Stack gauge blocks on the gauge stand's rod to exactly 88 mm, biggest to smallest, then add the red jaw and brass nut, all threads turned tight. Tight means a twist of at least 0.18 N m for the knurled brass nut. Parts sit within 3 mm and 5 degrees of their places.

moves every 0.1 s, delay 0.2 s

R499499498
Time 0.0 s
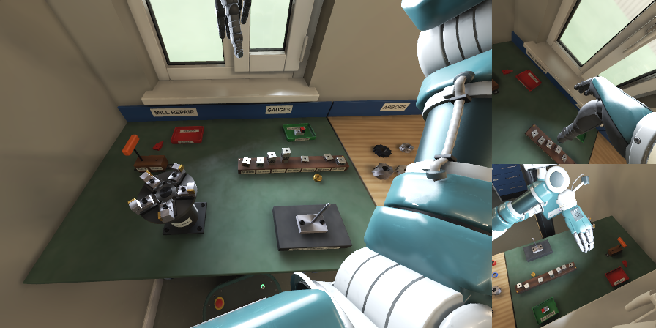C552 R494525347499600499472500596096t515488623i521606624m504606625r487607622l472604602e573514310

hold
Ri501500500r500489501l500498501
R499500499i502500500m501500500r500458494l502476507
Ri502500500m502500500r502437467l506446496
Rm502500500r503449447l507439468
Rr502477457l505461455
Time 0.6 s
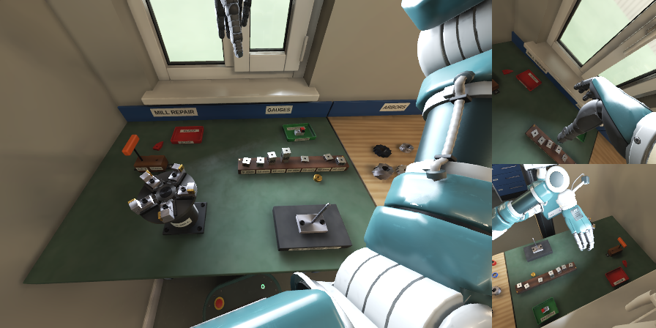C552 R494525347499600499472500596096t515488623i522605624m504606625r487577620l473589608e573514310

Rl501489465
Rl500500486
Rr500500498l501500496
Rr500500498l501500498 B496499497
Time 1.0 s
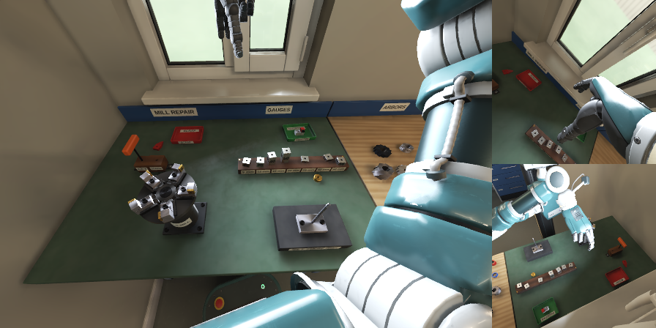C552 R494525347499600499472500596096t515488623i523606624m506606625r490539571l478538564e573514310

Rr500500498l501500498 B486496491
Rr500500498 B472492481
Rr500500498l500500499 B458489472
B447486464
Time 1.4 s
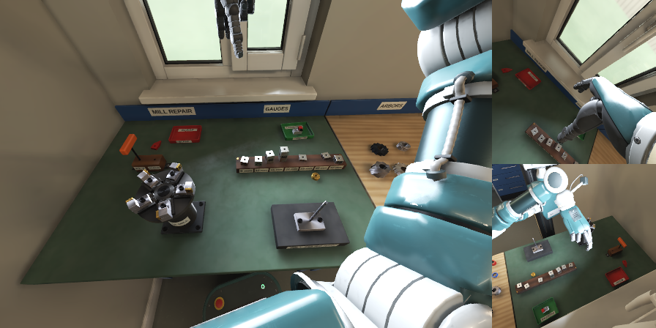C552 R494526347500600499472501596096t515488623i523606624m506606625r490539568l479538561e575514308

Rr500501499l500501499 B440485459
Rr500501499 B437484457
B438485457
B442485461
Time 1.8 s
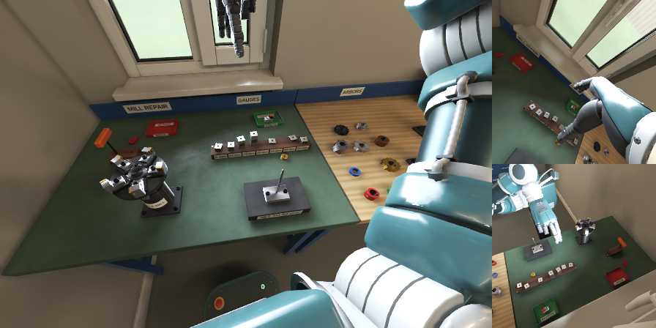C552 R494525347499600499472500596096t515488623i523606624m506606625r490540567l479539560e570514313

B449487466
B460490473
B473493481
B488497491
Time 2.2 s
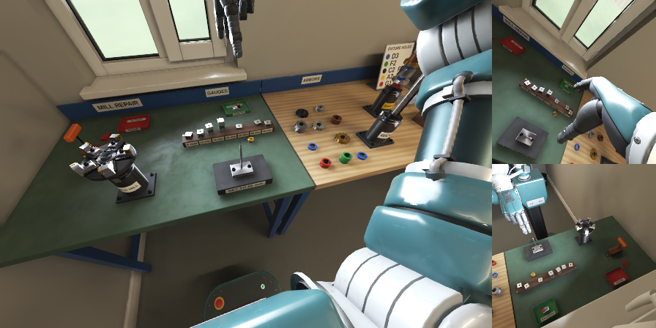C552 R493525348499600499472500596096t515488623i523606624m506606625r490540567l479539560e572514311

hold
hold
hold
hold
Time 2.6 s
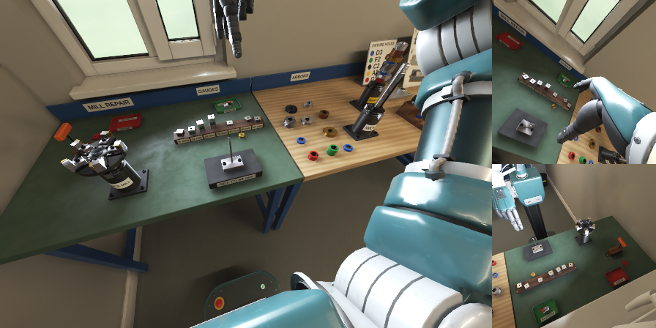C552 R493526348499600499471500596096t515488623i523606624m506606625r490540567l479539560e573514310

hold
hold
hold
hold
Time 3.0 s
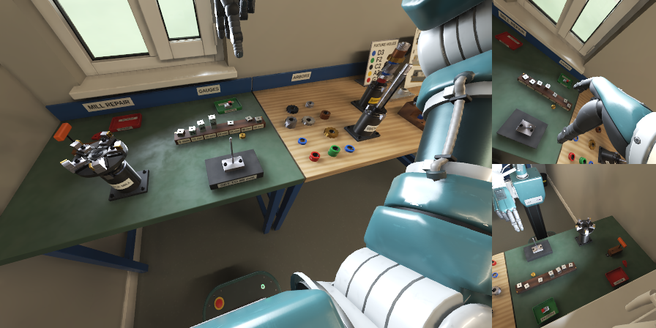C552 R494525347499600499472500596096t515488623i523606624m506606625r490540567l479539560e573514310

hold
hold
R494509503500499502500t500504501i500493501m500496500
R488520509499498503500t500510501i500487501m500490500
R481534516499497505500t500511501i501486501m500488500
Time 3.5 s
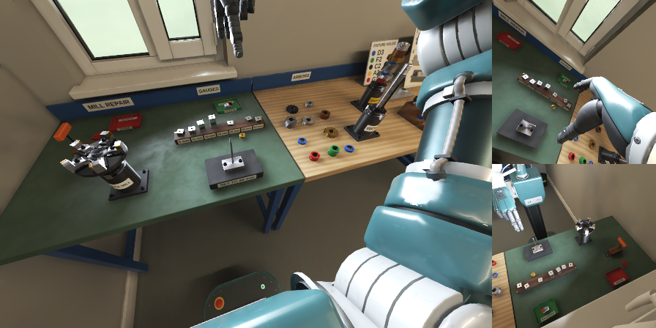C552 R494525347499600499471500596096t515488623i523605624m506606625r490540567l479539560e573515310

R476542520499497507500t500513500i501488500m500488500
R473548521498497508500t500512500i500489500m500488500
R472549522498496508500t500513500i500489500m500488500
R472549523498496509500t500513500i500489500m500488500
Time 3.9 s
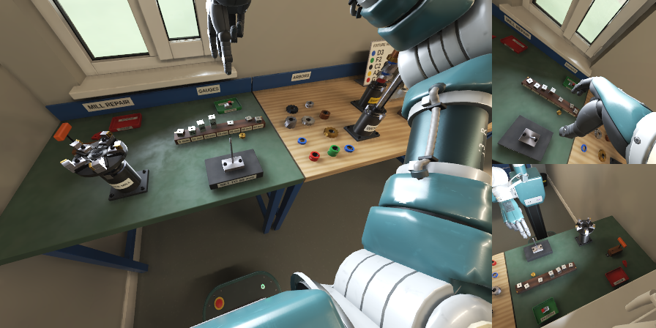C552 R487538354493600498468500595077t515500624i524590626m506594625r490540567l479539560e572521314

R472550523498496509500t500511500i500495500m500488500
R472550523498496508500t500503500i500495500m500495500e490527511
R471550523498496508500t500502500m500496500
R472549523498497508500
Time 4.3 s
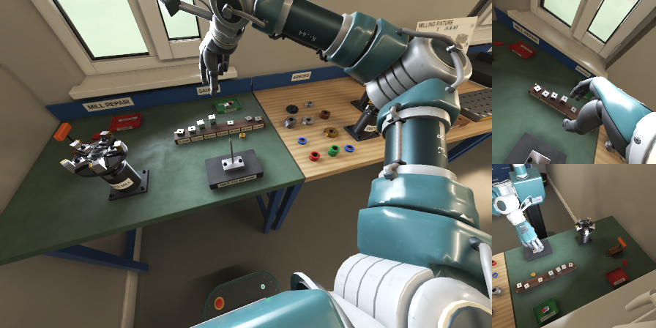C552 R475558363481598494463499593047t515516624i524577626m506578625r490540567l479539560e569533319

R473548522498497508500t500511499i499494499m500493499r500500498l500500498
R476542520499498506500t500501500i500499500m500499500r500500499l500500499
R480536516500498504500t499500500i500501500l500500501
R484528512500499503500t500497500r500500501l500500501
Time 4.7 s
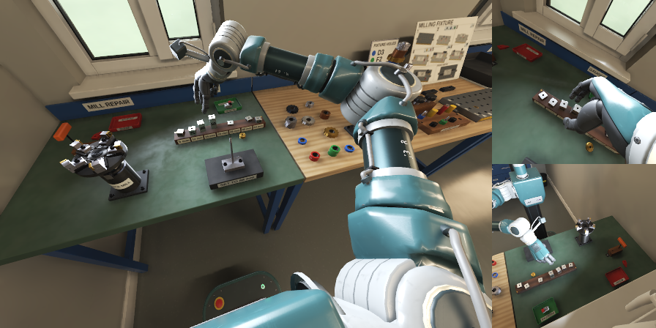C552 R463581374471595489458498591035t515522624i523572625m506572625r490540566l479539559e561547324

R488522509t500499500
R493512504
hold
hold
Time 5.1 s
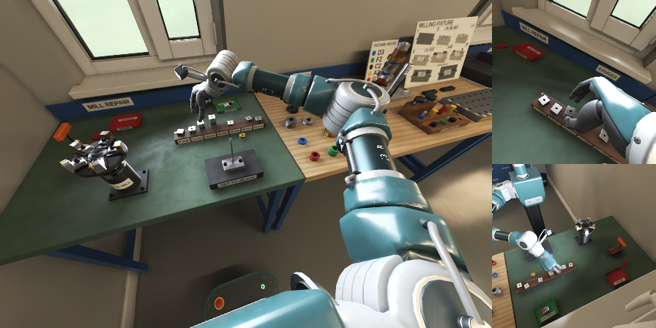C552 R457591379468594488457497590039t515520624i524574625m506574625r490540566l478539560e557552326

hold
R499499499
hold
hold
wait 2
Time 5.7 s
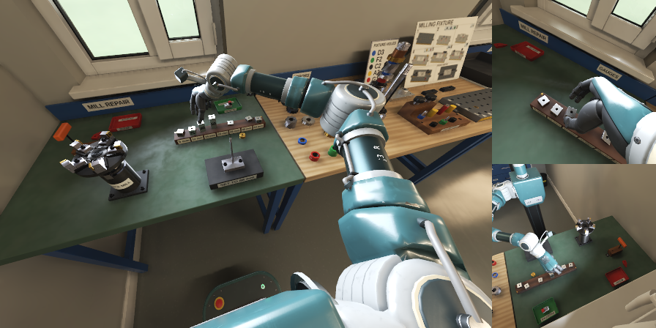C552 R457592380468594488457497590039t515520624i524574625m506574625r490540566l478539560e557553326

hold
R499498498
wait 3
R500508500500503500500
R502516502500505500500
R502521502500505499500
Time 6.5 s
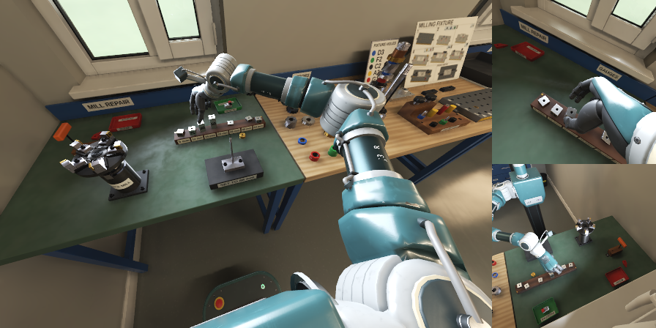C552 R456592380467594488458497591039t515520624i524574625m506574625r490540566l478539560e557553326

R501518501
R499511499
R499504498
hold
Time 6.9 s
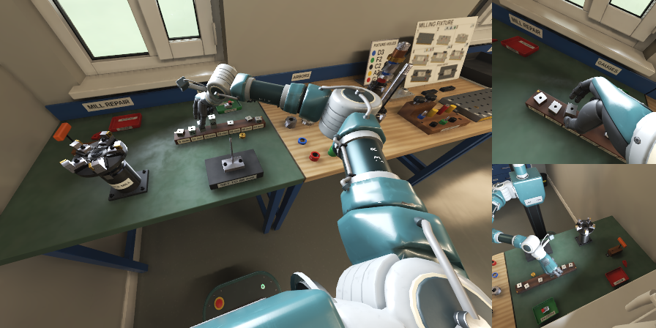C552 R457599381468594490463497593039t515520624i524574625m506574625r490540566l478539560e556555326

hold
hold
Rt500505500i500494500m500494500
Rt500511500i500489500m500489500
Rt500505499i500498499m500498499
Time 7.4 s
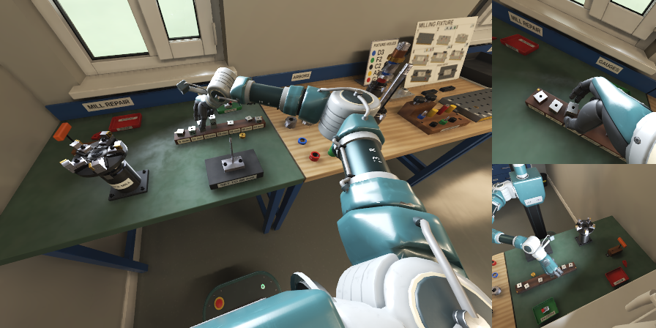C552 R457600380468594490463497593037t515520624i524573625m506573625r490540566l478539560e556556326

Rt501515496i499493498m500494497r500501498l501500498
Rt503525491i498488496m500488495r500500497l501500497
Rt503531488i498483495m500484494r500500497
Rt503528489r500500497l501500497
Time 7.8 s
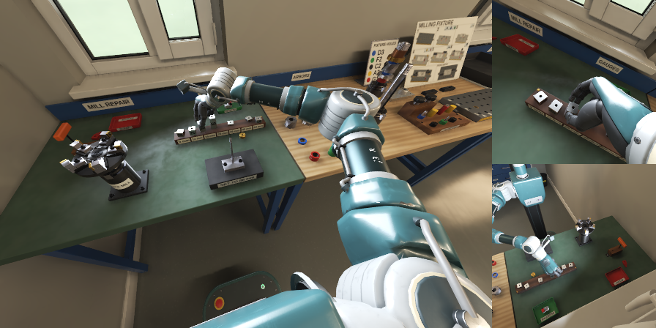C552 R457600380468594490463497593021t515531623i523566624m506567624r490540565l479539559e556556326

Rm499486495r500500497
R501493497r500500497l501500498
R503482495i498486496r500500497l500500498
R509471486501501501500t503527489i498487496m499487495l500500498
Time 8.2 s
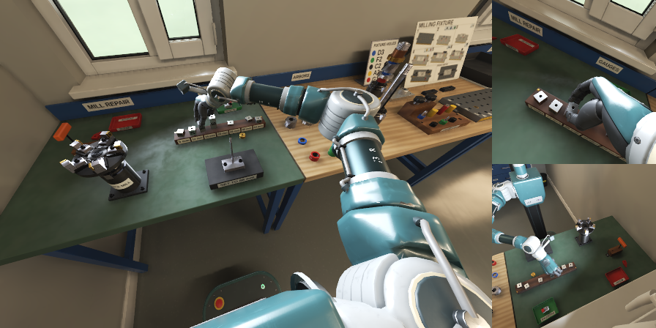C552 R457600380468594490463497593018t515531623i523564624m506565624r490540561l479539555e557555326

R519464472501502500500t503526490i499488496m499488495r500501497l500500498
R527461461500503500500t502524491i499488496l500501498
R531459456500503500500t502523491i499489496m500489495
R531460455499503500500t502522492i499489497r500501499e535480484
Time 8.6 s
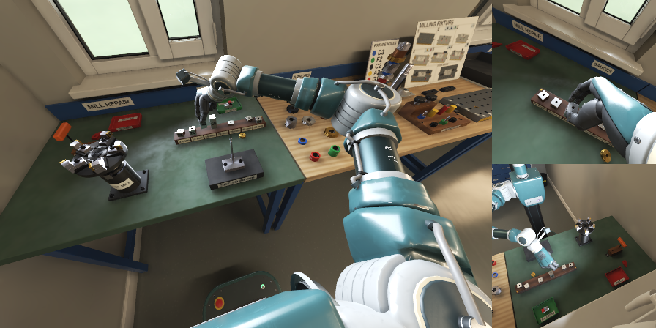C552 R464586371467594492465496594018t515531623i523565625m506565625r490541558l479540552e566549323

R531461455499503499500t502521492i499490497m500490496l500501499e534479482
R530461455499503499500r499501499
R531461455500503499500r499501499l500501499
R529468458500503499500
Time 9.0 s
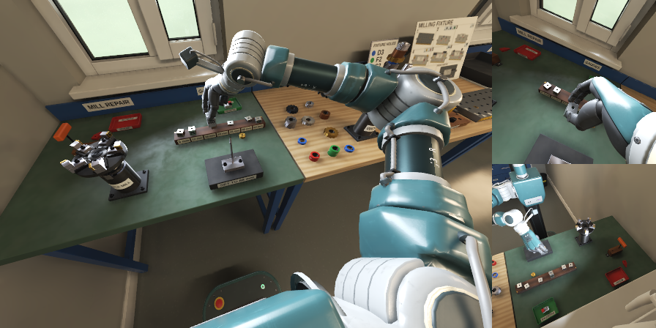C552 R476571353466594493470497595019t515531623i524565625m507565625r490542557l478541551e580541316

R525481463t502520493r500501499
R520495469499501500500
R516504476
R510506483
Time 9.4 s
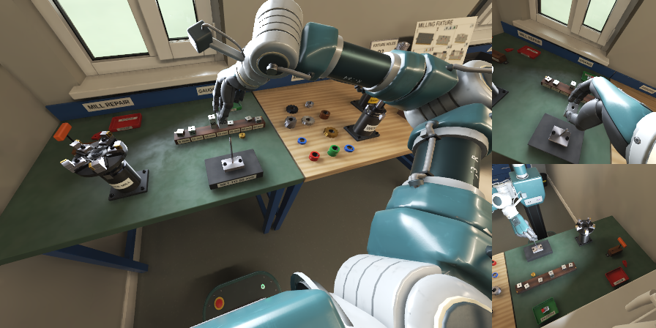C552 R487562338466594494473496596019t515531623i524565625m507565625r490542556l478541551e590539309

R504504491
hold
hold
hold
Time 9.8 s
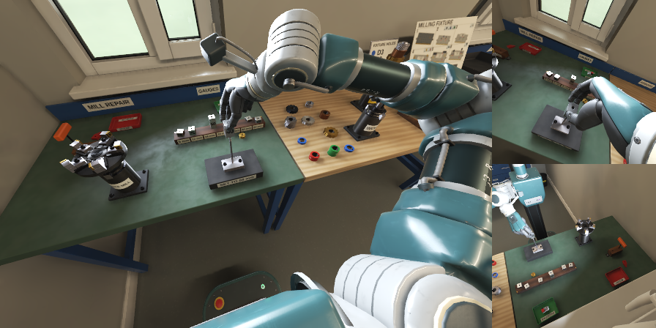C552 R490564334466594494473497596019t515531623i524565625m507565625r490543556l478541551e593540307

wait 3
R499502499500502498500
R499504499501504496500
R499505499
R499505499
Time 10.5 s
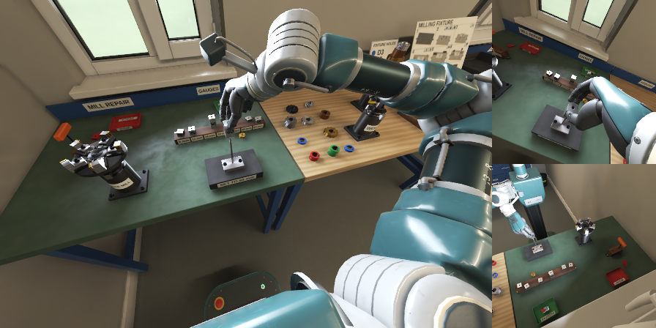C552 R490565334467594493474497596019t515531623i524565625m507565625r490543556l478541551e592540307

R500505499
R500504499
R499503498
R499502498
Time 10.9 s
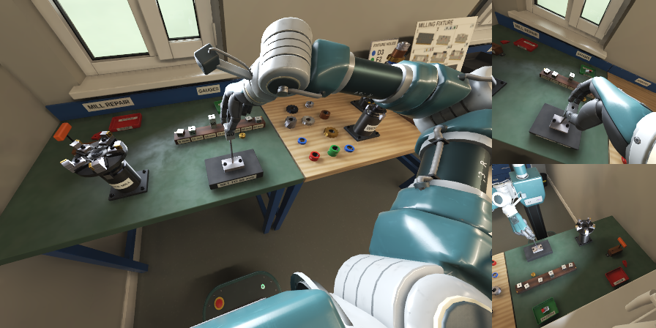C552 R490567334469595495476497597019t515531623i524565625m507565625r490543556l478541551e591540308

R499501499
hold
hold
hold
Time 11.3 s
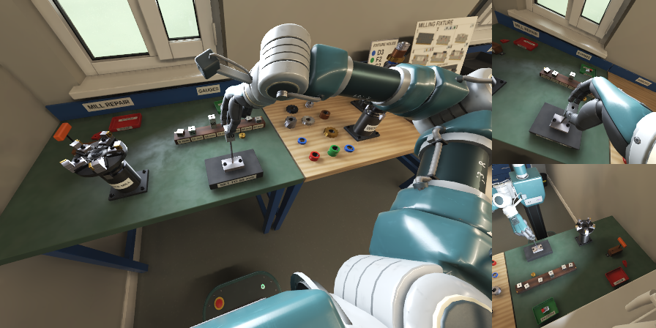C552 R490569334469595495476497597019t515531623i524565625m507565625r490543556l478541551e591540308

R499509498e502501498
R499519498
R500526498
R500527499
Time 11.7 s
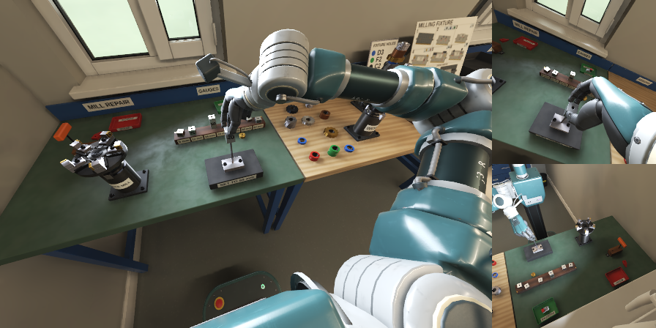C552 R490571334469595495476497597019t515531623i524565625m507565625r490543556l478541551e592540308

R499528499
R499528498
R499529498
R499528498
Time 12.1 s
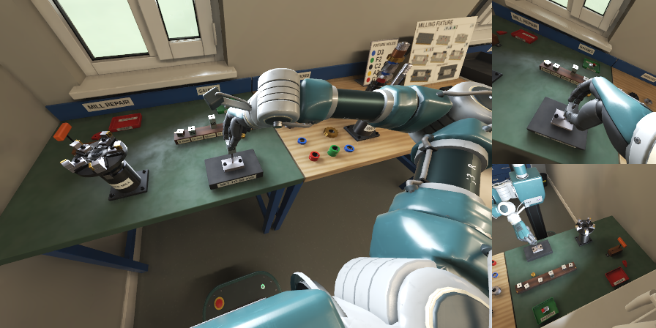C552 R490583334469595495476497597019t515531623i524564625m507565625r490543556l478541551e593545308

R499524499
R499518499
R499510499
hold
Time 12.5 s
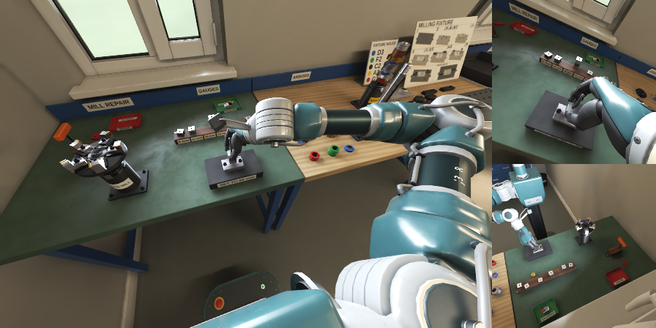C552 R490594334470595495476497597019t515531623i524564625m507565625r490543556l478541551e593550308

hold
hold
Rt502510497i499495499m499495498
R499498498t501500500i500499500m500499500
R499497498t500499500i500501500m500501500
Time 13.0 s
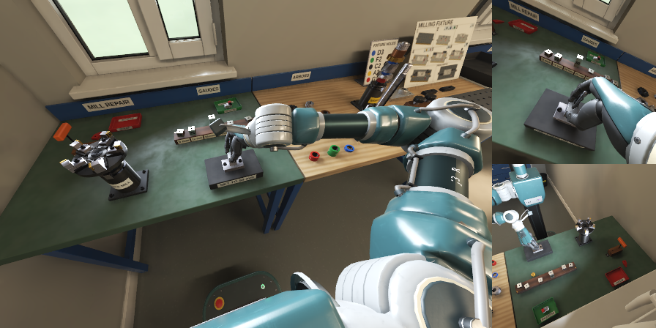C552 R490596334470595495476497597019t515531623i524564625m507565625r490543556l478541551e593552308

R499495499t500499500i500502500m500502500
R499486499t500499500i500502500m500502500
R500475499t500498500i500503500m500503500e501487498
R500460499t500492500i500507500m500507500r500500503l500499503e500481498
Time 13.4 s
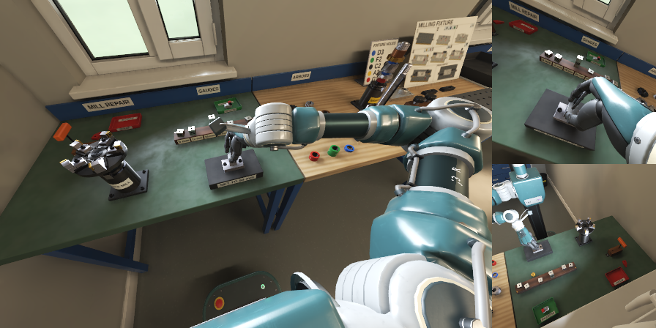C552 R490594334470595495476497597023t515529624i524566625m506567625r490543556l478541551e593551308

R499451500t500492500r500499503e497478499
R494451502500501499500r500498507l501498506e493476503
R489459506500502498500t500497500i500502500r500499504l500499504e483479509
R478476514501503496500r500500504l500500502e472483517
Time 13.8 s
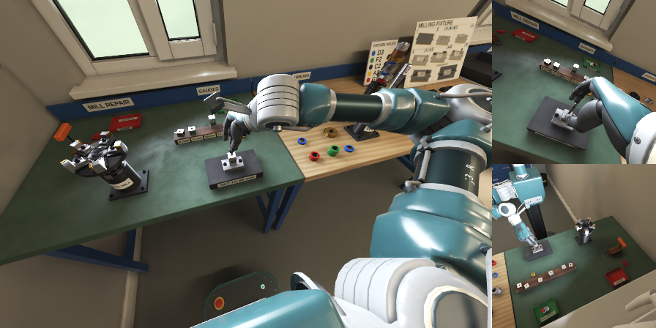C552 R490580334469595495476497597035t515523624i524572625m506573625r490542558l478541553e592545308

R469494521501505494500t500499501r500500502l500500502
R460509527502506493500r500500502
R455518530502507492500r500500502
R453523531502507492500r500500502l501500502
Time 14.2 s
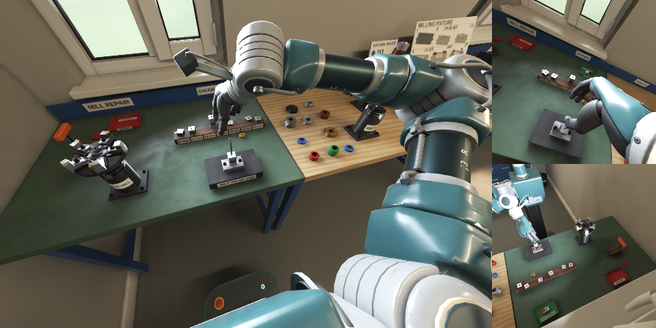C552 R480570341475597497481498598040t515520624i524574625m506574625r490541563l478540557e575536317

R453523532502508492500
R454523532502508492500r500499501
R454523532502508492500
R454523531502507492500
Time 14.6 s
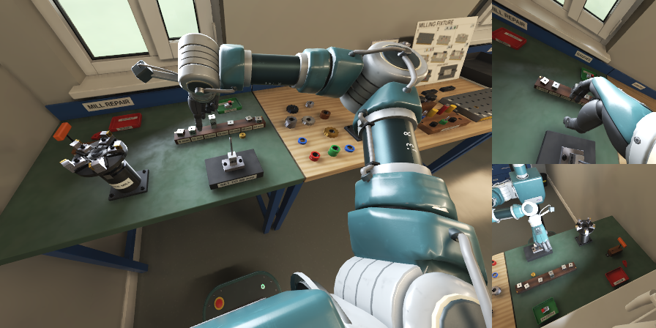C552 R464577353485599500490498599040t515519625i524574625m506574625r490541566l479539559e557536324

R456524530501507493500
R463524525501505495500
R472524519501503497500
R481522514501502498500
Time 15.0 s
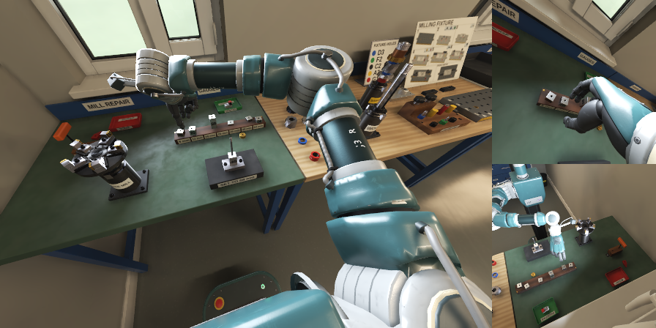C552 R445588368498600502501498600040t515520625i524574625m506574625r490540566l479539560e525539326

R487519509
R493512504
hold
hold
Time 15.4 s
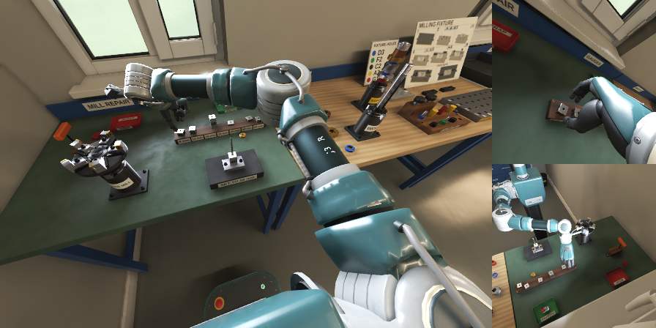C552 R438597373501600502503498600040t515520625i524574625m506574625r490540566l479539560e517544324

hold
hold
hold
hold
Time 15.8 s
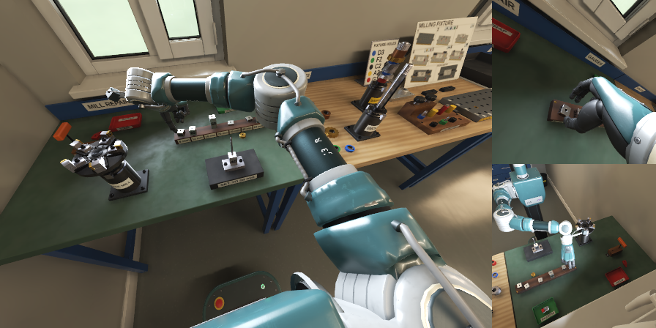C552 R438597374501600503503497600040t515520625i524574625m506574625r490540566l479539560e517544324

R499508500501500500500
R499516500501501500500
R499521500
R499517499
R500511499
hold
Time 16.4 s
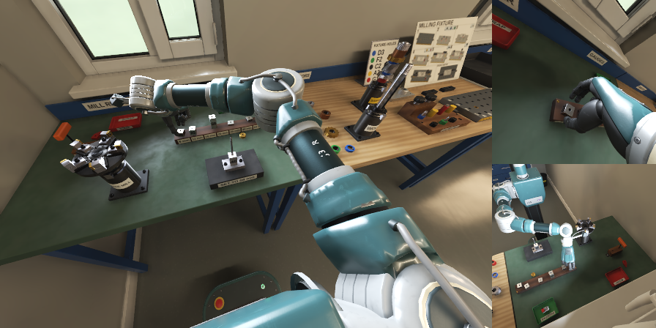C552 R437602374501600503504497600040t515520625i524574625m506574625r490540566l479539560e516547324

hold
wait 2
Rt500506500i500495500m500495500
Rt500511500i500489500m500489500
Rt500505499i500499500m500499500
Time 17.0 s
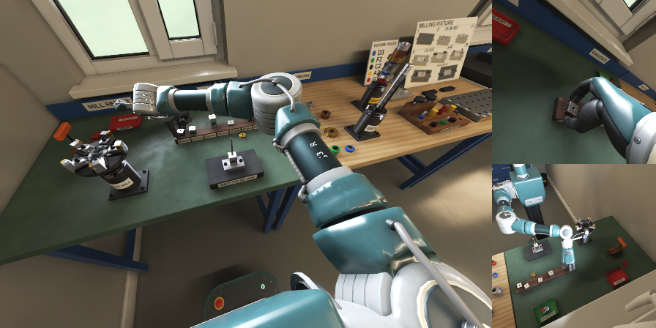C552 R437605374501600504504496600039t515520625i524574625m506574625r490540566l479539560e516548325

Rt501515496i499494499m500494498r500500498l500500498
Rt500503500i500497500m500496500r500501500l500499500
Rm500496501r500500501
Rt500505499i500497499m500498499r500500501
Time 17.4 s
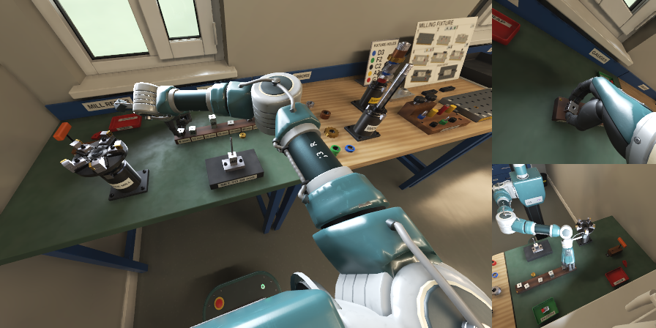C552 R437605374501600504504496600021t516531623i523567625m506567625r490540565l479539559e516548325

Rt502520493i499493498m499494497r500500497l501501498
R501495498t503528488i498489496m499490494
R503484496500499500500t503525489m499489495l501501497
R512474490500497500500t503527489i498484495m500485494r500500497l501500497
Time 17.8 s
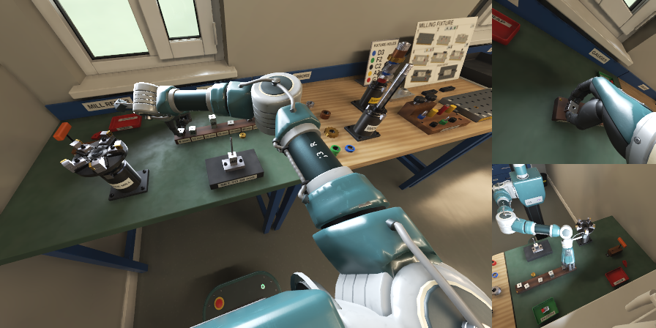C552 R438605374501600503504497600019t516532623i524566625m506566625r490540564l479539558e516548324

R525468480500495500500t503527488i498483494m500484494
R537467472500493500500t503528488r500500497l500500498
R542467469500492500500t503527488i498485495m499486494r500500497l500500498
R543468468500491500500t503526490i498486496m499487495l500500498
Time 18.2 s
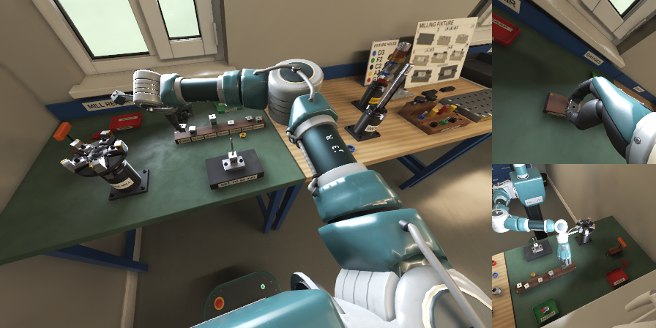C552 R444595369500600504499496600018t516533623i523566625m507566624r490540561l479539555e524543326

R542468467499491500500t502525490i499487496r500501497l500501498
R542467467499492499500t502523491m499488495
R543467467499492499500t502522492i499488497m499489496l500501499
R542467467499491499500t502521492i498489497r499501499l500501499
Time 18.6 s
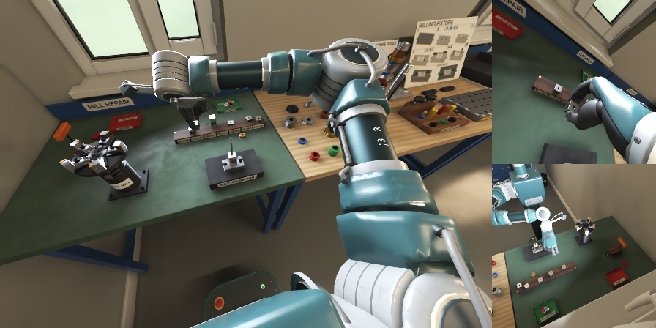C552 R461582356499600504487496599018t516532623i524566625m507566625r490541558l479540552e545535325

R542469468499491499500t502520493m499490496
R538476470499493499500t502519493i498490497r499501499l500501499
R533488474500495499500r500502499
R526499479
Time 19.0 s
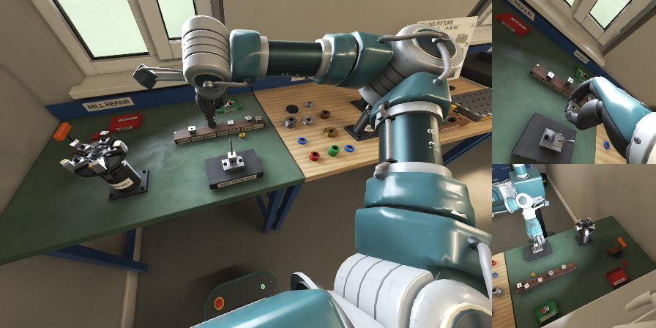C552 R480569341499600503475497597019t516532623i523566625m506566625r490542556l478541551e569529318

R520506483499498500500t502520493i499489497
R513507488499499500500t502522492i499488496m500489496
R506504494
hold
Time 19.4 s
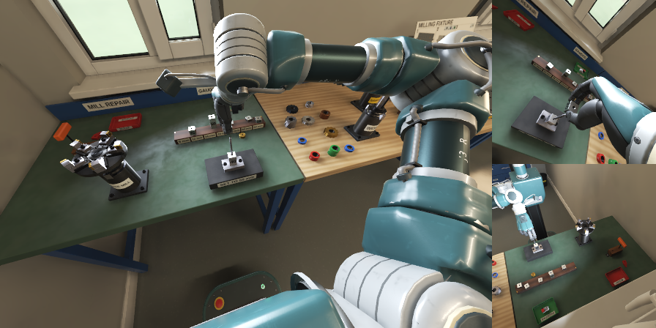C552 R489570334499600503471497596019t516532623i523566625m506566625r490543556l478542551e579531314

Ri499489497
hold
hold
hold
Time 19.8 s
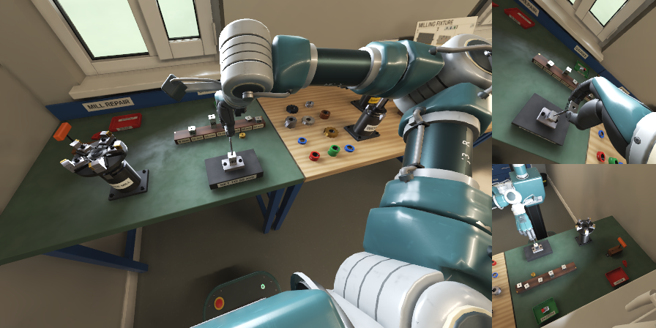C552 R490570334499600503472497596019t516532623i524566625m506565625r490543556l478542551e579531314

Rt502521493
hold
hold
R499500497t502520493i498490497m500490496
R499500496t502519493m500491496
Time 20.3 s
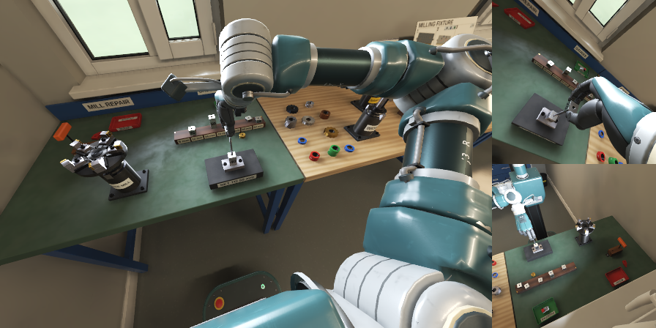C552 R490570334499600503472497596019t516532624i524565625m506565625r490543556l478542551e579531314

R499502496
R499503497m499491497
R499504498i499490497
R499504499
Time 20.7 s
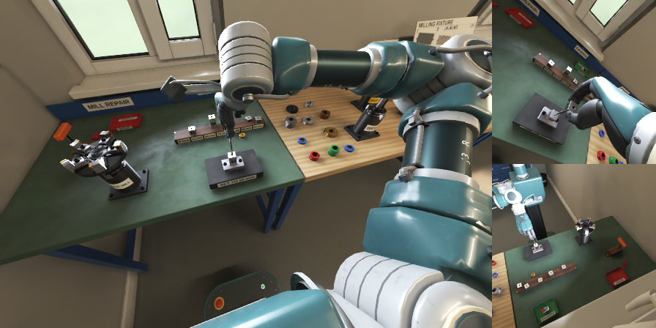C552 R490571333499600503471497596019t516532624i523566625m507565625r490543556l478542551e579531314

R499504499
R499504499
R500504499
R500503498
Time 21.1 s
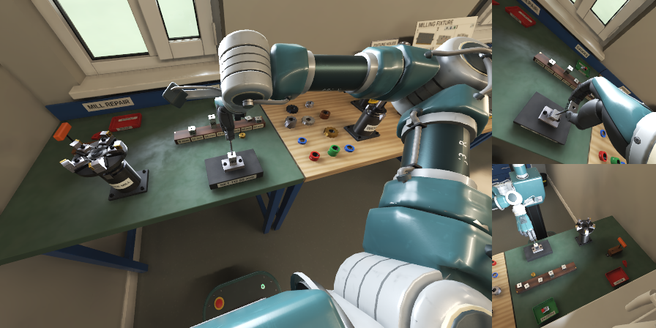C552 R489573333499600503472497596019t516532624i523566625m506565625r490543556l478542551e579532315

hold
R499500498
hold
hold
R499510499
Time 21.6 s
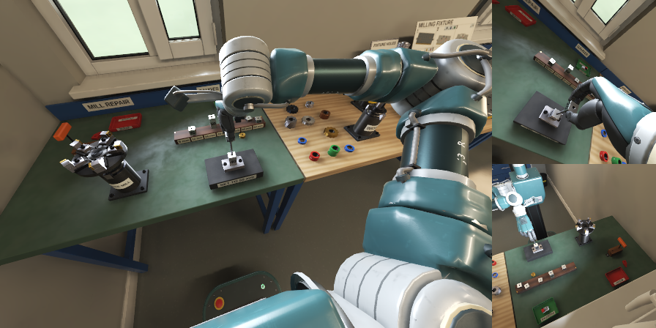C552 R490574333499600503472497596019t516532624i523566625m506565625r490543556l478542551e579533315

R499522499
R499530499e502511502
R499531499
R499527498
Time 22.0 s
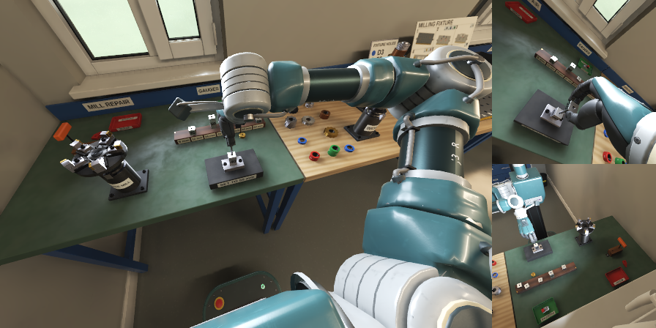C552 R489580333500600503472497596019t516532624i523566625m506565625r490543556l478542551e579535315

R499522498
R499512499
hold
hold
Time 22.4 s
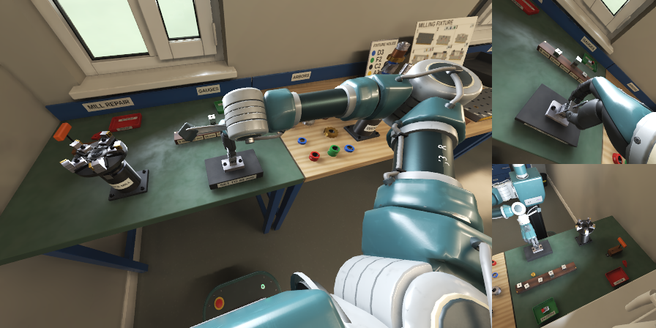C552 R489591333500600503472497596019t516532624i523566625m506565625r490543556l478542551e579540316

Rt500515495i499493498m500493497
R499498499t500505498i500497499m500497499
R499497499t500499500i500501500m500501500
R500495499i500501500m500501500
R500487499t501499500i500502500m500502500
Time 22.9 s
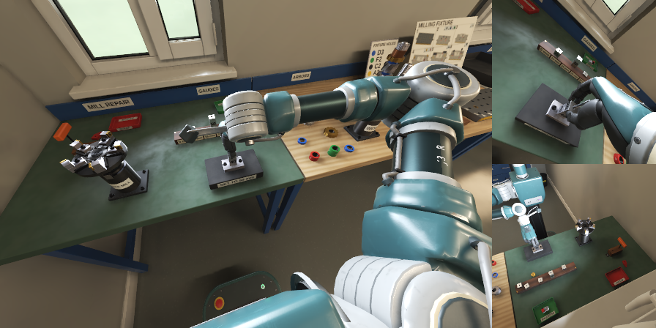C552 R489591333500600503472497596020t515531624i523566625m506566625r490543556l478542551e579540316

R502479501t500498500i500503500m500502500
R508474507t500493500i500506500m500505500r500499501l500499501
R515476515500501500500t500491500i500506500m500506500r500499502
R525485526m500505500r500498506l501498505
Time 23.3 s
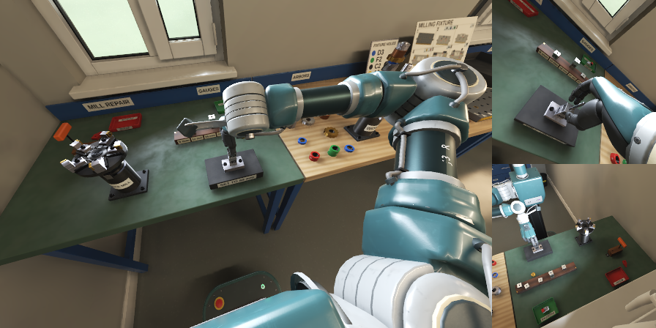C552 R490586334499600503472497596024t516529624i523568625m506568625r490543556l478542551e580538316

R533497535500502500500t500496500r500499504l501499504
R539504540500502500500r500499506l501499506
R540506541500502500500r500499505
R537508542500502500500r500498503l500499503
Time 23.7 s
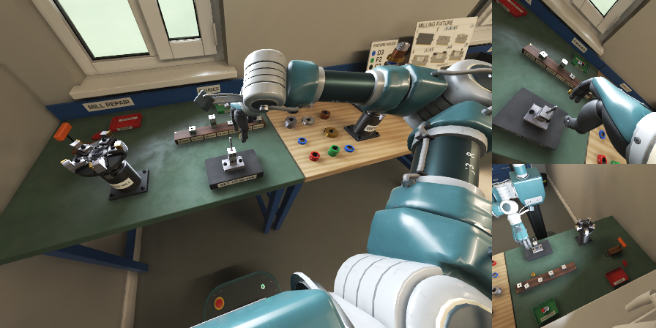C552 R499580344499600503473497596038t515521624i523574625m506574625r490541561l479540555e589539310

R532509543501502499500r500500502e513506489
R523511545501502499500r500500501l500500501
R514512547501502500500t500499500
R502517548500502500500
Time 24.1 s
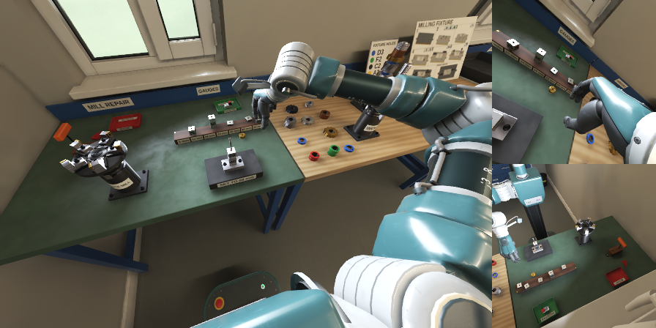C552 R516584364500600502476497597039t515520624i523574625m506574625r490540565l478539559e597543304

R494519550500502500500
R488520548501502500500
R487520543
R490519528501501500500
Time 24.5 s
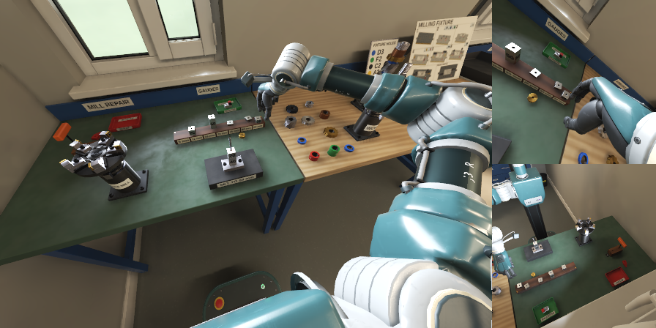C552 R518591384500600502479498598040t515519624i523574625m506574625r490540566l478539559e588546311

R494517513
R497511502
hold
hold
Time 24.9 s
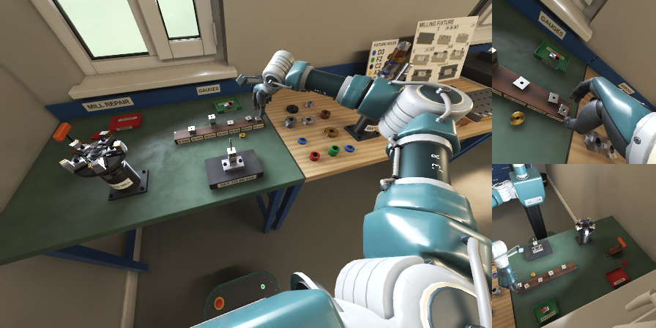C552 R515598395500600502480498598040t515519624i523574625m506574625r490540566l478539559e583549315

hold
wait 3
R498507498500499500500
R497516497
R498520497501499501500
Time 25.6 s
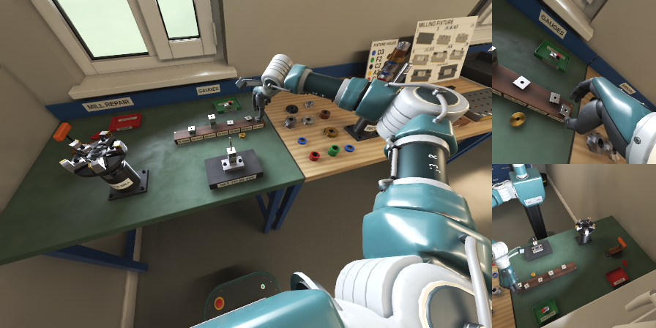C552 R515599395500600503480497598040t515519624i523574625m506574625r490540566l478539559e583549315

R498516498501499501500
R499510499
R499503499
hold
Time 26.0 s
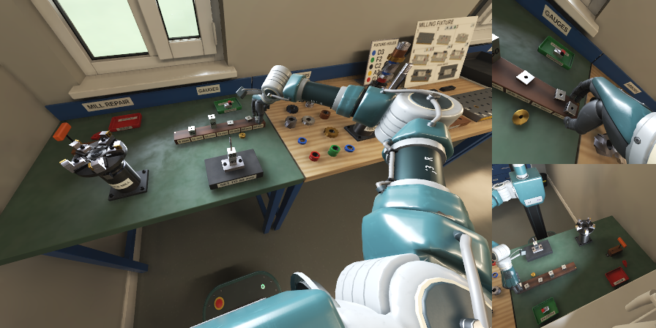C552 R514606394499600503478497598040t515519624i523574625m506574625r490540566l478539559e583552315

hold
hold
Rt500502500i500498500m500497500
Rt500508500i500492500m500492500
Rt500511500i500489500m500489500
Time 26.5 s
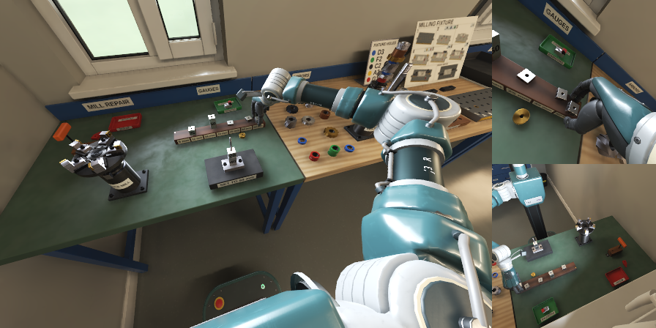C552 R514607394499600503478497598040t515519624i523574625m506574625r490540566l478539559e583552315

Rt500507499i500497499m500497499
Rt501518495i499492498m500492497r500500497l501500498
Rt503527490i499488496m499488494
R499498498t503528489i498485496m499485494r500500497l501500497
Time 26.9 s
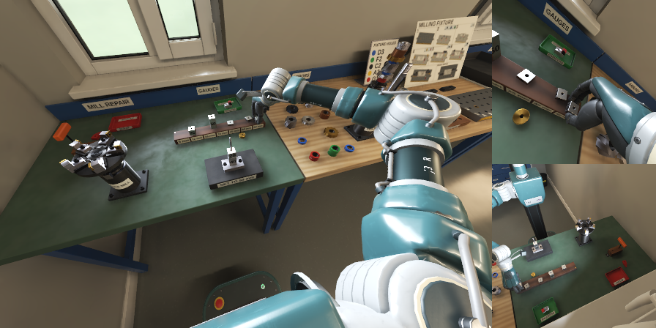C552 R514607394499600503478497598021t515530623i523566625m506566624r490540565l479539559e583552315

R498489496i498485495m499485494r500500497e501493499
R496478492t503528489i498484495r500500497l501500497
R491470478r500500497
R486468463500499500500t503527489i499486495r500500497l500500498
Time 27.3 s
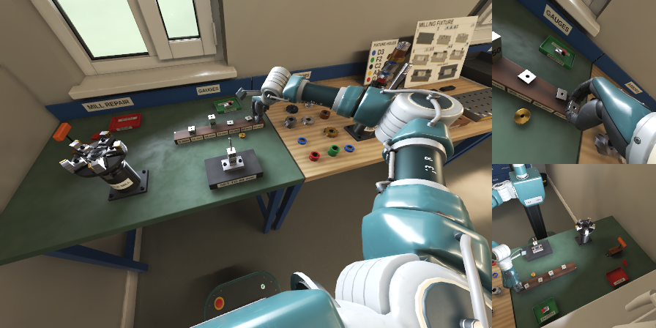C552 R514605393499600503478496598018t516531623i523565625m505564624r490540562l479539556e583551315

R482466454500498500500t502526490i499487496m500488495l500500498
R481466451t502524491i499488496r500501498l500501498
R480467450499498499500t502523492m500489496r500501498l500501498
R480467450499498499500t502522492i498489497
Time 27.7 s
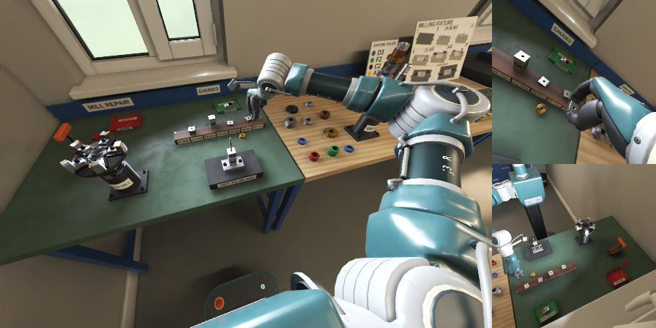C552 R508592379498600504477496597018t515531623i524564625m506564624r490540559l479539553e586546313

R479467450499498500500t502521493i498490497m500490496r499501499l500501499
R479468449499498500500t501520493e496480499
R480468450500498500500i499490497r499501499l500501499
R480471451500498499500t501519494m499491497r500502499
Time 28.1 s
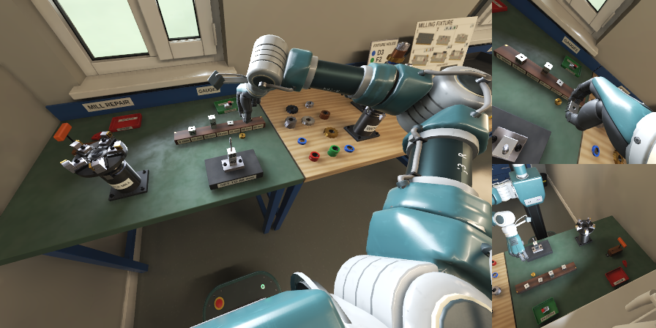C552 R500579359499600503474497597019t515531624i523564625m506564625r490541557l479541552e587541312

R482482457
R485494464499499500500
R489503472
R491507478
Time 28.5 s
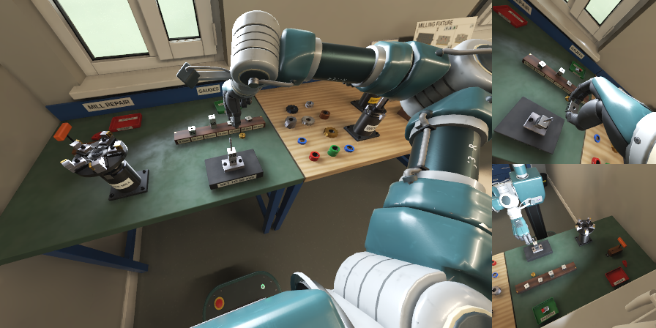C552 R492569341499600503472497596019t515531624i523564625m506564625r490543556l478541551e583532313

R494506487
Rt501518494i499491497m500491496
hold
hold
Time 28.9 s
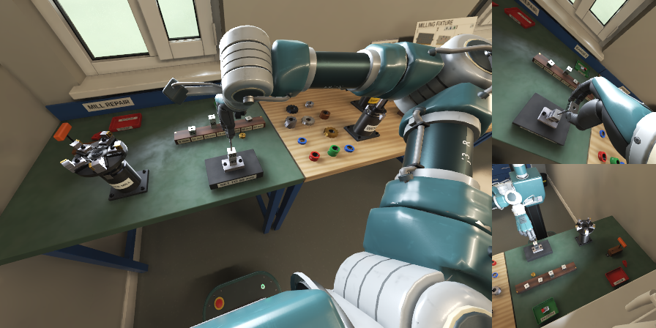C552 R490572334499600503472497596019t515531624i523564625m506564625r490543556l478541551e579531314

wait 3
R499501497500499500500
R498503496
R498505497
R498505498
R499504498
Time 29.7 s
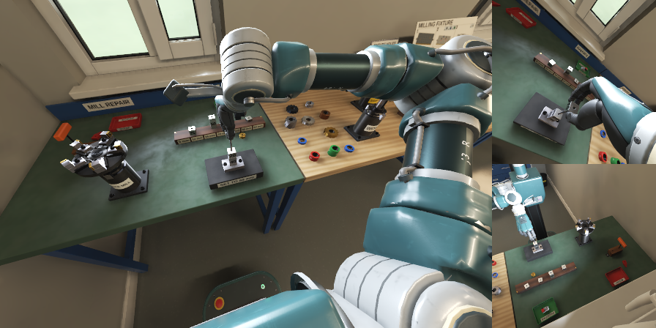C552 R489572334499600502471498596019t515530624i523564625m506564625r490543556l478541551e579532314

R499504498
R499504499
R499503499
hold
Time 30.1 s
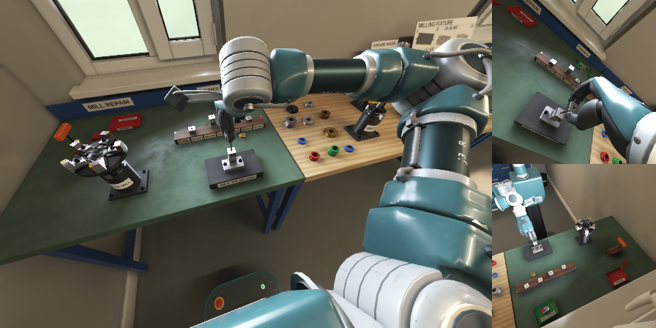C552 R489574333499600502471497596019t515530624i523564625m506564625r490543556l478541551e579533315

Rt502519493i499490497
R499500498
hold
R499501498
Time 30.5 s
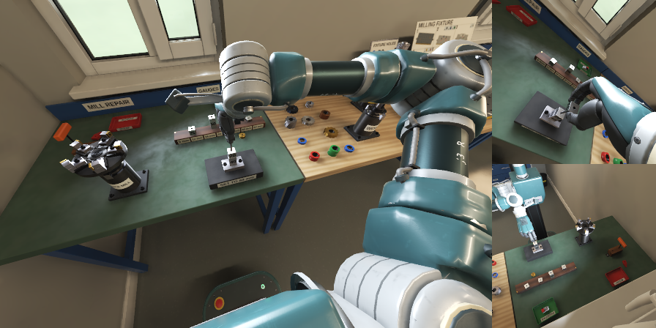C552 R489575333499600502471497596019t515531624i523564625m506564625r490543556l478541551e579533315

R499507498t503520493m500489496
R499515498
R499521498
R499523498
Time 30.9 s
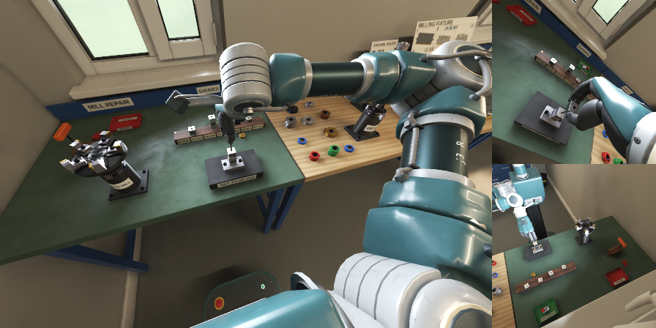C552 R489576333499600502471497596019t514531623i523564625m506565625r490543556l478541551e579533315

R499520498
R499515498
R499508498
R499503498
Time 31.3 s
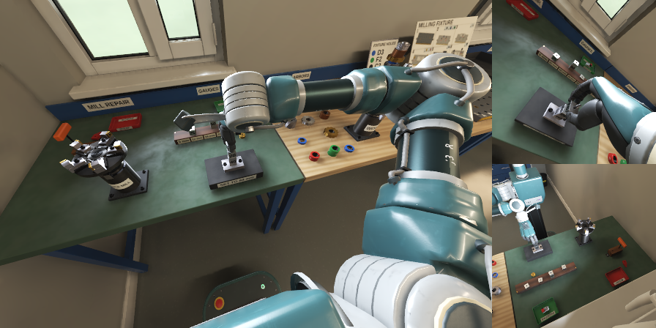C552 R489586333499600502471497596019t515531623i523564625m507565625r490543556l478541551e579538316

hold
R499500498500499500500
hold
hold
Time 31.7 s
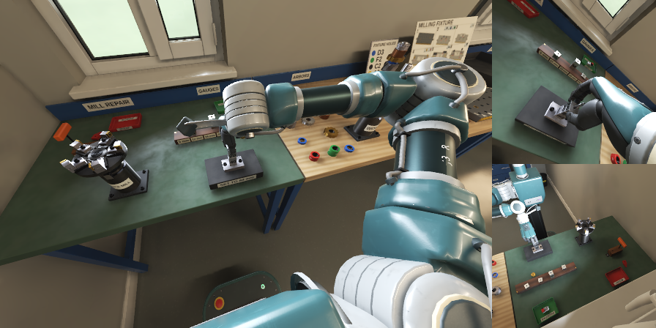C552 R489587333499600502471497596019t515531623i523564625m507565625r490543556l478541551e579539316

Rt502515496i499492498m499492497
R499499498t501505499i500497499m500497499
R499498498t500499500i500501500m500501500
R499495498t500499500i500501500
R499485499t500498500i500502500m500501500
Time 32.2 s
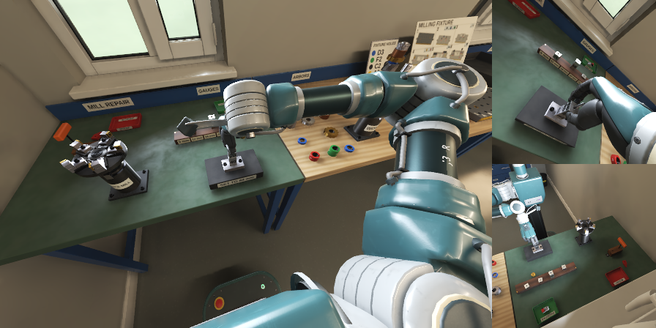C552 R489587333499600502470497595021t514530624i524565625m506566625r490543556l478541551e580539316

R499472500500501500500t500498500i500502500m500501500e501485496
R500459501500502500500t500494500i500506500m500505500r500499501l500499501e500480495
R501454504500504500500t501492500i500506500m500507500r500499502l501497503e497479495
R503464515500511500500i500505500r500498506l501498505e495484498
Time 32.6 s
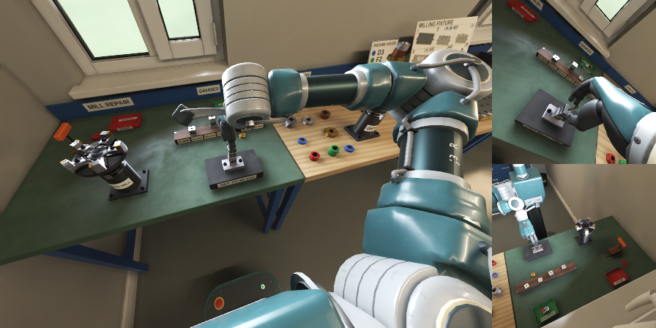C552 R489579333499600502471498596025t514528624i524568625m506568625r490543556l478541551e580536315

R506481527500519500500t501496500r500499504e490488501
R509503541500528499500r500497504
R510517550501535499500t500499501i500501500r500498503l500500502
R512527554501539499500r500499503
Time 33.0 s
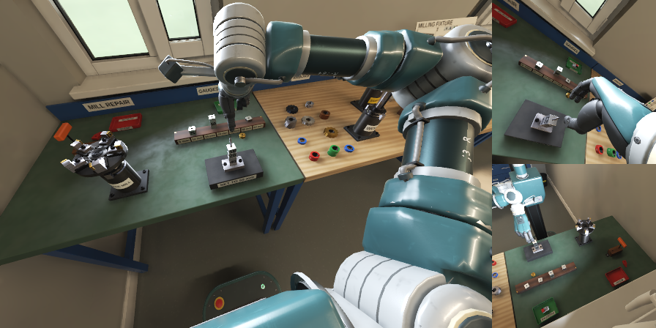C552 R492568344499600502496498600038t515520624i524574625m506574625r490540561l479539556e575529315

R512528555501539500500l500500502
R513529555501539500500l500500502
R513529555501540499500r500501501
R512529555501540499500r500501501l500500502
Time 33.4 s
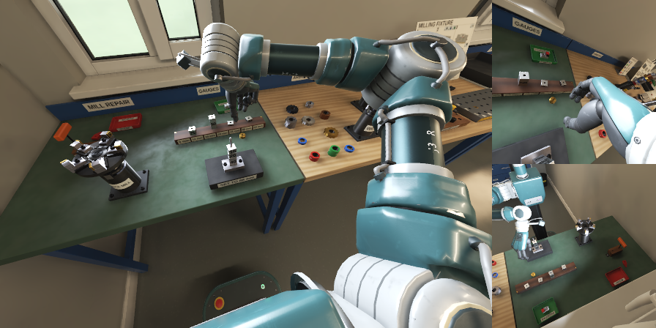C552 R497578364501600502542498591040t515520625i524574625m506574625r490539564l479539558e567531320

R511529554501537499500r500501501
R511529545501529499500r500500501
R509528535501520500500
R506525524501511500500
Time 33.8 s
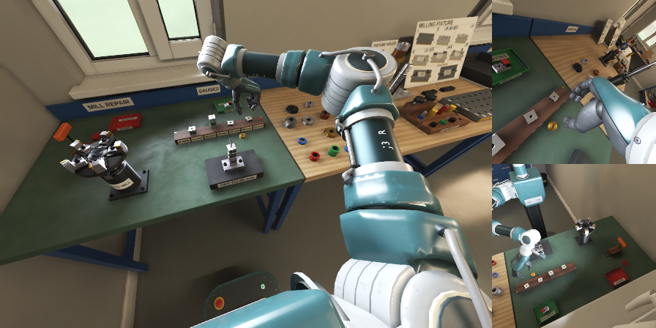C552 R503591388503600500585498553040t515520625i524574625m506574625r490540566l478539560e547540326

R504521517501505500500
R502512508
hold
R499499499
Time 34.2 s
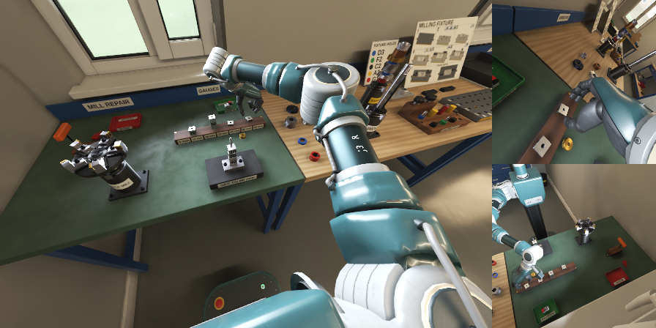C552 R505599396503600500590498544040t515520625i524574625m506574625r490540566l478539560e541545327

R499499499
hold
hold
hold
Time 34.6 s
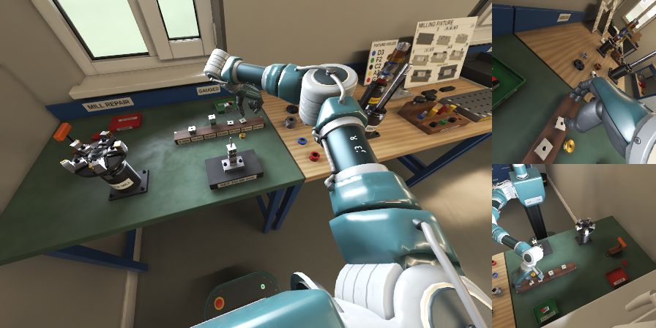C552 R505599396503600501590497544040t515520625i524574625m506574625r490540566l478539560e541545327

R497500497
R495501496500499500500
R494501496
R496500497501499500500
hold
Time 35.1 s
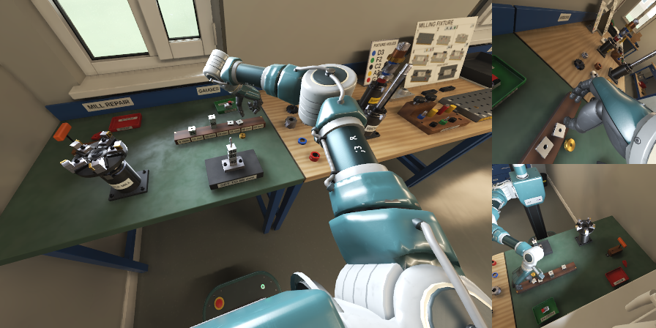C552 R504600396503600501589497545040t515520625i524574625m506574625r490540566l478539560e540545327

R499499499
hold
hold
R498499497500490499500t500501500i500498500m500499500
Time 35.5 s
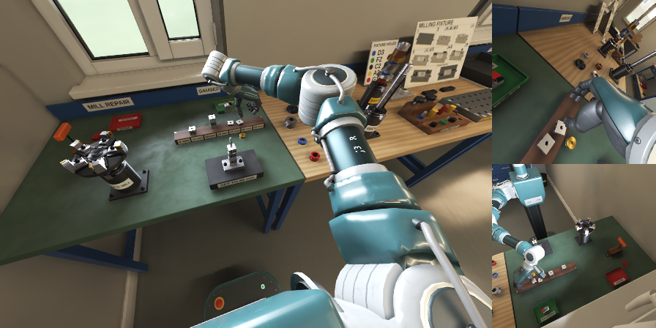C552 R503600396503600501589497545040t515520625i524574625m506574625r490540566l478539560e540545327

R498499497500479499500t500505499i500499500m500498499l501500499
R497499496500467500500t500501500i500499500m500499500l501500500
R496499496500458501500
R495499495500453500500
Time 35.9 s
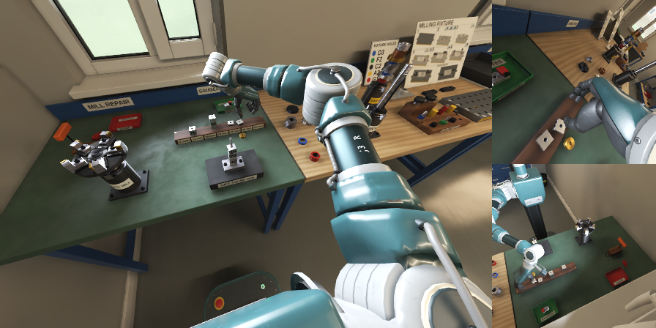C552 R503600395503600502579496561036t515522624i524573625m506573625r490540566l479539560e548544327

R494498495500451500500
R494499495499451500500
R494499495499451501500
R494499495499452501500
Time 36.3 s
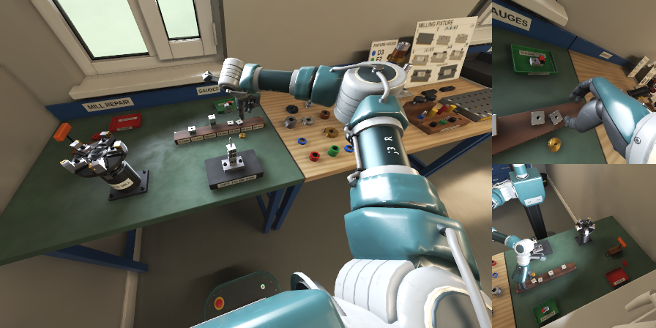C552 R500600394501600503524497597037t515521625i524573625m506573625r490540566l479539560e565543323

R494499496500456501500
R491499495500468501500
R489499493500482500500
R491499494500493500500
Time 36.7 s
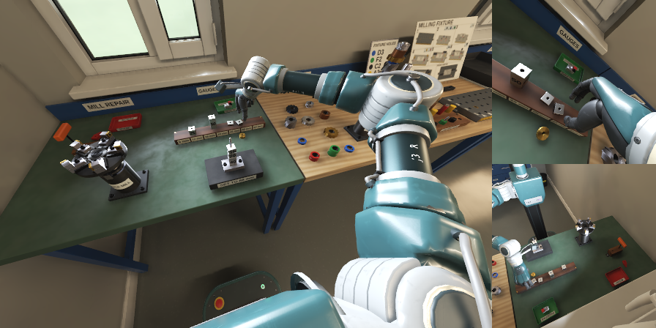C552 R498600392499600503461497592037t515521625i524573625m506573625r490540566l479539560e574546319

hold
hold
hold
hold
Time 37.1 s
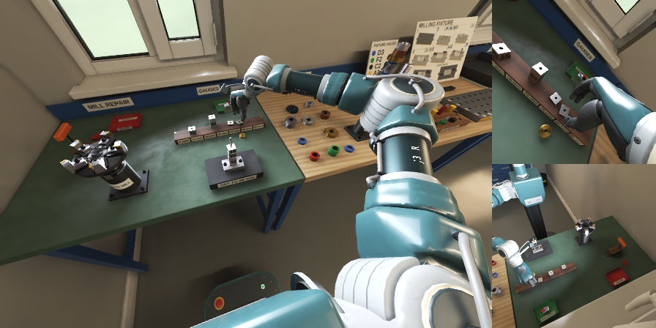C552 R495599391499600503452497588037t515521625i524573625m506573625r490540566l479539560e574546320

hold
hold
R498508497501501500500
R498516497501503501500
R498520497
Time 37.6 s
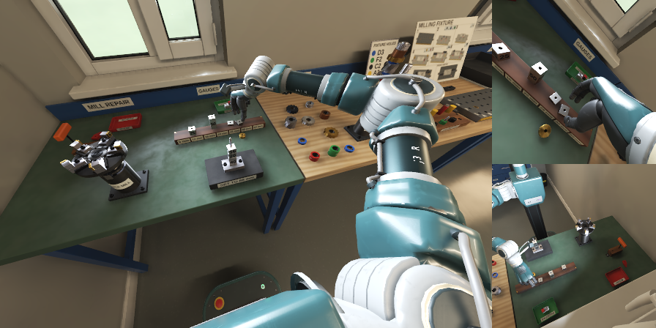C552 R495600391499600503452497588037t515521625i524573625m506573625r490540566l479539560e574546319

R499516498
R499510498
R499503499
hold
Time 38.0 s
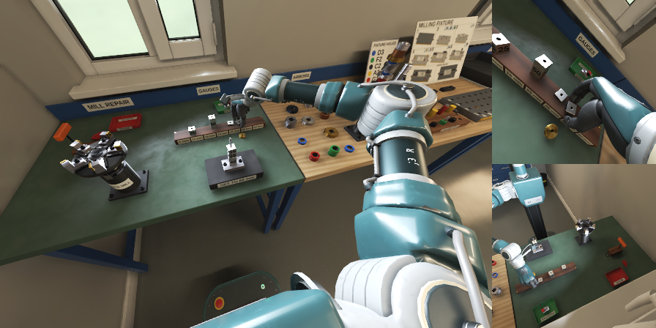C552 R495607390498600503455496589037t515521625i524573625m506573625r490540566l479539560e574550320

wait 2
Rt500505499i500495500m500495500
Rt500505500i500490500m500490500
Rt500505500m500495500
Rt500499500i500495500m500495500
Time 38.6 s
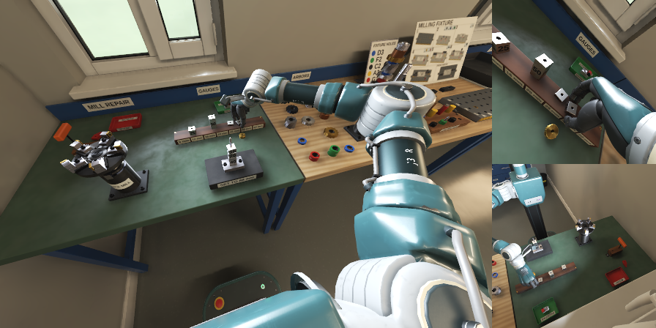C552 R495607391498600503455496589033t515522624i524571625m506570625r490540566l479539560e574550320

Rt501506498m500498499
Rt502519495i499494498m499492497r500501498l500500498
Rt503533489i498487495m499486494r500500497l500500497
Rt504536487i498486495m499487494
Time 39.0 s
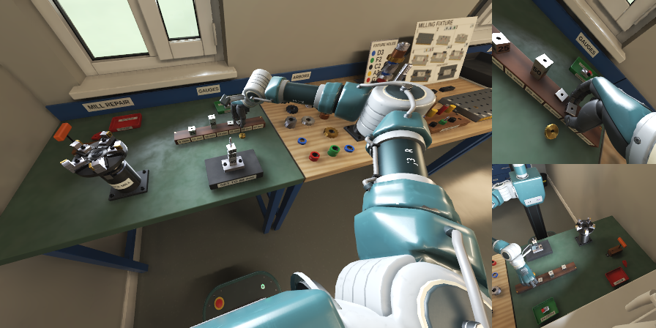C552 R495607391498600503455496589025t515523624i524563625m506563624r490540566l479539559e574550320

R499495499501501500500i498488496m500489496r500500497l501500497
R498485497501504500500r500500497
R497474488501513500500t503532488l501501498e500485499
R497467473500527500500t502525491i499490496m499490495r500500497l500500498e497477499
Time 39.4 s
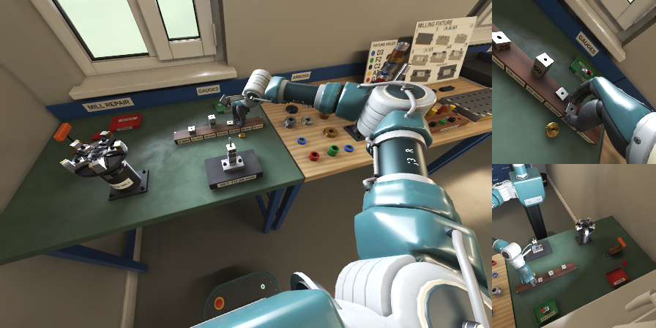C552 R495605390498600503457496590018t516528624i523561625m506561624r491540562l479539556e574549320

R496465461500538500500t501519494i499492497m499492496l500500498
R496465456500543499500t501516496i500494498m499494497r500501497l500500498
R496466455500545499500t500513497l500501498
R496466454500546499500r499501498
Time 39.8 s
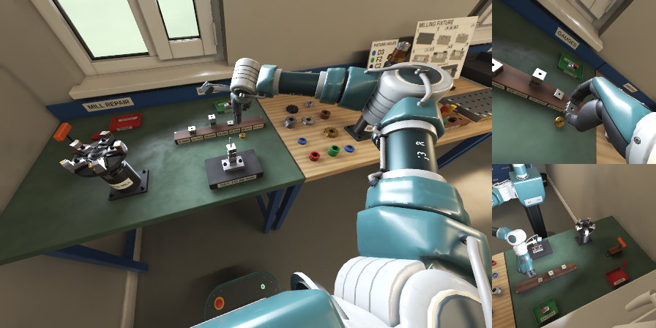C552 R494594379499600503494497600019t516528624i523562625m506561624r491540559l479539554e573542320

R496466453500547499500t500512497m500494498r499501499l500501499e460469504
R495466453499547499500t501513497r499501499l500501499e457454497
R496467454499546499500t501515496m500494497r500501499e457444488
R496468454499544499500m500493497r500501499l500501499e460443481
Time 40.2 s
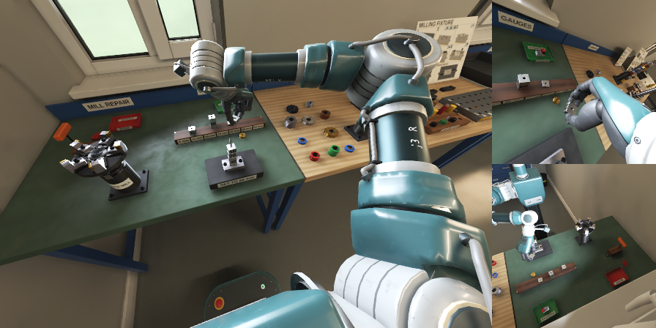C552 R492579358501600503562497578020t515527624i524562625m506561624r490541557l479541552e556526321

R497475457499538499500t501517496i499492498m500491497r500502499e467451477
R497486462499528500500i499491498e476461478
R498498468499517500500t501518495m499491496e483472482
R498506474499508500500t501516496i499493498e488480486
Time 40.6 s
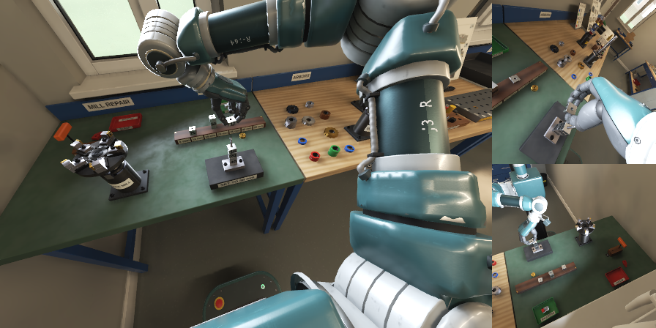C552 R491570343503600502591497540019t515527624i524561625m507561625r490543556l478542551e545509315

R499507482t501513497i499495499m499494498e492488491
R499504491t501511498i499496499m500496499
Rt501510498i499497499
Rt501508498i499497499m500496498
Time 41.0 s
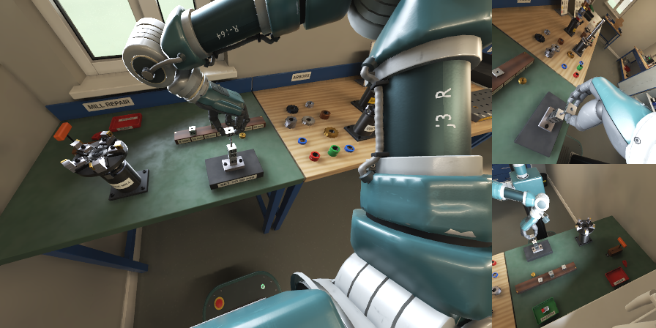C552 R490571334502600501595497530020t515527625i524561625m506561625r490543556l478542551e540500309

Rt501506499i500498499m500497499r500499501l500500501
Rt501505499i500499499m500498499r500499502l501499502
Ri500498499m500497499r500499503l501499503
hold
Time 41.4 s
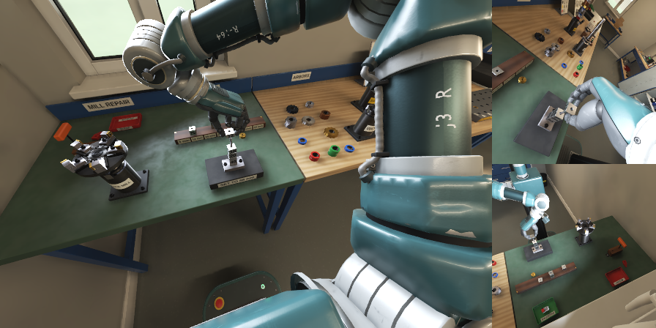C552 R490572334502600500595498531021t516526625i524562625m507561625r490542557l478542552e540500309

Rt500508498i499495499m499495498l500500501
Rt500510498r500500499l500500499
Rm499494498r500501498l500501498
R500501498
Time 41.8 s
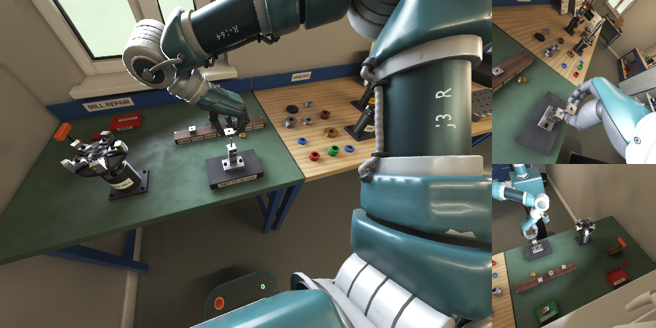C552 R490572334502600500595498531020t516526625i523562625m506561625r490542559l478541553e540500309

R500503498500499500500t500509498m500495498r500501498
R500505498500498500500
R500505499t500508498i500497499m500497498
R500505499t500507498r500499500
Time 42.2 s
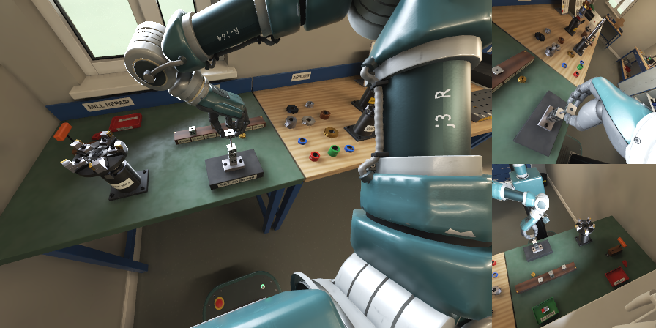C552 R490573334502600500595498532020t516526625i523561625m506561625r490543556l478542552e540500309

R499504499r500499501
R499504498t500509498i499496499m500495498
R499503498t501513497i499495498m500494497
R499503498t501515497i499494498m500493497r499501499
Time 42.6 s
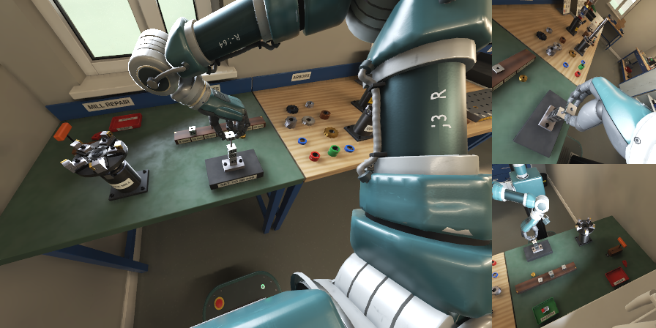C552 R490575334502600500595498532020t515526624i524561625m506561624r490542557l478542552e540501310

R499501499i499493498
Rt501515496m500492497
Rt501514496m500493497l500500499
Rt500512497i499494498m500494498
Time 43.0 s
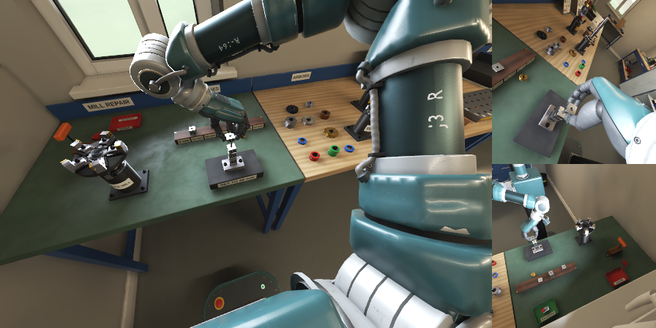C552 R490576334502600500595498532019t516527625i523561625m506561624r490543556l478542552e540502310

R499504499t500510498i499496499m499495498
R499513499t500509498
R500519498
R500518498t500508498
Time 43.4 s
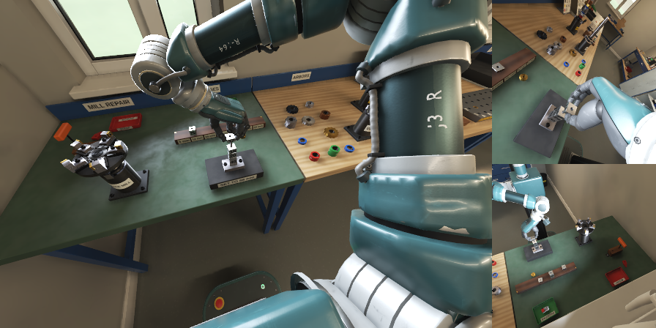C552 R490578334502600500595498532020t515527625i523562625m506561624r489543556l478542551e539503311

R499512498
R499506499
R499501499
Rt500510498m500494498
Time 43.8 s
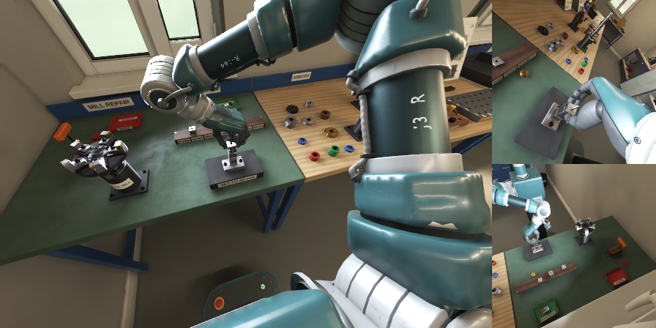C552 R490584334502600500595498532020t515526625i523562625m506561624r489543556l478542551e538505313

Rt500511497i500494498m500494497
hold
hold
Rt501510498i499495499m500494498
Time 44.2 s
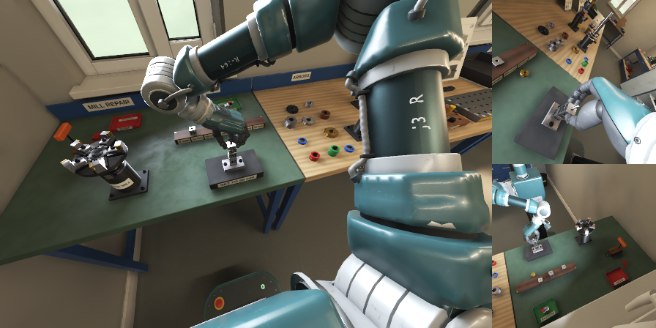C552 R490583334502600500595498532020t515527624i524561625m506561624r489543556l478542551e538505313

R499498498t500504499i499498499m500498499
Rt500499500i500501500m500501500
R499496499i500501500
R499489499t500498500i500502500m500501500
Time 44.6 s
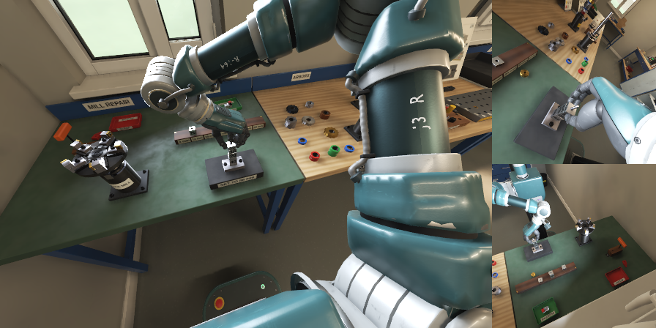C552 R490583334502600500595498532021t515526624i523562625m506562624r489543556l478542551e538505313

R499482499t500498500i500502500m500502500e502491493
R500475498t500496500i500505500m500505500
R500474498t500495500i500509500m500509500r500500503l500499501
R500482499t500497500r500498506l501498505
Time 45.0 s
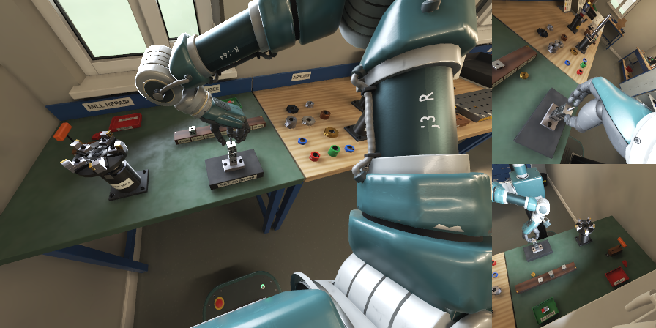C552 R490578334502600500595498532025t515524624i524564625m506564625r489543556l478542551e539503311

R499493500m500505501r500499504l501498504
Rr500498506l501499506
hold
R500500498i500501500r500500501l500500501
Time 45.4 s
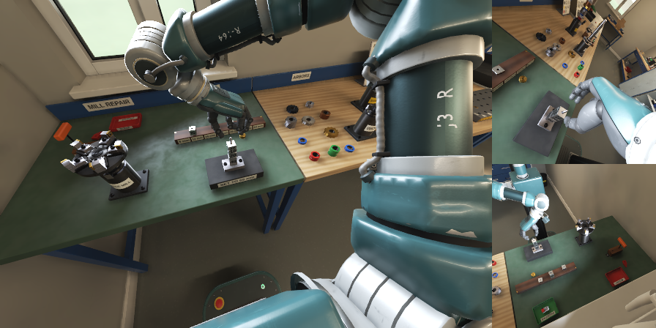C552 R490572334502600500595498532037t515520624i524573625m506572625r490542561l478540555e540500309

Rt500497501i499505502m500496498
Rt500487502i497516502m499483487r500501499
Rt500476500i495525500m499473469r500500501l501500501
Rt501473498i493524497m500476460r500500502
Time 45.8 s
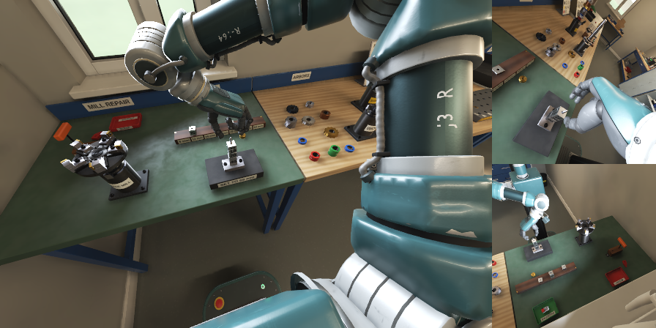C552 R490572334502600500595498532042t514516626i522580627m506566621r490541563l478539557e540500309

Rt501480497i495517496m501488467r500499503l500500502
Rr500500501l500500502
Ri499503499m500499493r500499501
Rm500501495
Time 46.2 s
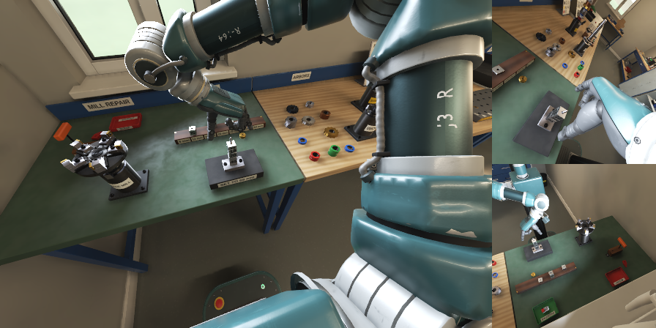C552 R490572334502600500595498532069t515489624i516604624m506543581r490541565l478539558e540500309

hold
hold
hold
B504505500
B510513500
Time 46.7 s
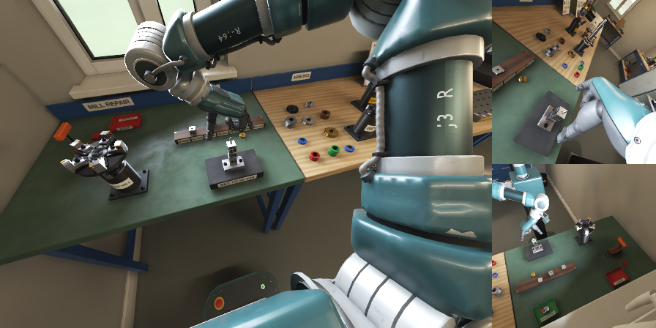C552 R490572334502600500595498532072t515488623i515606624m506544574r490540566l478539560e540500309

B519524500
R496500500500500499500 B527535500
B533543500
R498500499 B538549500
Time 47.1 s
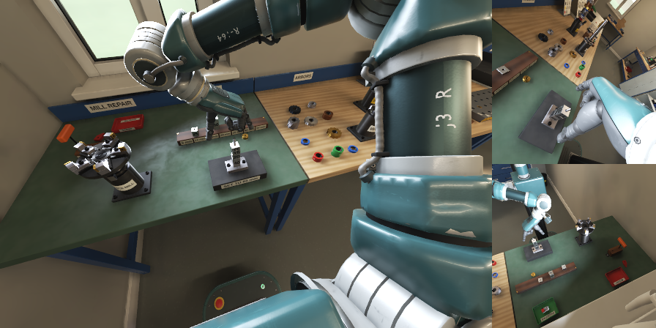C552 R490572334502600500595498532072t515488623i515606624m506544574r490540566l478539560e539500310

B540552500
B541554500
B540553500
B538549500
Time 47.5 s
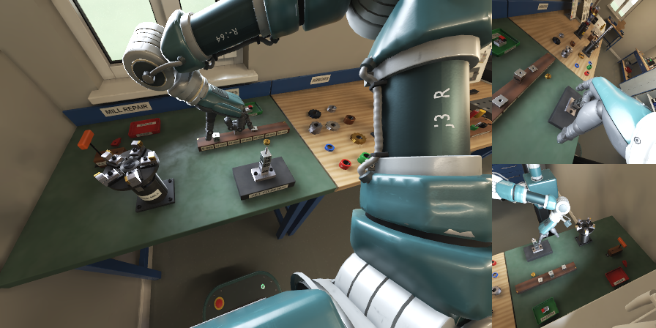C552 R490572334503600500595497532072t515488623i515606624m506544574r490540566l478539560e539500309

B534543500
B528536500
B521527500
B513517500
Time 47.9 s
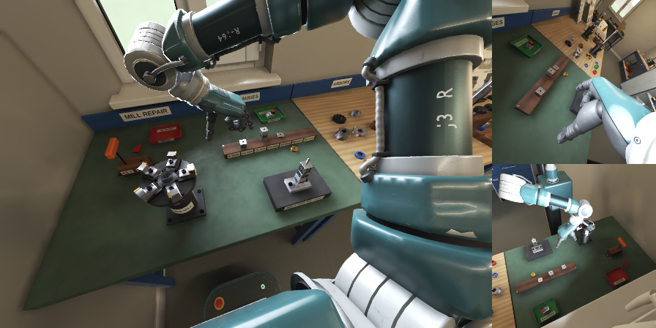C552 R491572334503600500595497532072t515488623i515606624m506544574r490540566l478539560e539500309

hold
hold
hold
hold
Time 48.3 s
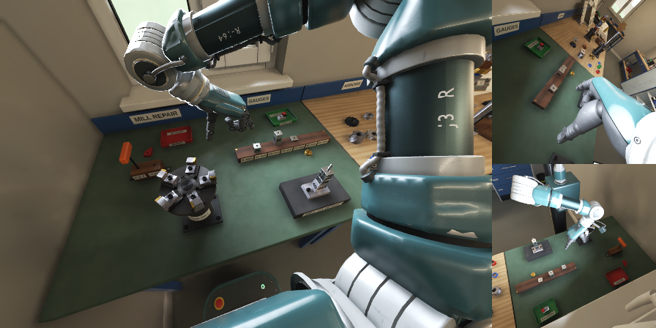C552 R491572333503600500595497532072t515488623i515606624m506544574r490540566l478539560e541500308

hold
hold
hold
hold
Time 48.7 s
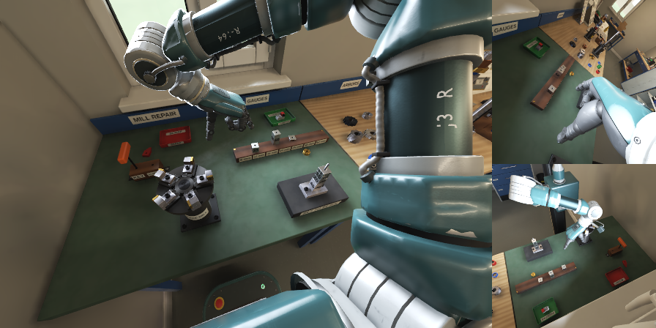C552 R490572334503600500595497532072t515488623i515606624m506544574r490540566l478539560e540500309

hold
hold
hold
hold
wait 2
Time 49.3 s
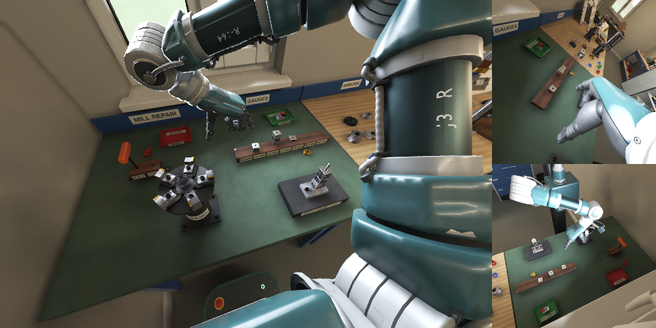C552 R490572334503600500595497532072t515488623i515606624m506544574r490540566l478539560e540500309

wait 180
R497501500500510501500t500504501i500489502
R494503502500521503500t500510501i500484501
R490505504500533505500t500512501i500484497
R487507504500542506500t500511500i500488490
R486507504501548507500t500510494i501488483e487511507
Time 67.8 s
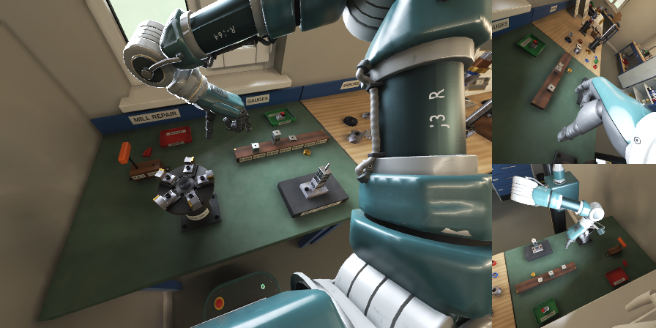C552 R489573335500600500599500514058t515495624i516592625m506544574r490540566l478539560e537502311

R486507504503550507500t500512487i501490486
R484507505504550506500t500512483i501491492
R481508505504550504500t500510487i500497498
R475508506504550503500t499503498i500498500e494518511
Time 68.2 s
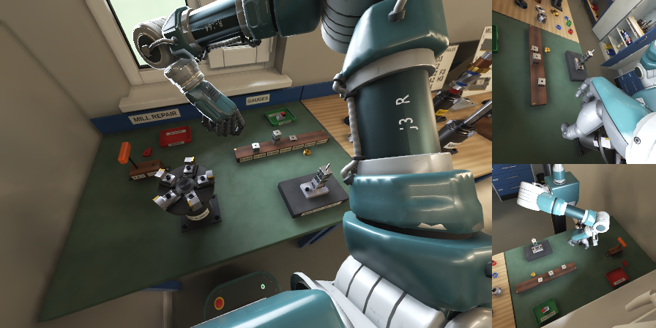C552 R483576337492600505585510448034t516511616i517576608m506544574r490540566l478539560e533506313

R471508507504551502500t500506500i501492498m500500498r500500498l501500499e496522513
R467509509503551501500t501502499i500499501m500500501r501500500l501500500e494526514
R463509510501551500500t501501497m500500501e492528513
R458510511499550501500t500499498i499503501r500500501
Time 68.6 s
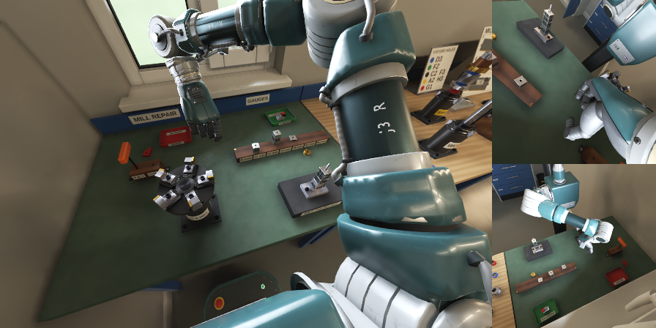C552 R473579341496599514530515406023t516519609i517570606m506544573r490540565l479539559e531514318

R454510512498551501500t500502499i500501500e486524508
R452510513498551502500e486520506
R451511514498550502500
R450512513498548503500
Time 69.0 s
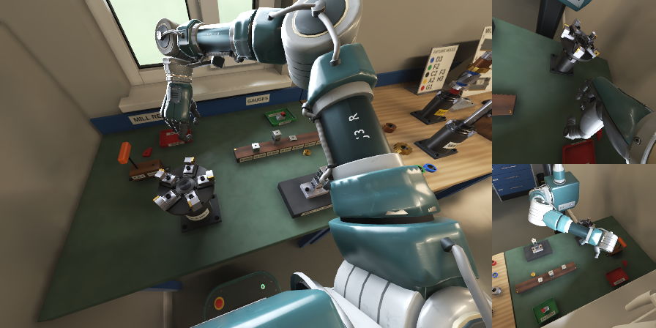C552 R456583346506599511460512409023t516520606i517572608m506544574r490540566l479539559e525524321

R449515511499545504500
R448518509500540505500
R447521508500535506500e477515499
R447525506500531506500e473520498
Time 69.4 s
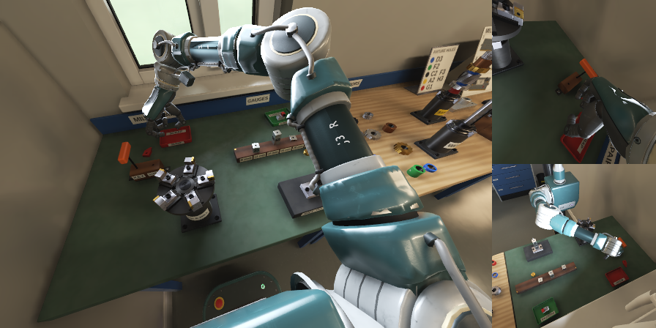C552 R436589352506600502412507453022t516521606i517572608m506544575r490540566l479539560e518527321

R449528504501527505500e471525497
R458528501502519504500e475527497
R469527498502512503500e482528498
R481525496501506502500e489526499
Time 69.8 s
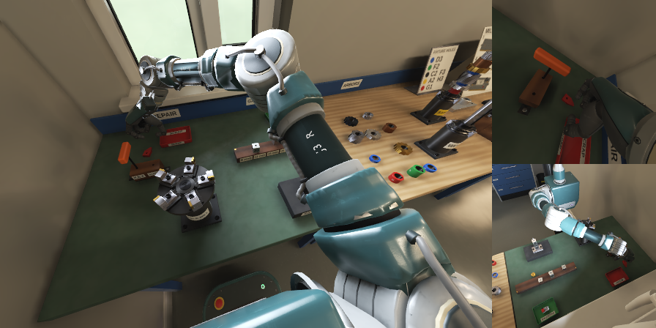C552 R416599355500600499400500493022t516521606i517572608m506544575r490540566l479539560e507536320

R488522495501503501500e492524500
R495513497501501501500e496515501
R498505498
hold
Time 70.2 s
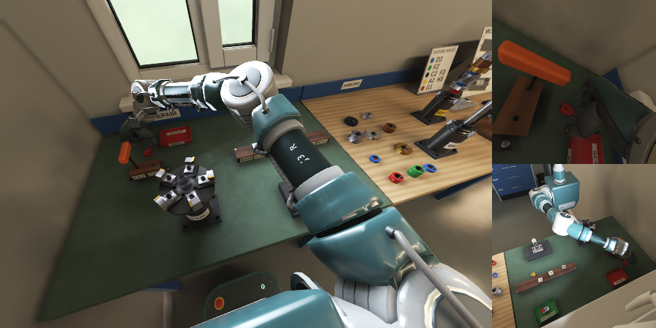C552 R408609355498600500400498502022t516521606i517572608m506544575r490540566l479539560e504544320

hold
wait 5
R502500499
hold
hold
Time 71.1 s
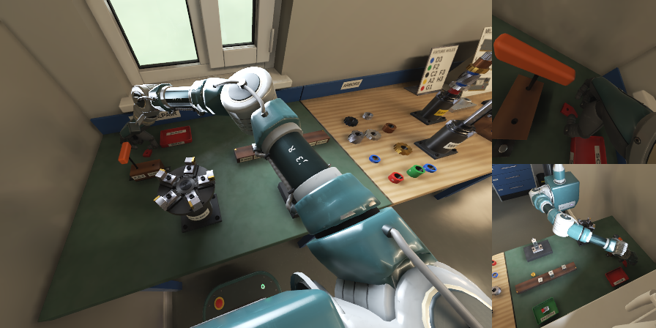C552 R408610355497600500400497501022t516521606i517572608m506544575r490540566l479539560e504544320

hold
R500508498500501500500
R500516497500502500500e500516502
R500520497e501521502
R501517499e501521502
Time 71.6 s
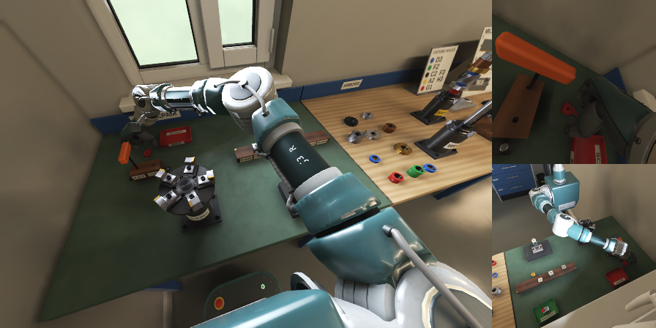C552 R408612355498600500400498502022t516521606i517572608m506544575r490540566l479539560e504546320

R501510499e500514501
hold
hold
hold
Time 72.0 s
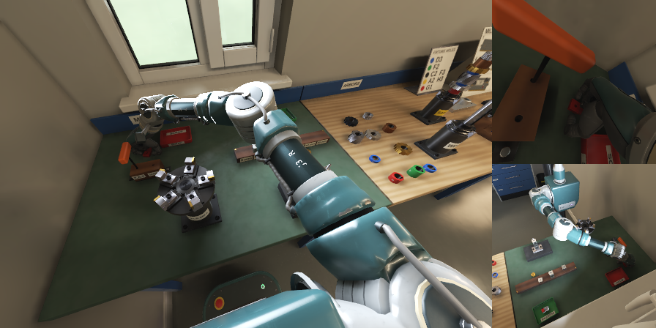C552 R408618354498600500400498503022t516521606i517572608m506544575r490540566l479539560e505552321

hold
Rt501505500i501494500
Rt501511500i501489500
Rt501509500i501494500
Rt500501499i500499499m500500499r500500499l500500499
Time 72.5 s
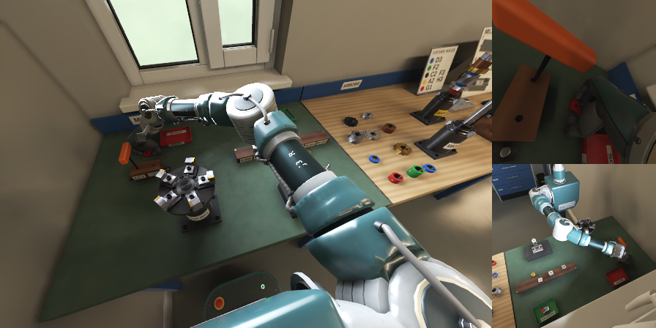C552 R408618354498600500400498503018t517524606i517569608m506544575r490540566l479539560e505552321

Rt500502498i500497497m500500497r500500497l500500498
Rt500506497i501493496l500500497
R500493499m500500497r500500497
R500480499t501508498i501492498m500500497r500500497l501500498e502498501
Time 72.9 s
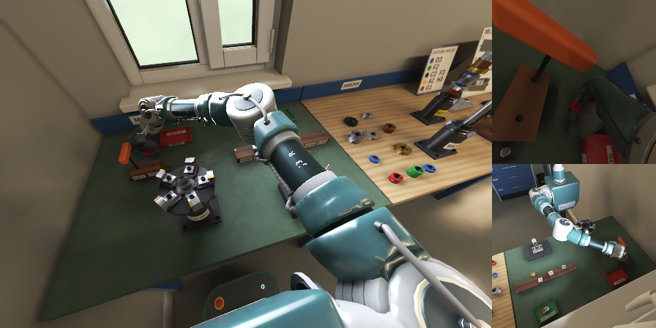C552 R409618354498600500400498503010t517529605i518565606m506544572r490540564l479539558e505552321

R500468499m500500497r500500497l501501498e504496502
R500461499t501508497i501491497m500500497r500500497l501501498e506495501
R500467499t501509496i502491496m500500497r500500497l500500498e504495500
R500483499i502490496m500500497l500500498e501499499
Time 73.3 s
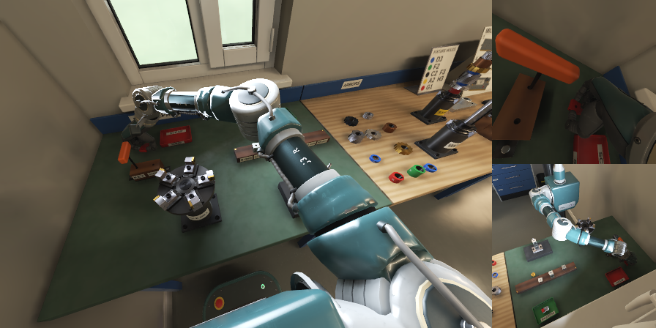C552 R408607354497600500400497503010t518529606i518564608m506544568r490540560l479540555e507549321

Rm500500497r500501498l500500498e498502499
hold
Rt500510496m500501497r500501498l500501498
B498499496
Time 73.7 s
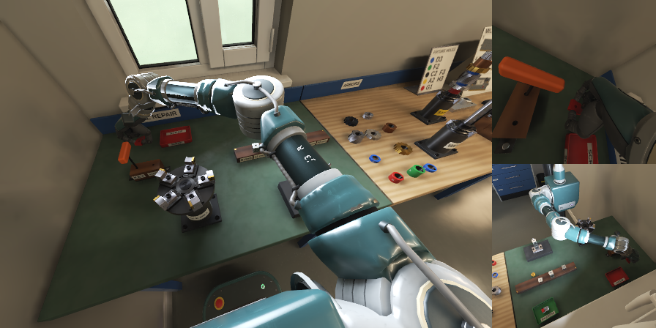C552 R408602354498600500400498503010t518529606i518564608m506544565r490540558l479540553e507548322

B494496484
R501499498r499502499l500501499 B488493466
B482490449
B477488437
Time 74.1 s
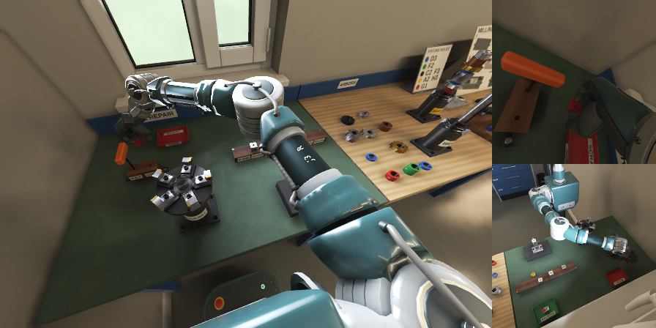C552 R409603354498600500400498503010t517529606i518564608m506545563r491541556l478541551e506548322

B474487431
B474488430
B476489436
B480490446
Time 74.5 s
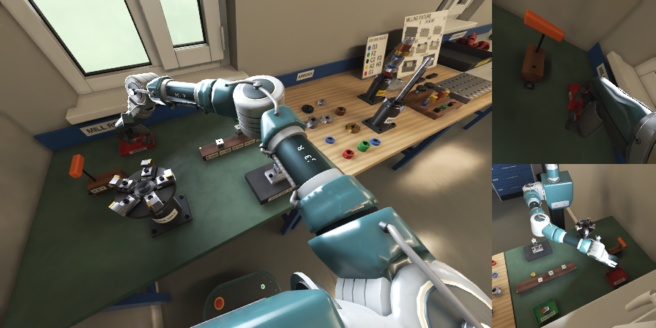C552 R408602354498600500400498503010t517529606i518564608m506545563r490543556l478542550e504548323

B486493462
B493496479
hold
hold
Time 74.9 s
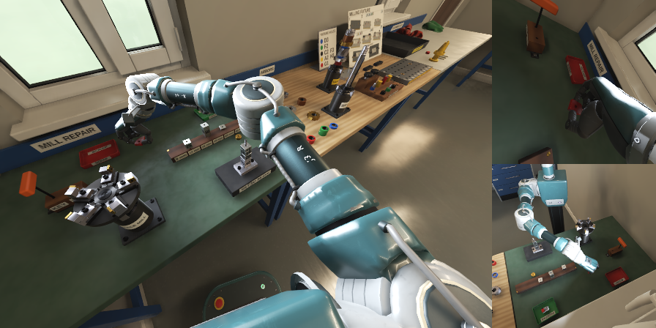C552 R408602354497600500400497503010t517529606i518564608m506545563r490543556l478542550e505549322

hold
hold
hold
hold
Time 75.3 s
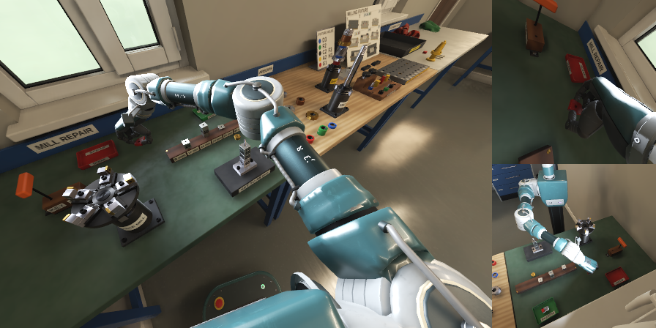C552 R408603354498600500400498503010t517529606i518564608m506545563r490543556l478542550e507549321

hold
hold
hold
R510493496500491499500
R522486492500482498500
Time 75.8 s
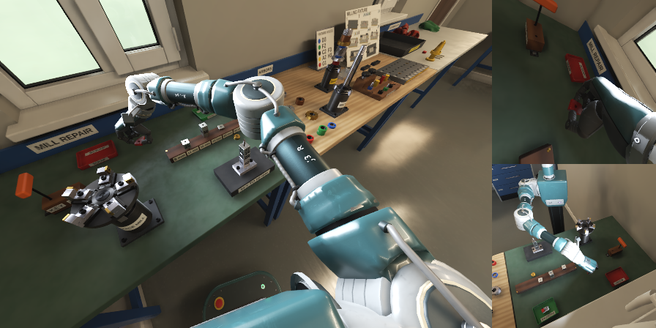C552 R408603354498600500400498503010t517529606i518564608m506545563r490543556l478542550e507548322

R536477489501471497500
R545472486501463496500
R550469485501457496500
R552469484502455496500
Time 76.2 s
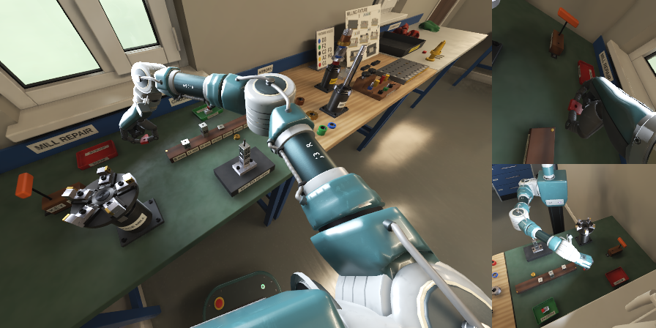C552 R421595350501600501406502467010t517529606i518564608m506545563r490543556l478542550e514547324

R551470484502454497500
R551472485502453497500
R550474487503452497500
R549476488503451497500
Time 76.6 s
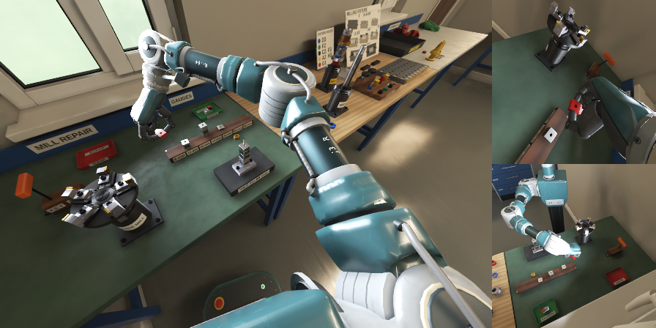C552 R442583344502600507444507418010t517529606i518564608m506545563r490543556l478542550e521543325

R548478489503451498500e513478498
R546481490503450498500e515463494
R544483492502450499500e516458491
R541485493501450499500e515456488
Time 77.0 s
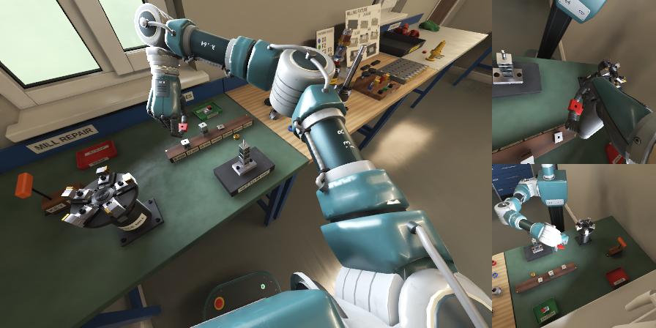C552 R459575341498599512500512401010t517529606i518564608m506545563r490543556l478542550e525537325

R536488494500450499500e513454483
R532489495500450499500e510450478
R527492495499450498500e505452474
R524493496499450497500e507463478
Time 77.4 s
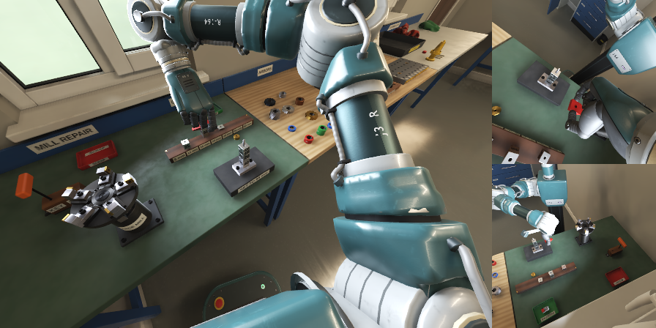C552 R474570338489599510564515425010t517529606i518564608m506545563r490543556l478542550e533519320

R519496497499451497500e510476484
R516497498499451497500e514481487
R514498498500451497500e519486489
R514498497501450497500e526492493
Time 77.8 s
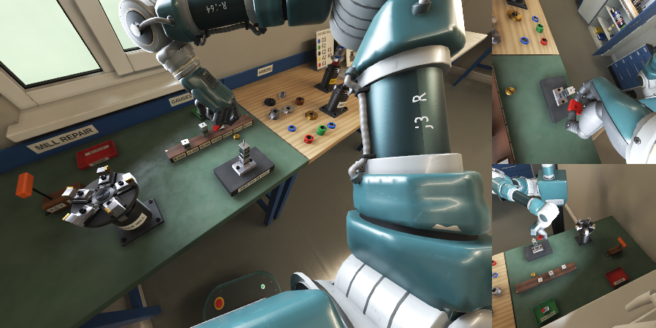C552 R484568336488599500599512493010t517529606i518564608m506545563r490543556l478542550e538502310

R513499497501450497500e532498495
R513499497501450497500e537501495
R512500496502451497500t501509496e542505495
R512500495502451498500e547509494
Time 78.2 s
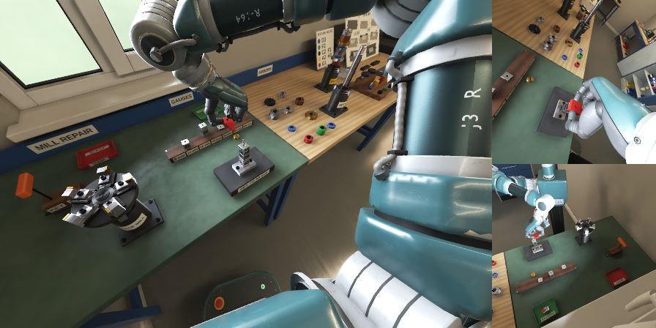C552 R489568336492600495585509552010t517529606i518564608m506545563r490543556l478542550e547499308

R511502494502451499500e552520497
R511503494503450499500
R510504494503450500500
R510505494503451500500
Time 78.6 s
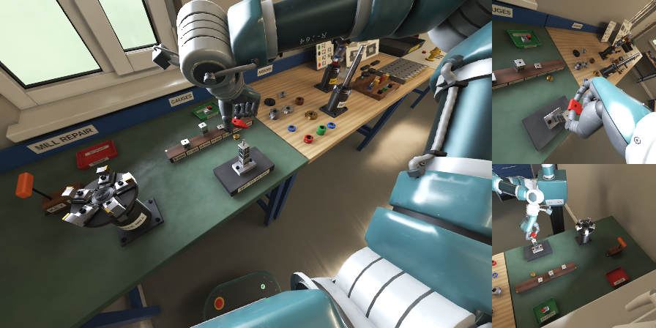C552 R495568334498600496531505595010t517529606i518564608m506545563r490543556l478542550e566503306

R509507494503454500500e552537485
R508509495503457501500e545536483
R505513497502466501500
R502516498500476501500
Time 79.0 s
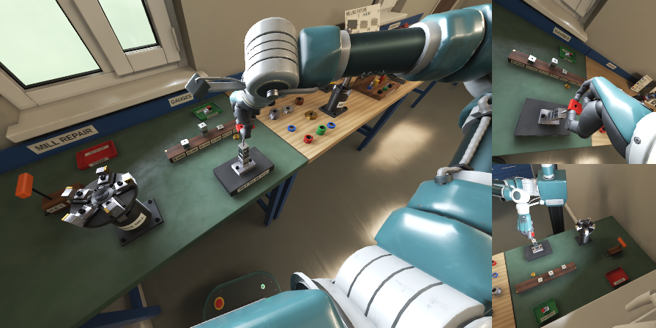C552 R498571333499600500465500594010t517529606i518564608m506545563r490543556l478542550e588517302

R499512498500487500500
R499504499500495500500
hold
hold
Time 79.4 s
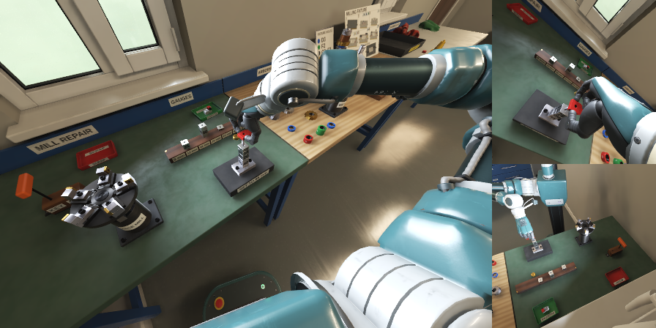C552 R499576332498600501439498579010t517529606i518564608m506545563r490543556l478542550e597527298

hold
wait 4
R498500498
hold
hold
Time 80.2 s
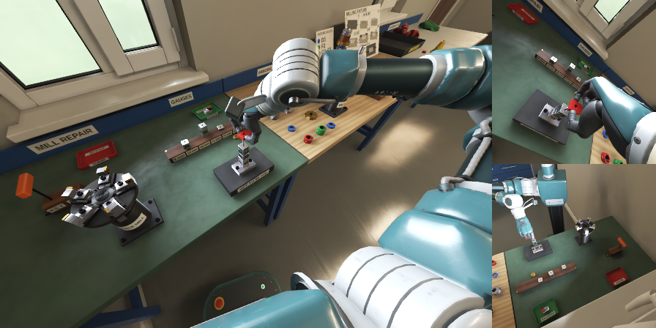C552 R499576332498600501439498579010t517529606i518564608m506545563r490543556l478542550e597527298

R499499499
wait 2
R499501499
R499503499
R499505499
R499505499
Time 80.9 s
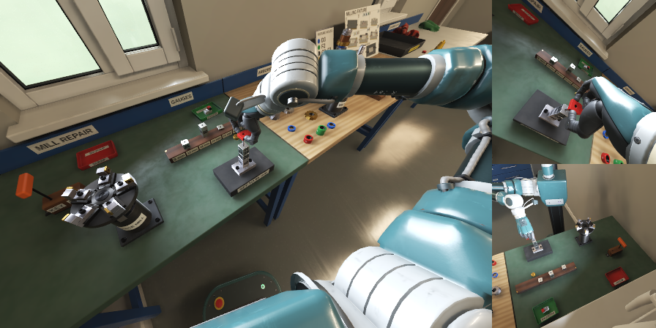C552 R499576332498600501439498579010t517529606i518564608m506545563r490543556l478542550e597527299

R499504499
R499504498
R499503498
R499503499
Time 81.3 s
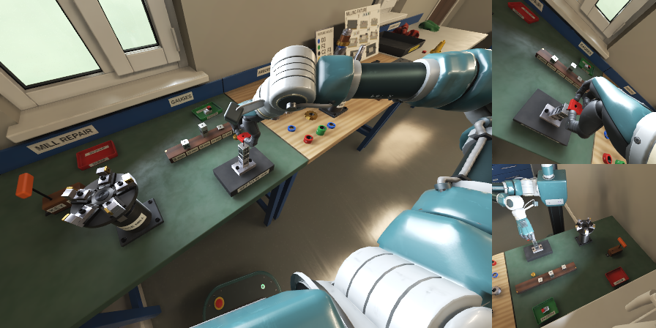C552 R499579332498600501439498579010t517529606i518564608m506545563r490543556l478542550e597528299

hold
hold
hold
R499505498
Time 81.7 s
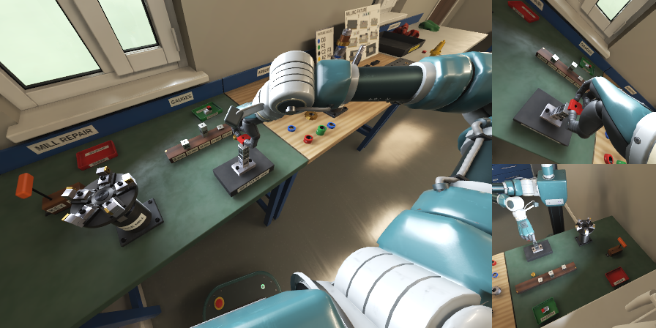C552 R499580332498600501439498579010t517529606i518564608m506545563r490543556l478542550e596528299

R499510498
R499512498
R499510499
hold
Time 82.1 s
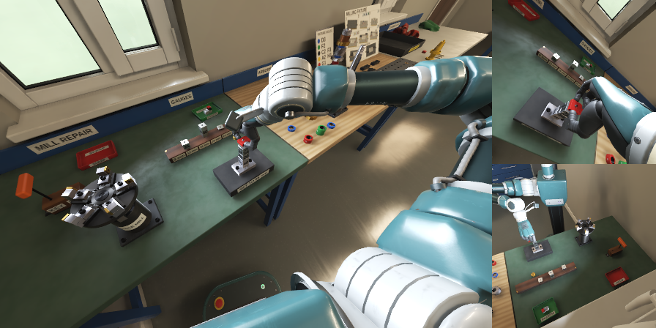C552 R499583332498600501439498579010t517529606i518564608m506545563r490543556l478542550e596529300

hold
hold
Rt501507498i501492496
Rt500502499i500497499
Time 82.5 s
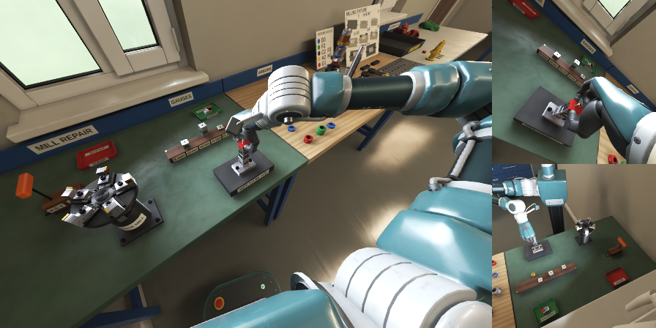C552 R499585332498600501439498579010t517529606i518564608m506545563r490543556l478542550e596530300

Rt500499500i500501500
Rt500498500
Rt500498500i500502500
Rt500497500i500502500
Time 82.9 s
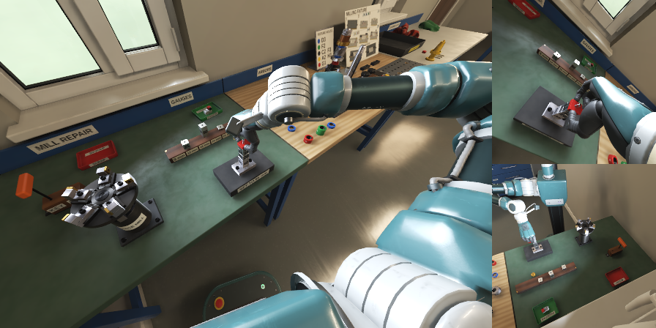C552 R499585332498600501439498579012t517528607i518565608m506545563r490543556l478542550e596530300

Rt499495500i499506500m500500502r500499502l500499501
Rt499494500i499506500m500499506r500497503l501497503
Ri499505499m500498507r500498506l500499504
Ri500502499m500499507r500499504l501498504
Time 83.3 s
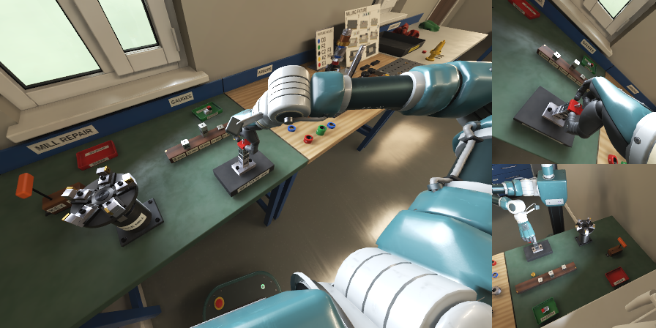C552 R499585332498600501439498579018t517524607i517570608m506545564r490542557l478541551e596530300

R500498498m500500506r500500503l501499505
R500487498r500500502l501499504
R499473499500501500500r500500502e501489494
R498462503500504500500r500500502l500500502e497483495
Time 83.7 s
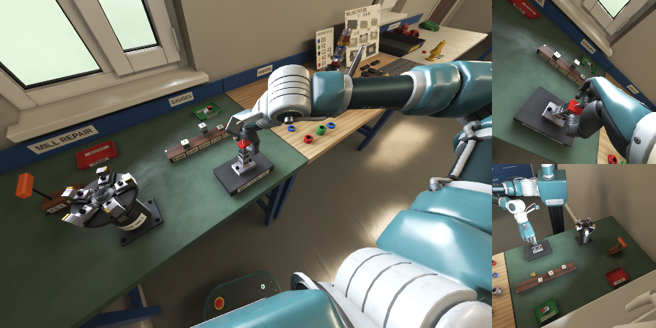C552 R499583332498600501439498579022t516521607i517573607m506543573r490540562l479539557e597530300

R497460508500509500500r500500502e494480497
R496477518500519499500r500500502
R494500528500530499500r500500502
R491524538500540499500
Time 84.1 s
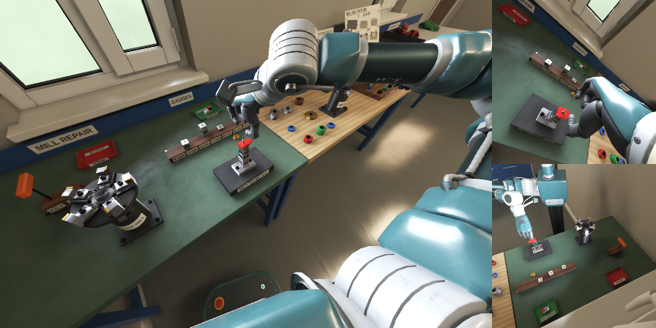C552 R498569336498600501450498586022t516521607i517573607m506544574r490540565l478539559e593522300

R490537545501546500500
R490543548501549500500e439497534
R491544547501549499500e435504533
R491544543501544499500e439513529
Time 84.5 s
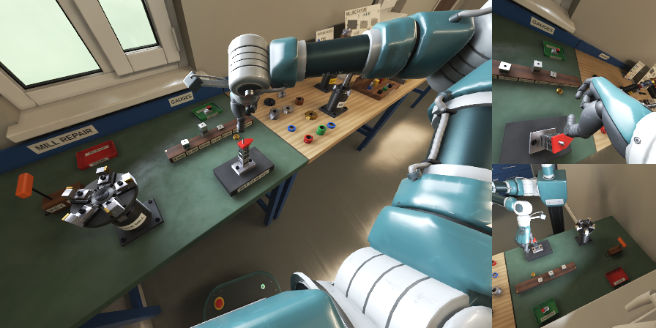C552 R495582354499600500509500600022t516521607i517573607m506544574r490540566l478539559e573518312

R492543538501536499500
R494540530501525500500
R496535522501515500500
R497530514501508500500
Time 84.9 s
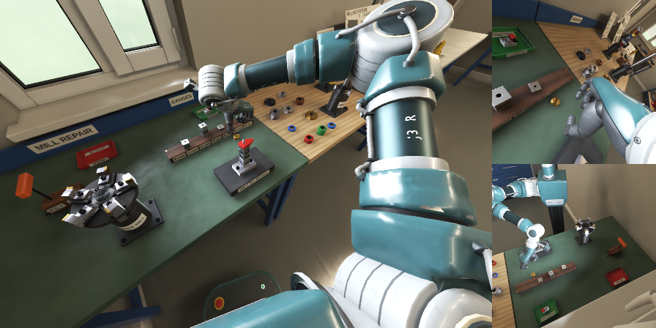C552 R493597369501600500555500584022t516521607i517573607m506544574r490540566l479539559e555522320

R498524510
R498514505
R499505501
R499500499
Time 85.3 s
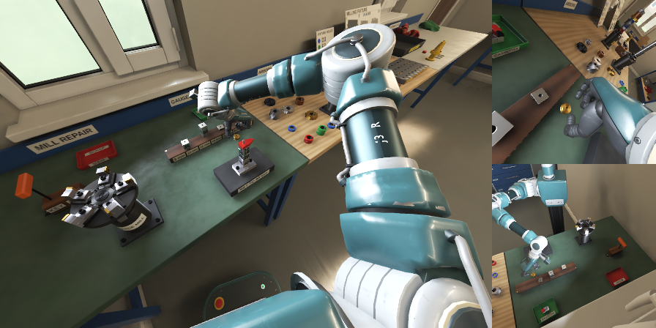C552 R492610375501600501563499578022t516521607i517573607m506544574r490540566l479539559e547531324

hold
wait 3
R500507500
R501516501
R501520500
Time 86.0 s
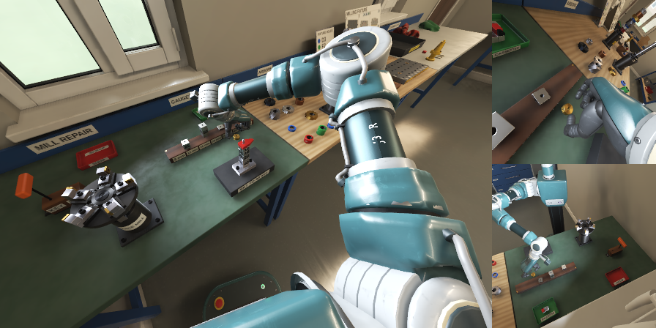C552 R492610375501600501563499578022t516521607i517573607m506544574r490540566l479539559e546531325

R500517499
R499510498
R499503499
hold
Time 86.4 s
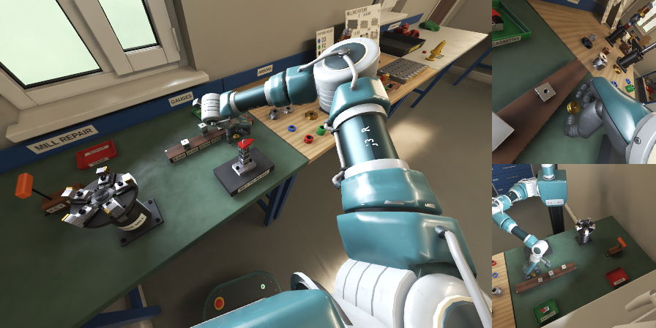C552 R492617375501600501563499578022t516521607i517573607m506544574r490540566l479539559e546535325

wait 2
Rt501506500i500495500
Rt501512500i501489500
Rt500508500i500496500
Rt500501499i500499499m500500499r500500499l500501499
Rt501503497i501497497m500500497r500500497l501501498
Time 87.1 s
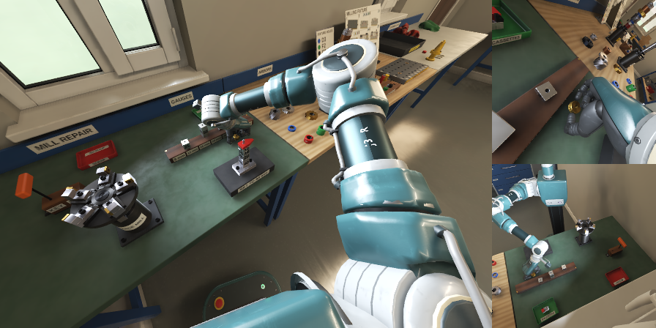C552 R492618376501600501563499578015t517526607i517568608m506544574r490540566l479539559e545536326

Rt501506496i501492496l501500497
R500494498500499500500t500506498m500500497r500500497l501501497
R500484496500497500500t500508498i501492498m500500497r500500497
R501472490500488500500m500500497r500500497l500500498
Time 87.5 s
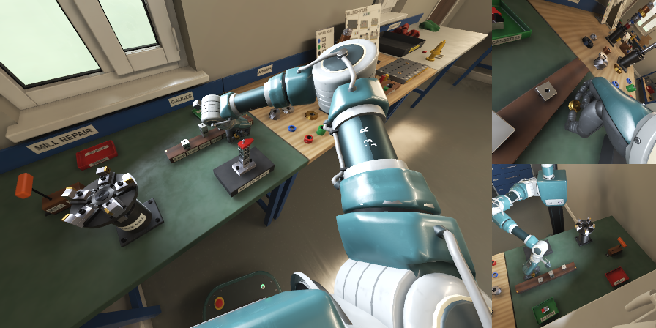C552 R492618376501600501563499578011t518529605i518566606m506544571r490540564l479539557e545536326

R503463480501476500500t501509497i501492498m500500497r500500497l500500498
R505458471501465500500i501491497m500500497r500500497l500500498
R506456466500458500500e555475476
R506457465499456500500t501510496m500500497r500501498l500501498
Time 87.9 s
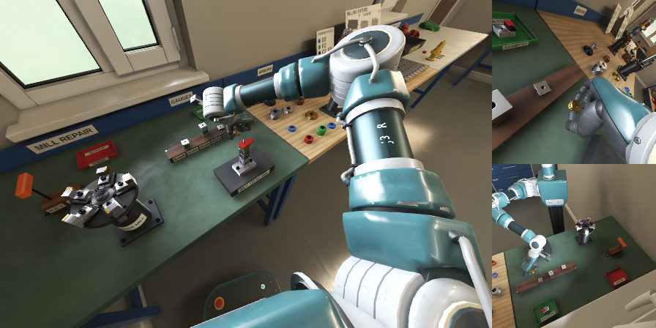C552 R493608372501600501549499587010t517529606i518565607m506544568r490540560l479540555e553529323

R505457464499456500500
R505457465500456500500
R505457465500455500500m500501498r500501499l500501499
R505460465499458500500
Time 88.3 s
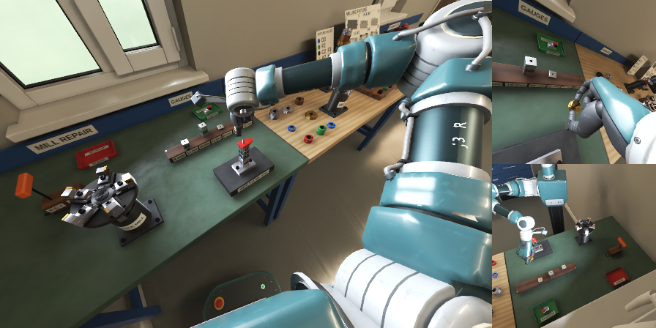C552 R495588356499600502482498598010t517529607i517565608m506544564r490541558l478541552e581521309

R505466466499462500500e532507476
R504478469499470500500r499501499e524508482
R503492473499479500500e517509488
R502504477499488500500
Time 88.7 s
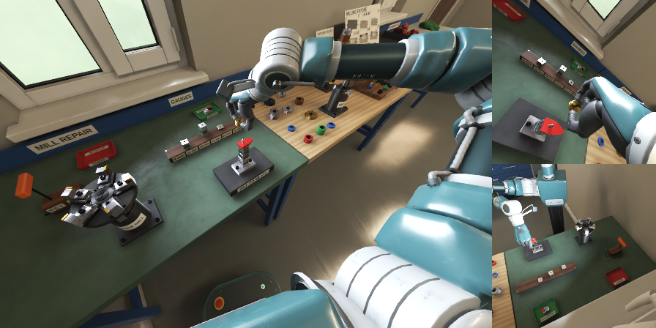C552 R497573343498600502432497573011t517529607i517565608m506545562r490541557l478542551e594524299

R502510480
R502510485
R501505492499500500500
hold
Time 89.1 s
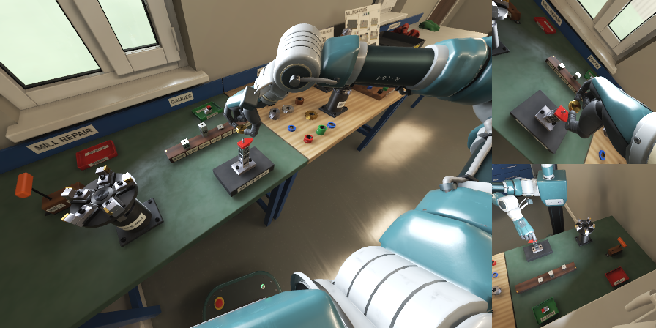C552 R498575334498600501422498562011t517529607i517565608m506545562r490542556l478542551e598527297

hold
hold
hold
hold
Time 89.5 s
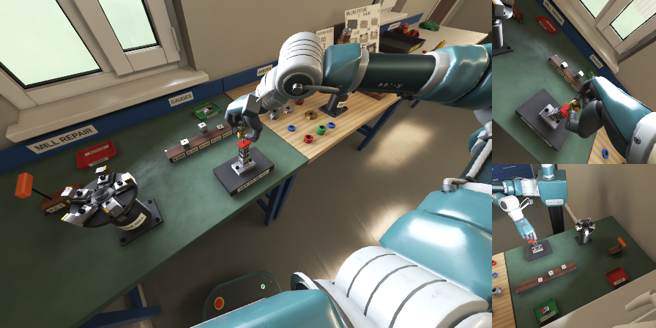C552 R499576333498600500422498562011t517529607i517565608m506545562r490542556l478542551e598527297

hold
R499502498501500500500
R500504498
R500505498
R500505498
R499505498
R499504499
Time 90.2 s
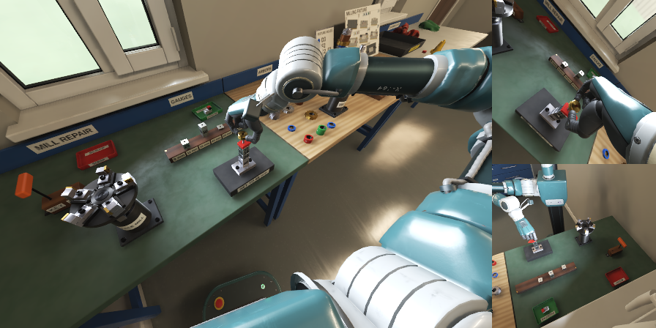C552 R499577333498600501422498562011t517529607i517565608m506545562r490542556l478542551e599528297

R499503499
R499504499
hold
hold
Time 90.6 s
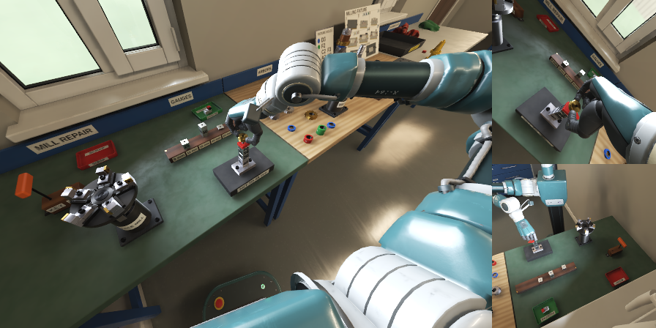C552 R499579333498600501422497562011t517529607i517565608m506545562r490542556l478542551e598528297

hold
R499501499
R499502499
R499503499
R499503499500502500500
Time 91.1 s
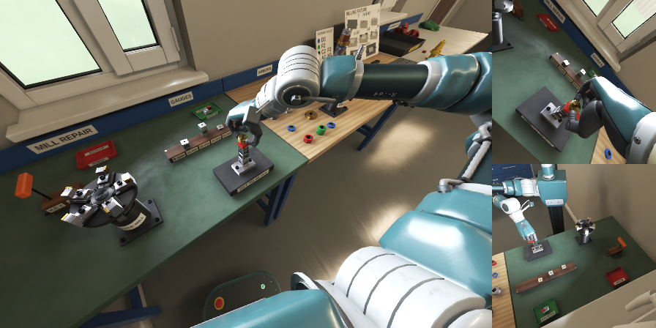C552 R499580333498600501422498562011t517529607i517565608m506545562r490542556l478542551e598529298

R499502499500512500500
R499501498500524500500
R499500499500537500500
R499500499500546500500
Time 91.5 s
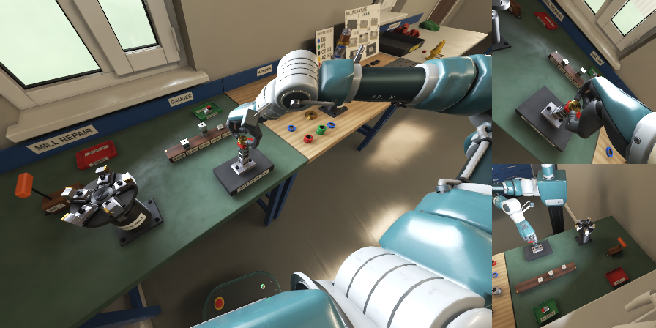C552 R499581333498600501426498567011t517529607i517565608m506545562r490542556l478542551e598528298

R499500499500554499500
R499500499500559499500e442464523
R499500499500562499500
R499500499501563500500e435474518
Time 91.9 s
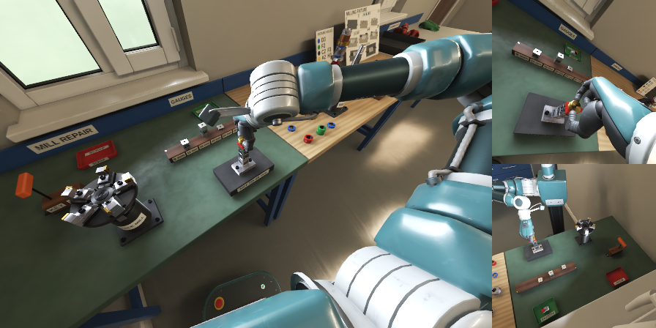C552 R499581332499600501477499597011t517529607i518565608m506545562r490542556l478542551e587520304

R499500499501564499500
R499500499500564499500e445488510
R499500499500563499500e454492506
R499500499500563499500
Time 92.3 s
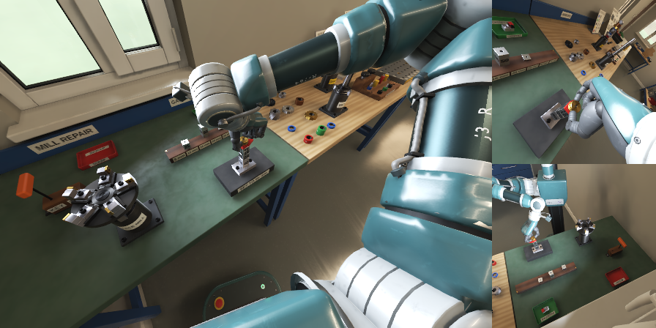C552 R499582332500600500568499573011t516529607i517565608m506545562r490542556l478542551e557508313

R499500499500563500500e474505507
R499500499500563500500
R499500499500563500500
R499500499499563500500e502508505
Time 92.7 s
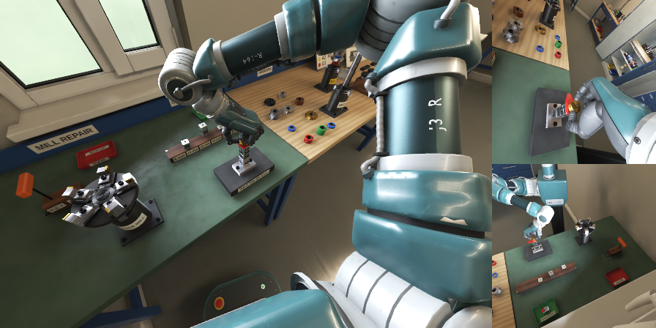C552 R499581332500600499600500494011t516529607i517565608m506545562r490542556l478542551e546509315

R499500499500563500500
R499500499500564500500
R499501499500564500500
R499501499500563501500e545518499
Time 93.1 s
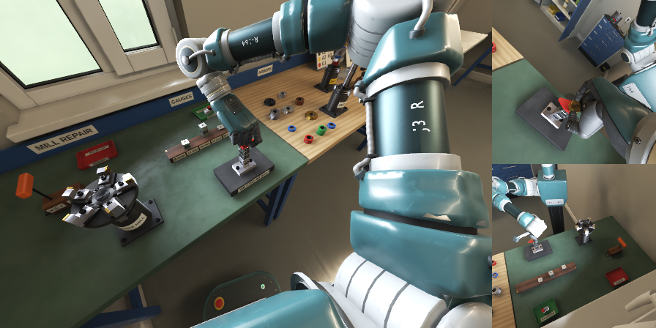C552 R499582332500600499567499426011t516529607i517565608m506545562r490542556l478542551e547511316

R499500499500562501500e555525497
R500500499500562501500e558522490
R499500499500563500500e558517482
R499501499501563500500t503510496r500501499e557515476
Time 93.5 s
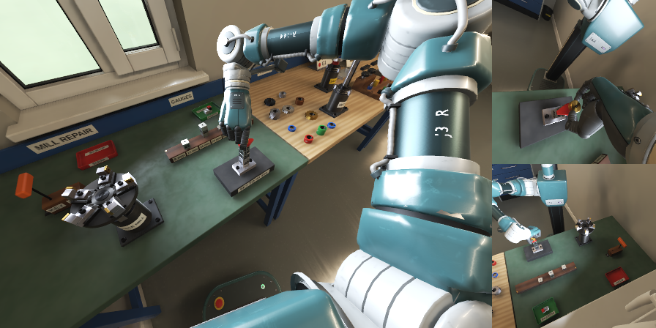C552 R499581332498600498485498401011t517529606i517565608m506545562r490542556l478542551e564516315

R499500499501563500500e553512471
R499500499500563500500
R499500499500558501500
R499500498501550501500e518477469
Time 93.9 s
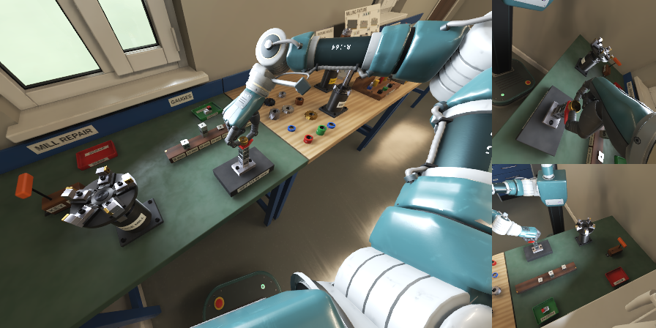C552 R498581333498600500414498449011t517529607i518565608m506545562r490543556l478542551e585522306

R499500498501544501500
R499500498500531500500
R499500498500515500500
hold
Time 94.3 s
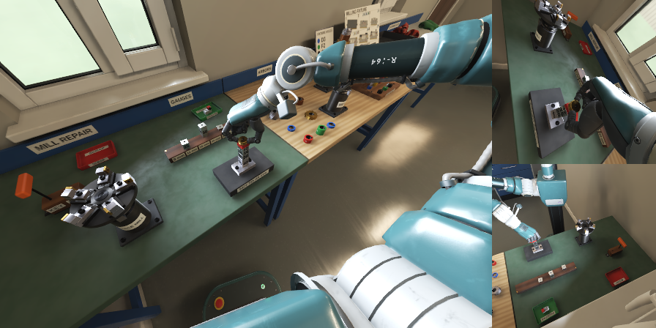C552 R498581333497600500402497520011t518529606i518565608m506545562r490543556l478542551e593513294

hold
Rt502509497i501492497e503506502
R499500498501497500500t501504499i501496499
R499499499500493500500t500499500i500501500e507517507
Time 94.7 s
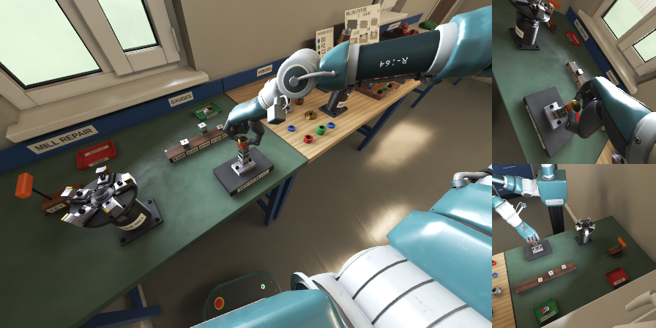C552 R498581333497600500406497533011t517529607i518565608m506545562r490543556l478542551e592509291

R498499500500488499500
R499499500500475499500t500498500i500502500
R499499500501462500500t499498500i499502500
R499500500500452500500t499496500i500504500
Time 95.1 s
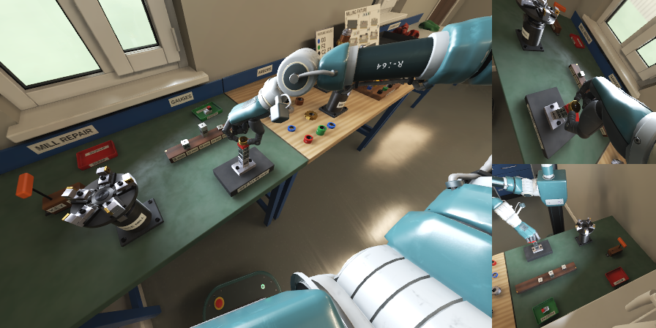C552 R498581333497600500402497521013t518527607i518566608m506545562r490543556l478542551e594517296

R498500499500445500500t499497499
R498499498500440500500i500502500m500499504r500499502l500499501
R498499498499439501500m500498507r500498506l501498505
R499499498499439500500t500501500m500498508r500499505l500499503e452503529
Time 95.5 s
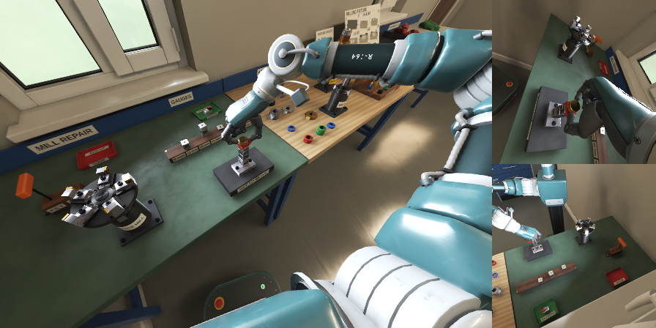C552 R498581333498600500407498464018t517524607i517569608m506545562r490543556l478542551e589524304

R499500497500439500500m500500506r500499503l501499505
R499499497500439500500m500501505r500500502l501499504e450494519
R500500498500439499500r500500502
R500500498501439499500r500500502l500500502e457493510
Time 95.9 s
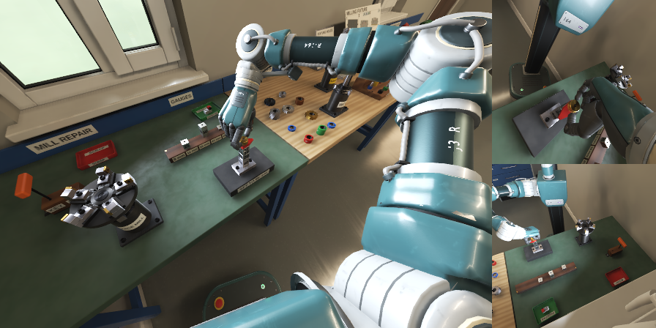C552 R498581332497600498477497403017t517524606i517570608m506543571r490541561l478540556e566525318

R500500498501439499500m500500501r500500502l500500501e461483502
R500499498501439499500r500500502l500500501e464468493
R501499498501439499500r500500502e470463487
R501499499501439499500e480466484
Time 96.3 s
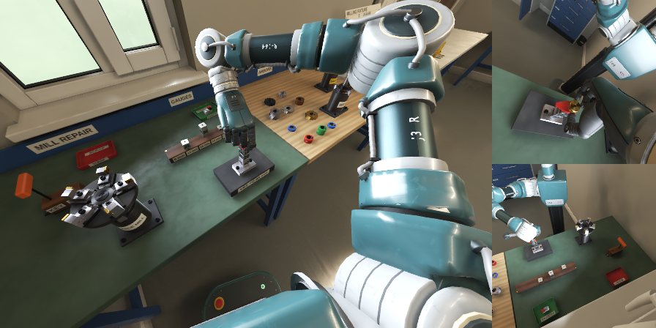C552 R498581331499600497559499419017t517524606i517570608m506544574r490541564l478539559e551518319

R502499500500440500500e492475486
R501499500500440500500
R501500499500439500500e517491492
R500500499500439500500
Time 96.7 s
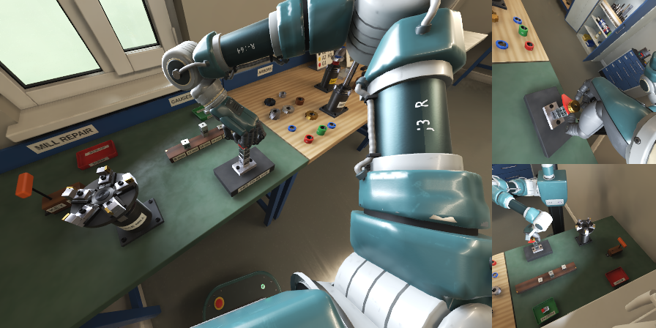C552 R499581332500600499600500491017t517524606i517570608m506543574r490541565l478539560e547507314

R500499499500440500500
R500499500500440500500e545505491
R499499500500440500500
R499500499500439500500
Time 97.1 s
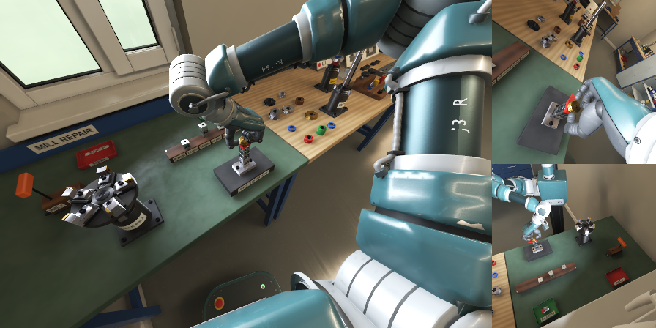C552 R500581332501600499578500562017t517524606i517570608m506543574r490541565l478539560e556507312

R499500499500439501500
R500500499500441501500
R499499500501446501500
R498499500500449501500
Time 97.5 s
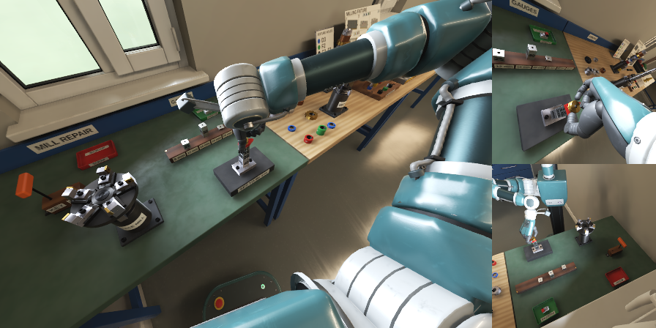C552 R499581332500600500504500600017t517524606i517570608m506543574r490541565l478539560e579514307

R498500500500452501500
R499500501500455501500e522522487
R499500501500462501500
R499499501500478501500
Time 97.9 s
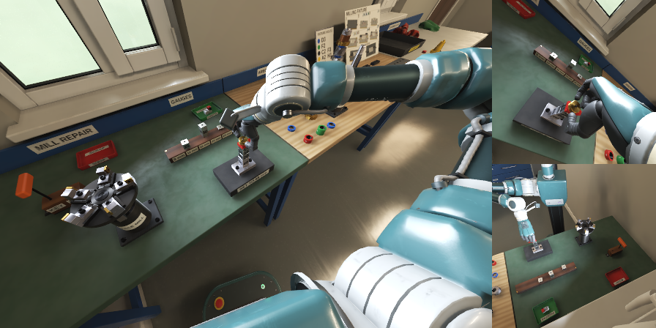C552 R499581332499600501435499576017t517524606i517570608m506543574r490541565l478539560e596528299

hold
R500499499499499500500
hold
R500500499500500500500
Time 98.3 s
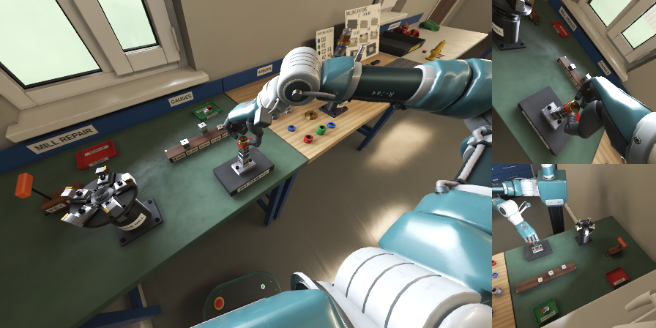C552 R499581333497600501413497549017t517524606i517570608m506543574r490541565l478539560e599531298

Rt500504500i500496500
R499500498t501505500i501495500
Ri501495500
Rt500498500i501495500
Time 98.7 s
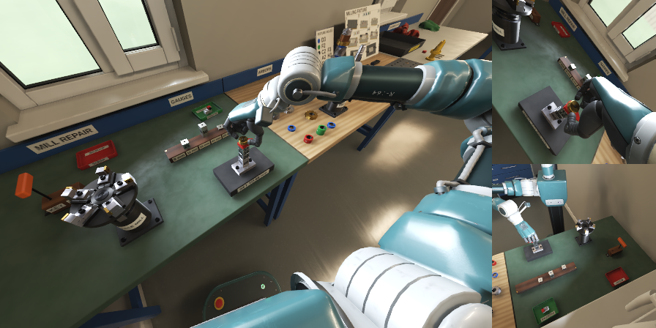C552 R499581333497600501413497549016t517525606i517569608m506543574r490541565l478539560e600531298

Rt500500499i500498499
Rt500504498i500495497m500500497r500500498l501500498
Rt501509497i501493496r500500497
Rm500500497l501500497
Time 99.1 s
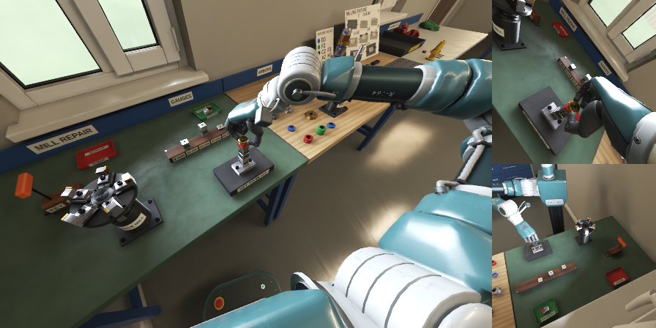C552 R499581333497600501413497549013t517526606i518564608m506543574r490541565l478539559e599531298

R499500499500504500500t501510497i501491496m500500497r500500497
R499500499500514500500m500500497r500500497l501500498
R500500498500526499500i502490496m500500497l500500498
R500501498500537499500m500500497r500500497l500500498
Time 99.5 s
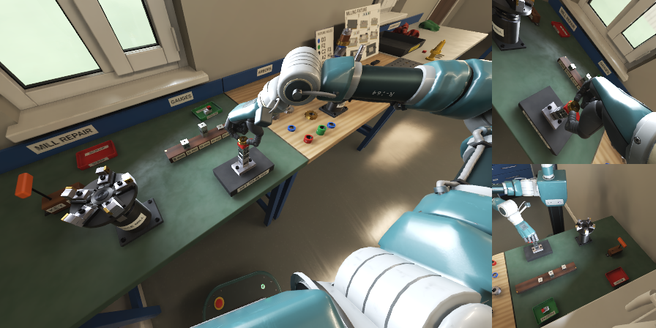C552 R499581333497600500414497551011t517528606i518564608m506544570r490541562l479539557e599531298

R499501498500543499500
R499501498500548500500m500500497r500501497l500501498
R499501498500553500500
R499501498500557499500e446467523
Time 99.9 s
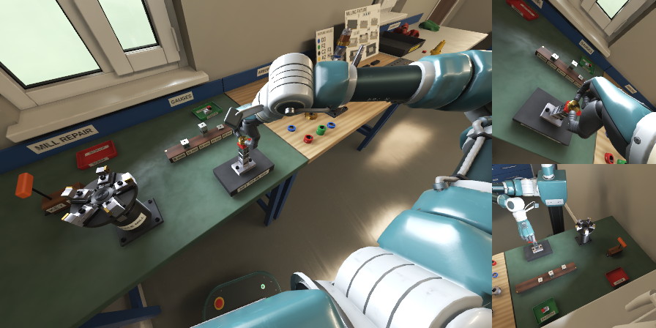C552 R499581333499600501453499588010t517528607i518564608m506544566r490540559l479539554e591524302

R499501498500559499500m500501498r500501498l500501498
R499501498500560499500e438474518
R499501499500560499500
R499501499500560499500e446485509
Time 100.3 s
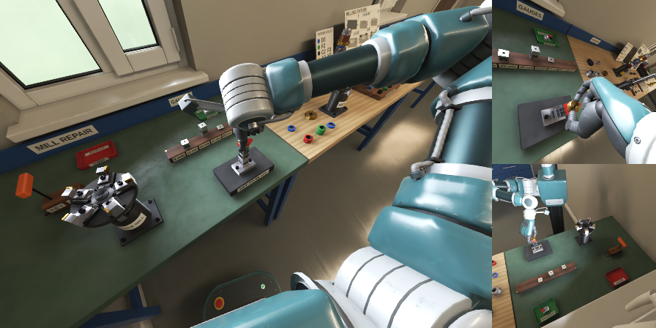C552 R499581332499600501530500595011t517528607i518564608m506544564r490542556l478541552e569512311

R499501499499560499500e450481500
R499501499499561499500e458485498
R499501499499561499500
R498501499500561500500
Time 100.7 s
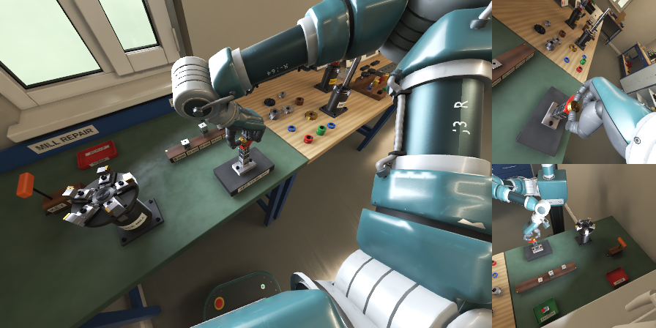C552 R499581332500600500591500541011t516528607i518564608m506545563r490542556l478541551e549505312

R498501499500560500500e489508507
R498501499500560500500
R498501500499560501500
R499501500499561501500
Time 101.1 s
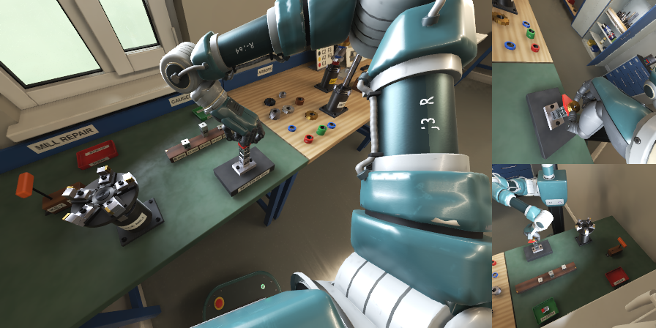C552 R499581332501600500595499469011t516529607i518564608m506545563r490542556l478541551e544507314

R499501500500561501500
R498501500500560501500e539518503
R499501500500560501500e550525502
R499501501500561501500e556527497
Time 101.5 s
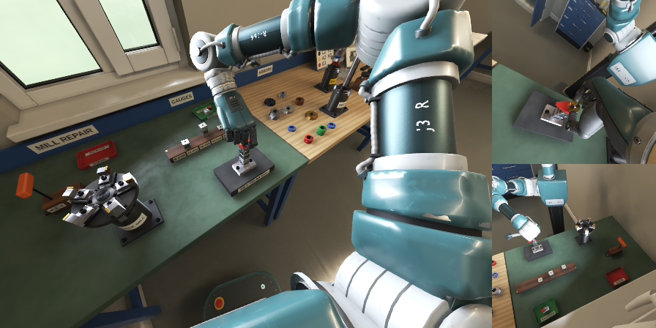C552 R499581332500600498539499408011t516529607i518564608m506545563r490542556l478541551e550510315

R499501500500561501500e556519488
R499501500501560501500e557517481
R500501500501560501500
R500501500500561501500e551512472
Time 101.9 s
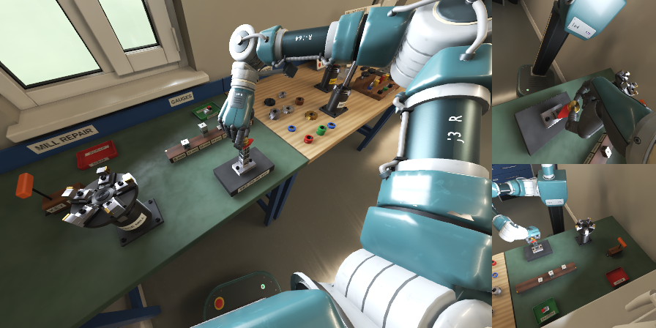C552 R498581333499600499449498414011t517529607i518564608m506545563r490542556l478541551e576520311

R500501500500561501500
R500501500500557501500
R500501499501551501500
R500501499501545501500
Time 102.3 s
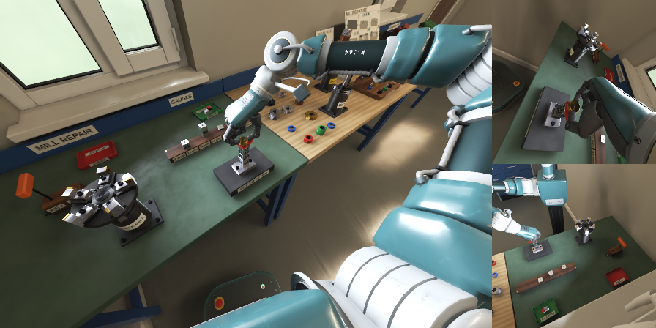C552 R498581333498600499402498481011t517529607i518564608m506545563r490542556l478541551e592520300

R500500499501531501500
hold
R499500499500503500500
hold
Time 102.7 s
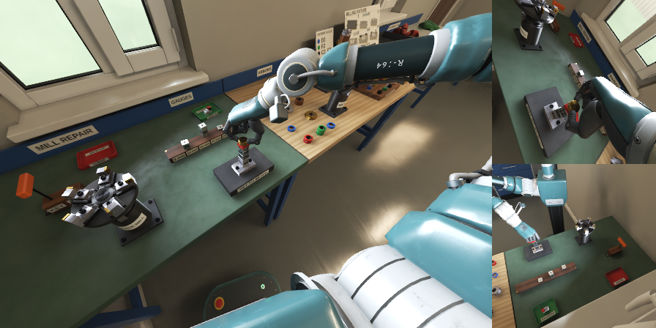C552 R499581333497600501406497533011t517529607i518564608m506545563r490542556l478541551e593510292

Rt502507497i501491497r499501500
Rt501503499i501496499r500501500
R499501499500499500500t500499500i500501500r500499500
R499501498500495500500r500499500e505514505
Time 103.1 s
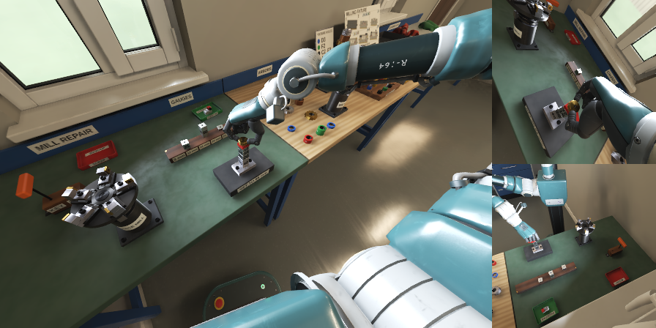C552 R498581333497600500406497534011t517529607i518564608m506545563r490542556l478541551e593510292

R499500499500490500500t499498500i500502500e507520508
R499500499500478500500t499497500i500502500
R498499499500464500500t499495500i500504500
R498500499500454500500t499497500i499504500m500500502r500500501l500499501
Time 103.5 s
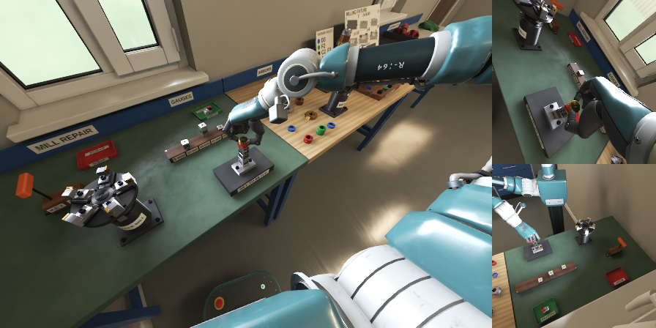C552 R498581333497600500404497528013t517527607i518566608m506545563r490542556l478541551e594514293

R498500499500447500500t500499500m500499506r500499504l501498503
R498500498500442500500m500498507r500499507l501498505
R498499498500439501500m500499507r500499506
R499499498500438500500m500500505e453503530
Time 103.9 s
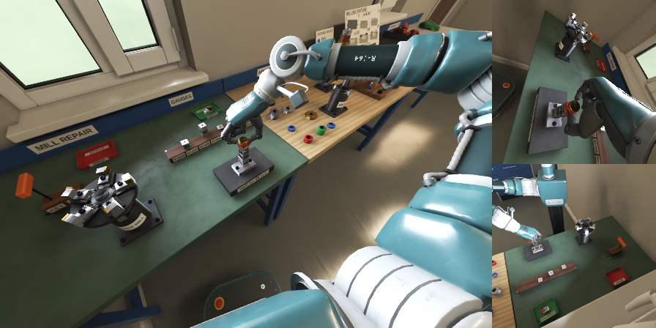C552 R498581333498600499409497460019t516523607i517570608m506544567r490541558l478540553e586525307

R499500498500439500500r500500502l500500502
R499500497500439499500m500501502r500500502e448495521
R500500498500439499500r500500502l500500502
R500499498501439499500m500500501r500500502e457494511
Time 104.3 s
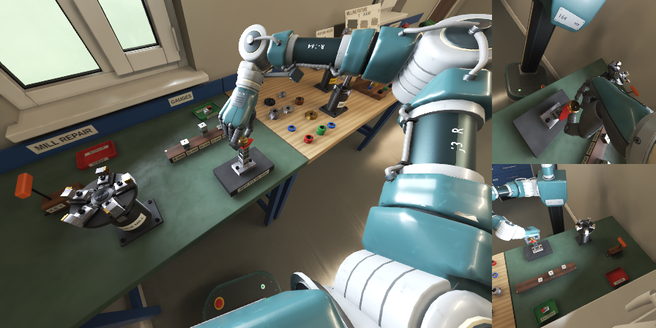C552 R498581332497600498471497404018t517523607i517570608m506543573r490540564l479539557e567526318

R501500498501439500500l500500502e461485504
R501499498501439500500e463470495
R501499499501439499500e468464489
R501499499501439499500e476465485
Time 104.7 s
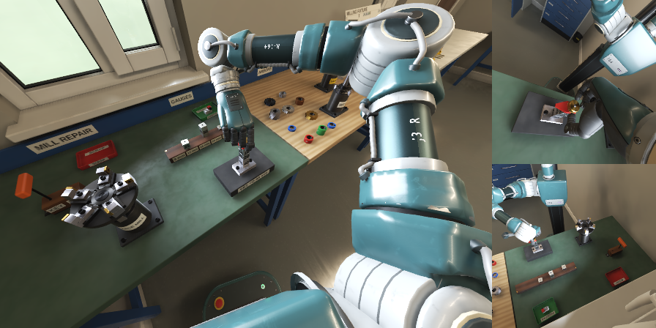C552 R498581332498600497544498410018t517523607i517570608m506544574r490540566l478539559e555523320

R501500499501439500500i500500499e488471485
R501500499501439500500
R501499500500439500500e514490492
R501499500500440500500
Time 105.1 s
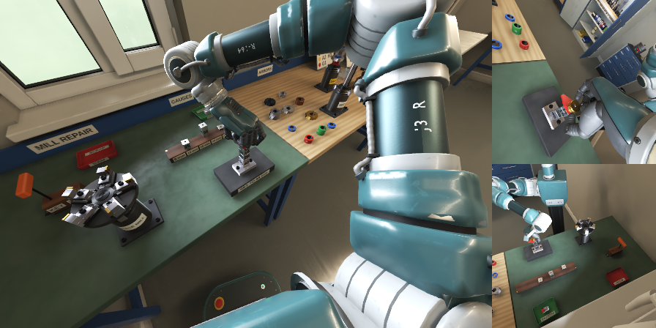C552 R499582332500600498597499475018t517523607i517570608m506543574r490540566l478539560e546509315

R500499499500440500500
R500500499500440500500e542503491
R499500499500439500500
R499499499500439500500
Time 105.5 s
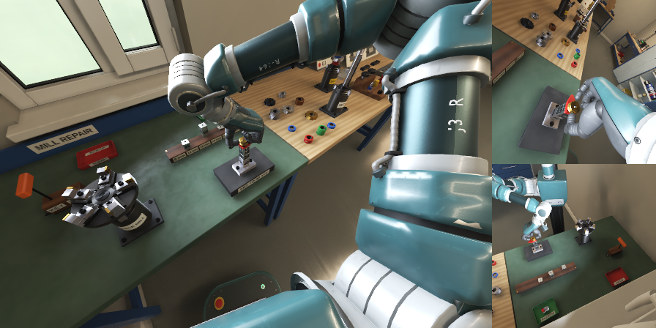C552 R500582332500600500575500566018t517523607i517570607m506543574r490540566l478539560e559507311

R499499500500440501500
R499500500500441501500
R499500500500444501500
R499500500501448501500
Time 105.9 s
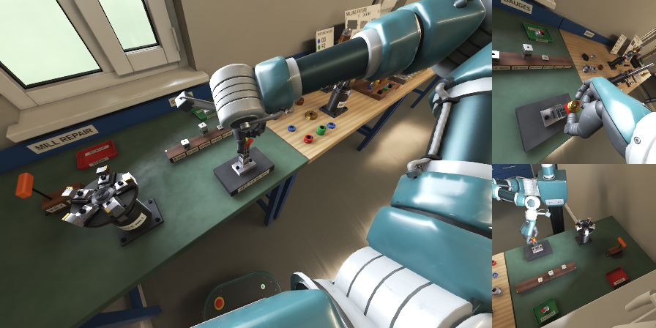C552 R499581332500600500500500600018t517523607i517570607m506543574r490540566l478539560e583517305

R499500500500452501500
R499500500500455501500e526523485
R499499501500459501500
R499499501500474501500
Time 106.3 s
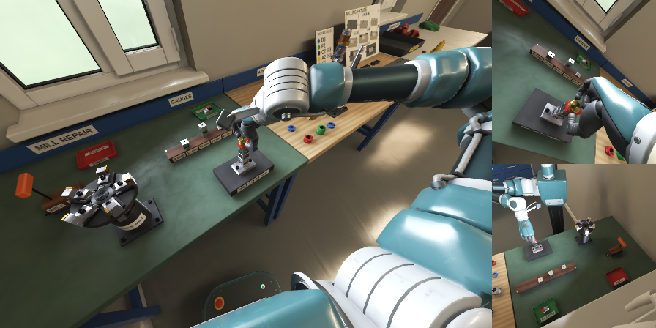C552 R499581332499600501439499579018t517523607i517570607m506543574r490540566l478539560e596527300

hold
hold
R499499498500500500500
hold
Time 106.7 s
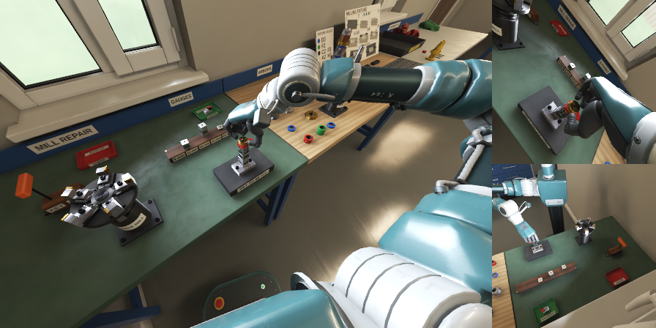C552 R499581333498600501414497551018t517523607i517570607m506543574r490540566l478539560e599531298

Rt501503500i500498500
Rt501505500i500495501
hold
Rt500502500i500495500
Rt500497500i501494500
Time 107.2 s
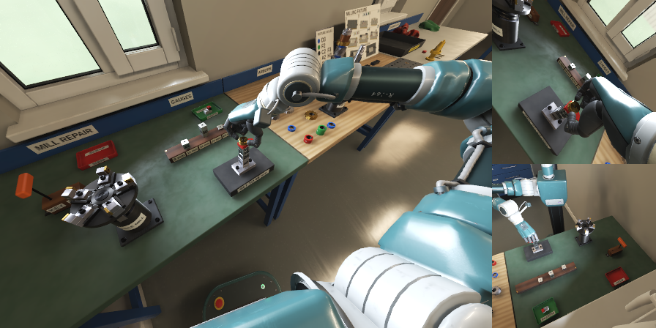C552 R499581333498600501414497551014t517526607i517567608m506543574r490540566l478539560e599531298

Rt500501498i501497498m500500499l501500499
Rt500505498i501495497m500500497r500500497l501500497
R500500499t500508497i501493496
R500500499500502500500m500500497r500500497l501500497
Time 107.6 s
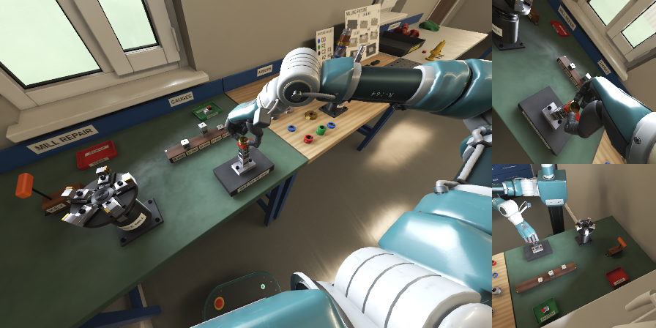C552 R499581333498600501414498551012t517526606i518564608m506543573r490540565l479539558e599531298

R500500499500512500500t501508497i502491496m500500497r500500497l501501497
R500500499500524500500t501508497m500500497r500500497
R500500498500535500500m500500497r500500497l500500498
R499501498500542500500t501508497i501490496m500500497r500500497l500500498
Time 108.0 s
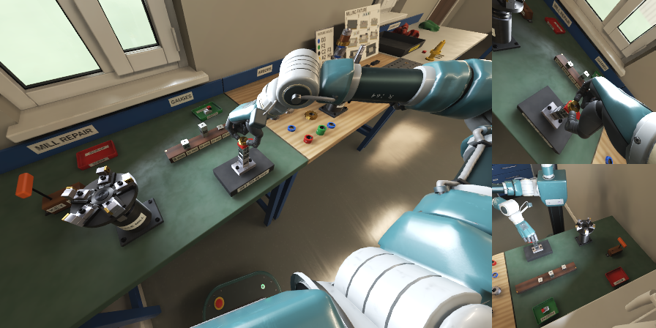C552 R499581333498600501420498560011t517528606i518564608m506543569r490540562l479540555e599531298

R499501498500547500500m500500497l500500498
R499501498500552499500m500500497r500501498l500501498
R499501498500556499500m500500497e447467523
R499501498500559499500
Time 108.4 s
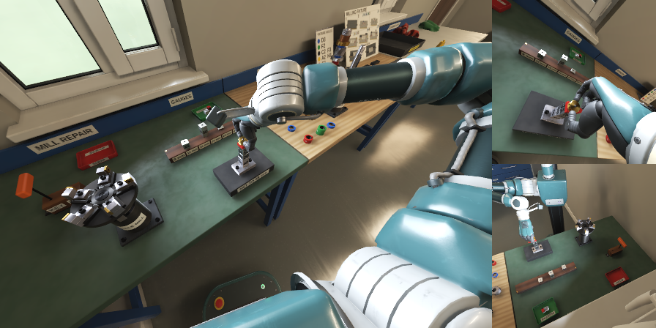C552 R499581333499600501477499597011t517528607i518564608m506544565r491540558l479540552e587521305

R500501498500560500500m500501499r499501499l500501499e439474517
R499501499500560499500
R499501498500560499500e446484509
R499501498499561499500m500501499r500501499l500501500e449480501
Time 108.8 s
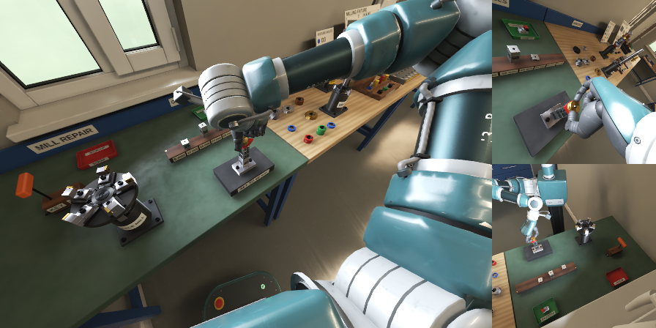C552 R500581332499600501547499588011t517528607i518564608m506544563r490541557l479541551e570512311

R499501499499561500500e458485499
R499501499499561500500
R499501499500560500500
R499501499499560500500e488508507
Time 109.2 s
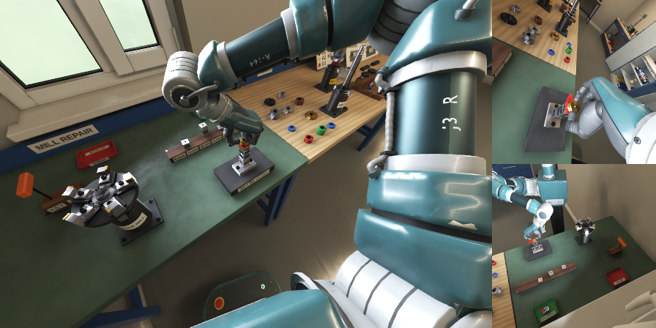C552 R500581332500600500599500513012t517528607i518564608m506545562r490542556l478542551e547506313

R498501499499560500500
R498501499500561500500
R498501499500561500500
R498500500500561501500
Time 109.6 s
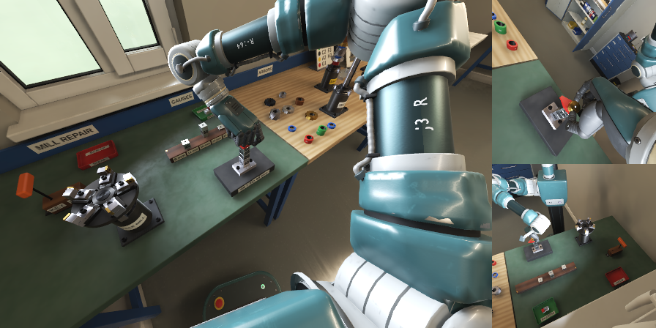C552 R499582332501600499576499435011t516528607i518564608m506545562r490542556l478542551e545509315

R498501500500560502500e538517503
R498501500500560502500e549524502
R499500500499561501500e555526497
R499500500500561501500e556521489
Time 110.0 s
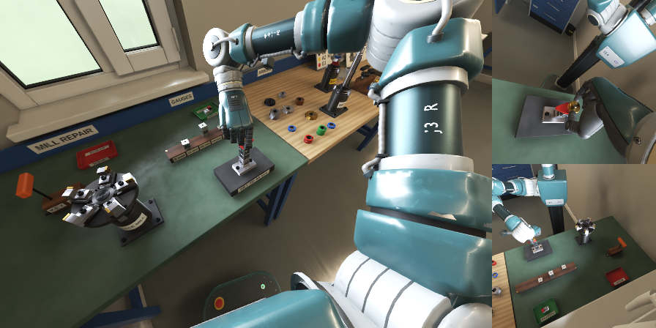C552 R499581332499600499502499400011t517528607i518564608m506545562r490542556l478542551e559514316

R499500500500561501500e557518482
R499500501501561501500
R499500501500561501500e552512472
R499500500501560501500
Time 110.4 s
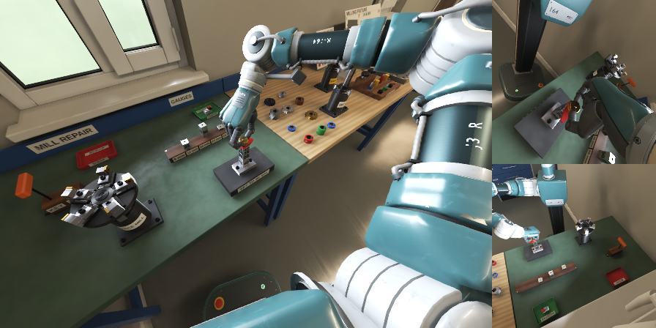C552 R498581333499600499426498433011t517528607i518564608m506545562r490542556l478542551e580520309

R500500500501558502500
R500500500501553502500
R500500500500548501500
R500499500499533501500
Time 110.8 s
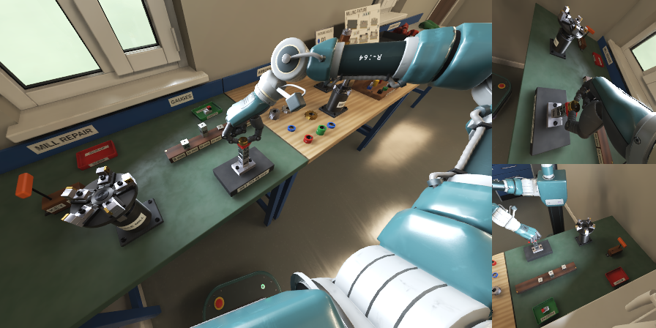C552 R498581333498600500400498497011t517528607i518564608m506545562r490542556l478542551e592520300

R499499500500516501500
Rt501506497i501492497r500501499
hold
hold
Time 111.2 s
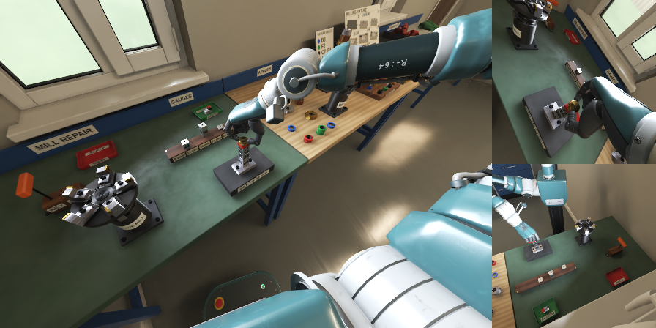C552 R498581333497600500407497535011t518528607i518564608m506545562r490542556l478542551e593510292

R499500499t500503499i501496499
R499500498500499500500t499500500i501500500r500499500
R499500498500496500500t500499500i500501500
R499500499500491500500t500498500i500502500
R498500499500480500500t500497500i499502499e507529515
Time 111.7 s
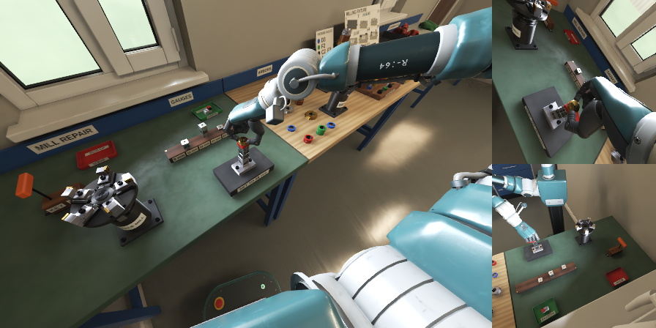C552 R498581333497600501406497535012t518528607i518565609m506545562r490543556l478542551e593510292

R498500499500467500500t499496500i499504499
R499500500500459500500t499495500
R499500499500451500500t500498500i500503500m500499502r500499502l500499501
R498499497500444500500t500501500m500498507r500499506l500498503
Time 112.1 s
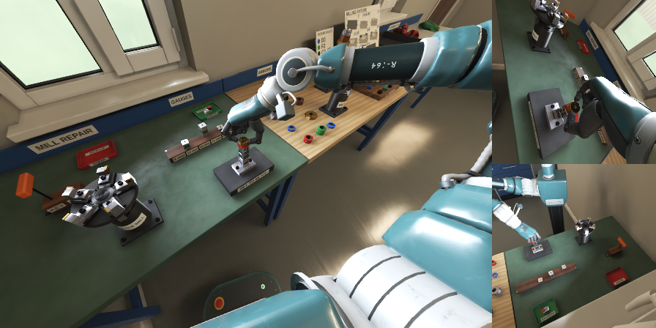C552 R498581333497600500400497502018t517524607i517568608m506545562r490542556l478542551e593522299

R498499497500440500500m500499508r500499505l501498506
R498500498500439500500m500499507l500499504
R499500498500439500500m500500505r500500502l500500502e451502528
R499500498500439500500r500500502l500500502e449496523
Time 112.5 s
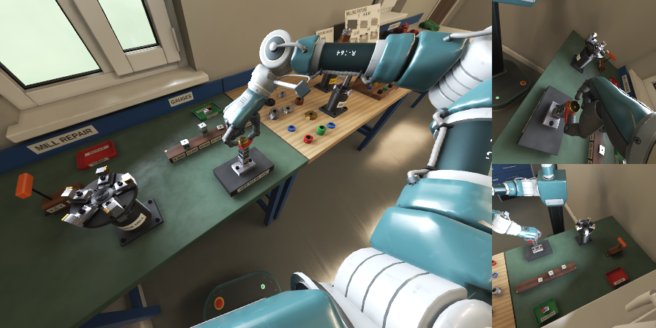C552 R498581333497600499421497439018t517523607i517570608m506543568r490541561l478540554e584526309

R500499498500439500500m500500502
R500500498501439499500r500500502e453495514
R500500498501439499500r500500502l501500501e457486506
R500499498501439499500r500500502e460472497
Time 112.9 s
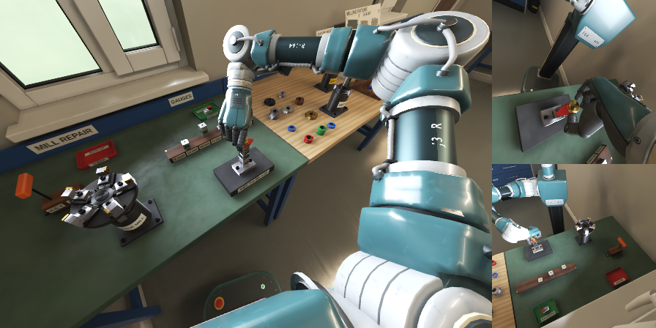C552 R498581332497600497495497400018t517524607i517570608m506543573r490541563l478540558e565526319

R501499498501439499500r500500502l500500501e466467491
R502499499502439499500l500499501e475467487
R502499499501439500500e484469485
R501499499500439500500e496477487
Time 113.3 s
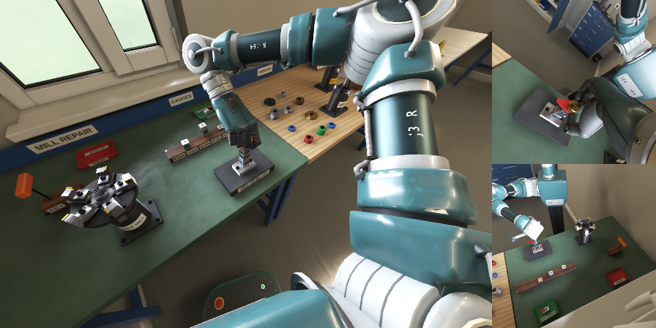C552 R499582331500600498579499439018t517524607i517570608m506543574r490541566l478540559e548513317

R501500499500439499500
R500500500500439500500e520495494
R500500500500439500500
R500499499500440500500e539500491
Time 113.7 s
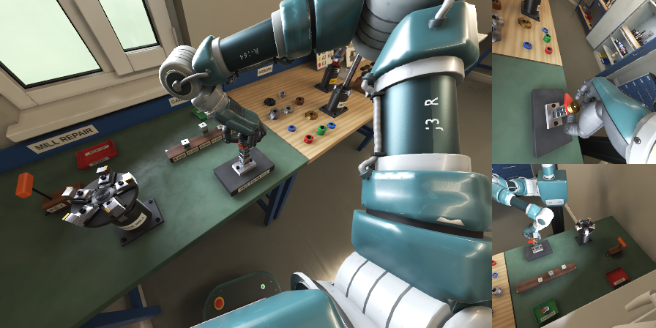C552 R500582332501600499600499510018t517524607i517570608m506543574r490541566l479539559e548507314

R500500499500440500500
R499499499500439501500
R499499500500439501500
R499499500500440501500
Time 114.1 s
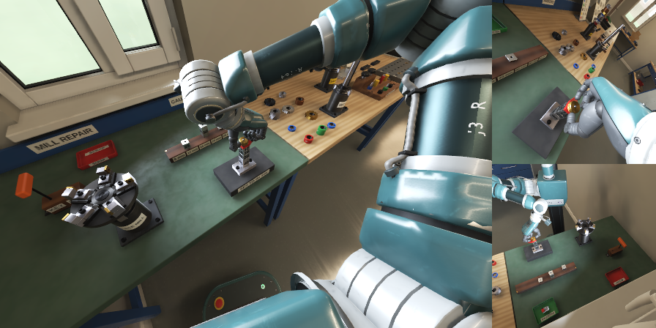C552 R500582332501600500548500588018t517524607i517570608m506543574r490541566l479539559e569510309

R499500500500443500500
R499500499500445500500
R499500500500449501500e540532480
R499500501500453502500
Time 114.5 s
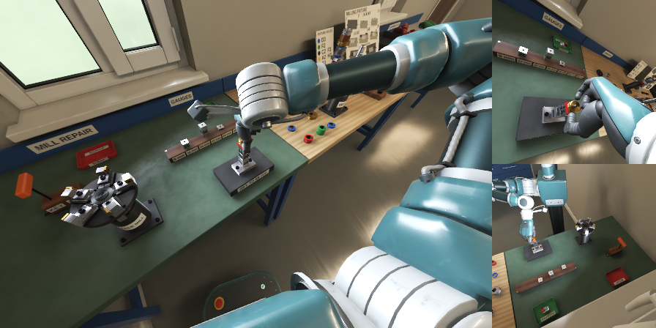C552 R499581332500600500467500595018t517524607i517570608m506543574r490541566l479539559e591523302

R498500500500457501500
R498499500500471501500
R499499500500487501500
hold
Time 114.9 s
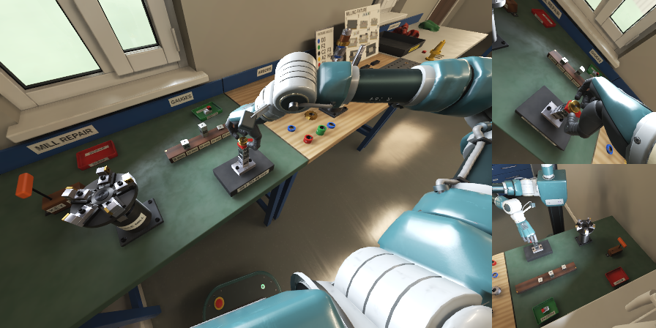C552 R499582333499600501421498561018t517524607i517570608m506543574r490541566l479539559e598530298

R500500499
Rt500502500i500498500
Rt500505500i500495500
Ri500495500
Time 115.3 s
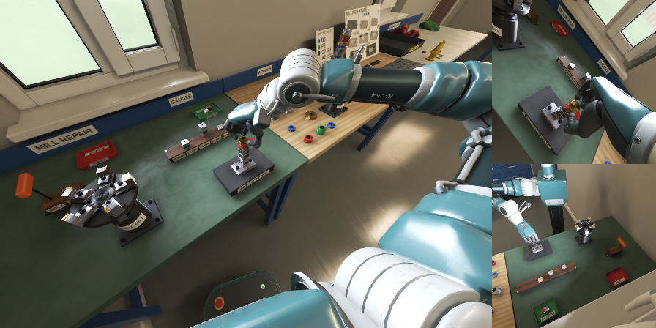C552 R499581333497600501414497551018t517524607i517570608m506543574r490541566l479539559e599532298

Ri500495500
Rt500497499i501495500
Rt500500499i500498499
Rt501504497i501495497m500500498r500500497l500501498
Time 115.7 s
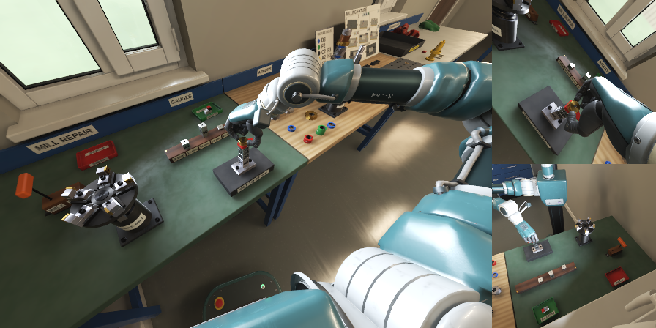C552 R499581333497600501414497552012t517527607i517565608m506543574r490541566l479539559e599532298

Rt501509497i502492496m500500497l501500497
R500499498500501500500i501493496m500500497r500500497l501501497
R499499498500510500500t500509497i501490496m500500497r500500497l501501498
R499500498500521500500m500500497l500500498e496490500
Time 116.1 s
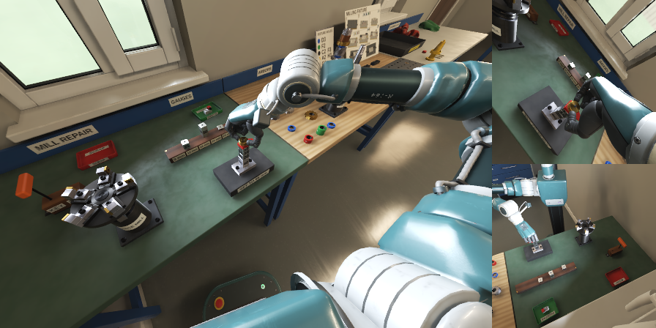C552 R499582333497600501414497552011t518528606i518564607m506543571r490541563l479539557e599532298

R500500498500533499500i502490496m500500497r500500497l500500498
R500500498500541499500t501509496m500500497r500500497l500500498
R500500498500547500500
R499500498500552500500m500500497r500501497l500501498
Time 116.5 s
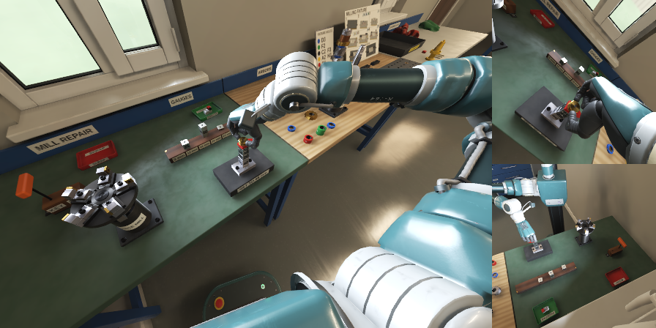C552 R499582333498600501431498572010t517528607i518564608m506543568r490541561l479540555e597528299

R499500498500557499500
R499500498500561499500
R499500498500562499500m500501498r499501499l500501498e436475520
R499500499500563499500
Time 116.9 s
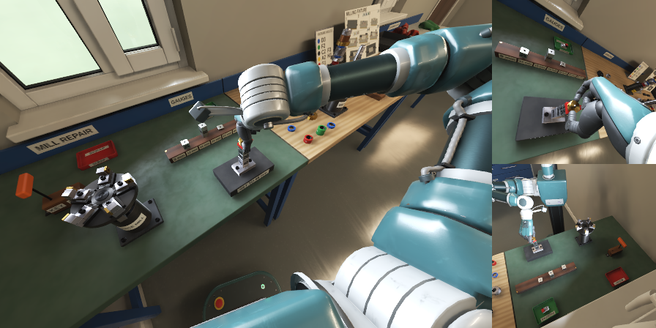C552 R499582332499600500506500600010t517528607i518564608m506543565r491541557l479541552e576515309

R499500498500563499500e442480507
R499500499499563499500e448478499
R499500499499563499500
R499500499500563500500e470500504
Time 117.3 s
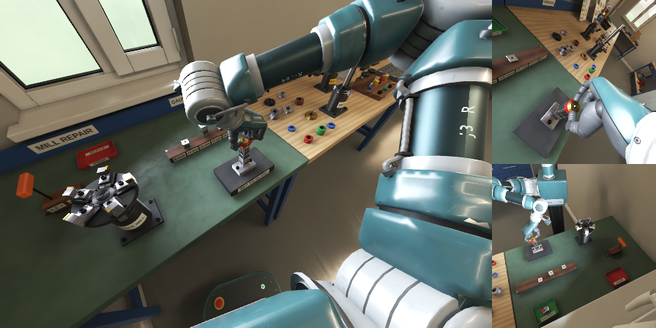C552 R500582332500600500574500568011t516528607i518564608m506544563r490542556l478542551e558509313

R499500499500563500500
R498500499500563500500
R498500499499563500500
R498500500499563501500
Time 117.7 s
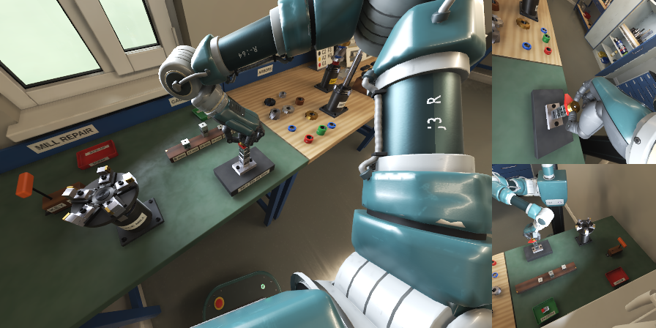C552 R499581332501600500597499476011t516529607i518564608m506544563r490542556l478542551e545508314

R498500500500563501500
R498500500500563501500
R498500500500563501500e543517501
R499500501500563501500e555525499
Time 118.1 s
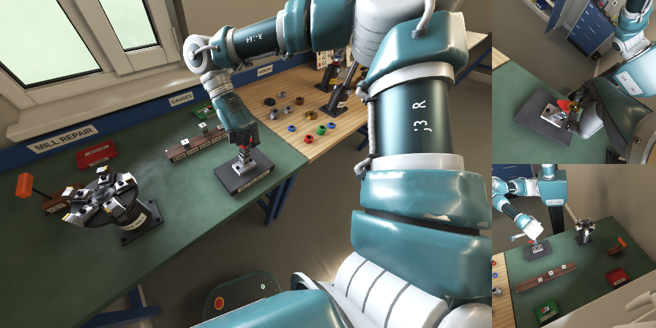C552 R499581332500600499543499410011t516529607i518564608m506544563r490542556l478542551e551511315

R499500501500564501500e560526493
R499500501501564501500
R499500501501563501500e558514476
R500499500501563501500
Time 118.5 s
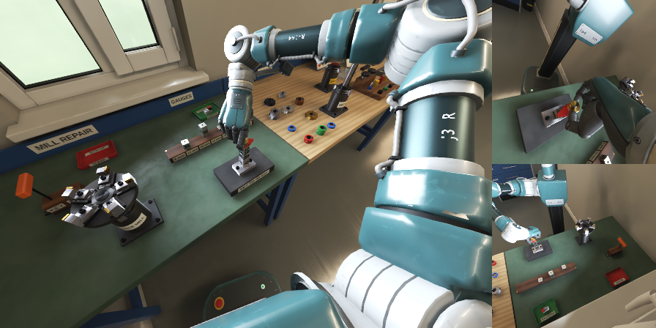C552 R498581332499600498457498410011t517529607i518564608m506544563r490542556l478542551e573519312

R500499500500563502500
R500500500501559501500
R500500500501555501500
R500499499500540501500
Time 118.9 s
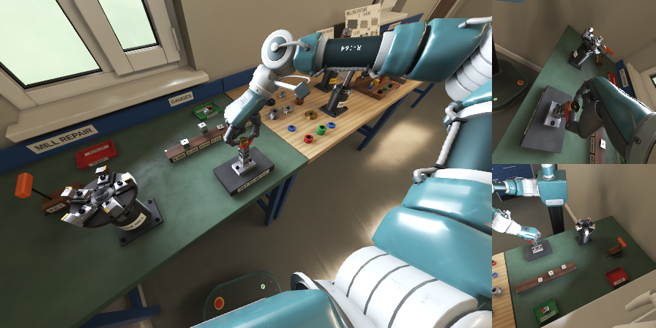C552 R498581333498600499403498475011t517529607i518564608m506544563r490542556l478542551e591518300

R499499499500520502500
hold
hold
hold
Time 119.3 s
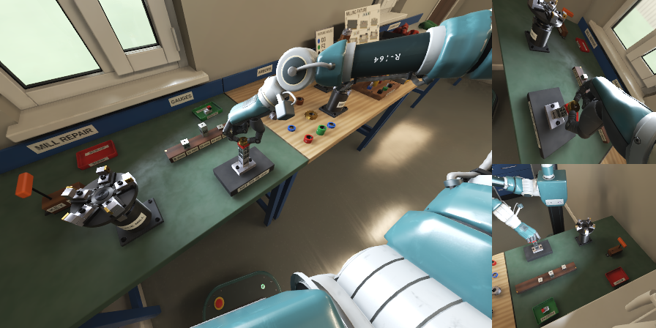C552 R499581333497600500402497519011t517529607i518564608m506544563r490542556l478542551e592512293

Rt502508496m500501500r500501499
Rt502506497i501492497
R499499499500499499500t500502499i500498499m500499500r500500501
R499499499500498499500t499499500i500501500m500499500r500499501
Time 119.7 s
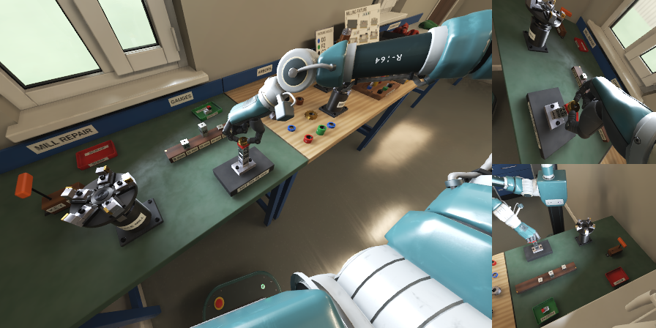C552 R498581333496600500402496520011t517529607i518564608m506545563r490543556l478542551e592511293

R499500499500494500500t499498500i500502500e505514506
R498500499500487500500t499498500i500502500e508526512
R499500499500474500500t499497500i500503500
R499500499500462500500t499496501i500504500
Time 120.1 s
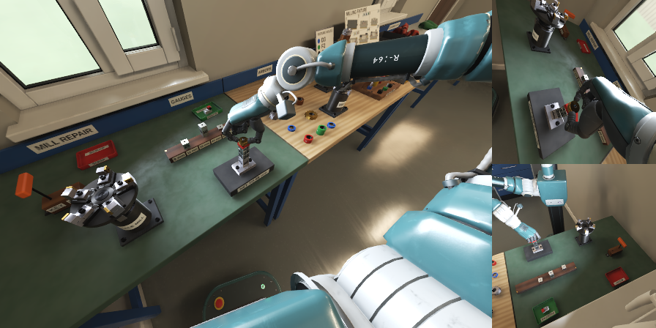C552 R498581333497600500401497511014t517526607i518566608m506544563r490542557l478542551e593516296

R499500499500453500500t499497500
R498500498500446500500t500499499i499502499m500499505r500500503l501498502
R498499498500441500500m500500506r500499504l501498505
R498499498500439500500m500500506r500499503
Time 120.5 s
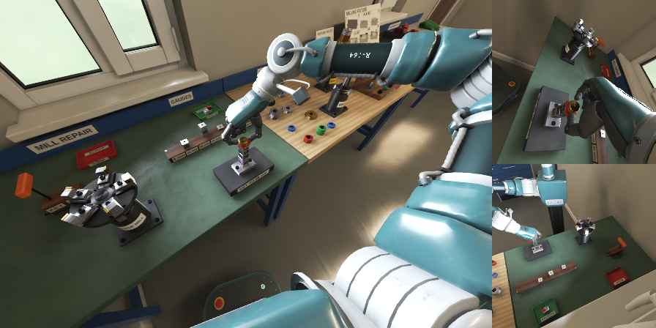C552 R498581333497600499408497460019t516523607i518570608m506544563r490542557l478542551e590523303

R499500497500439500500m500500506r500499506e451502527
R500500497500439500500m500500505l500500503e450495521
R500500497500439500500r500500504l500500503
R500499498501438499500m500500502r500500502e456495512
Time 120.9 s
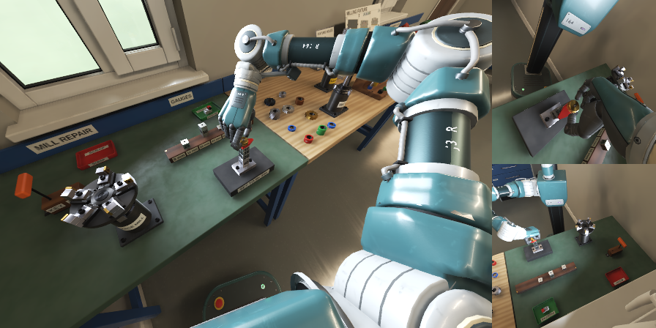C552 R498581332497600498480497402018t516523606i517570607m506543572r490540564l479540556e568525317

R500500499501438499500l500500502e459487505
R500499499501439499500e462470495
R501499498501439499500e468463488
R502499498501439499500e478467486
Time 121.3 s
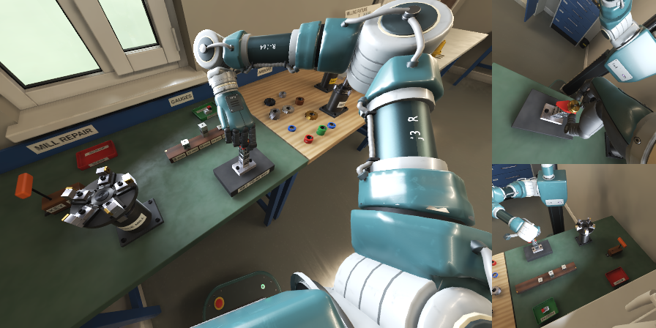C552 R498582332498600497553499415018t516523606i517570607m506543574r490540566l478540559e555523320

R502500499501439500500e488472485
R501500500500439500500
R501499499500438500500e513488491
R500500499500439500500
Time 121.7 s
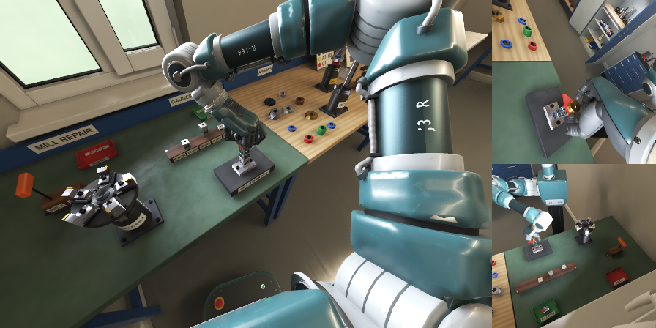C552 R499582332500600499600500496018t516523606i517570607m506543574r490540566l478540559e547508314

R500499499500439500500
R500500499500439500500e543503491
R500499500500439500500e553513490
R499499499500439500500
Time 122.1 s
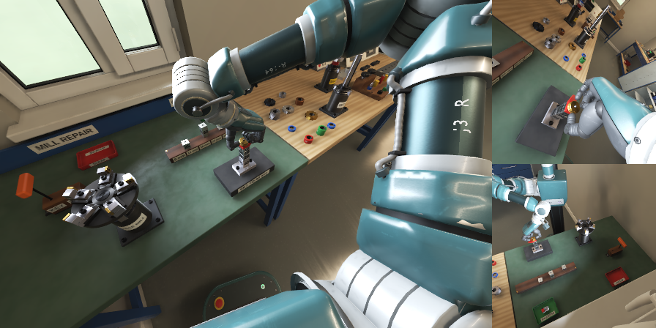C552 R500582332500600499567500574018t516523606i517570607m506543574r490540566l478540559e560507311

R499500500500440501500
R499500500500441501500
R499500500501443501500e557535477
R499499500501447501500
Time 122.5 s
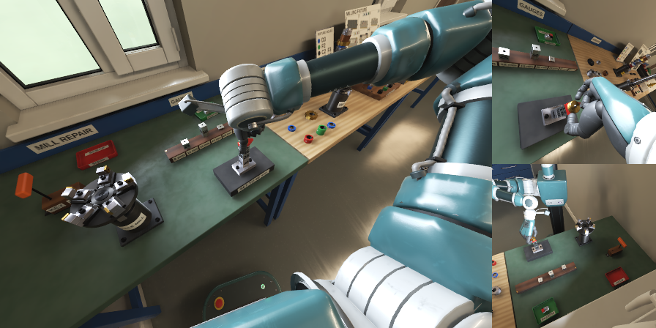C552 R499582332500600500488500599018t516523606i517570607m506543574r490540566l478540559e584518305

R499499500500452501500
R499499500500467501500
R499500500500484501500
R499500499
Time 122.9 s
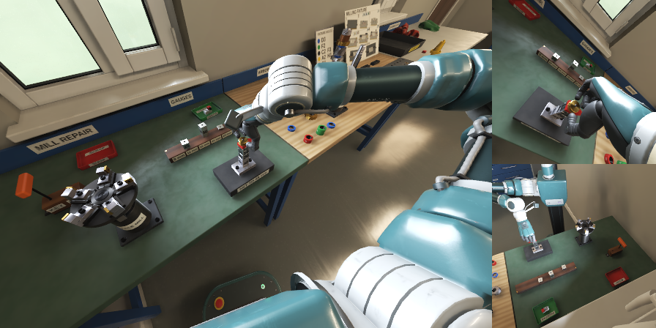C552 R499581333499600501433498574018t516523606i517570607m506543574r490540566l478540559e596527299

hold
Rt501501500i500499500
Rt501505500i500495500
hold
R499500499i501495500
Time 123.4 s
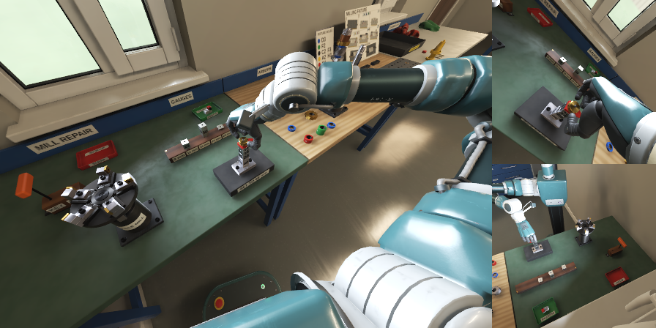C552 R499581333498600501428498569018t517524606i517570607m506543574r490540566l478540559e598529298

Rt500501500i501495500
Rt500497500i501497500
Rt500502498i500496498m500500499r500500499l501500499
Rt501508497i501493496m500500497r500500497l500500497
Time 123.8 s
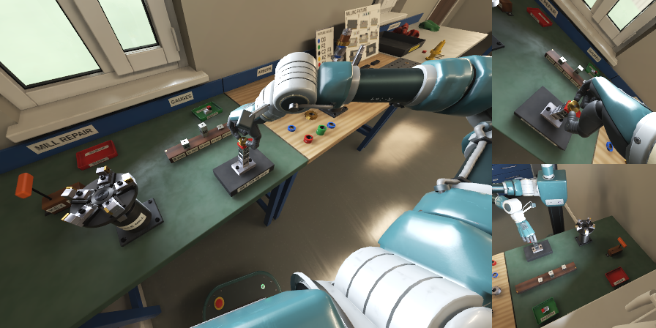C552 R499581333498600501428498569012t517526607i518564608m506543574r490540566l478540559e598529298

Rt501511496i502490495l501500497
R500499498500509500500m500500497r500500497
R499500498500521500500t501511496i502488495m500500497r500500497l501501498
R499500498500534499500m500500497l500500498
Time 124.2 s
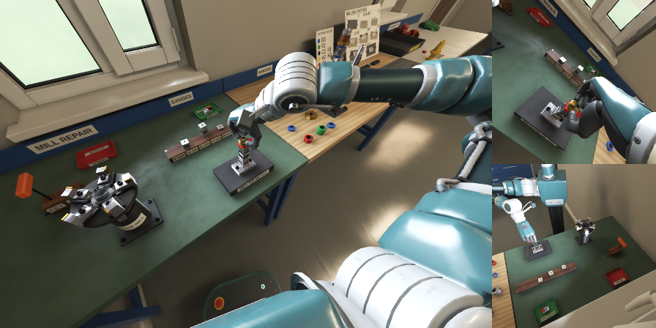C552 R499581333498600501431498572010t518528606i518564608m507543571r490540563l479540556e598529298

R499500498500545499500m500500497r500500497l500500498
R499500498500553499500i502487494m500500497r500500497l500500498
R499500498500557500500e445468522
R499500498500560500500m500500497r500501498l500501498
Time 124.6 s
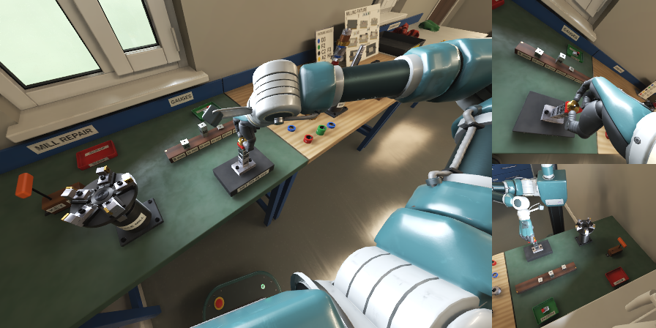C552 R499581333499600500472499596010t517528606i518564608m507543568r490540560l479540554e591523303

R499500498500562499500e437476518
R499500498500562499500e440483514
R499501498500562498500m500501498r500501499l500501499e445482506
R499501498500562499500e451481500
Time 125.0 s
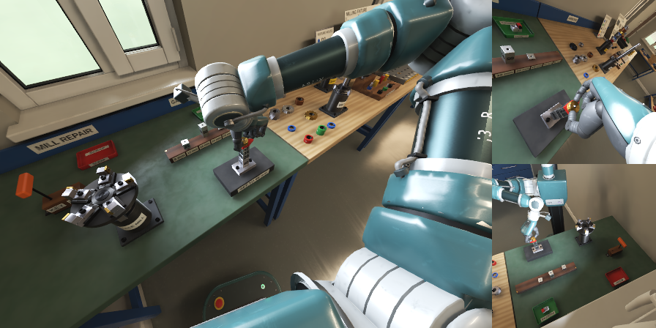C552 R499582332500600500553500585010t517528607i518564608m507543564r490541558l479541552e568512311

R499500498500562499500
R499500499500562500500m500501500r499501499e473501504
R499500499499561500500
R499500499500551500500
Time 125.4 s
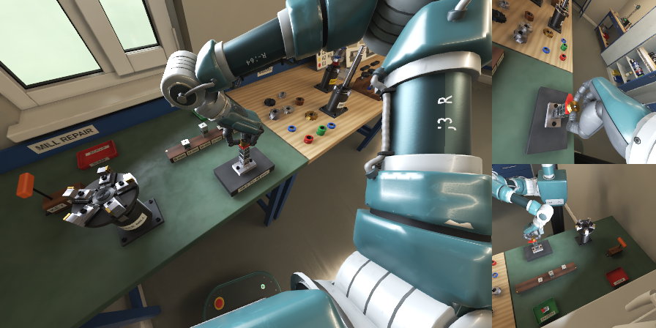C552 R500582332501600500599499514011t514529607i518564608m507544563r490542557l478542551e549505313

R499500500500529500500
Rt507510495r500501499
R499500498
hold
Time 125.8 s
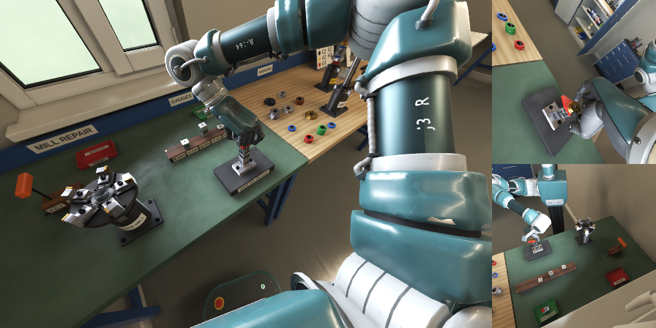C552 R499581332500600499591499459011t512529607i519564608m507545563r490542556l478542551e544508314

Rt504506498i500493497
R499500498500500500500t500501500i500499500
R499500498500497500500t500499500i500501500
R500500498500493500500t500498500i500502500
R501500498500486500500t500497500i500502500
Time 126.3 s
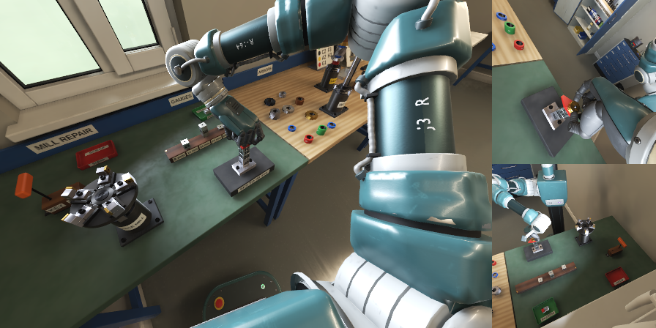C552 R499581332500600499591499460011t512529607i518564608m507545563r490543556l478542551e544507314

R501500499500475500500t500497500i500503500e502495497
R501500499500467500500t499495500i500504500
R500499499500464500500
R500499499500470500500t500498500i499502500m500499502r500499502l500499501
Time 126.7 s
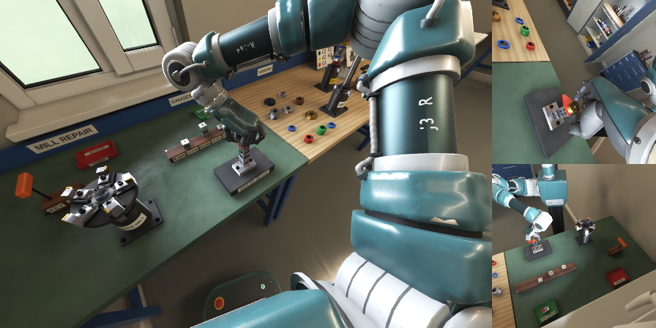C552 R499582331500600499598499479015t512526607i518567609m507545563r490543556l478542551e545507313

R499499499500483500500t503501500m500499506r500500504l500498504
Rt504502500r500499503l501497504
Ri499500499m500500506r500498506l501499505
Rt502501499m500500505
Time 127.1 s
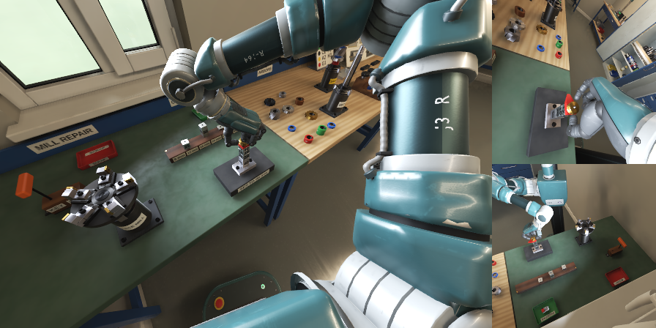C552 R500582332501600499598500519020t512522607i518570608m507544565r490542558l478541552e548506313

Rt502500500m500500505r500500504l500500503
Rr500500502
Rt501504500i500495500r500500503l500500502
R500500499501501500500t501505500
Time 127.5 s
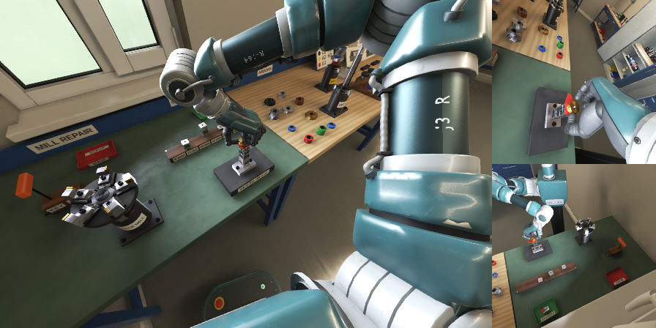C552 R500581332501600499598500519018t516524606i517570608m507544573r490540564l479539557e548506313

Ri501495500r500500501
Rt500498500i501495500
Ri501495500
Rt500501499i500498499
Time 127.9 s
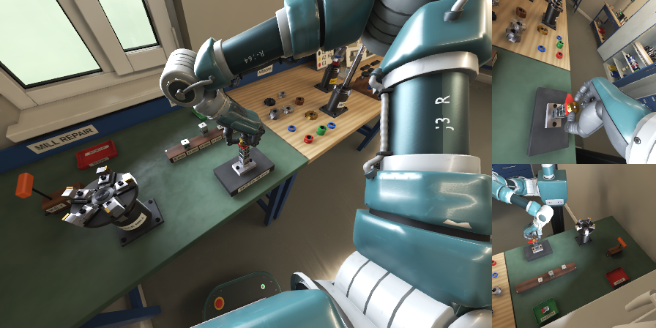C552 R500582332500600500598500518013t517527607i517565608m507544574r490540566l478539559e548506313

R499500498500509500500t501510496i501493496m500500498r500500498l501500498
R498500498500525500500t502517493i502488492m500500497r500500497e490502502
R498500498500541500500t502518492i503485491m500500497r500500497l501500497
R499500498500550500500t504519492i504482491m500500497r500500497
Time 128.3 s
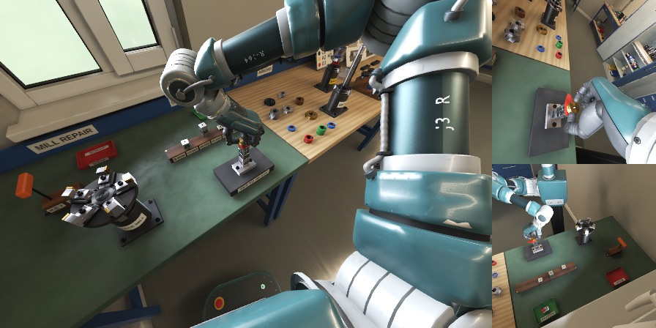C552 R500582332500600499600500510012t517527606i518563607m507544573r490540565l479539558e546506313

R499500499500554500500m500500497r500500497l501500498e498508506
R499500499500554500500i504482490m500500497r500500497l500500498
R498500498500544500500t509518491m500500497r500500497l500500498
R497501497500524500500
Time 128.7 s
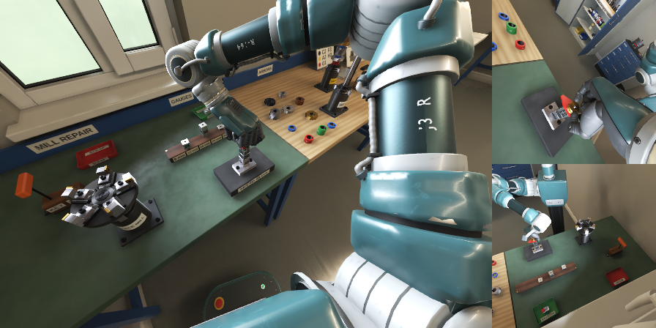C552 R499581332500600499583499444010t511528607i518564608m507544569r490540561l479540555e546508314

Rm500500497r500501497l500501498
R498501497500502500500
Rt511519490m500500497l500501498
Rt507511495i502489495m500500499l500500499
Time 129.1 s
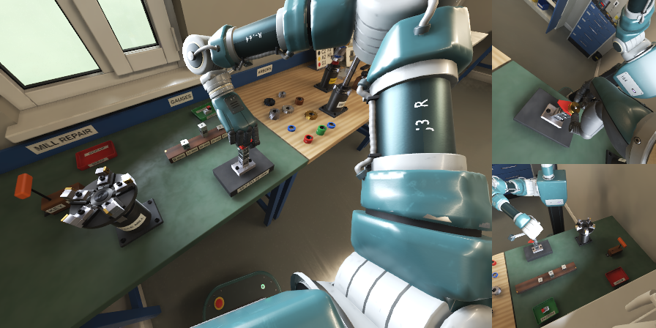C552 R499581332500600499562499422010t510528607i518564608m507544566r490540559l479540553e546509315

R498501497500500500500t501501500i500499500m500500501r500499501l500499501
R498501497500497500500t500499500i500501500m500500502
R498501497500493500500t499498500i499502500
R500500498500484500500t499497500i499502500e495498499
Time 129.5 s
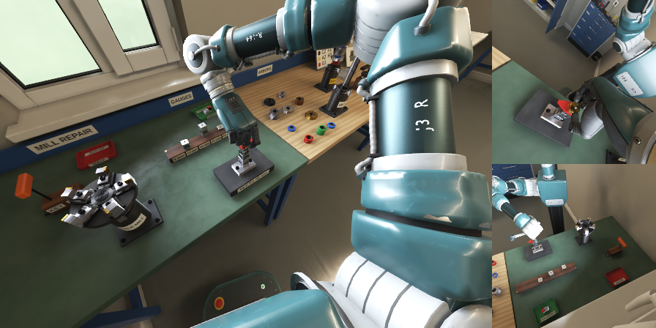C552 R499581331500600498563499422010t510528607i518564608m507544565r490540558l478540552e547509315

R501500499500470500500t499497500i499503500
R501499499500458500500t499496500i499504500
R500499499500453500500t503498500m500499504r500500502l500500503e498495497
R500499500500453500500t506499500m500500506r500501505
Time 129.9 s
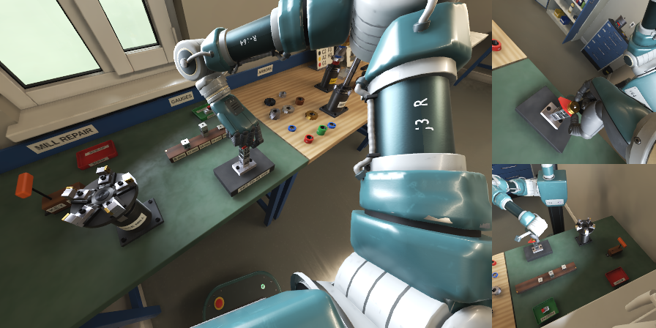C552 R499582331500600498583499445016t510525607i517567608m507544566r490540558l478540553e545508314

R500499500500453500500m500500506l501499503
R501499500500462500500t504501499m500500504r500500504l501499503e510495496
R500499499500479500500
Rm500500502r500500502
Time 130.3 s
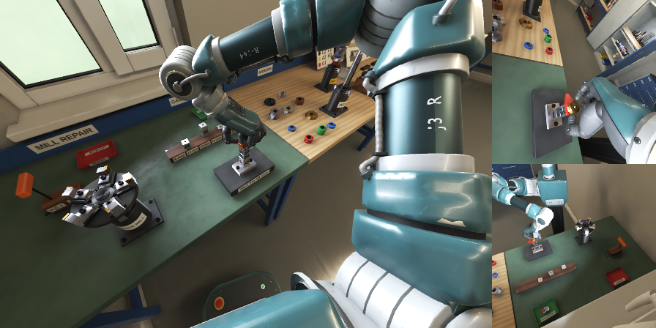C552 R500582332500600499600500508018t515523607i517569608m507544572r490541563l479539556e547506313

Rt501500500l500500501
Rr500500501
Rl500501501
hold
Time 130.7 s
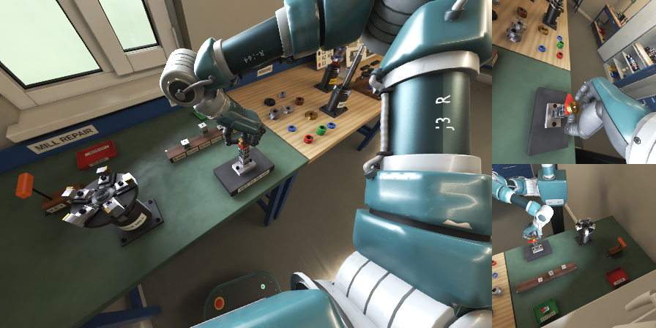C552 R500582332500600499598500519018t517524606i517569608m507544574r491540565l479539559e548505312

Rt501505500i501494499
R500500499
R500500499501501500500i501495500
Rt500498500i501495500
Rt500501499i500498499
Rt500509496i501492495m500500497r499500498l500500498
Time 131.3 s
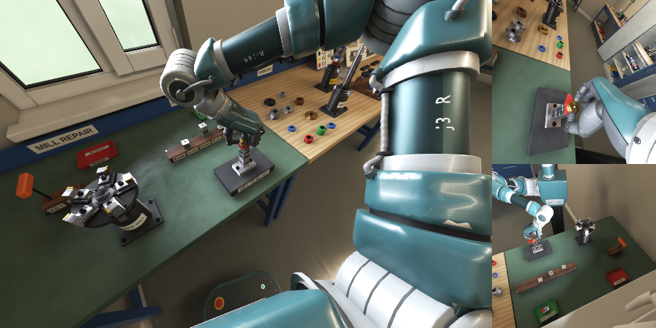C552 R500582332500600499598500518013t517526607i518564608m507544574r491540566l479539559e548505312

R499500498500507500500t502517493i503487492r500500497
R499500498500522500500t502518492i503485491m500500497r500500497l501500497
R499500498500536500500t502519492i503482491m500500497r500500497
R499500498499544500500t504519491m500500497r500500497l501501498e492506505
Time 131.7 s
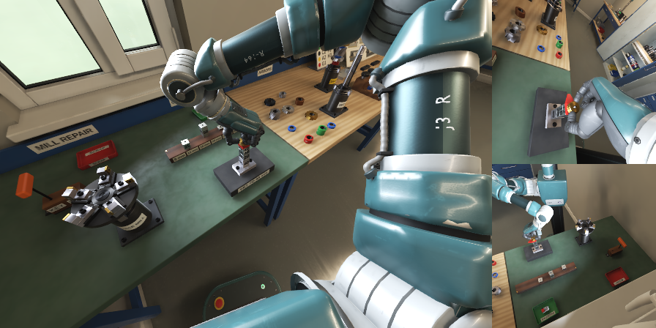C552 R500582332500600500599500515011t517527606i518563607m507544572r490540564l478539558e548505313

R499500498500547500500m500500497r500500497l500500498
R498501498500547500500m500500497r500500497l500500498
R498501497500539500500
R499501498500522499500t511518490m500500497r500501497l500501498
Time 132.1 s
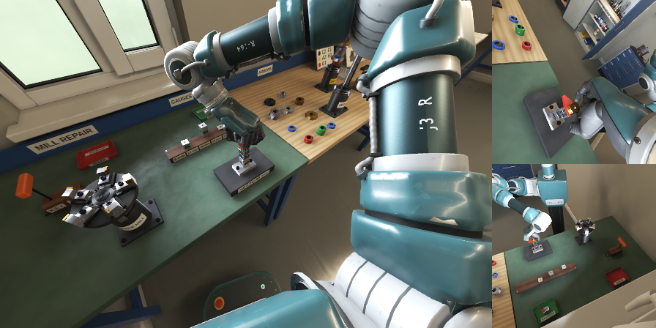C552 R500582332500600499592500460010t510528607i518563608m507544569r490540560l479540555e545507314

hold
R499501499500502500500m500500497l500501498
hold
Rt513518490m500501498r499501499l500501499
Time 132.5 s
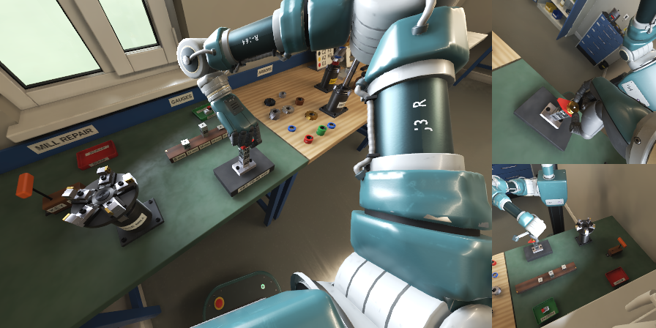C552 R499582331500600498573499432010t509529607i518563608m507544565r491541557l479541553e546509315

Rt508511495i501490495m500501500r500501500
Rt501501500i500499500m500500501r500500501l500500501
R500501499t500499500i500501500r500499501l500499501
Rt500498500i500502500
Rt500496501i500502500
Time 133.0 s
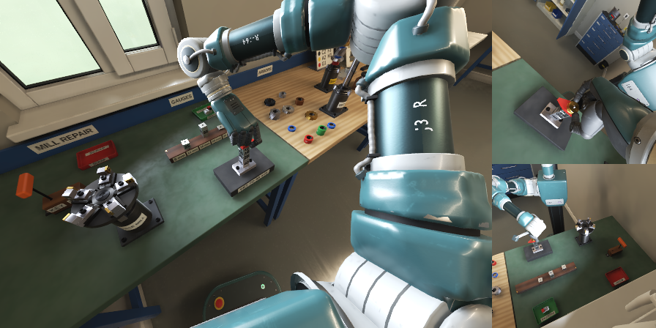C552 R499581332499600499573499431010t509529607i519563608m507545563r490542557l478542552e546509315

Rt500496501i500503500
Rt503492499i499508499m500499504r500500502l501500502
Rt505495499m500500506r500498503l500500502
Rt506498499i498504500m500500506r500500505l501499505
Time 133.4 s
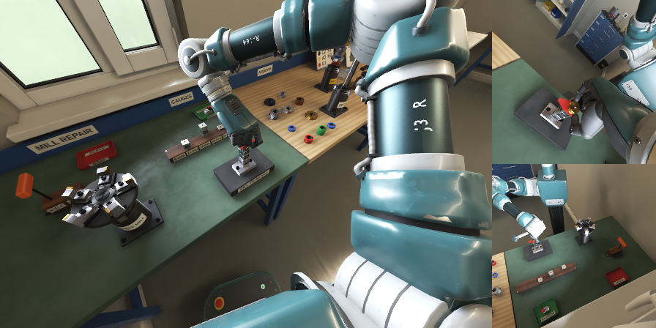C552 R499582331500600498572499431014t508525608i519566608m507544564r490541557l478541552e546509315

Rt505500500i499501500m500500506r500500504
R499495499l501499504
R499485499t502500500r500500502
R498473500r500500502e498489493
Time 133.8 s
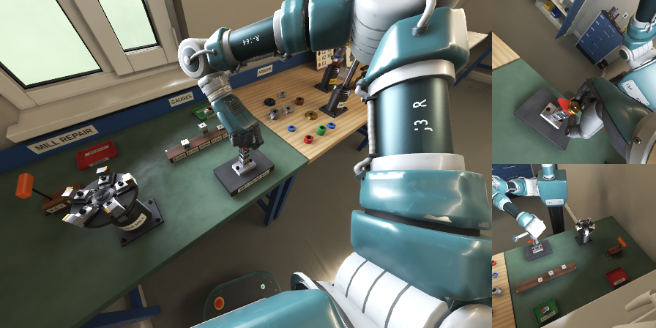C552 R499582331500600498572499431022t515521607i517572608m507543571r490540562l479540557e546509315

R495462502m499500501r500500502l500500501e495486491
R492456505r500500502e490486491
R489455508e481481487
R488461509e471473479
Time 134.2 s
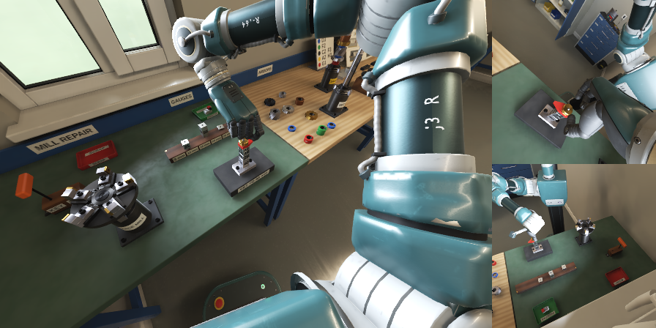C552 R498572332499600498572499431022t516521607i517572607m506543574r490540565l479539559e546505312

R489471508500500499500e467472476
R493482504e473481481
R497492502e486491490
hold
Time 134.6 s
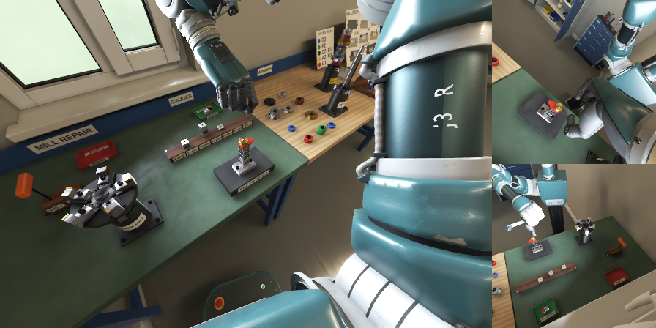C552 R494555336500600498572499431022t516521607i517572607m506543574r490540566l479539559e534494303

hold
hold
hold
hold
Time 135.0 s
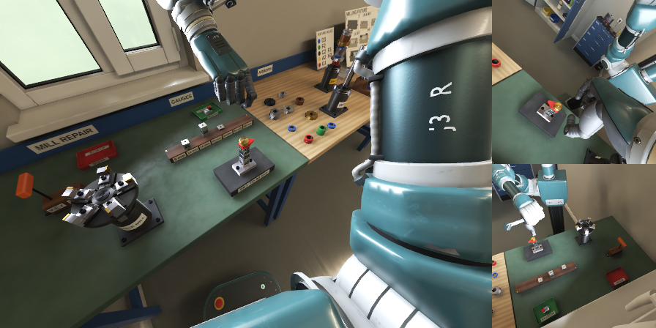C552 R494554337500600498572499431022t516521607i517572607m506543574r490540566l479539559e532493302

hold
hold
hold
hold
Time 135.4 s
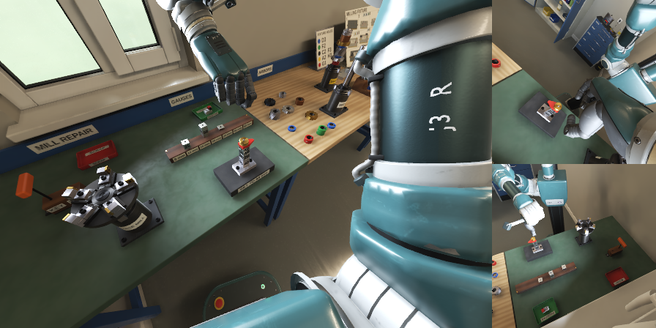C552 R494554337500600498572499431022t516521607i517572607m506543574r490540566l479539559e532493302

hold
hold
hold
hold
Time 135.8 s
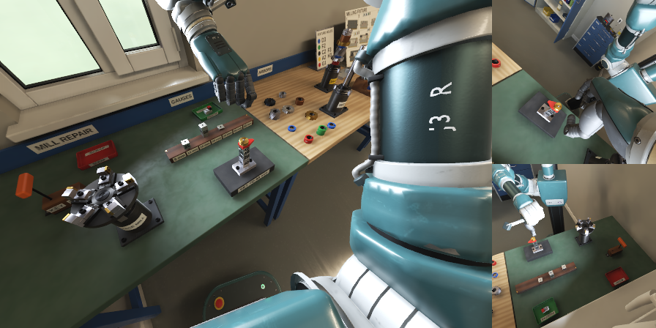C552 R494554337500600498572499431022t516521607i517572607m506543574r490540566l479539559e532493302

done
